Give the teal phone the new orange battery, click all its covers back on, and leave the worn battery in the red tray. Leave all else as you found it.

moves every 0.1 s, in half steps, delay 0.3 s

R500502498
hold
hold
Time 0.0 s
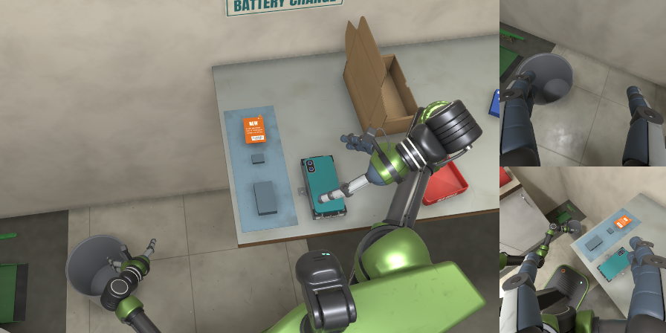C560 R545726379432568528542505591126t500425646i512574647m488574647e610760423 L405903399470568567590496544126t500575645i512426647m488426647e466861293

L500502498
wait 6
R500498496 L500498500
R500494496e502492500 L500494500e500494500
R500486498e500484500 L500486500e500486500
R500478498e500476500 L500478498e500474500
R500470498e500468500 L500468498e500466500
R500462498e500458500 L500460498e500458500
R500454496e502452500 L500454498e500452500
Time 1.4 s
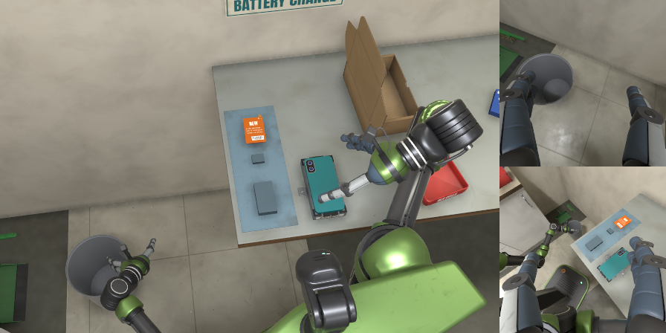C560 R545725379432568528542505591126t500425646i512574647m488574647e610759423 L405902399470568567590496544126t500575645i512426647m488426647e466860293

R500446498e500442500 L500446500e500448500
R500438496e500436498 L500438500e500446500
R500436498e500434498 L500436500e500446500
R500442498e502440498 L500442498e500446500
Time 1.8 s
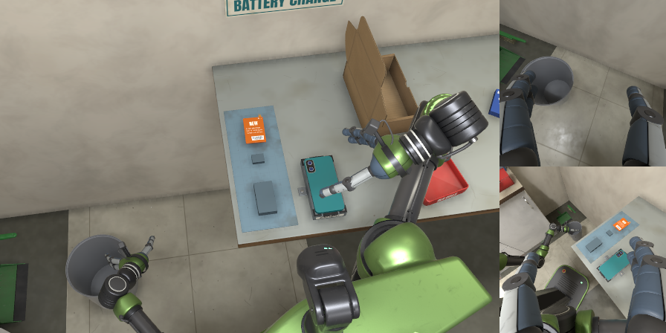C560 R545719379432568528542505591126t500425646i512574647m488574647e610753423 L405895399470568567590496544126t500575645i512426647m488426647e466854293

R502444498e502444500 L500446498e500446500
R500448498e502446500 L500448498e500446500
R500448498e500444500 L500446498e500446500
R500448496e500444500 L500446498e500446500
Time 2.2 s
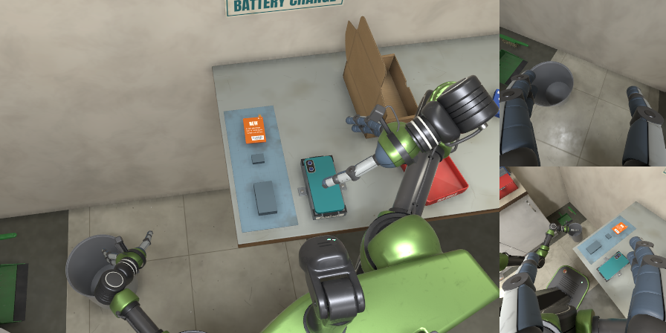C560 R545708379432568528542505591126t500425646i512574647m488574647e610742423 L405884399470568567590496544126t500575645i512426647m488426647e466844293

R500446496e500444500 L500446498e500446500
R500448496e502446500 L500448500e500446500
R500446498e500446500 L500448500e500446500
R500450498e500448500 L500450500e500446500
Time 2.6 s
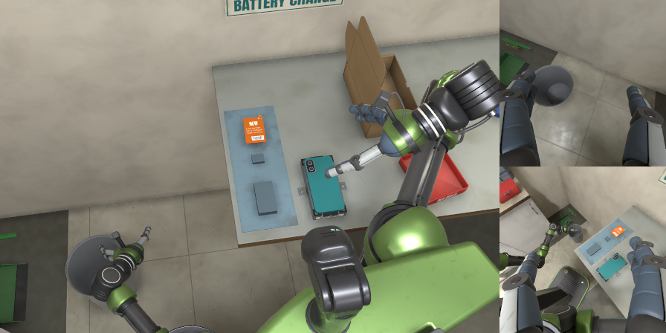C560 R545699379432568528542505591126t500425646i512574647m488574647e610733423 L405875399471568567590496544126t500575645i512426647m488426647e466835292

R500450498e500448500 L500450498e500446500
R500448498e500446500 L500448498e500446500
R500448498e500446500 L500446498e500446500
R500448496e502446500 L500448498e500446500
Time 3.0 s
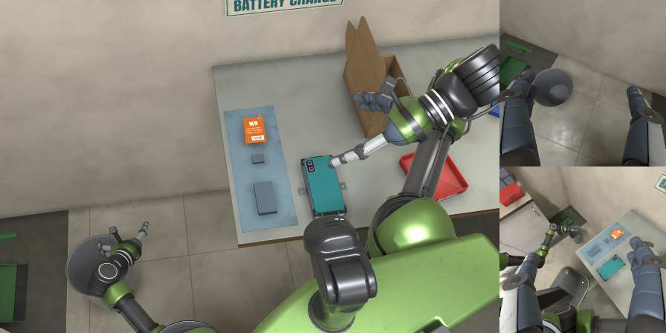C560 R545690379432568528542505591126t500425646i512574647m488574647e610724423 L405866399470568567590496544126t500575645i512426647m488426647e466826293

R500446496e502444500 L500446498e500446500
R502448496e502444500 L500448498e500446500
R502448498e500446500 L500448500e500446500
R500448498e500446500 L500448500e500446500
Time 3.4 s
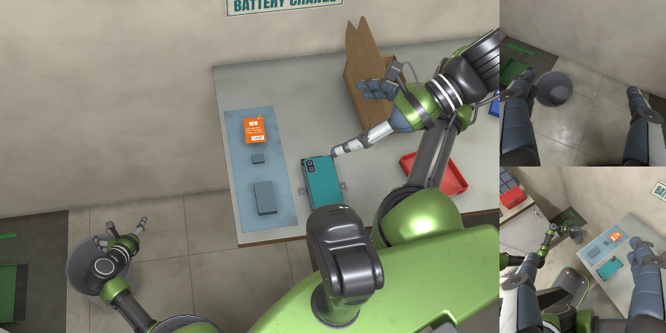C560 R545681379432568528542505591126t500425646i512574647m488574647e610715423 L405857399470568567590496544126t500575645i512426647m488426647e466817293

R500448498e500446500 L500448500e500446500
R500446496e500444500 L500446498e500446500
R500448496e500446500 L500448498e500446500
R500448496e500446500 L500446498e500446500
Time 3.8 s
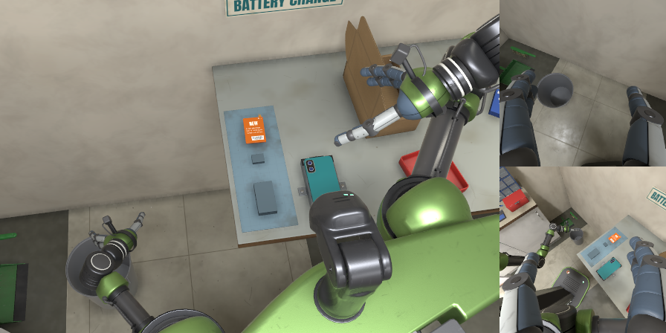C560 R545671379432568528542505591126t500425646i512574647m488574647e610706423 L405848399470568567590496544126t500575645i512426647m488426647e466808293

R500448498e500446500 L500448498e500446500
R500448498e500444500 L500446498e500446500
R500448498e500446500 L500448498e500446500
R500448496e500446500 L502448498e500446500
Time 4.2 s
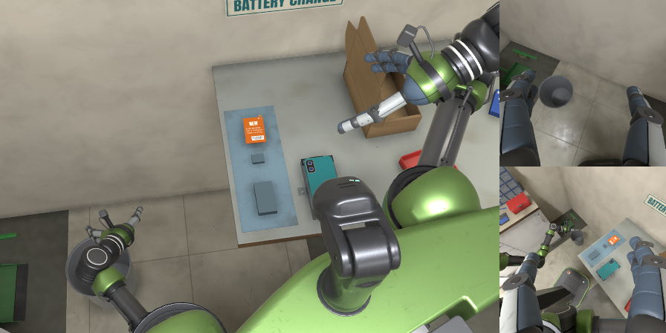C560 R545662379432568528542505591126t500425646i512574647m488574647e610697423 L405839399470568567590496544126t500575645i512426647m488426647e466799293

R500448496e500446500 L502448498e500446500
R500448496e500446500 L500448498e500446500
R500446498e500444500 L500446498e500446500
R500446498e500444500 L500446498e500446500
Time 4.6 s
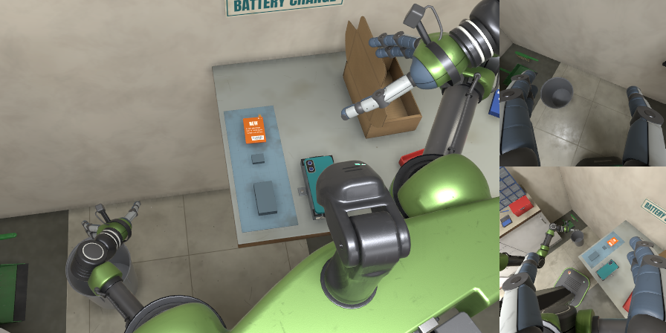C560 R545653379432568528542505591126t500425646i512574647m488574647e610688423 L405830399470568567590496544126t500575645i512426647m488426647e466790293

R500446498e502444500 L500446500e500446500
R500448496e502446500 L500448500e500446500
R502452496e502448500 L500452498e500446500
R500458496e502454500 L500456498e500446500
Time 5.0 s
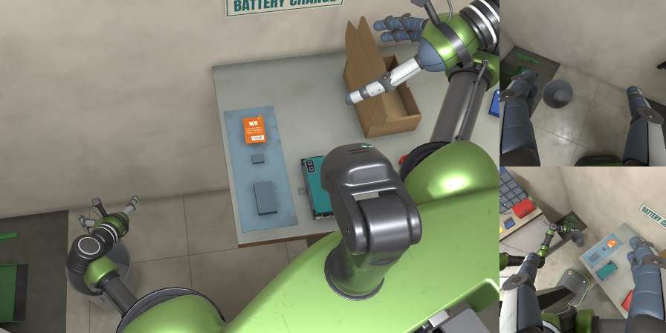C560 R545644379432568528542505591126t500425646i512574647m488574647e610678423 L405821399470568567590496544126t500575645i512426647m488426647e466780292

R500466496e502462500 L500464498e500452500
R500474496e500470500 L500474498e500464500
R500482498 L500482498e500478500
hold
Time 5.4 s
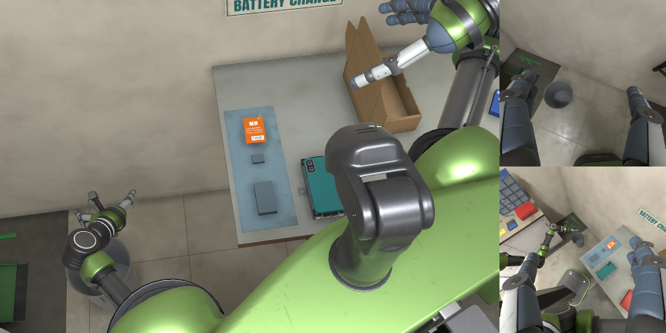C560 R545635379432568528542505591126t500425646i512574647m488574647e610670423 L405812399470568567590496544126t500575645i512426647m488426647e466771293

hold
hold
B499499500
B494493500
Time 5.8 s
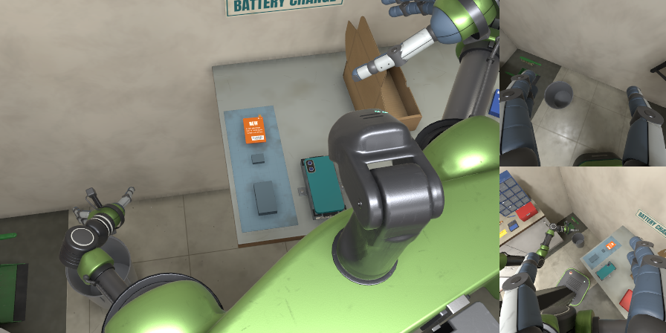C560 R545632379432568528542505591126t500425646i512574647m488574647e610666423 L405808399470568567590496544126t500575645i512426647m488426647e466766293

B485481500
R508500494 B475468500
B468461500
B468462500
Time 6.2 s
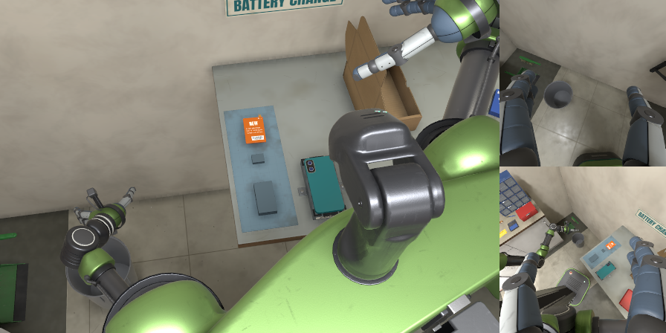C560 R545632379433569528542505591126t500425646i512574647m488574647e611666423 L407809399471568567590495544126t500575645i512426647m488426647e467766292

B474469500
B485481500
hold
hold
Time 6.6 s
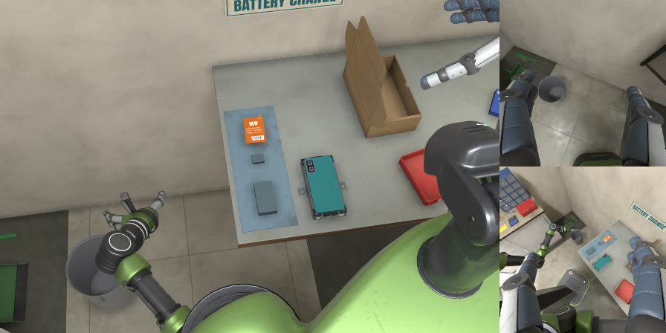C560 R570632375432568528542505590126t500425646i512574647m488574647e629666420 L429807395470568567590497544126t500575645i512426647m488426647e485766289

hold
hold
hold
hold
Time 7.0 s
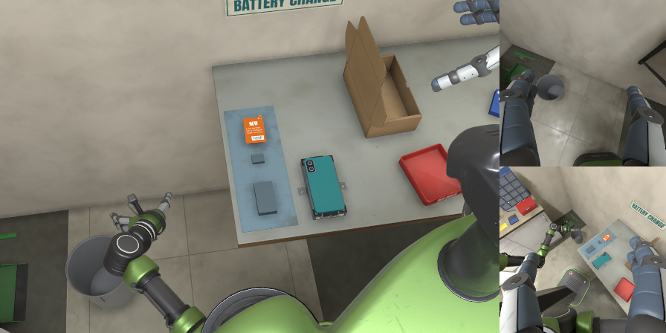C560 R569631375432568527542505591126t500425646i512574647m488574647e632665421 L429808395471568567590496544126t500575645i512426647m488426647e491766289

hold
hold
hold
hold
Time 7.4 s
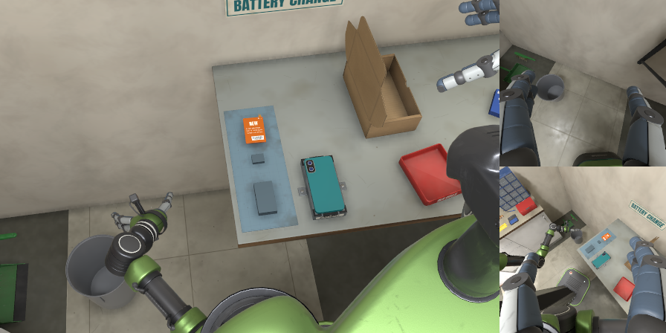C560 R572631374432568528542505590126t500425646i512574647m488574647e635666419 L432807395470568567590496544126t500575645i512426647m488426647e491766289

hold
hold
R485524519494506496500
R466548541490510492500
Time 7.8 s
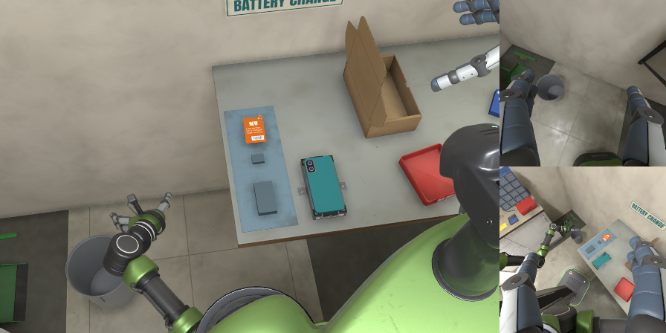C560 R570631375432568528542505591126t500425646i512574647m488574647e634665420 L430808395470568567590496544126t500575645i512426647m488426647e491766289

R447574564482516491500
R439588578478520493500
R437596582474524497500
R437600580474526501500
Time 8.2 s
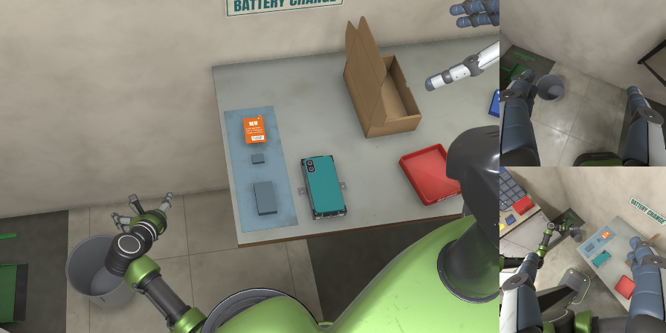C560 R569636378435571528545507589126t500425646i512574647m488574647e629668422 L431808395470568567590496544126t500575645i512426647m488426647e491766289

R437604578472526505500
R435606578472524509500
R435612576474524511500
R437614572476524511500
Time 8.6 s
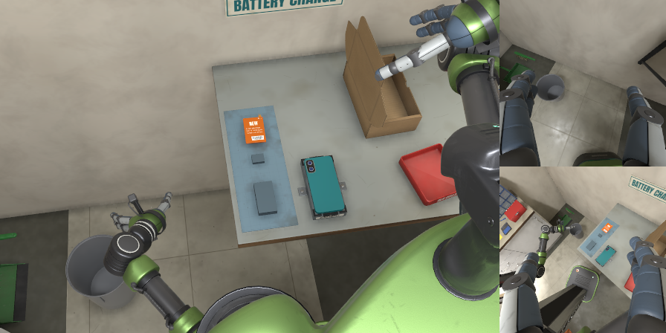C560 R558652392439575525557519580126t500425646i512574647m488574647e606689426 L431808395470568567590496544126t500575645i512426647m488426647e491766289

R443620566478524509500
R448622562480522507500
R452626556482522505500
R456630552484524503500
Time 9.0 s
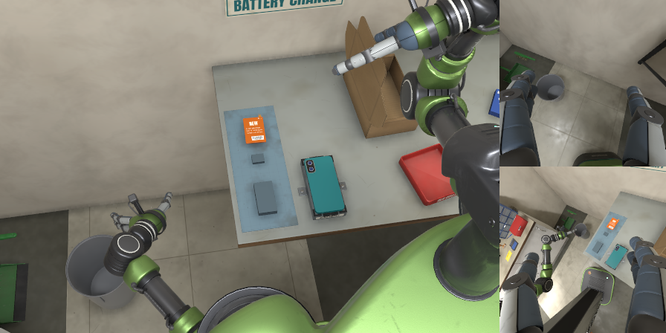C560 R548670404438576521565535568126t500425646i512574647m488574647e594716417 L431808395470568567590496544126t500575645i512426647m488426647e491766289

R462636545486524499500
R469638537488524494500
R475642529490522490500
R481642519493522486500
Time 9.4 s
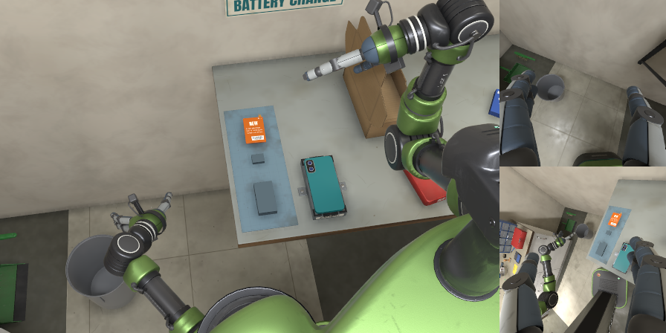C560 R540691413438576520572544554126t500425646i512574647m488574647e589739401 L431808395470568567590496544126t500575645i512426647m488426647e491766289

R490644512493520484500
R498644502495518480500
R506644494495518476500
R514642489495516474500
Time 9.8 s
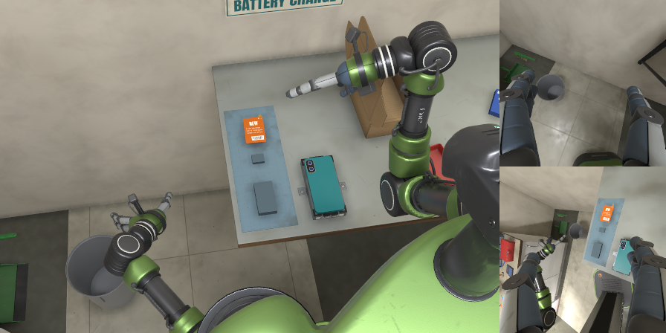C560 R536715418445581523580542542126t500425646i512574647m488574647e587754381 L431808395470568567590496544126t500575645i512426647m488426647e491766289

R521640481495516474500
R527638477493516472500
R529638473493514472500
R533636471493514474500
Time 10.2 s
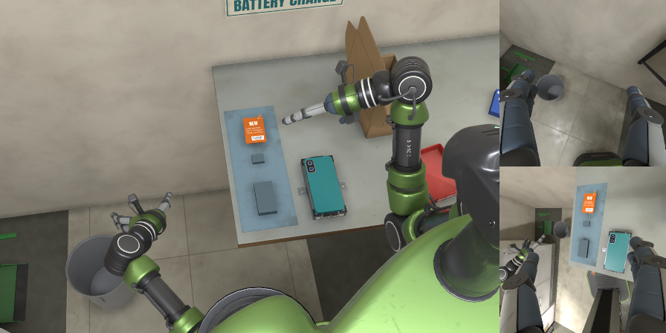C560 R538739417459588525589532532126t500425646i512574647m488574647e590763361 L431808395470568567590496544126t500575645i512426647m488426647e491766289

R531632471493514478500
R529624473493514482500
R523606477495512486500
R517586483494510488500
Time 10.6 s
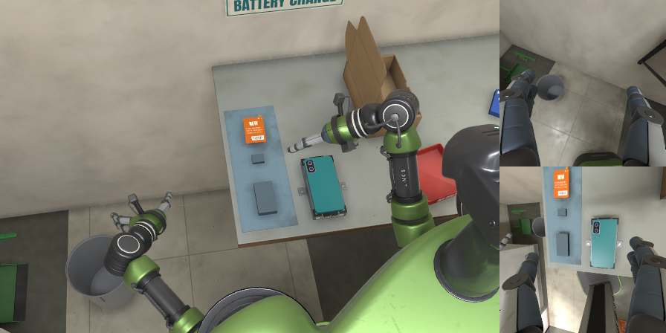C560 R544762413475594524595519523126t500425646i512574647m488574647e594767342 L431808395470568567590496544126t500575645i512426647m488426647e491766289

R508554488
hold
hold
hold
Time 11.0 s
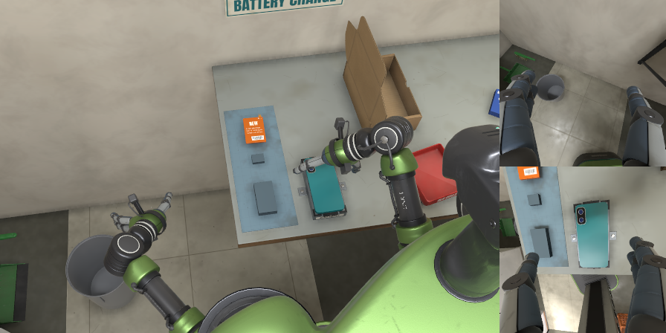C560 R549779409485596522598512516126t500425646i512574647m488574647e599767328 L431808395470568567590496544126t500575645i512426647m488426647e491766289

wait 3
R494504502
hold
R494504502
hold
hold
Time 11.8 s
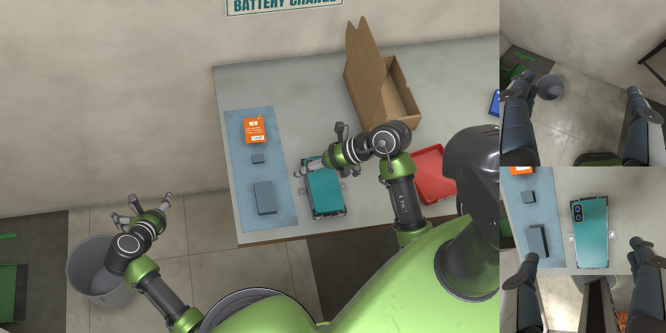C560 R549781408486597522598511515126t500425646i512574647m488574647e599767326 L431808395470568567590496544126t500575645i512426647m488426647e491766289

R498514496496500496500t500508500i500492500m500492500
R502526490490500492500t500512500i500488500m500488500
R505538486486500489500t500511500i500489500m500489500
R505542484482500487500t500510499i500490499m500490499
R505548482482500487500t500511500i500489500m500489500
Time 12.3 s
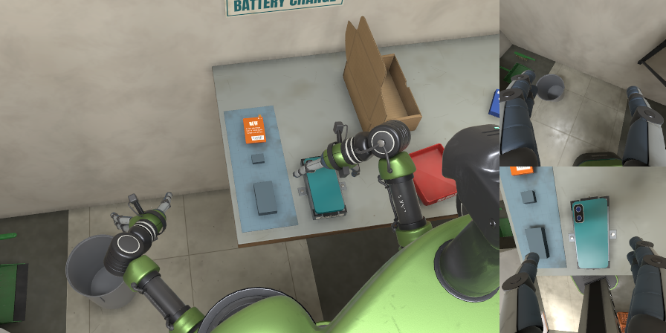C560 R549781408486597521598511515126t500427646i512572647m488572647e599767326 L431808395470568567590496544126t500575645i512426647m488426647e491766289

R505552482481498485500t500503500i500498500m500498500
R505554484482498487500t500518501i500487501m500487501
R505554486484498487500t500502500i500499500m500499500
R502552488488500490500t500517500i500487500m500487500
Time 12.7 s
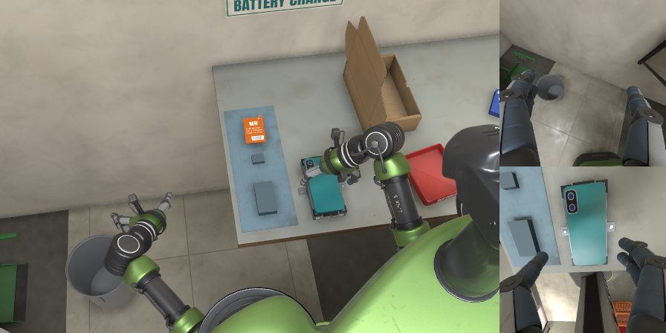C560 R550788405493599512599505514098t500441646i512557647m488557647e599767327 L431808395470568567590496544126t500575645i512426647m488426647e491766289

R502550490490500492500t500496499i500501499m500501499
R500546494
R500542496
R498534498
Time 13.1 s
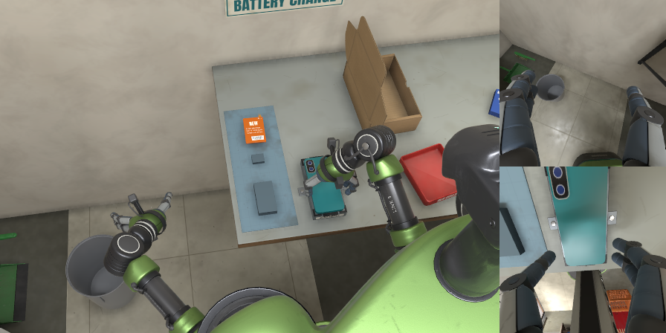C560 R551797402500600503599500515081t500451646i512550647m488550647e599767327 L431808395470568567590496544126t500575645i512426647m488426647e491766289

R498526500
Ri500501500m500501500
hold
hold
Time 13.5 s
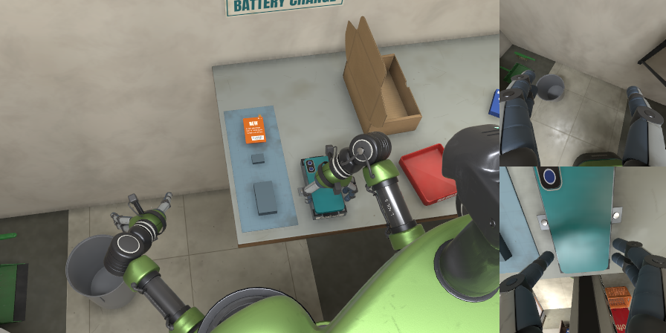C560 R552803402502600501599498515085t500448646i512551647m488551647e600767326 L431808395470568567590496544126t500575645i512426647m488426647e491766289

hold
Rt500508499i500491498m500491498
Rt500512494i500488494m500488494
R498504500t500509495i500490494m500490494
R498504500t500503501i500499502m500499502
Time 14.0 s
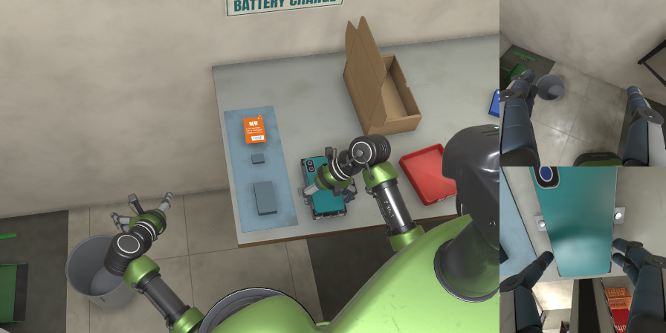C560 R552805401502600501599498515086t500448646i512551647m488551647e600767326 L431808395470568567590496544126t500575645i512426647m488426647e491766289

Rt500503504i500499504m500499504
Rt500509501i500491500m500491500
Rt500513497i500487496m500487496
R498506500t500513496
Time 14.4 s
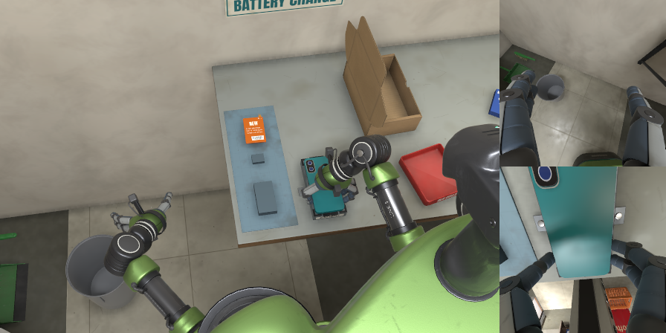C560 R552805401501600501599499515076t500453643i512546644m488546644e600767326 L431808395470568567590496544126t500575645i512426647m488426647e491766289

Rt500514497i500488497m500488497
Rt500515498i500488498m500488498
Rt500516498i500487498m500487498
hold
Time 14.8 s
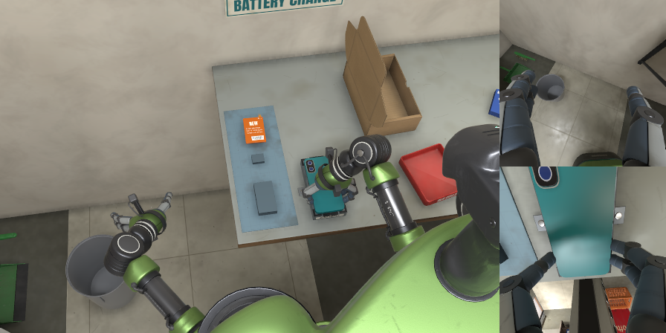C560 R552805401501600501599499515073t500454642i512544643m488544643e600767326 L431808395470568567590496544126t500575645i512426647m488426647e491766289

Rt500517498i500485498m500485498
Rt500518498
Rt500519498i500484498m500484498
Rt500520497
Rt500521497i500483497m500483497
hold
Rt500522496i500481497m500481497
R496500500
R496498500t500524496i500480497m500480497
R496496500
Rt500525495i500479496m500479496
R496494500
R496492500t500527495i500478496m500478496
hold
R498496500t500529494i500476496m500477496
Rt500529493i500476495m500476495
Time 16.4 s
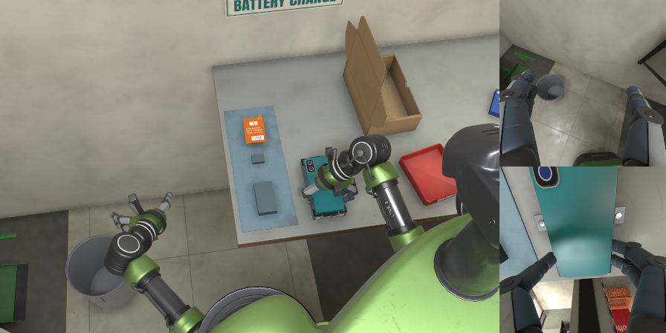C560 R552805401501600501599499515072t500455642i512544642m488544642e600767326 L431808395470568567590496544126t500575645i512426647m488426647e491766289

R498496502t500530493i500475495m500475495
R498494500
R498490500
R498488500
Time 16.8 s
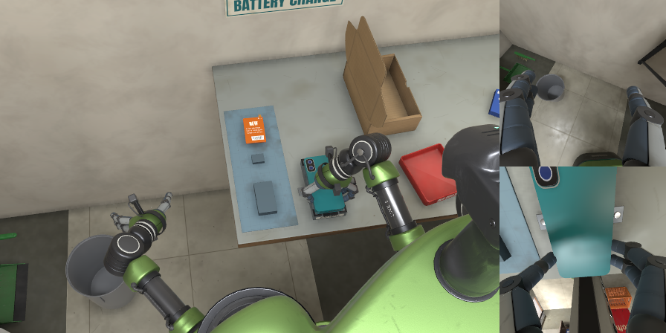C560 R552804401502600501599498515072t500455642i512544642m488544642e600767326 L431808395470568567590496544126t500575645i512426647m488426647e491766289

R496480500
R494472500502500502500
R486464497510500508500
R474460493517500517500
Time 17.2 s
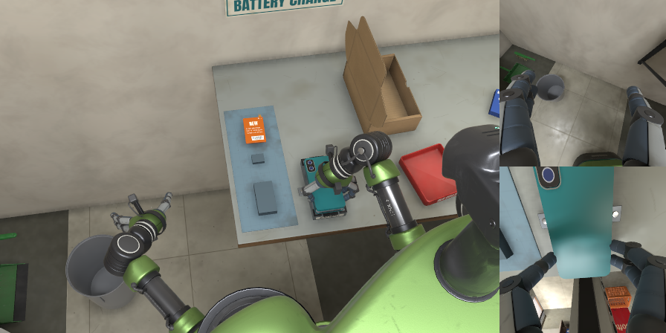C560 R552802401502600501599498515071t500455642i512544642m488544642e600767326 L431808395470568567590496544126t500575645i512426647m488426647e491766289

R454460488525500525500
R435466483531500531500
R411478479527500529500
R391492476519500523500
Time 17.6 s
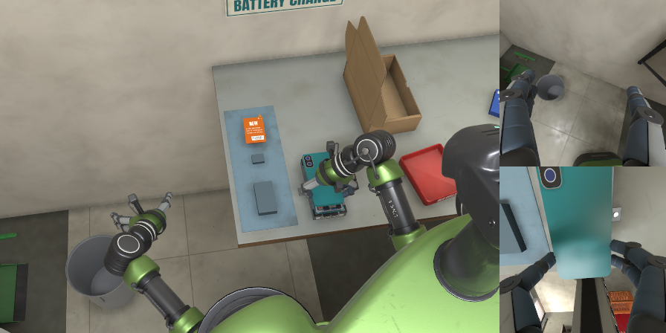C560 R549795401496600507599503515071t500455642i512544642m488544642e600767325 L431808395470568567590496544126t500575645i512426647m488426647e491766289

R379510475506500510500
R377530477490500496500
R387546482479500481500
R405556484471500471500
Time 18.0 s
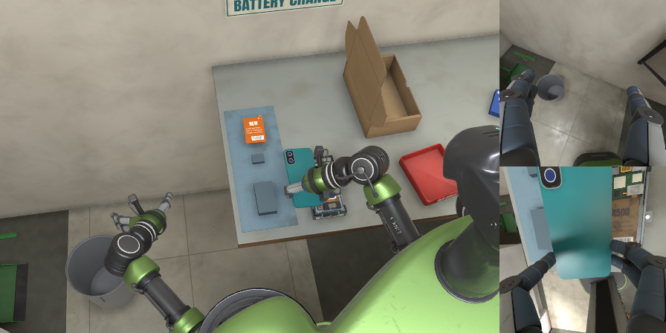C560 R534791397481596521597516516071t500455642i512544642m488544642e606766319 L431808395470568567590496544126t500575645i512426647m488426647e491766289

R428560489471500469500
R450562492477500473500
R470556497485500481500
R486548497
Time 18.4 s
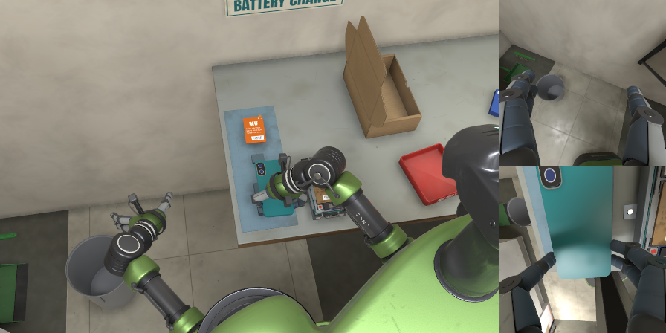C560 R517799394492599510599507515071t500455642i512544642m488544642e599767331 L431808395470568567590496544126t500575645i512426647m488426647e491766289

R494534500
R496520500498500500500
hold
hold
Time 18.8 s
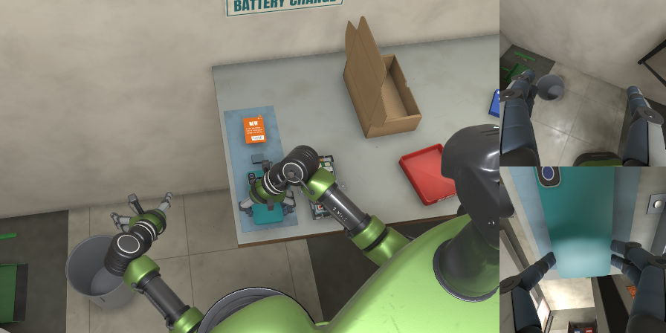C560 R512807393502600501599497515071t500455642i512544642m488544642e591767339 L431808395470568567590496544126t500575645i512426647m488426647e491766289

hold
Rt500523496i500482498m500482497
R498502500t500508500i500494500m500494500
R498500500t500499501i500500501m500501501
Rt500498503i500502503m500502503
R498496502t500497503i500503504m500503503
R498492502t500496502i500503503m500503502
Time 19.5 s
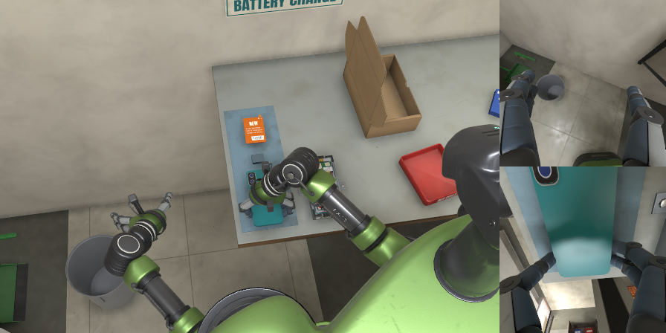C560 R512809393502600501599498514072t500455642i512545642m488545643e591767339 L431808395470568567590496544126t500575645i512426647m488426647e491766289

R498482502t500496501i500503502m500503501
R500470502502500502500t500498501
R510458508512500510500i500500501m500501501
R521454515519502521500
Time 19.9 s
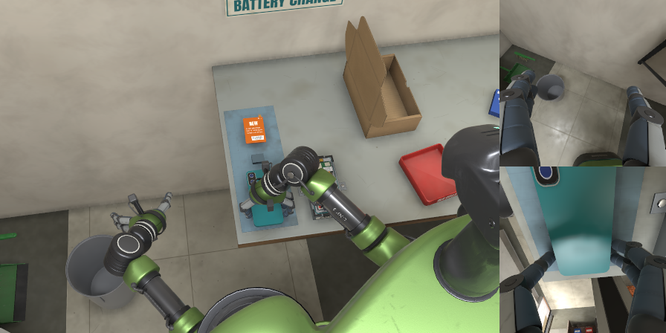C560 R512808393502600500599498515080t500451645i512548645m488548646e591767339 L431808395470568567590496544126t500575645i512426647m488426647e491766289

R535456521527504527500t500501500m500499500
R547462528529504529500m500499500
R563468538531506529500
R574472549529508527500
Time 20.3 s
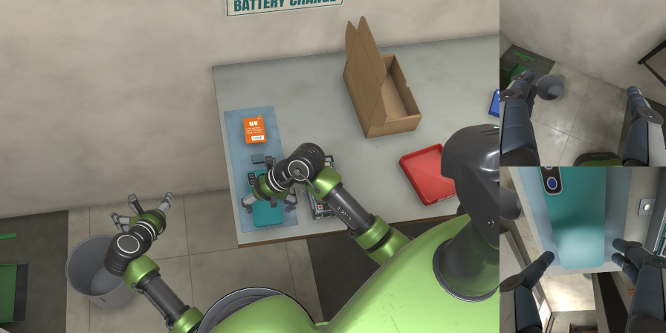C560 R514801394497600505599502515084t500449646i512550647m488550647e593767337 L431808395470568567590496544126t500575645i512426647m488426647e491766289

R588480559521510521500
R593490568512510512500
R597502572498510500500
R593514572486510487500
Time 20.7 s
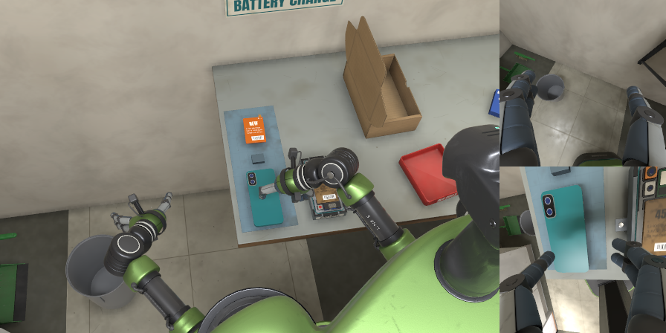C560 R523795400480595522598517513082t500450645i512549647m488549646e603767326 L431808395470568567590496544126t500575645i512426647m488426647e491766289

R582522563477510479500
R568526555471508475500
R552530544467508473500
R541530536469506475500
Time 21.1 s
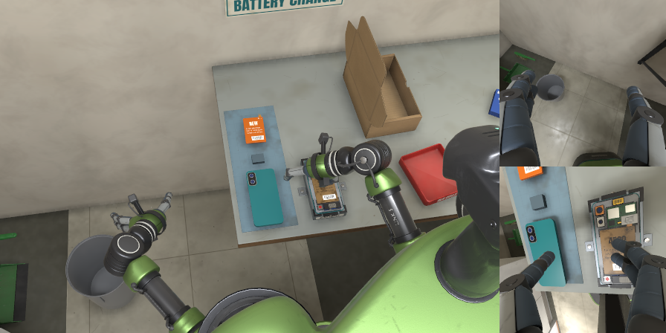C560 R540794412478594525598521508082t500450645i512549647m488549646e602767323 L431808395470568567590496544126t500575645i512426647m488426647e491766289

R523522523477504481500
hold
R500506502496500496500
R498502500
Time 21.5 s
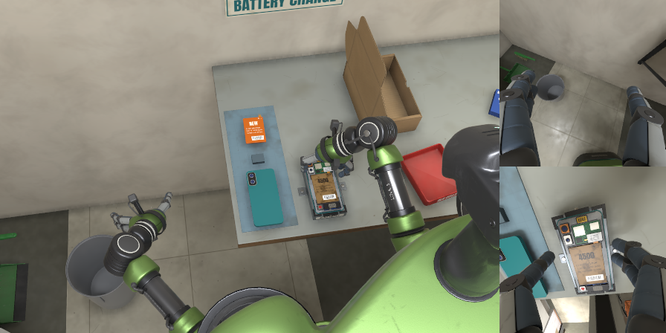C560 R550798420493599509600507501082t500450645i512549647m488549646e596767336 L431808395470568567590496544126t500575645i512426647m488426647e491766289

hold
hold
R498504502t500508496i500492496m500491496
R500508502498500498500t500512491i500488492m500488491
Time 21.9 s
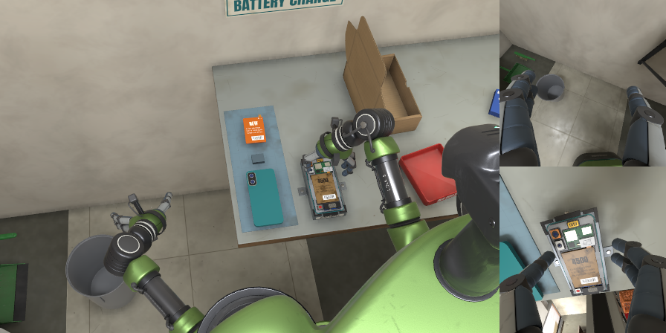C560 R552800421497600504600503500082t500450645i512549647m488549646e595767339 L431808395470568567590496544126t500575645i512426647m488426647e491766289

R500510502496500498500t500513487i500487488m500487487
R500510502t500513487i500488487m500488487
R500508502496500498500t500512492i500489491m500489492
R500508502496500496500t500511496i500490495m500489496
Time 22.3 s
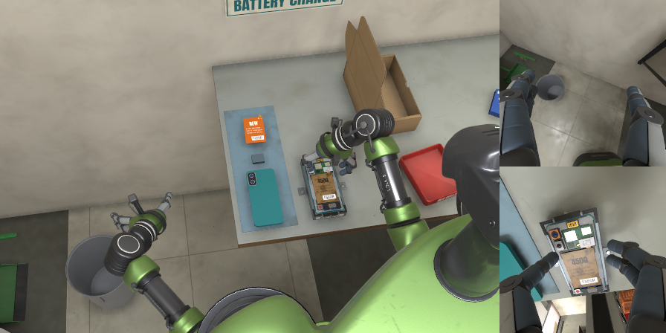C560 R552800421497600503600503500063t500459640i512540641m488539641e595767339 L431808395470568567590496544126t500575645i512426647m488426647e491766289

R502508504t500502498i500499499m500499499
R500510504496500496500t500512494i500491497m500491497
R500510504t500503499i500498500m500498500
R500508502496500498500t500511496i500492497m500492497
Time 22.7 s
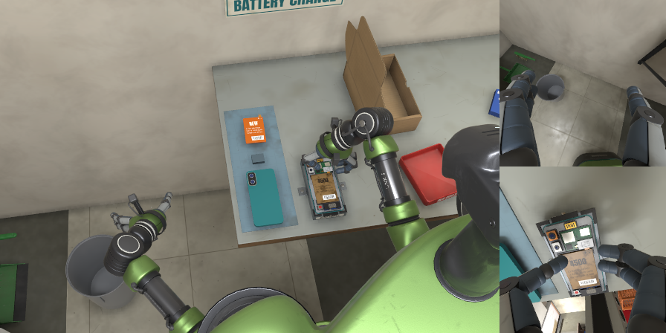C560 R553801421499600501600501500036t500473630i512527631m488526631e595767340 L431808395470568567590496544126t500575645i512426647m488426647e491766289

R500508502496500498500t500497503i500501501m500501501
R502510502496500498500i500500501m500501501
R502518504496502496500
R502526504494502496500
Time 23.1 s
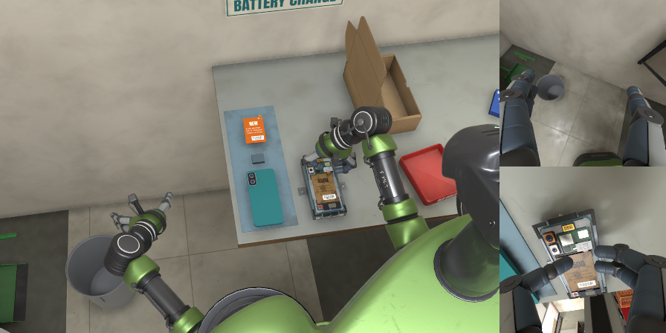C560 R553802421500600499600500500023t500481626i512522629m488521629e594767342 L431808395470568567590496544126t500575645i512426647m488426647e491766289

R500528502
R498526502
hold
R498510500
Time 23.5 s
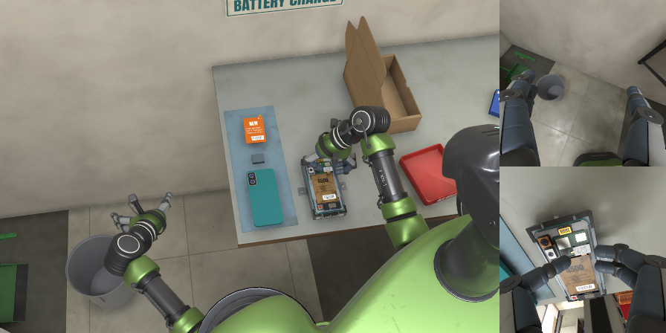C560 R554805422502600496600498499030t500476629i512523630m488523630e594767343 L431808395470568567590496544126t500575645i512426647m488426647e491766289

hold
hold
Rt500507501i500492500m500492500
Rt500502500i500498500m500499500
Rt500510496i500493497m500493497
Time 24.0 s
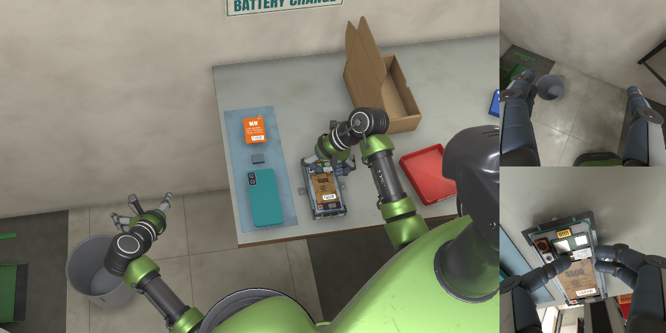C560 R554807422502600496600498499029t500477629i512523630m488523630e594767343 L431808395470568567590496544126t500575645i512426647m488426647e491766289

Rt500518489i500486493m500486493
Rt500522484i500482490m500481490
Rt500518488m500485493
Rt500519487i500481490m500491497
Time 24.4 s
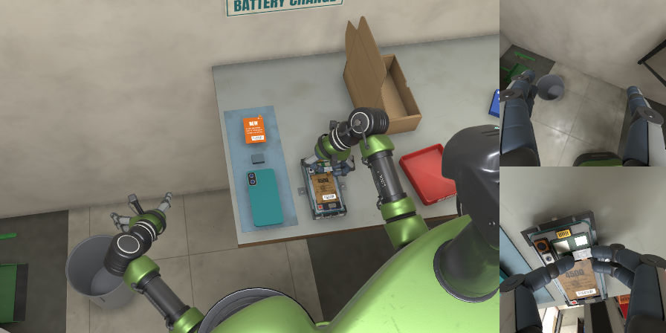C560 R554807422502600496600498499017t500483627i512517629m488518629e594767343 L431808395470568567590496544126t500575645i512426647m488426647e491766289

Ri500479490m500497500
Rt500519487m500498501
Rm500499501
Rt500518488
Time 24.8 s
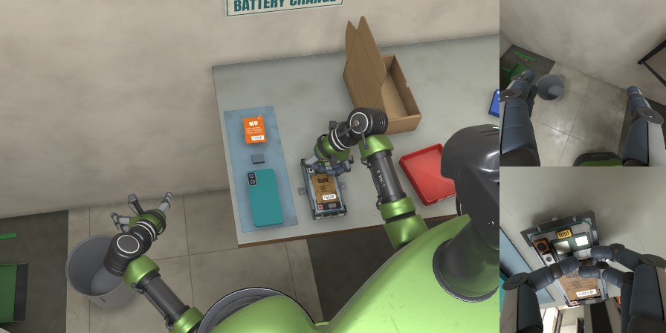C560 R554807422503600496600497499006t500486626i512518629m488501622e594767343 L431808395470568567590496544126t500575645i512426647m488426647e491766289

Rt500517489i500479490m500500501
Rt500515490i500480491m500502502
R502504500t500514491
R502502500i500482492m500503502
R502500500t500513492
R500498500t500513492i500483492m500502501
R500496500i500484493m500502501
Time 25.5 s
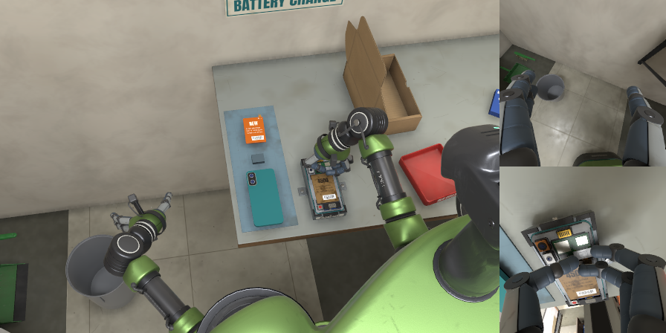C560 R554807422503600496600497499006t500487627i512518630m488501624e594767343 L431808395470568567590496544126t500575645i512426647m488426647e491766289

R500494500t500513492
R500492500t500512494
R500492500t500511494
R500490502t500510494
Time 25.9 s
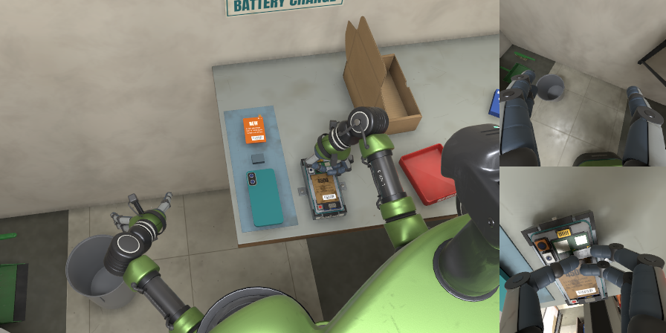C560 R554806422503600496600497499007t500487627i512518632m488503625e594767343 L431808395470568567590496544126t500575645i512426647m488426647e491766289

R496486502502500500500t500508495i500484491m500501501
R492476502506500504500t500507496i500485491m500502501
R484464501514500509500t500506497i500486492
R474460503523500515500m500502501
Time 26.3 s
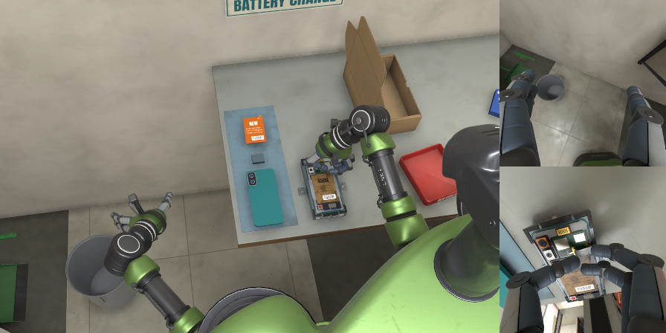C560 R554804422503600496600497499006t500488627i512519633m488504626e594767343 L431808395470568567590496544126t500575645i512426647m488426647e491766289

R460462506531500519500t500505497i500485491
R444468510537500523500
R427474513539498526500t500506497i500486492
R403482520535498525500
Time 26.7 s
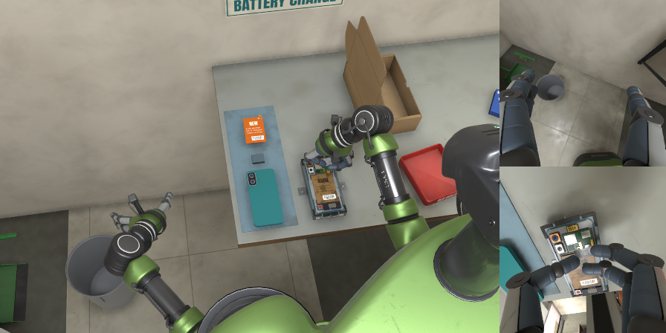C560 R552798422497600505600503499007t500487628i512518633m488506627e594767341 L431808395470568567590496544126t500575645i512426647m488426647e491766289

R383492526527498521500t500509495i500486492m500499500
R369506531510500510500
R367520533494500498500
R377534531478500487500
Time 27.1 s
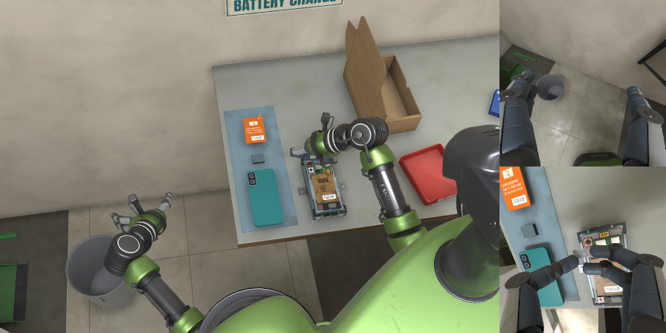C560 R539794425483595525598517502008t500486629i512517632m488506627e596767335 L431808395470568567590496544126t500575645i512426647m488426647e491766289

R393544528469500479500
R417548523465500477500
R437546518467500477500
R464532511479500483500
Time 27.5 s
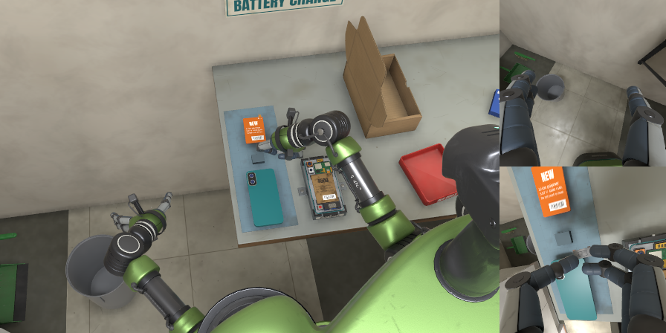C560 R517797431484596522599516502008t500486629i512517632m488505627e590766346 L431808395470568567590496544126t500575645i512426647m488426647e491766289

R482518505488500492500
R494506500t500508496i500486493m500501500
hold
hold
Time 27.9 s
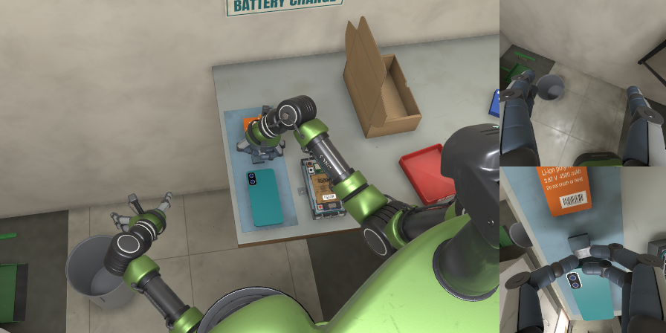C560 R508804433497600505600503500008t500486629i512517632m488505627e577761361 L431808395470568567590496544126t500575645i512426647m488426647e491766289

hold
R492516502492500496500
R488526504486500489500
R488534504486500489500
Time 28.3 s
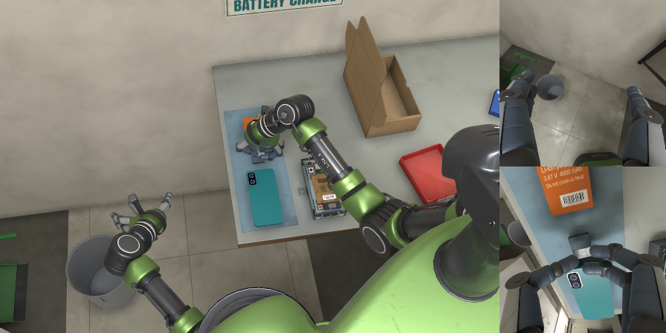C560 R508804433497600504600503500008t500486629i512517632m488506627e577761362 L431808395470568567590496544126t500575645i512426647m488426647e491766289

R490534504490500492500
R496530502
R496522502
hold
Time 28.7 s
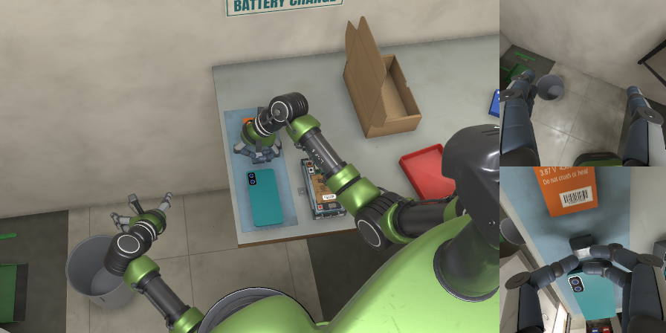C560 R506808433502600498600498500008t500486629i512517632m488506627e574759365 L431808395470568567590496544126t500575645i512426647m488426647e491766289

hold
hold
Rt500506497i500490495
R498504500t500502499i500496499
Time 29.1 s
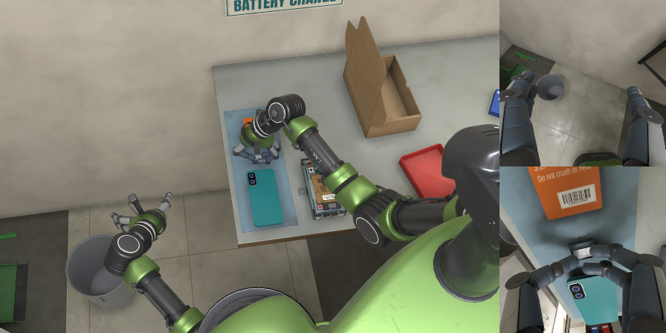C560 R506810433503600496600497500008t500486629i512517632m488506627e573758366 L431808395470568567590496544126t500575645i512426647m488426647e491766289

Rt500499500i500501500m500501500
R498502500t500498500i500502500m500502500
R498500500t500496500i500504500m500504500
R498498500t500495500i500505500m500505500
R498494500t500488500i500511499m500517502
R498490500t500482503i500516504m500523505
R502476498502500502500i500511502m500520506
R506464496508500506500m500513504
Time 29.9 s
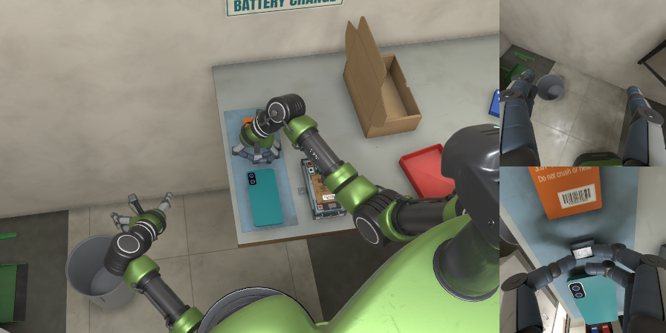C560 R506810433503600496600497500017t500482629i512521632m488510627e573758366 L431808395470568567590496544126t500575645i512426647m488426647e491766289

R518454489517498515500
R533452481527496523500
R549454470535494527500
R561458462539494528500
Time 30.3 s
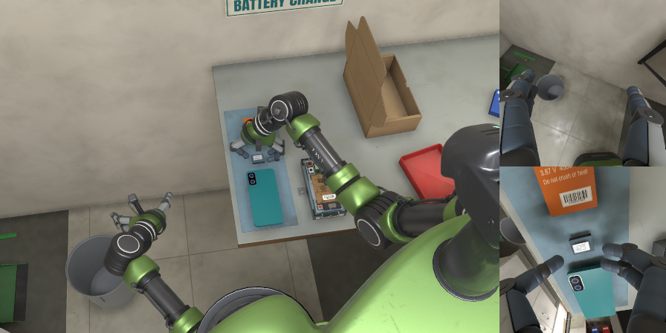C560 R507805433500600499600500500050t500466632i512534634m488532633e574759365 L431808395470568567590496544126t500575645i512426647m488426647e491766289

R580462453537492525500
R598470446533492519500
R612482438522490509500
R617496436508490496500
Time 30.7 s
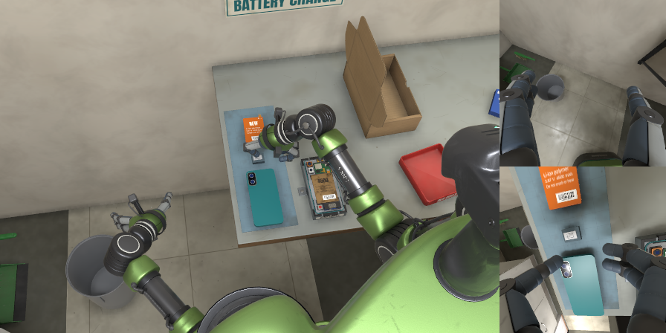C560 R515797429485597518599515504051t500465632i512534634m488533633e585765352 L431808395470568567590496544126t500575645i512426647m488426647e491766289

R608512442491490484500
R596524450477490475500
R578534461467492471500
R559536472465494471500
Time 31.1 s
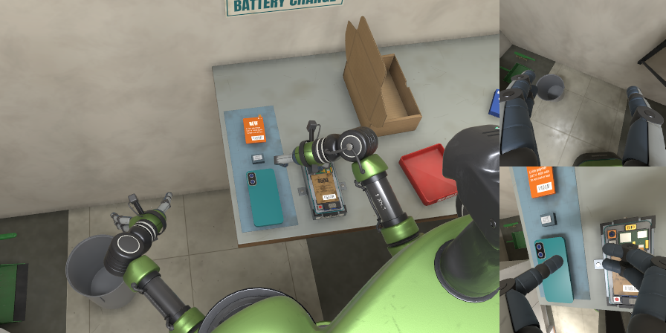C560 R534793419479593529598519512051t500465632i512534634m488533633e598767332 L431808395470568567590496544126t500575645i512426647m488426647e491766289

R535528483475496479500
hold
hold
hold
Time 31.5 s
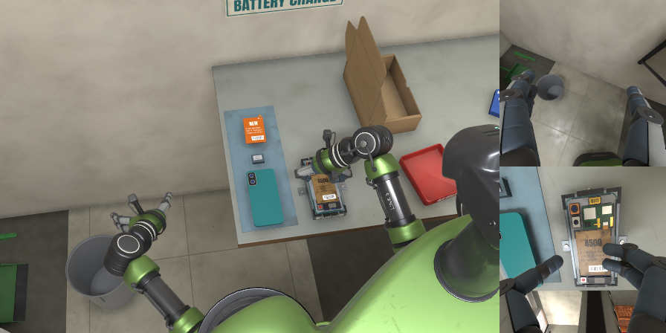C560 R547798412492599512599506514051t500465632i512534634m488533633e598767329 L431808395470568567590496544126t500575645i512426647m488426647e491766289

hold
hold
R504516500492500494500
R510528496486500489500
R510536496484500489500
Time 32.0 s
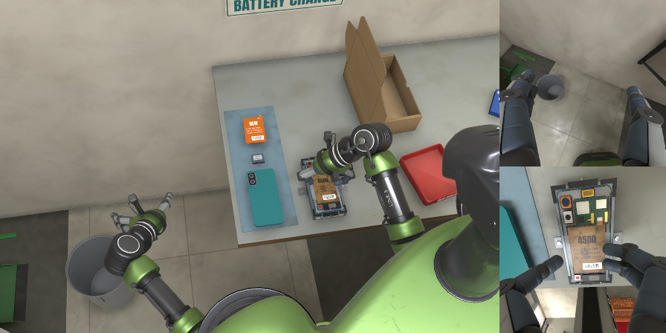C560 R549799411495600508599504515051t500465632i512534634m488533633e598767331 L431808395470568567590496544126t500575645i512426647m488426647e491766289

R506536498488500492500
R502532500
R500526500
hold
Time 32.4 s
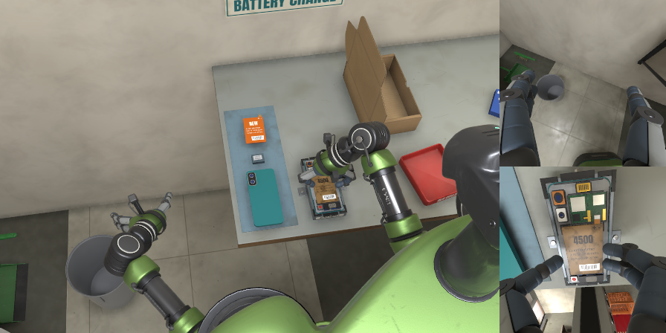C560 R550803410499600503599500515051t500465632i512534634m488533633e597768333 L431808395470568567590496544126t500575645i512426647m488426647e491766289

hold
R498506500t500500501
hold
Rm500501500
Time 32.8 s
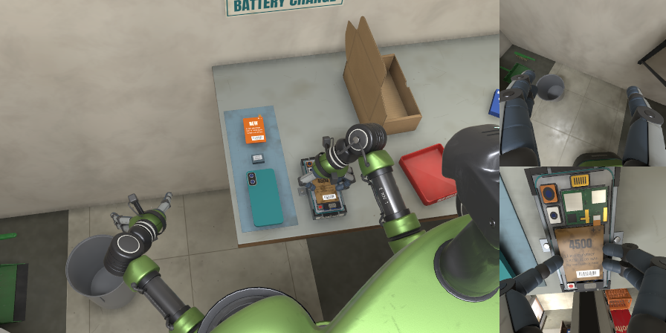C560 R551807410501600500599499515051t500465631i512534634m488534633e597767334 L431808395470568567590496544126t500575645i512426647m488426647e491766289

Rt500499501
Rt500504499i500497499m500497499
hold
hold
R498504500t500504499
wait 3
R498502500
hold
Rt500503499
Ri500498499m500498499
Rt500503498i500496497m500496498
Rt500503498
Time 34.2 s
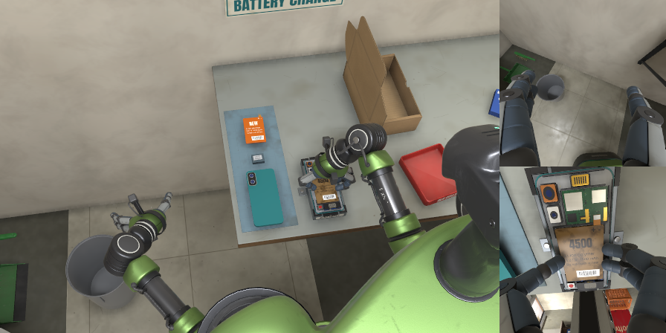C560 R551806410501600500599499515047t500468631i512532633m488532632e597768334 L431808395470568567590496544126t500575645i512426647m488426647e491766289

Rt500503498m500496498
Rt500504498i500496498
Rt500505498m500495498
Ri500495498
hold
Rt500507498i500494498m500494498
hold
hold
Rt500508497i500493497m500492497
hold
Rt500510496i500492497
hold
Rt500511496i500491497m500491497
R498500502
Rt500512495i500490497m500490496
hold
R496498502t500513494i500489496m500489495
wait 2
R496496500t500515493i500488495m500487495
hold
R496494500
Rt500516492i500486495m500486494
hold
R498492502t500517492m500485494
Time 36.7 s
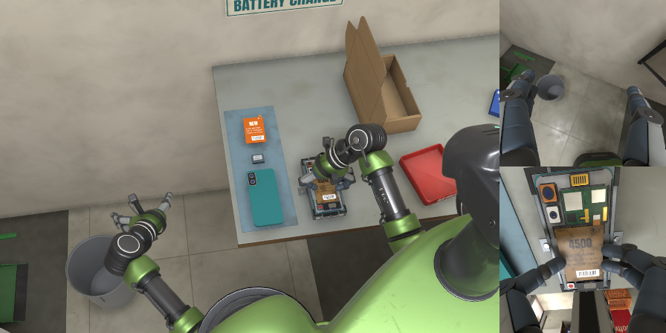C560 R551807410501600500599499515045t500470629i512532631m488531631e597768333 L431808395470568567590496544126t500575645i512426647m488426647e491766289

Rt500518491i500485494
R496490502
R498498500t500519490i500484494m500484493
R498500500
hold
R498498498t500521489i500483493m500483493
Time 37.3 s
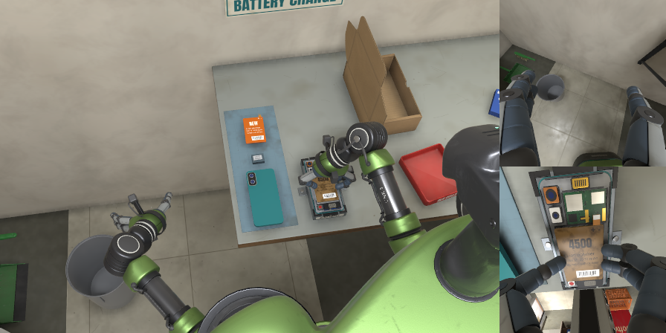C560 R551805410501600500599499515045t500470629i512532631m488532631e597767334 L431808395470568567590496544126t500575645i512426647m488426647e491766289

hold
R498496500i500482493m500482492
R498494502t500522488m500481492
R498488502
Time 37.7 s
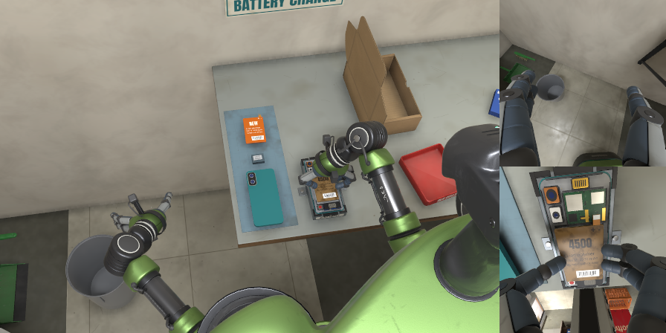C560 R551805410501600500599499515045t500470629i512532631m488532631e597767334 L431808395470568567590496544126t500575645i512426647m488426647e491766289

R498484502t500523487i500481492
R502474500504500500500
R510464500510502502500t500524486i500480492m500480491
R528456503522508507500
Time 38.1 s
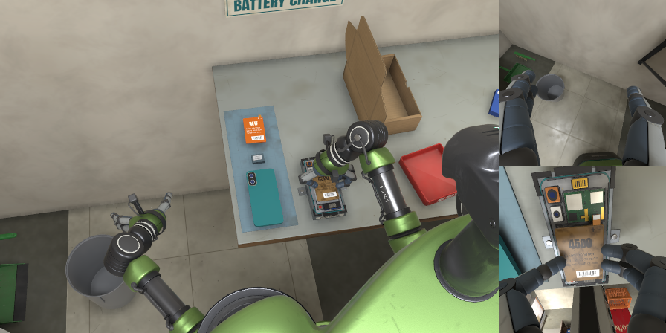C560 R551803410501600500599499515045t500470629i512532631m488532631e597767334 L431808395470568567590496544126t500575645i512426647m488426647e491766289

R548452506532512509500
R570456509538518511500t500525485i500479491m500478490
R584462511540520512500
R599470516538524509500
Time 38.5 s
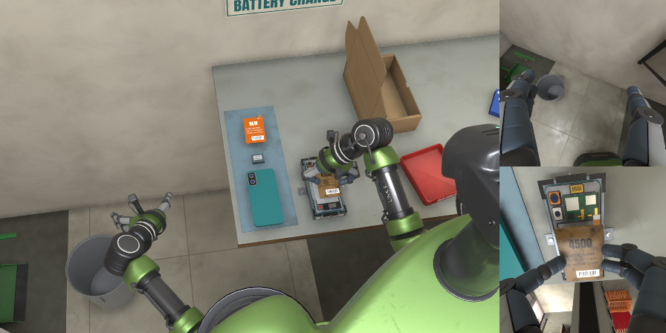C560 R553797410500600505599500514045t500470629i512532631m488532631e597767332 L431808395470568567590496544126t500575645i512426647m488426647e491766289

R611476518536528509500
R623486521528532509500
R629494523518532509500
R633502525506532506500
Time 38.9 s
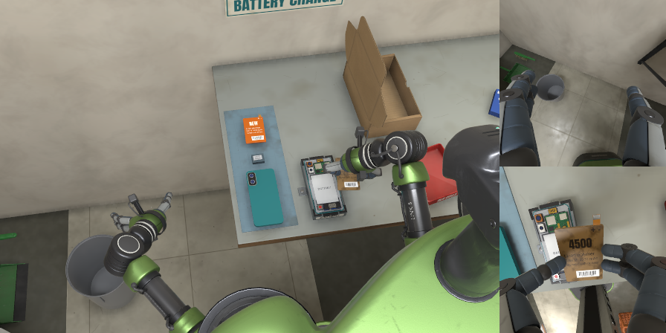C560 R566790413494596527600505503045t500470629i512532631m488532631e599766318 L431808395470568567590496544126t500575645i512426647m488426647e491766289

R633510527496532504500
R631518527484534503500
R627528529474532501500
R615534526464530501500
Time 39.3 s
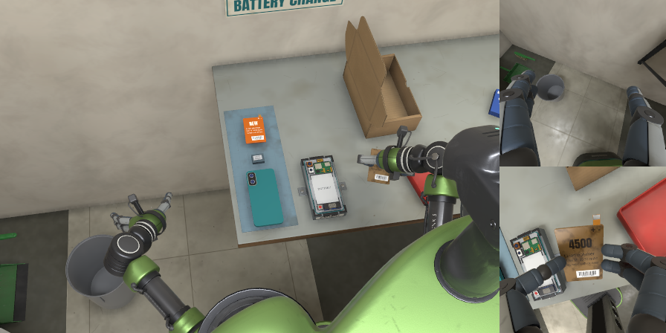C560 R588788416495591540598512486045t500470629i512532631m488532631e593765311 L431808395470568567590496544126t500575645i512426647m488426647e491766289

R601538524460526500500
R581540521460522500500
R563538516464518499500
R538528509476510499500
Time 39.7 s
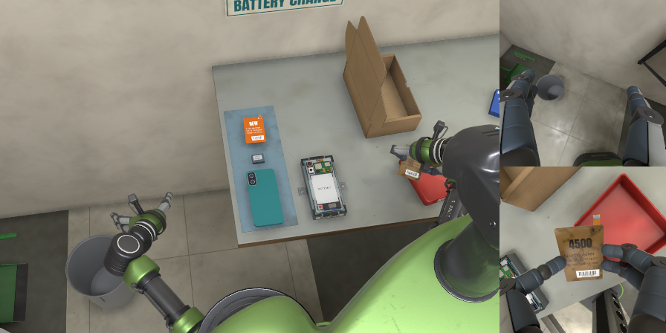C560 R610792421500596529594511467045t500470629i512532631m488532631e592767324 L431808395470568567590496544126t500575645i512426647m488426647e491766289

hold
hold
hold
hold
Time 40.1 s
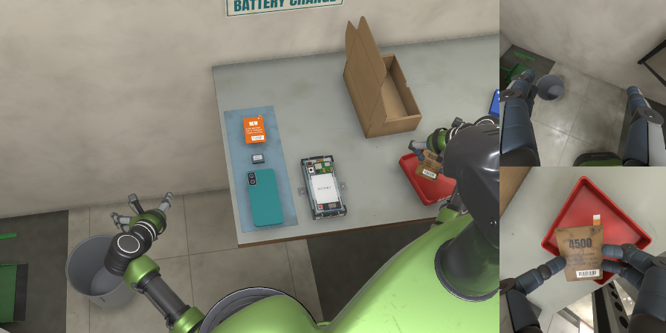C560 R622798423501600509589503455045t500470629i512532631m488532631e599767337 L431808395470568567590496544126t500575645i512426647m488426647e491766289

hold
R504518502494502500500
R510532502490506500500
R514548505488506500500
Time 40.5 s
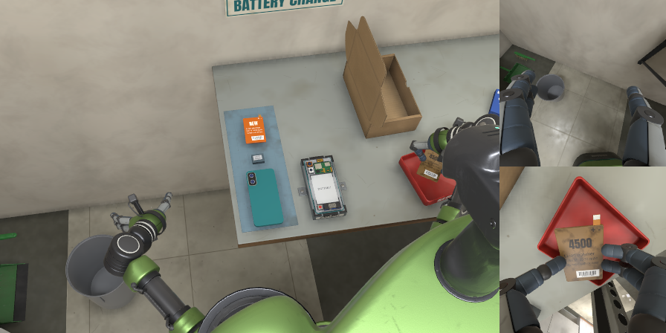C560 R623798423501600507589502455045t500470629i512532631m488532631e599767338 L431808395470568567590496544126t500575645i512426647m488426647e491766289

R512554502488506500500
R506554502
R502546500
R498536500
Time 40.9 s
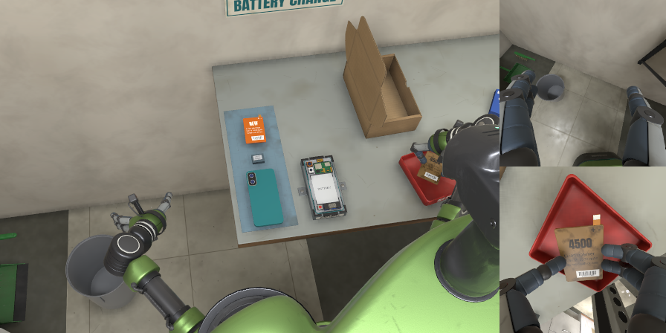C560 R625804423501600502588500453045t500470629i512532631m488532631e600767339 L431808395470568567590496544126t500575645i512426647m488426647e491766289

R496528500
R496518500
hold
hold
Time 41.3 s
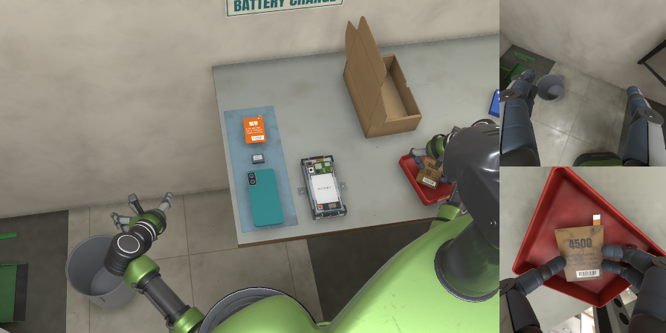C560 R626811423501600499587498452045t500470629i512532631m488532631e600767340 L431808395470568567590496544126t500575645i512426647m488426647e491766289

Rt500520490i500483494m500483493
Rt500507497i500494498m500494498
Rt500499500i500501501m500501501
Rt500498501i500502504m500502504
Rt500497502i500503504m500503504
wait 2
R498502502i500501501m500501501
R498498502t500498501
R498492502i500501501m500501501
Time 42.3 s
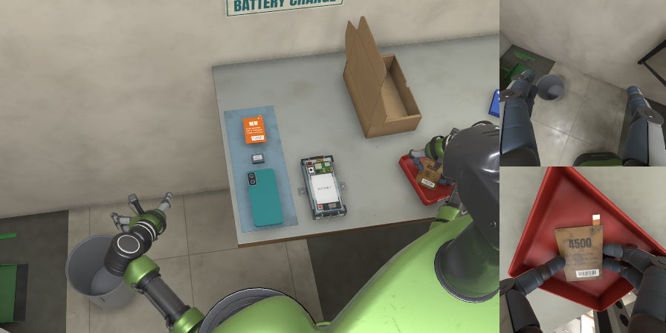C560 R626812423502600500587498452049t500468630i512534635m488534635e600767340 L431808395470568567590496544126t500575645i512426647m488426647e491766289

R498482500
R496464500t500498502i500499499m500499499
R494448496i500499498m500499498
R477434485506496500500
R455430468510492500500
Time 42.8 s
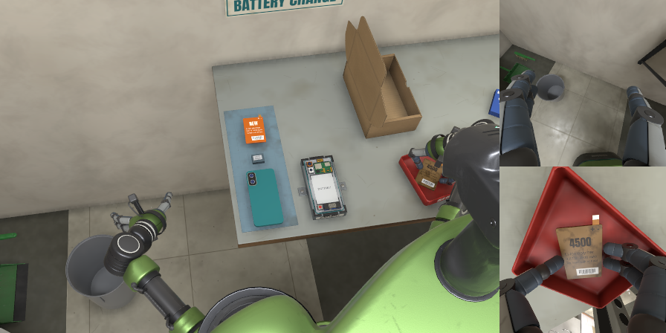C560 R626810423501600499587498452051t500466631i512535636m488535636e600767340 L431808395470568567590496544126t500575645i512426647m488426647e491766289

R426434455516488501500
R404442450518484503500
R386454456518482503500
R375464465516480503500
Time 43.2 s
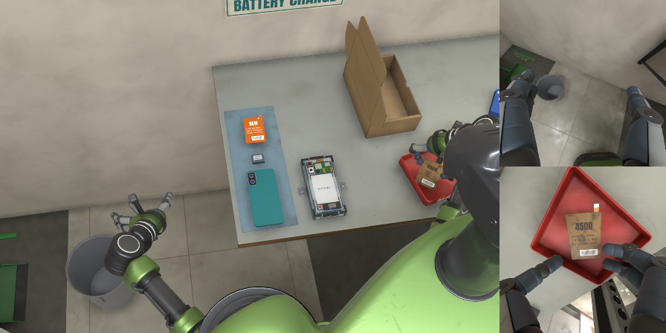C560 R622799420501600503589500454052t500465632i512534634m488534634e599767338 L431808395470568567590496544126t500575645i512426647m488426647e491766289

R369474479514480503500
R368482491512480502500
R366488503510480504500
R365492511506480502500
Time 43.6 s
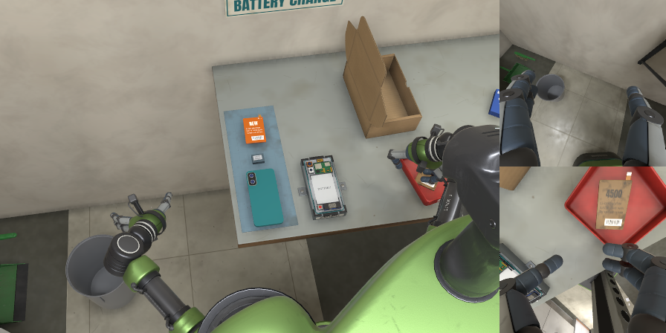C560 R603791413500599514593505464052t500465632i512534634m488534634e593767324 L431808395470568567590496544126t500575645i512426647m488426647e491766289

R365496521504480502500
R365500529502480502500
R366504537502480502500
R368506545500480500500
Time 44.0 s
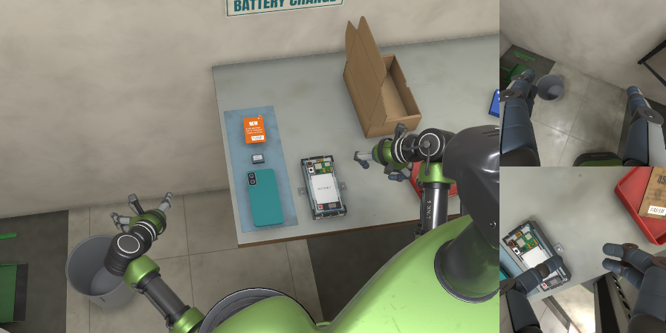C560 R581788413497598519597508475052t500465632i512534634m488534634e596766318 L431808395470568567590496544126t500575645i512426647m488426647e491766289

R372510551498482500500
R374514557496482498500
R375518563494484498500
R379520567494484498500
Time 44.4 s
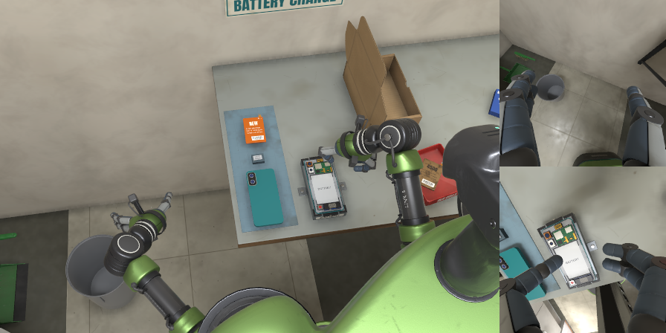C560 R559788419495598519599508487052t500465632i512534634m488534634e598767327 L431808395470568567590496544126t500575645i512426647m488426647e491766289

R383522572492484498500
R385524574492484498500
R389526578490486496500
R393530580490486496500
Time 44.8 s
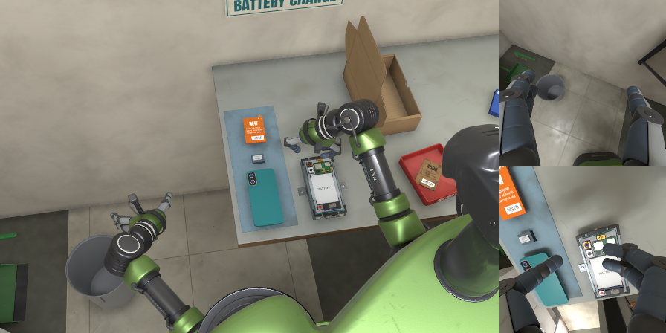C560 R538791430495599515600505496052t500465632i512534634m488534634e592767344 L431808395470568567590496544126t500575645i512426647m488426647e491766289

R403534580490488496500
R411536577490488496500
R427534567490490496500
R444530554492492496500
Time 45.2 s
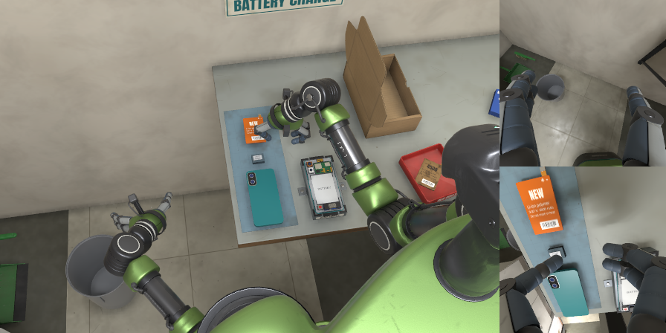C560 R520796442497600508600503504052t500465632i512534634m488534634e581761363 L431808395470568567590496544126t500575645i512426647m488426647e491766289

R467522535
hold
hold
hold
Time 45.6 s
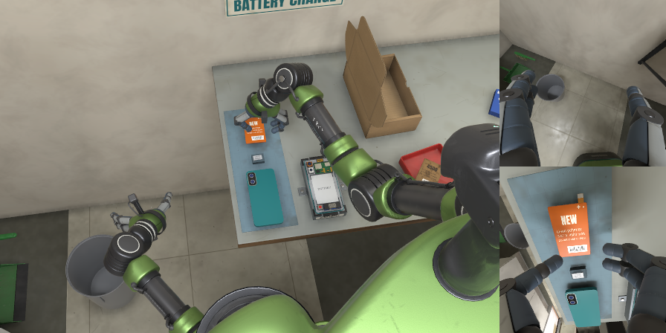C560 R508801453500600502600500510052t500465632i512534634m488534634e570752378 L431808395470568567590496544126t500575645i512426647m488426647e491766289

hold
hold
hold
R490508510498500498500
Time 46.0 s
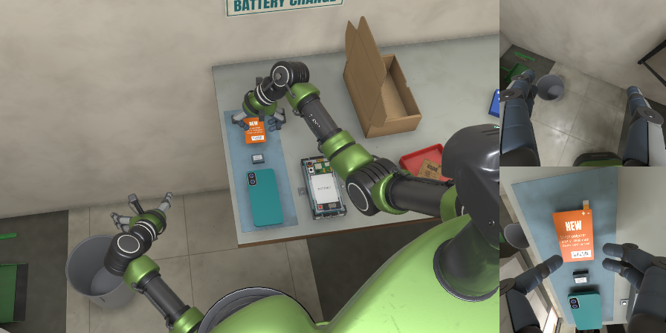C560 R507802454500600502599500510052t500465632i512534634m488534634e569750381 L431808395470568567590496544126t500575645i512426647m488426647e491766289

R483514519
R479524525496498496500
R481532523
R487534514
R494532508
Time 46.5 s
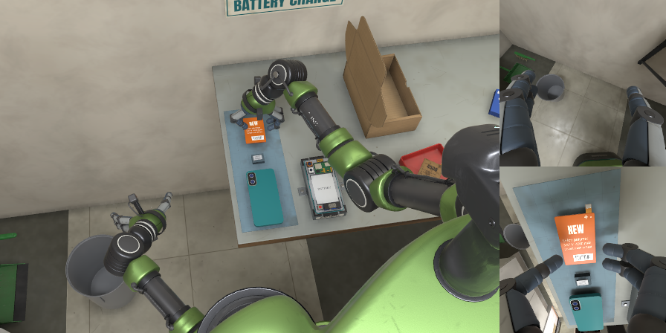C560 R506803456500600502599499510052t500465632i512534634m488534634e567748383 L431808395470568567590496544126t500575645i512426647m488426647e491766289

R496528502500500500500
R498522500
hold
R498508500
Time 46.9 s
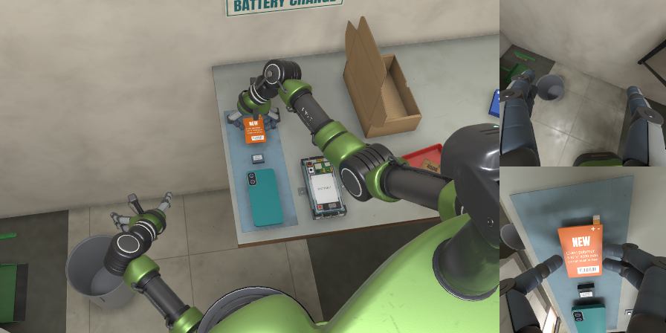C560 R504808459502600500599498511052t500465632i512534634m488534634e565744387 L431808395470568567590496544126t500575645i512426647m488426647e491766289

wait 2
Rm500501500
Ri500501500
Rt500505497
hold
Rt500504499i500496499m500496499
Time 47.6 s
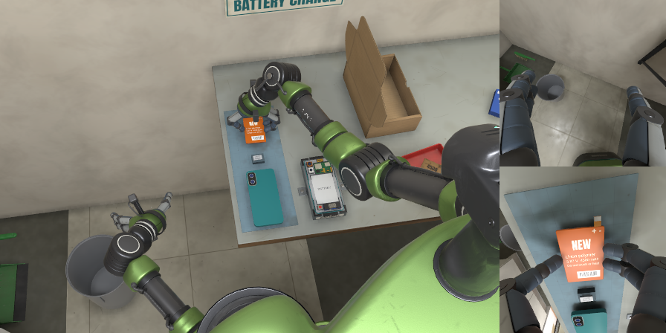C560 R504810459502600500599498511052t500465632i512534633m488534633e564744387 L431808395470568567590496544126t500575645i512426647m488426647e491766289

Rt500501501m500495499
Rt500503498i500495497m500494497
Ri500495497
hold
Rt500503499i500496498m500496498
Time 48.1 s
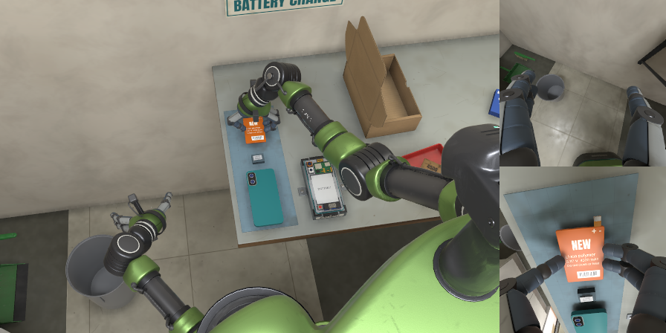C560 R504810459502600500599498511048t500468631i512533633m488533633e564744387 L431808395470568567590496544126t500575645i512426647m488426647e491766289

R496502500t500504499
Ri500495498m500495498
Rt500506498
hold
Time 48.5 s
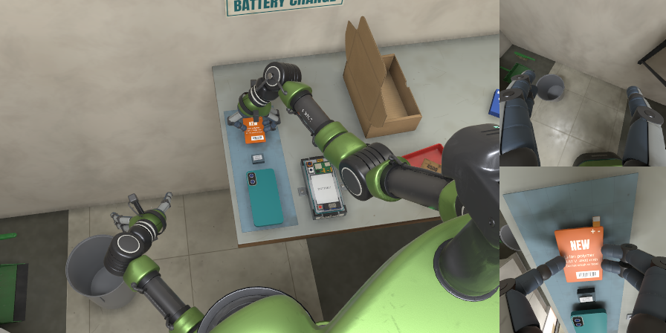C560 R504810459501600500599499511045t500469629i512531631m488531631e565744387 L431808395470568567590496544126t500575645i512426647m488426647e491766289

R498500500t500508497i500494498m500494498
hold
hold
Rt500509497i500492498m500492498
R498500500
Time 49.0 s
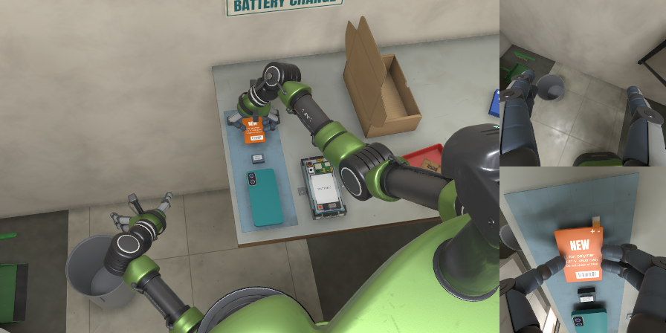C560 R504810459502600500599498511045t500469629i512531631m488531631e564744387 L431808395470568567590496544126t500575645i512426647m488426647e491766289

Rt500511496
R498500500
R498500500t500512495i500491497m500491497
R498498500
R498496500t500513494i500489496m500489496
R498496500
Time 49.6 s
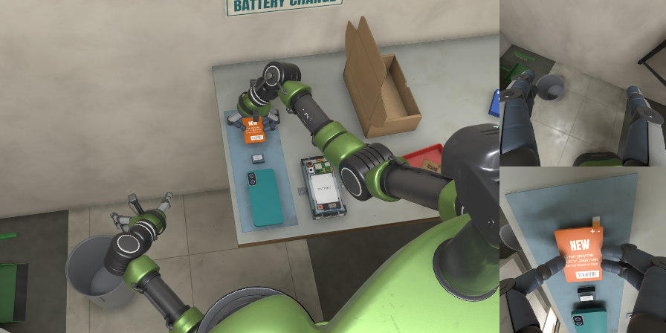C560 R504809459502600500599498511045t500469629i512531631m488531631e564744387 L431808395470568567590496544126t500575645i512426647m488426647e491766289

R498494500t500514494
R500486498502500502500
R502474496504500504500t500515493i500488496m500488496
R511462486512500508500
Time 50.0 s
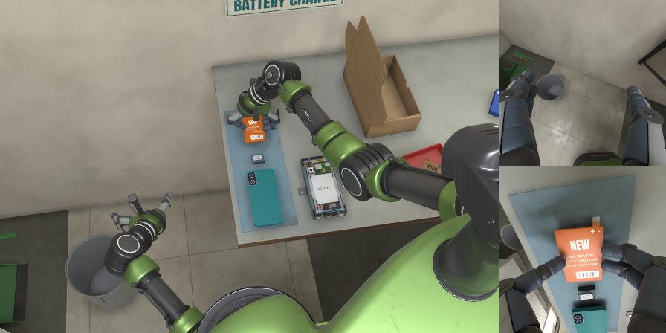C560 R504808459502600500599498511045t500469629i512531631m488531631e565744387 L431808395470568567590496544126t500575645i512426647m488426647e491766289

R523454475521500515500t500517492i500487495m500487495
R538454457529498521500
R550456446535498523500
R561460432535498523500t500518492i500485495m500485495
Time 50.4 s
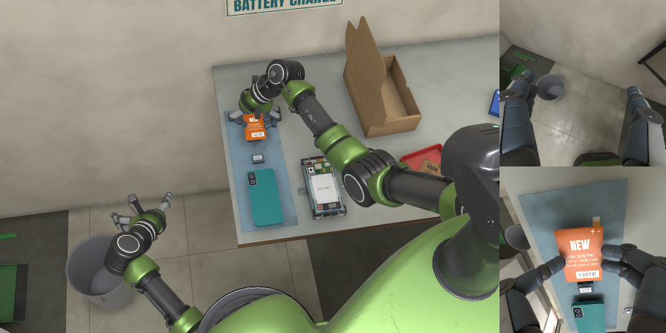C560 R505803458498600504599501511045t500469629i512531631m488531631e566746384 L431808395470568567590496544126t500575645i512426647m488426647e491766289

R571464421533498523500
R579472411527498519500t500519490m500484494
R586480407522498513500t500520490i500484494
R586490405
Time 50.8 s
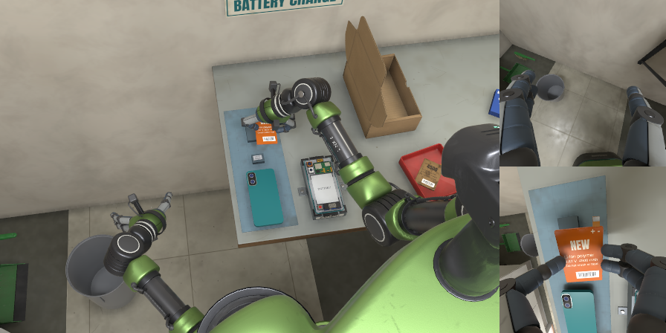C560 R513796449485596524598512513045t500469629i512531631m488531631e578759367 L431808395470568567590496544126t500575645i512426647m488426647e491766289

R588498407500498498500
R584508409488498490500t500521489i500483493m500483493
R581518413479498483500
R575526421471498477500t500522488i500482493m500482493
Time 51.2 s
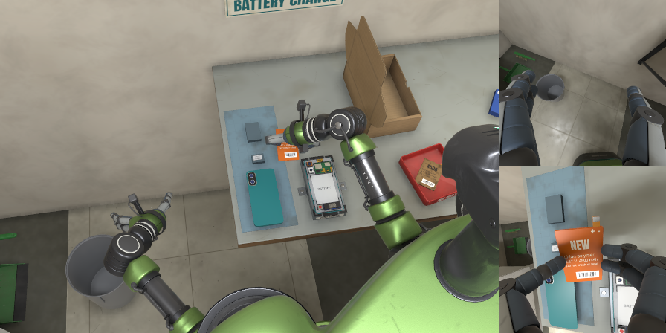C560 R528792433477591534597518516045t500469629i512531631m488531631e592767344 L431808395470568567590496544126t500575645i512426647m488426647e491766289

R565532432465498475500
R552536446463500475500t500523487i500481492m500481492
R540542457463500475500
R527536471471500479500
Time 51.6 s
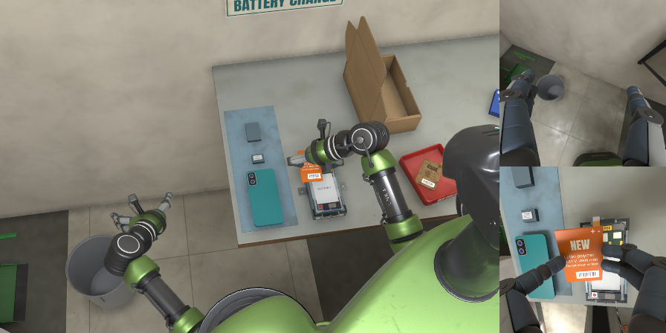C560 R542794419485596524598511516045t500469629i512531631m488531631e597767332 L431808395470568567590496544126t500575645i512426647m488426647e491766289

Rt500524486i500480492m500480492
hold
Rt500525485i500479491m500479491
hold
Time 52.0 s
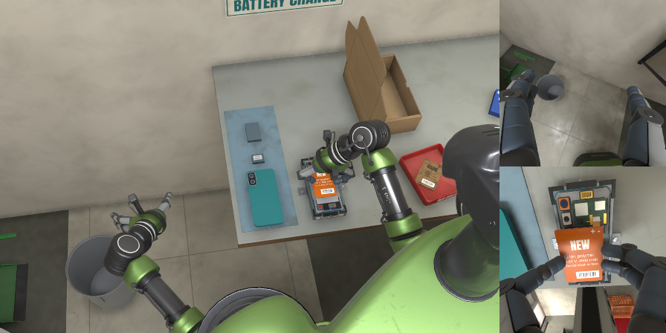C560 R550800411498600505599501515045t500469629i512531631m488531631e597768333 L431808395470568567590496544126t500575645i512426647m488426647e491766289

Rt500526484m500478490
R498504500
R500514500498500498500
R504522498494500498500
R504528498494500498500
R504526500494500498500
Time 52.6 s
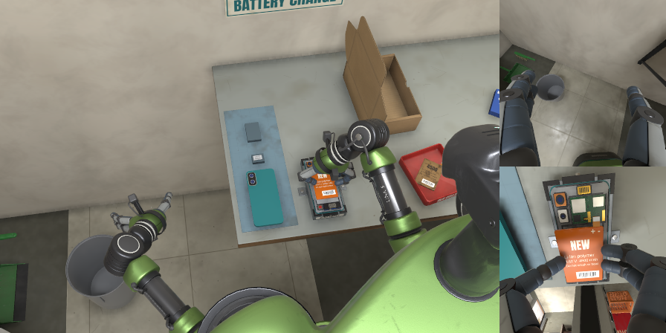C560 R550801411499600503599500515045t500469629i512531631m488531631e597768334 L431808395470568567590496544126t500575645i512426647m488426647e491766289

R500522500
R500518500
R498514500
R498512500
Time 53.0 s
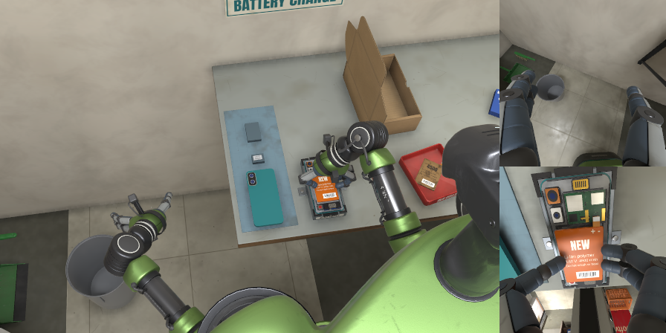C560 R551805410501600500599499515045t500469629i512531631m488531631e597768334 L431808395470568567590496544126t500575645i512426647m488426647e491766289

R498514500
R498516500
R498522500
R498526500
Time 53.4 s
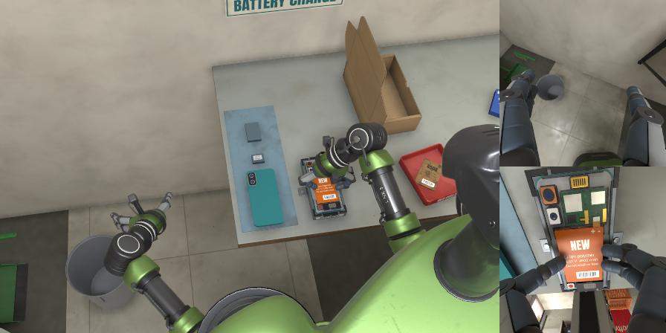C560 R551806410501600500599499515045t500470628i512531631m488531631e597767334 L431808395470568567590496544126t500575645i512426647m488426647e491766289

R498528500
hold
R498522500
R498516500
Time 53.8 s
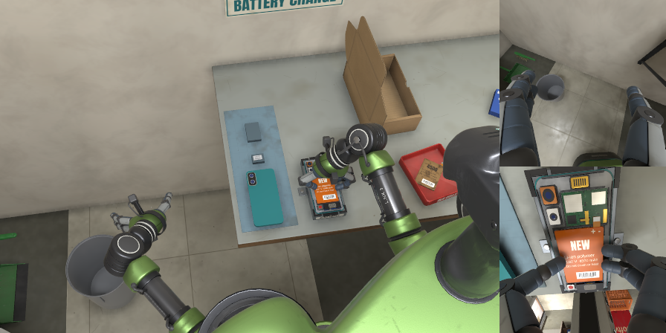C560 R551807410501600500599499515045t500470628i512532630m488532630e597767334 L431808395470568567590496544126t500575645i512426647m488426647e491766289

R498512500
R498508500
hold
hold
hold
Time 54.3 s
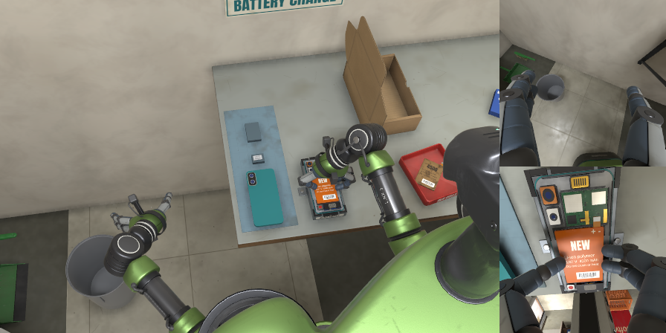C560 R551807410501600500599499515045t500470627i512532630m488532630e597768334 L431808395470568567590496544126t500575645i512426647m488426647e491766289

R498506500t500514494i500488496m500488496
Rt500500499i500499500m500499500
R498504500t500498502i500501502m500501502
Rt500498503i500502503m500502503
R498500500
R498500500
R498496500
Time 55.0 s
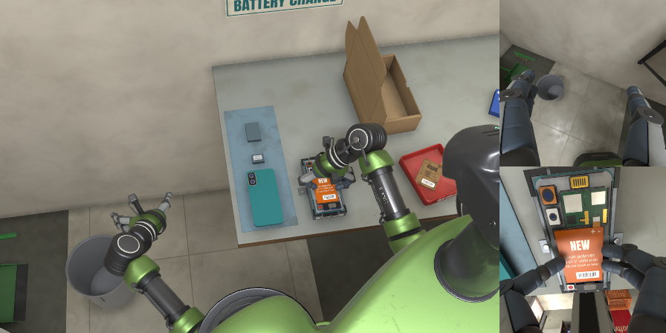C560 R551807410501600500599499515046t500469628i512532631m488532631e597768334 L431808395470568567590496544126t500575645i512426647m488426647e491766289

R496490500t500498501
R494476502504500502500
R490464504510500506500t500498501
R478458509519502515500
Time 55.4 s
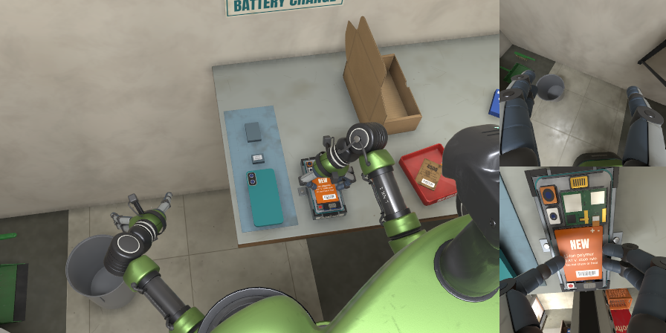C560 R551806410501600500599499515049t500468630i512534633m488534633e597768334 L431808395470568567590496544126t500575645i512426647m488426647e491766289

R465458515529504521500
R447462524535506527500t500499501
R433470531535506529500
R410478545531508527500
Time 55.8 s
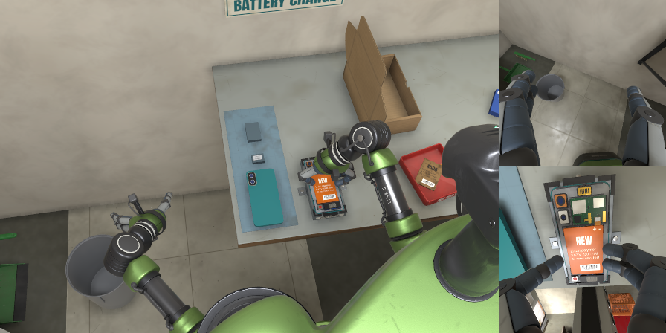C560 R549800411496600507599503514051t500466631i512534633m488534633e597768333 L431808395470568567590496544126t500575645i512426647m488426647e491766289

R394488554523510523500
R380502561510510512500
R377516565494510502500
R386530562478510489500
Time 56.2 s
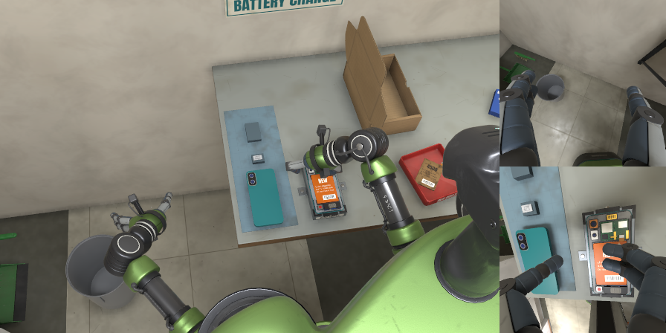C560 R537794417481595526598516512051t500465632i512534633m488534633e599767329 L431808395470568567590496544126t500575645i512426647m488426647e491766289

R400540554469510481500
R418544543465508477500
R439542532467506477500
R463530519477502483500
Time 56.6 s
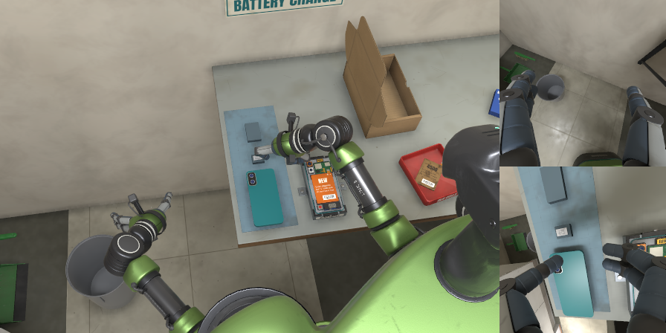C560 R518797428482596523598517506051t500465632i512534633m488534633e591767343 L431808395470568567590496544126t500575645i512426647m488426647e491766289

R482516509
hold
hold
hold
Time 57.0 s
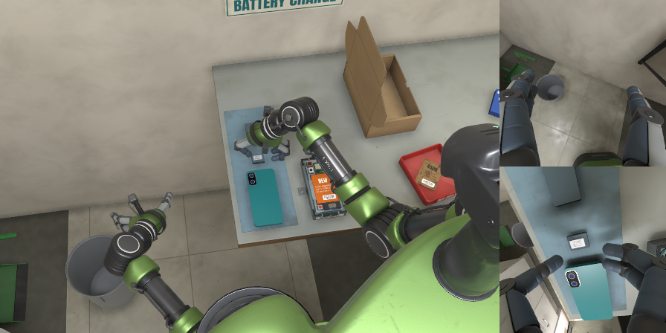C560 R508803433495600506600505501051t500465632i512534633m488534633e578762359 L431808395470568567590496544126t500575645i512426647m488426647e491766289

hold
R496506502498502498500t500508497i500492497m500492497
R494510502t500512497i500488497m500488497
R494514502496500496500t500511498i500489498
R494516502496500496500i500494499
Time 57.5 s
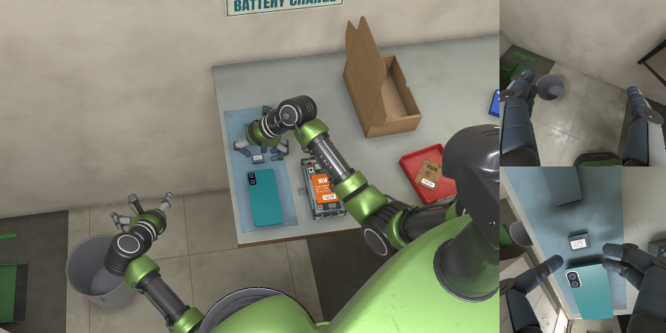C560 R508803433496600505600504501051t500465632i512534633m488534633e577761361 L431808395470568567590496544126t500575645i512426647m488426647e491766289

R492516504494500496500t500501500i500499500m500499500
R492516504494500496500t500505498i500496499m500496499
R492522504494500496500t500502500i500498500m500498500
R494526502t500505498i500496499m500496499
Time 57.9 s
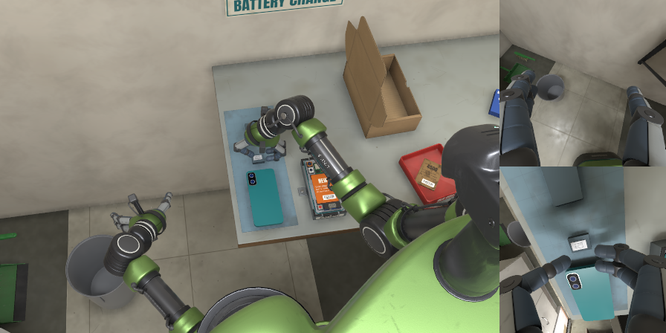C560 R508805433497600504600503500029t500477630i512523631m488523631e576761362 L431808395470568567590496544126t500575645i512426647m488426647e491766289

R496526502t500499500i500500501m500500501
R498524500t500499501
hold
hold
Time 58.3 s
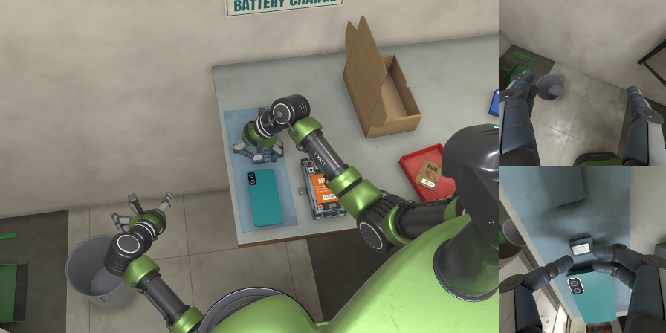C560 R507808433500600501600500500023t500480629i512520630m488520630e575760364 L431808395470568567590496544126t500575645i512426647m488426647e491766289

hold
hold
hold
Rt500504500i500495500m500495500
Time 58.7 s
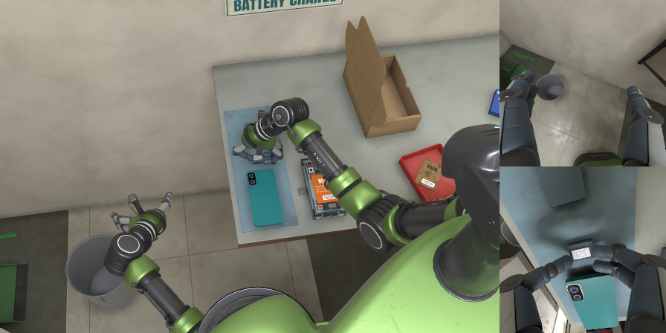C560 R507810433500600500600500500025t500479630i512520631m488520631e575760364 L431808395470568567590496544126t500575645i512426647m488426647e491766289

Rt500505500
Rt500505500i500494500m500494500
Rt500501500i500494500m500494500
Rt500500499i500494499m500494499
Ri500500499m500494499
Rm500495500
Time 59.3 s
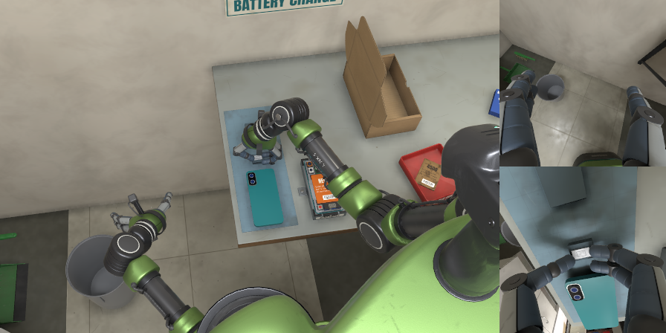C560 R507810433500600500600500500017t500482630i512516631m488516631e575760364 L431808395470568567590496544126t500575645i512426647m488426647e491766289

Rm500495500
Rm500495500
Rt500501499i500498499m500500499
Rt500504499i500496499m500499499
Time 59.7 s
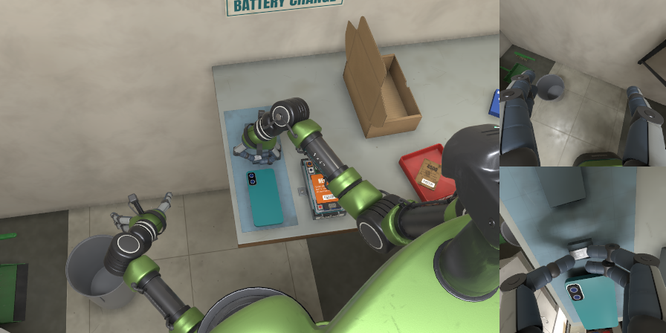C560 R507810433500600500600500500013t500481629i512514631m488509630e575760364 L431808395470568567590496544126t500575645i512426647m488426647e491766289

Rt500506497i500495498m500499498
hold
Rt500505498i500495498m500498499
hold
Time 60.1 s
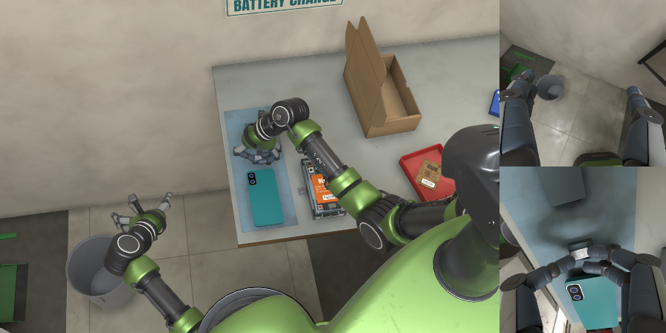C560 R507810433500600500600500500011t500482629i512514630m488507630e575760364 L431808395470568567590496544126t500575645i512426647m488426647e491766289

hold
R498500500i500494498
hold
R498496500
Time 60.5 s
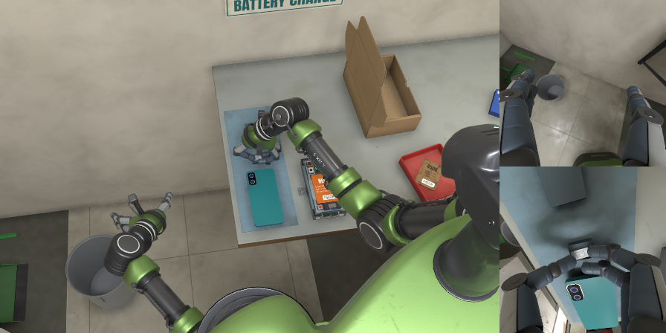C560 R507810433500600500600500500009t500483629i512514631m488504629e575760364 L431808395470568567590496544126t500575645i512426647m488426647e491766289

R498494502i500493496m500499500
R498488502
R500476500502500502500
R506464496508500506500
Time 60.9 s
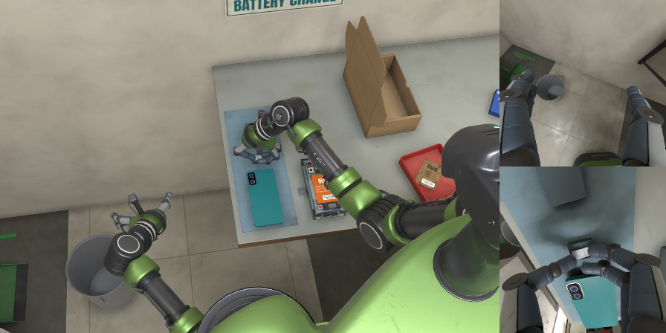C560 R507810433500600500600500500009t500484629i512515632m488504629e575760364 L431808395470568567590496544126t500575645i512426647m488426647e491766289

R522454491518500513500
R541452488529502521500
R563454480535502525500
R581458477537500525500
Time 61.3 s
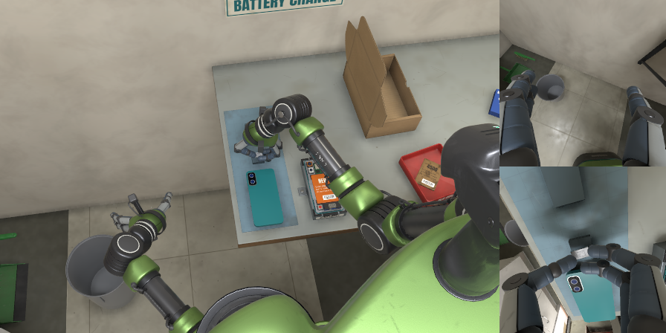C560 R507805433498600503600502500008t500484629i512515631m488503629e575760363 L431808395470568567590496544126t500575645i512426647m488426647e491766289

R601466472533500521500
R617476468525500515500
R627490467510502502500
R627504469492502492500
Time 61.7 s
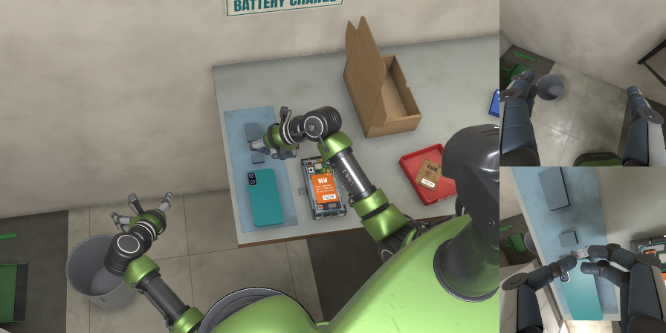C560 R518797430484596522599517502008t500484629i512515631m488503629e587766349 L431808395470568567590496544126t500575645i512426647m488426647e491766289

R613518474477500481500
R595528482465500475500
R570536489461500472500
R552538492463500475500
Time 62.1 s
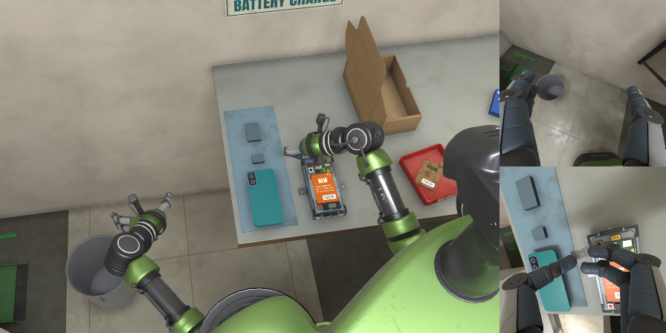C560 R540794425482594527598519502008t500484629i512515631m488503629e597767334 L431808395470568567590496544126t500575645i512426647m488426647e491766289

R530530495473500481500
R514516497
hold
hold
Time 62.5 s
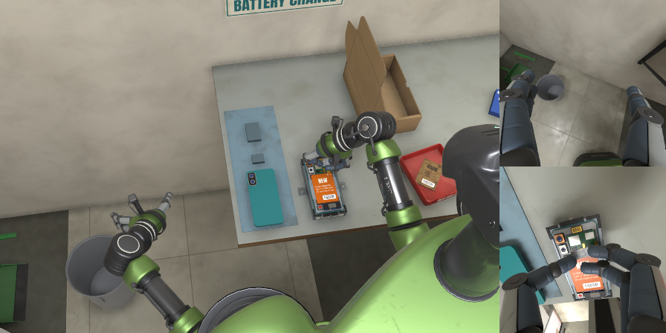C560 R552800422495600507600505500008t500484629i512515631m488503629e596767338 L431808395470568567590496544126t500575645i512426647m488426647e491766289

hold
R500516502496506498500
R502526502492510496500
R502530502492510496500
R500526502494506498500
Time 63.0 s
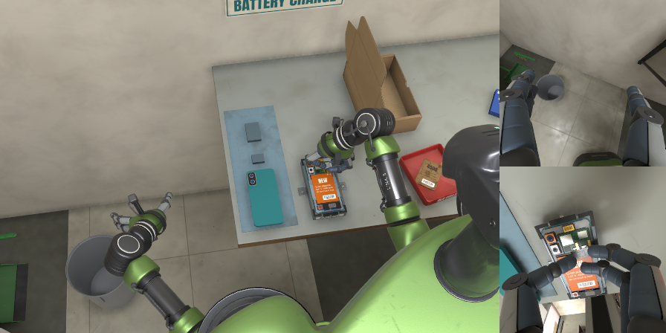C560 R554801422498600503600502500008t500484629i512515631m488503629e595767340 L431808395470568567590496544126t500575645i512426647m488426647e491766289

R500520502t500504499i500492496
R498516502
R498514500
R498516500
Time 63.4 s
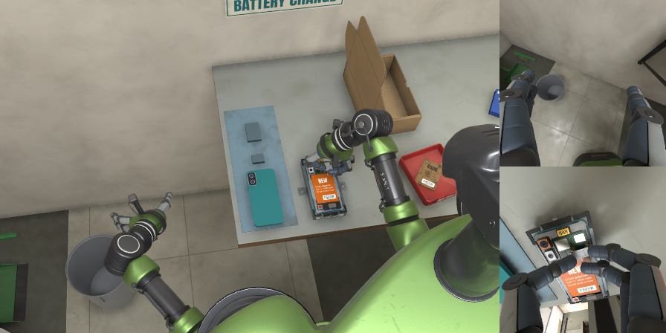C560 R554805422500600499600500495008t500484629i512515631m488503629e595767341 L431808395470568567590496544126t500575645i512426647m488426647e491766289

R498520500
R498522500
R498524500
R498524500
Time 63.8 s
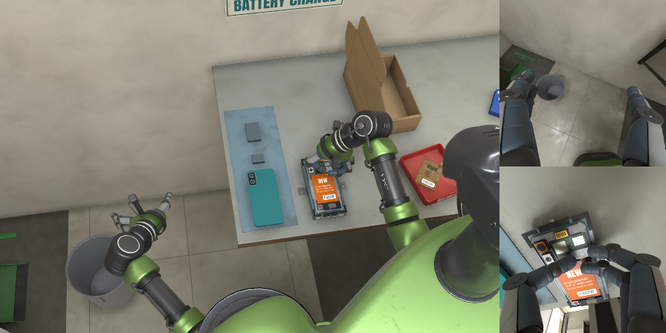C560 R554806422500600499600500494008t500484629i512515631m488503629e595767341 L431808395470568567590496544126t500575645i512426647m488426647e491766289

R498520500t500505499i500492498
R500514500
R500508500
R500506500
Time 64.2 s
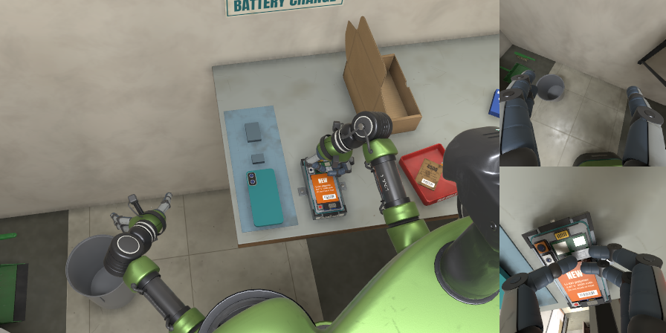C560 R554807422499600499600501494008t500485627i512516630m488503629e595767340 L431808395470568567590496544126t500575645i512426647m488426647e491766289

R500506500
hold
hold
R498506500t500502499i500496498
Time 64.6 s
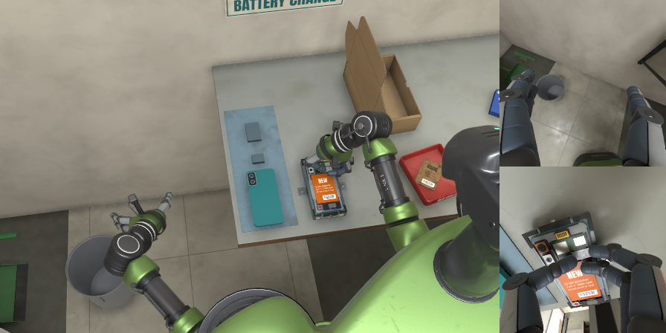C560 R554807422500600499600500494008t500484628i512516632m488503629e595767341 L431808395470568567590496544126t500575645i512426647m488426647e491766289

R498504500t500500499i500500499
Rt500499500i500502500m500502500
R498502500t500497500i500503500m500503500
R498498500t500496500i500505500m500505500
R498494500t500491501i500508500m500513501
R498488500t500484503i500515499m500523501
R498482502t500478514i500517508m500530511
R498478502t500485510i500514508
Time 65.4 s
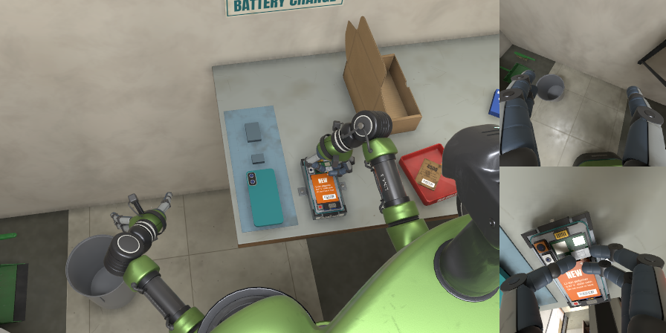C560 R554807422500600499600500494013t500482628i512518631m488506629e595767341 L431808395470568567590496544126t500575645i512426647m488426647e491766289

R498474502t500492506i500509507
R496472500
R496476500
R496484500
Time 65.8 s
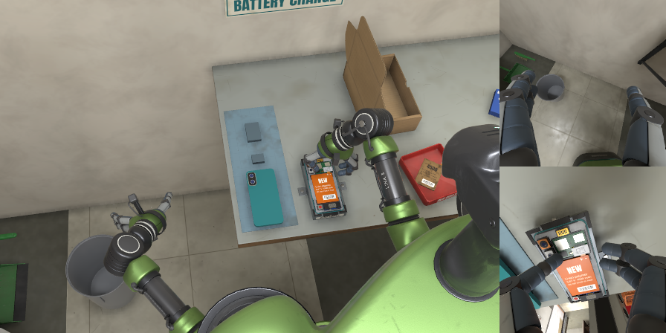C560 R554804422500600499600500494055t500462639i512535637m488534637e595767341 L431808395470568567590496544126t500575645i512426647m488426647e491766289

hold
hold
hold
R478496491510498506500t500496505i500504506m500505506
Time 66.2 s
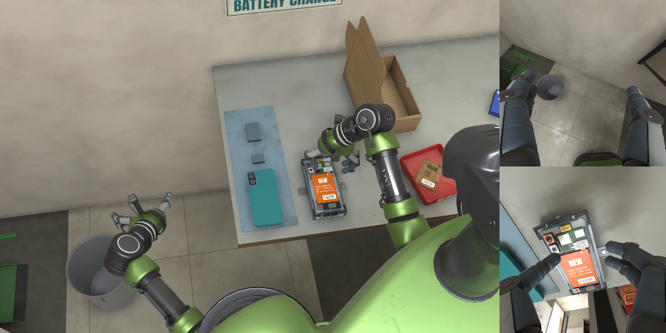C560 R554799422500600499600500494061t500460639i512539640m488538640e594767342 L431808395470568567590496544126t500575645i512426647m488426647e491766289

R457488482519496515500t500487506i500513507m500513507
R433482469529492521500
R419480463531490523500i500507502
R406484458529488519500
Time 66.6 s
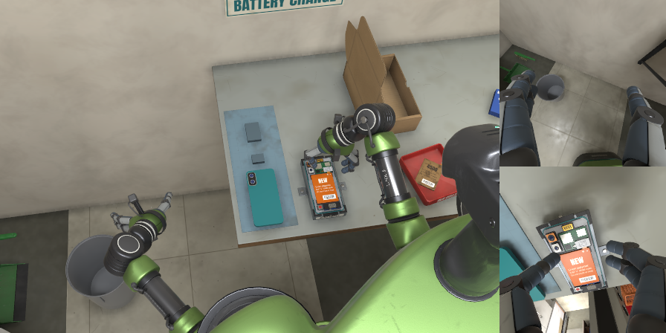C560 R553798421498600501600502495067t500458642i512542643m488542643e594767342 L431808395470568567590496544126t500575645i512426647m488426647e491766289

R396490456523486515500
R388498456512486506500
R386504458502486500500
R389510460492486494500
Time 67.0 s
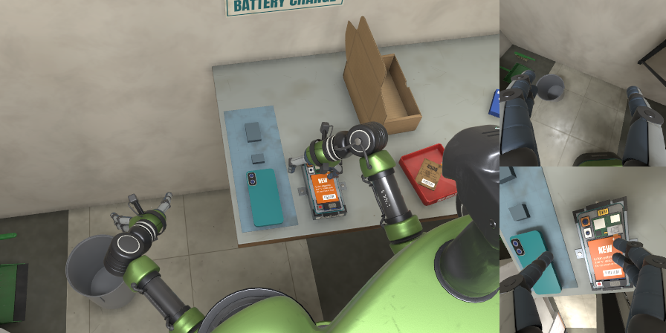C560 R539795416486597518599514502087t500447645i512551646m488551647e598767332 L431808395470568567590496544126t500575645i512426647m488426647e491766289

R399516464484486487500
R417518471481488485500
R435516477481492485500
R458512486486496489500
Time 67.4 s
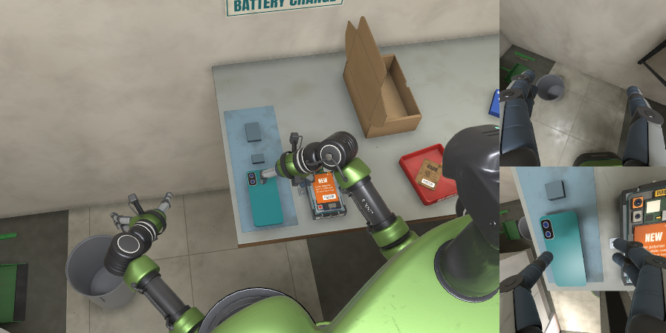C560 R521795408485597518599513510087t500447645i512551646m488551647e597767333 L431808395470568567590496544126t500575645i512426647m488426647e491766289

hold
hold
hold
hold
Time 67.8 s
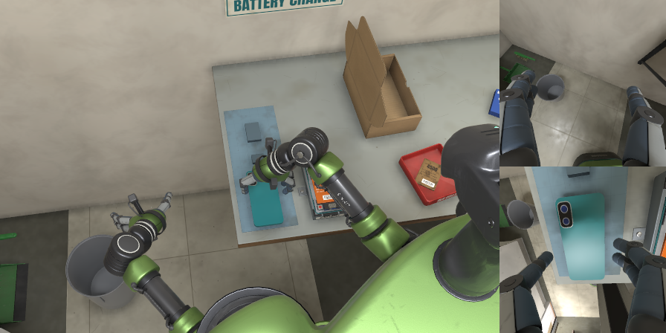C560 R511797404492599508599507514087t500447645i512551646m488551647e589767342 L431808395470568567590496544126t500575645i512426647m488426647e491766289

hold
hold
R498504502
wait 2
R498516502494498494500
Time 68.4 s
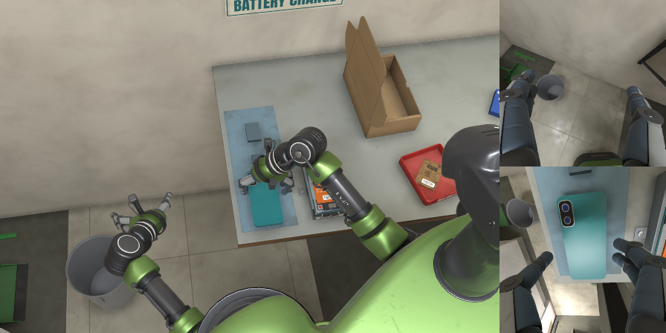C560 R510797404492599507599507514087t500447645i512551646m488551647e588767342 L431808395470568567590496544126t500575645i512426647m488426647e491766289

R498530502490498488500
R496540502489498486500
R496544502491498486500
R498540502494500490500
R498536502496500494500
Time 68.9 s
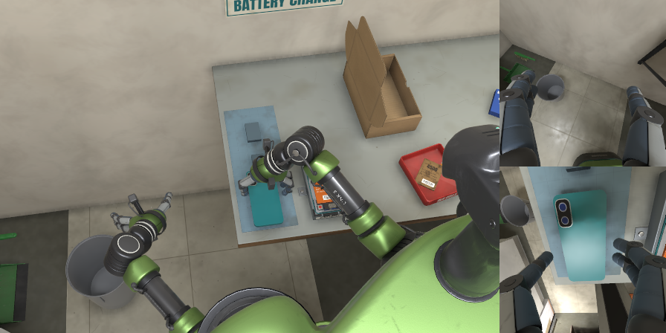C560 R511800404496600504599503515087t500447645i512551646m488551647e587766344 L431808395470568567590496544126t500575645i512426647m488426647e491766289

R498526502
R496520500
R498514500
hold
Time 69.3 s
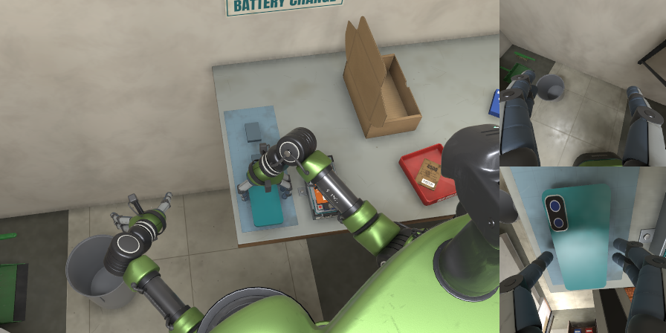C560 R511806404502600500599498515087t500447645i512551646m488551647e585766346 L431808395470568567590496544126t500575645i512426647m488426647e491766289

hold
hold
R498500502t500505500i500496500m500496500
Rt500513493i500488493m500488494
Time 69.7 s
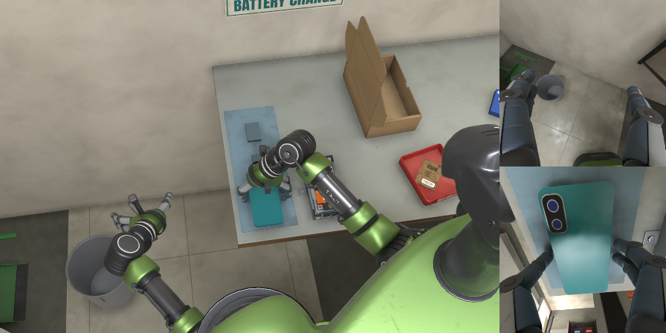C560 R511808404502600500599498515087t500447645i512551646m488551647e585766346 L431808395470568567590496544126t500575645i512426647m488426647e491766289

Rt500513492i500488492m500488493
Rt500507499i500496501m500496501
R496502500t500511504i500494505m500494504
Rt500517504i500488505m500488504
Rt500519500i500482500m500483500
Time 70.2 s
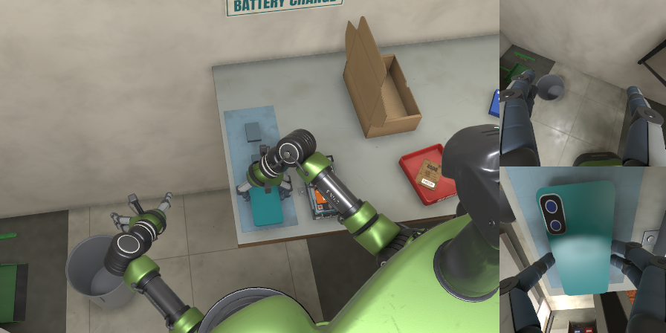C560 R511808405502600500599498515074t500454639i512544641m488544642e585766346 L431808395470568567590496544126t500575645i512426647m488426647e491766289

R498502500
R498500500
R498498500
R498492500
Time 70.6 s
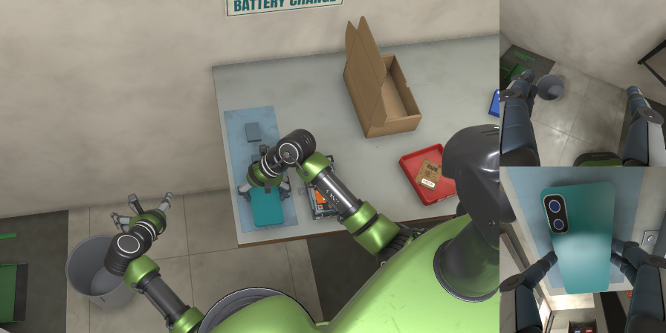C560 R511808404502600500599498515072t500456644i512545646m488545646e585766346 L431808395470568567590496544126t500575645i512426647m488426647e491766289

R498486502
R500474502502500500500
R504462502504500504500
R518452503514500513500
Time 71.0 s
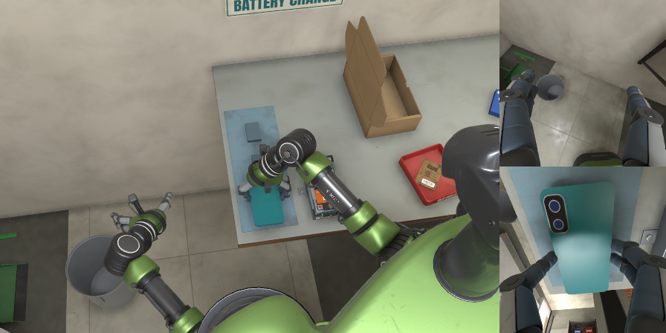C560 R511807404502600500599498515072t500456644i512545646m488545646e585766346 L431808395470568567590496544126t500575645i512426647m488426647e491766289

R538448503523500523500
R564452508531500529500
R584458511533500529500
R605470518525500521500
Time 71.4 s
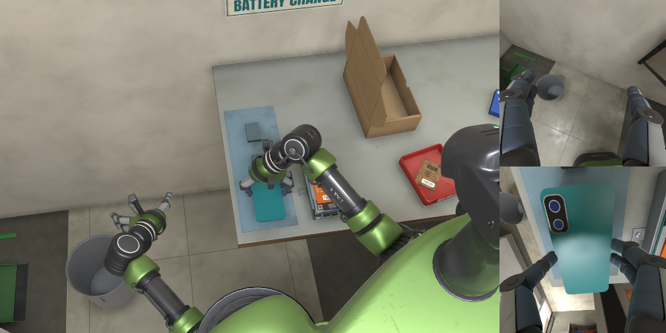C560 R512800405497600504599502515072t500456644i512545646m488545646e586766345 L431808395470568567590496544126t500575645i512426647m488426647e491766289

R619482523
R619500527498500494500
R609516526483500479500
R587530523473500471500
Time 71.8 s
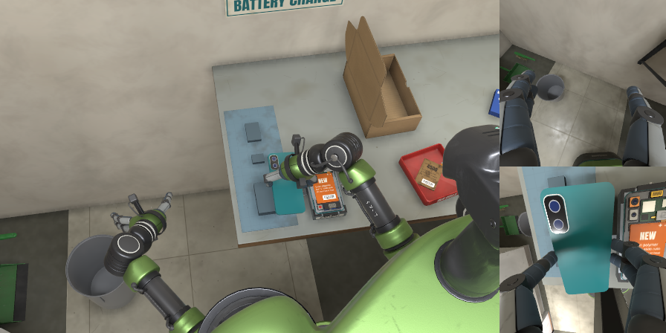C560 R527792407482596521598515516072t500456644i512545646m488545646e598767332 L431808395470568567590496544126t500575645i512426647m488426647e491766289

R565534519469500471500
R538526511477500477500
hold
hold
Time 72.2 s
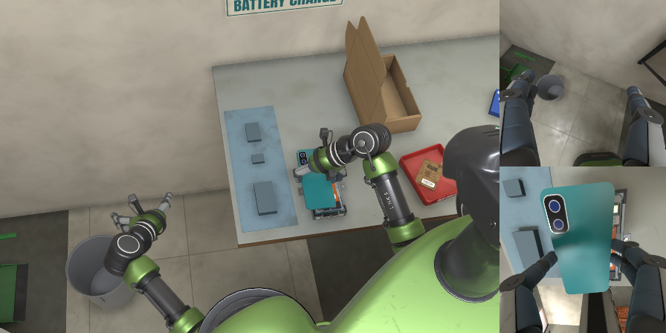C560 R545795411491599513599507516072t500456644i512545646m488545646e598767330 L431808395470568567590496544126t500575645i512426647m488426647e491766289

hold
hold
hold
R502518502496500496500
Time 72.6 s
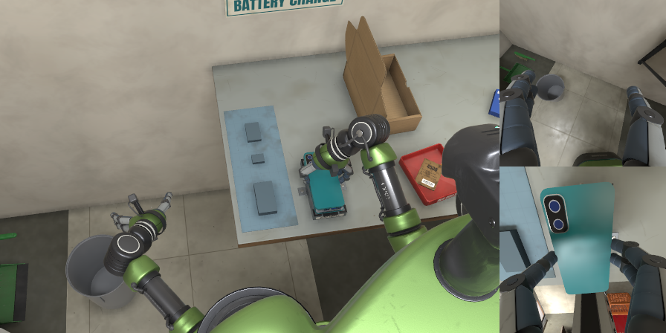C560 R549797412498600505599501515072t500456644i512545646m488545646e596767335 L431808395470568567590496544126t500575645i512426647m488426647e491766289

R504530504492500492500
R506540504492502492500
R502538504494502494500
R500534502
R498526500
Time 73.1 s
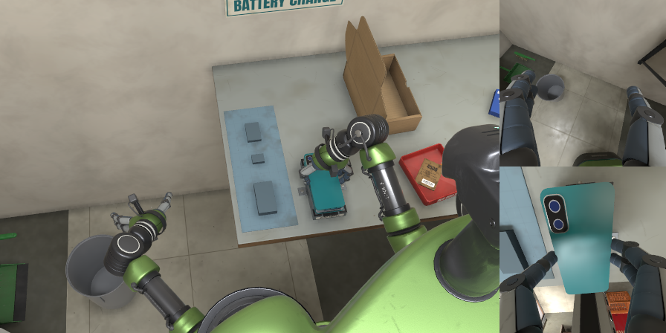C560 R550799412500600503599499515072t500456644i512545646m488545646e596767336 L431808395470568567590496544126t500575645i512426647m488426647e491766289

hold
hold
R498506500
hold
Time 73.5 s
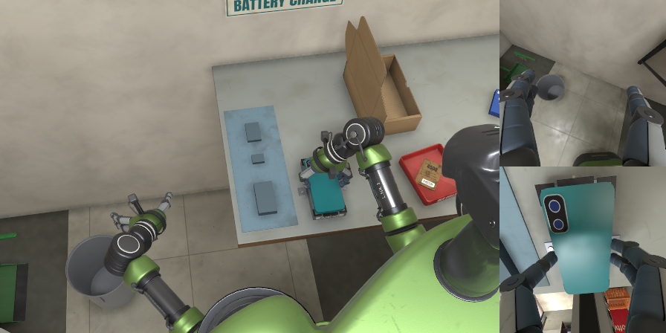C560 R550804413503600501599497515072t500456644i512545646m488545646e596767337 L431808395470568567590496544126t500575645i512426647m488426647e491766289

hold
Rt500509500i500491500m500492500
R498504500t500501500i500500501m500500501
Rt500498501i500502500m500502500
R498502500t500497501i500503500m500503500
R498498500t500497501
R498492500i500502500m500502500
R498486500500498502500m500500499
R500480500498498506500t500499500m500499500
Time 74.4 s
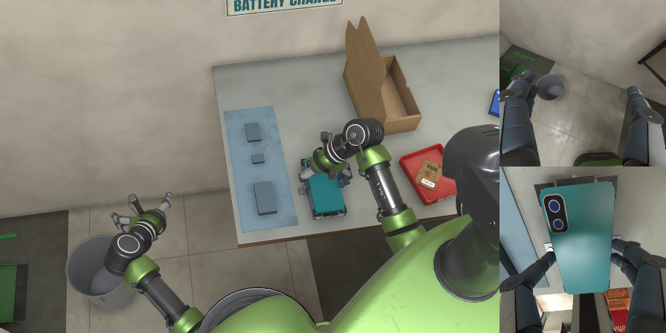C560 R550804413503600501599497515078t500453645i512548647m488548647e596767336 L431808395470568567590496544126t500575645i512426647m488426647e491766289

Ri500499500m500499500
Ri500499500
R498500502
hold
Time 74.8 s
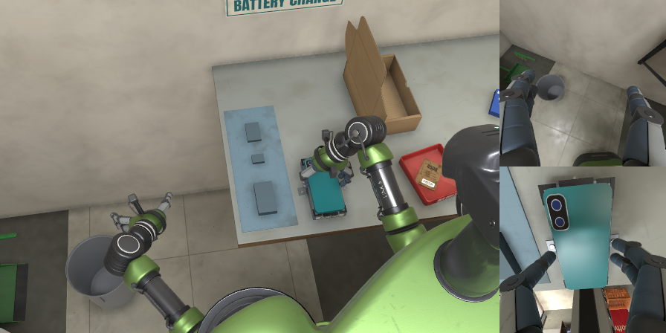C560 R550802412501600500599499515080t500451645i512549647m488548646e596767337 L431808395470568567590496544126t500575645i512426647m488426647e491766289

hold
hold
R496504500t500508495i500492495m500491494
R496506500t500512489i500488490m500488489
R496506500502502500500t500513486i500487486m500486485
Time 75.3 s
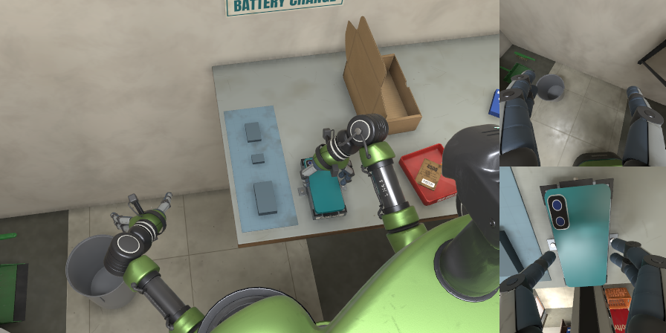C560 R550801412500600500599500515080t500451645i512549647m488548646e596767337 L431808395470568567590496544126t500575645i512426647m488426647e491766289

R498508500t500512488i500488488m500489489
R498508500t500512493i500489493m500489494
R498508500500500500500t500511497i500489497m500490498
R498508500t500506499i500494499m500495499
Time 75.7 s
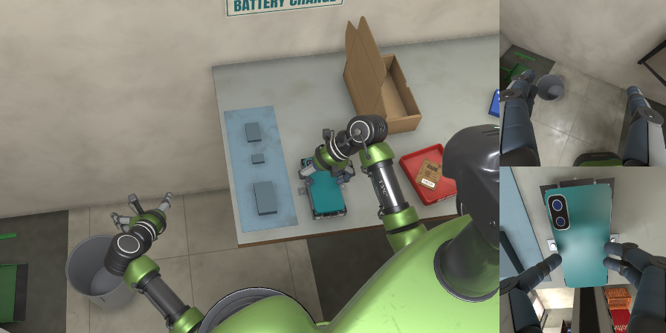C560 R550801412500600500599500515053t500464634i512535635m488533634e596767337 L431808395470568567590496544126t500575645i512426647m488426647e491766289

R498508502t500505500i500495500m500495500
R498510502t500503499i500498499m500498499
R496510502t500509496i500494498m500493498
R496512500t500503499i500498499m500498499
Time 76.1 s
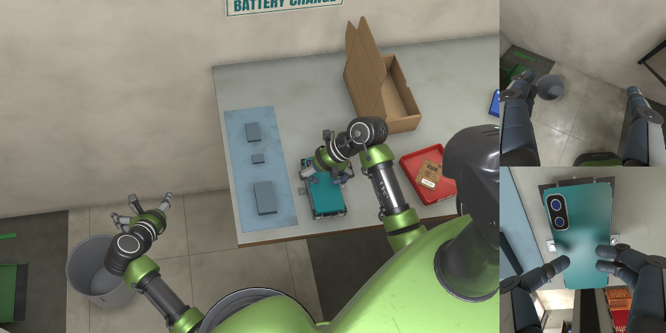C560 R550802412500600500599500515032t500475629i512524631m488524630e596767336 L431808395470568567590496544126t500575645i512426647m488426647e491766289

R496512500t500507497i500494498m500495498
R498512500t500497502i500500501m500501501
R498514500t500497502
R498518500m500502502
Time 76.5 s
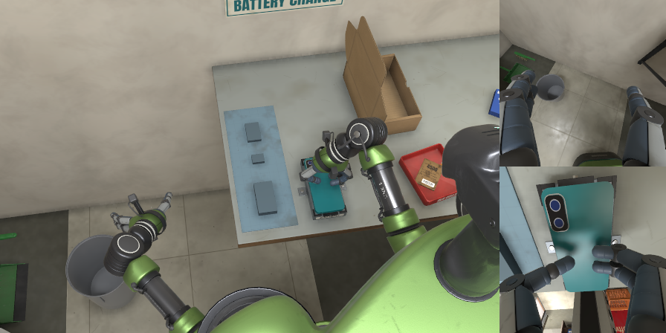C560 R550804412500600500599500515021t500481627i512520629m488519629e596767336 L431808395470568567590496544126t500575645i512426647m488426647e491766289

R498522500
R498524502
R500530502t500498502
R500536502i500501501
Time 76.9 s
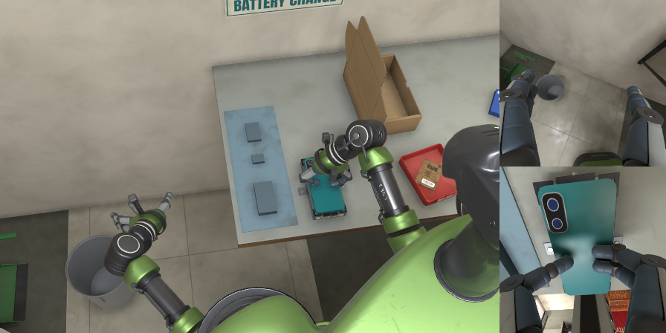C560 R550805412500600500599500515023t500480628i512520630m488520630e596767335 L431808395470568567590496544126t500575645i512426647m488426647e491766289

R500538502
R500538500t500499502i500500501m500500501
Rt500502501i500498500m500498500
Rt500505500i500495500m500495500
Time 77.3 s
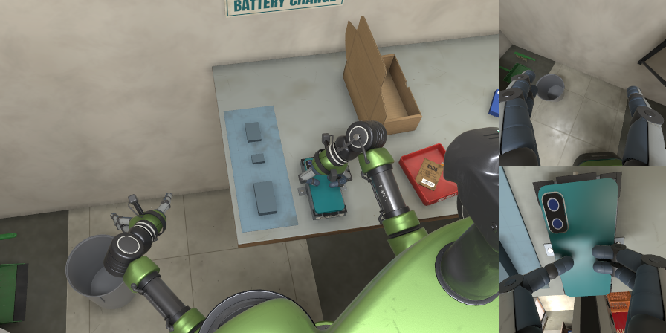C560 R550806412499600501599501515023t500480627i512520629m488520629e596767335 L431808395470568567590496544126t500575645i512426647m488426647e491766289

Rt500508498i500492499m500492499
Rt500509497i500492498m500492498
Rt500506499i500494500m500494500
R496526498t500500504i500499504m500499504
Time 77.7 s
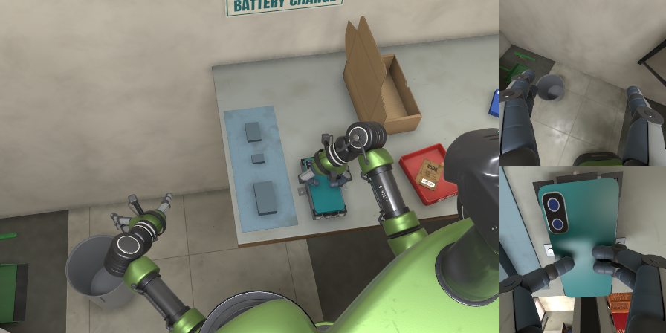C560 R550807412499600501599501515020t500482625i512519628m488519627e596767335 L431808395470568567590496544126t500575645i512426647m488426647e491766289

R494514498t500486515i500510513m500512515
R494504498t500467522i500525519m500527520
R496496498t500461521i500531519m500532519
R500488498t500459515i500534513m500535514
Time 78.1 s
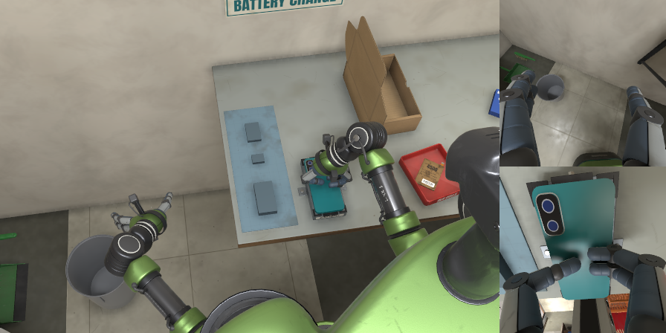C560 R551807413500600501599500514008t500489623i512514626m488515625e596767335 L431808395470568567590496544126t500575645i512426647m488426647e491766289

R502480498498500500500t500460507i500532507m500534507
R502460494504500502500t500462501i500532502m500533502
R504428490512500506500t500490500i500516501m500525500
R507404482522500513500t500505500i500499500m500501500
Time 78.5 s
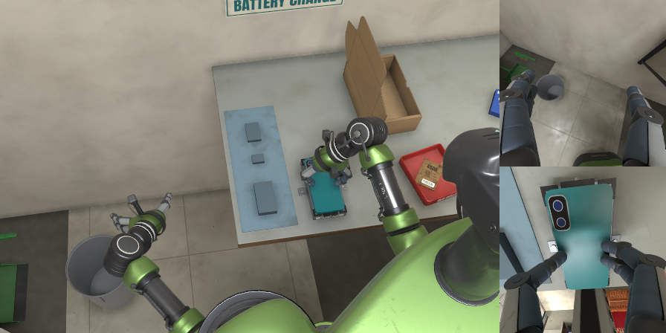C560 R550802412500600501599500515061t500460644i512539645m488537645e596767336 L431808395470568567590496544126t500575645i512426647m488426647e491766289

R509402478527500517500t500511501i500491500m500490500
R511412476531500519500t500508501i500491500m500488501
R511424478533500519500
R511438478535500519500t500502500m500497500
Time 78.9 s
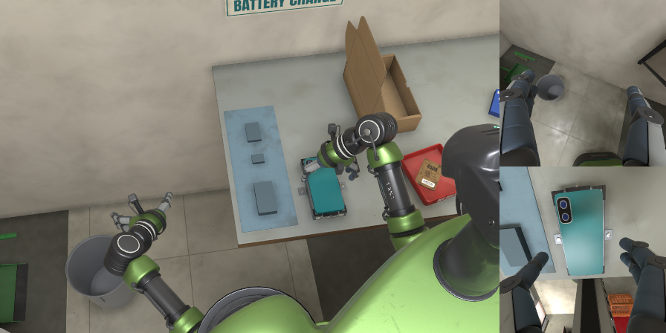C560 R551790411495600509599504515099t500443645i512557647m488560646e597768334 L431808395470568567590496544126t500575645i512426647m488426647e491766289

R511448478533500519500
R509462480527500515500
hold
hold
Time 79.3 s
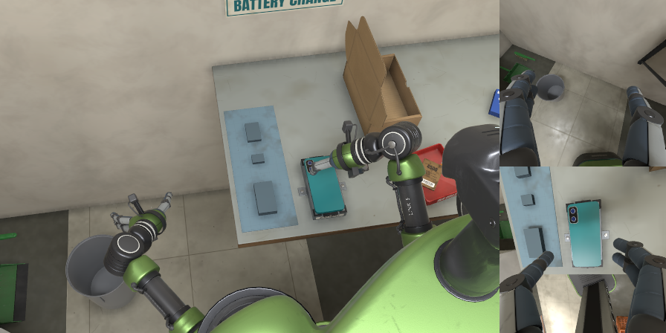C560 R553777407484595528598512516086t500448646i512551646m488551647e600767324 L431808395470568567590496544126t500575645i512426647m488426647e491766289

R496502502
hold
hold
R498502500
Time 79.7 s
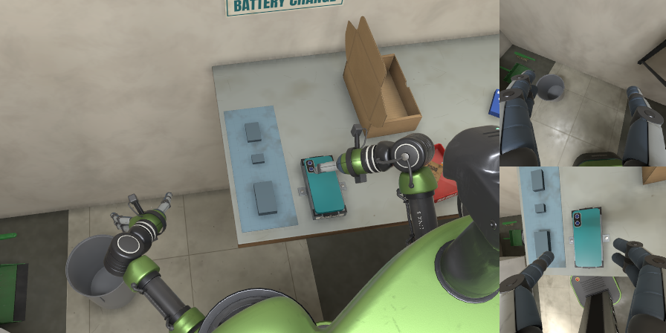C560 R554773405479591537597516518085t500449645i512551646m488551646e602765315 L431808395470568567590496544126t500575645i512426647m488426647e491766289

hold
hold
hold
hold
R498502500
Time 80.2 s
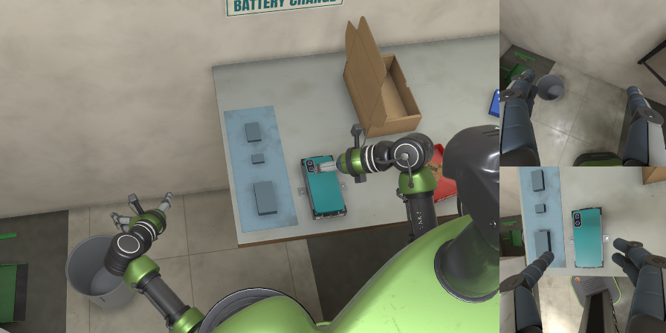C560 R554773405479591537597516518085t500449645i512551646m488551646e602765315 L431808395470568567590496544126t500575645i512426647m488426647e491766289

hold
hold
hold
hold
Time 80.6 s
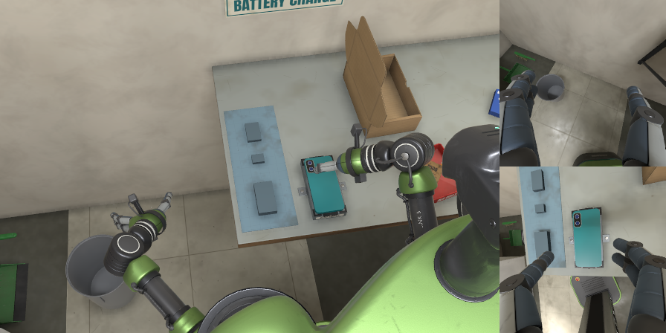C560 R554773406479591537597516518085t500449645i512551646m488551646e602765315 L431808395470568567590496544126t500575645i512426647m488426647e491766289

hold
hold
hold
hold
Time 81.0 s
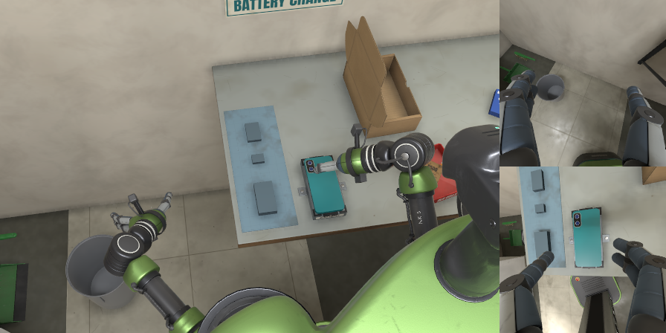C560 R554772405479591537597516518085t500449645i512551646m488551646e602765315 L431808395470568567590496544126t500575645i512426647m488426647e491766289

done
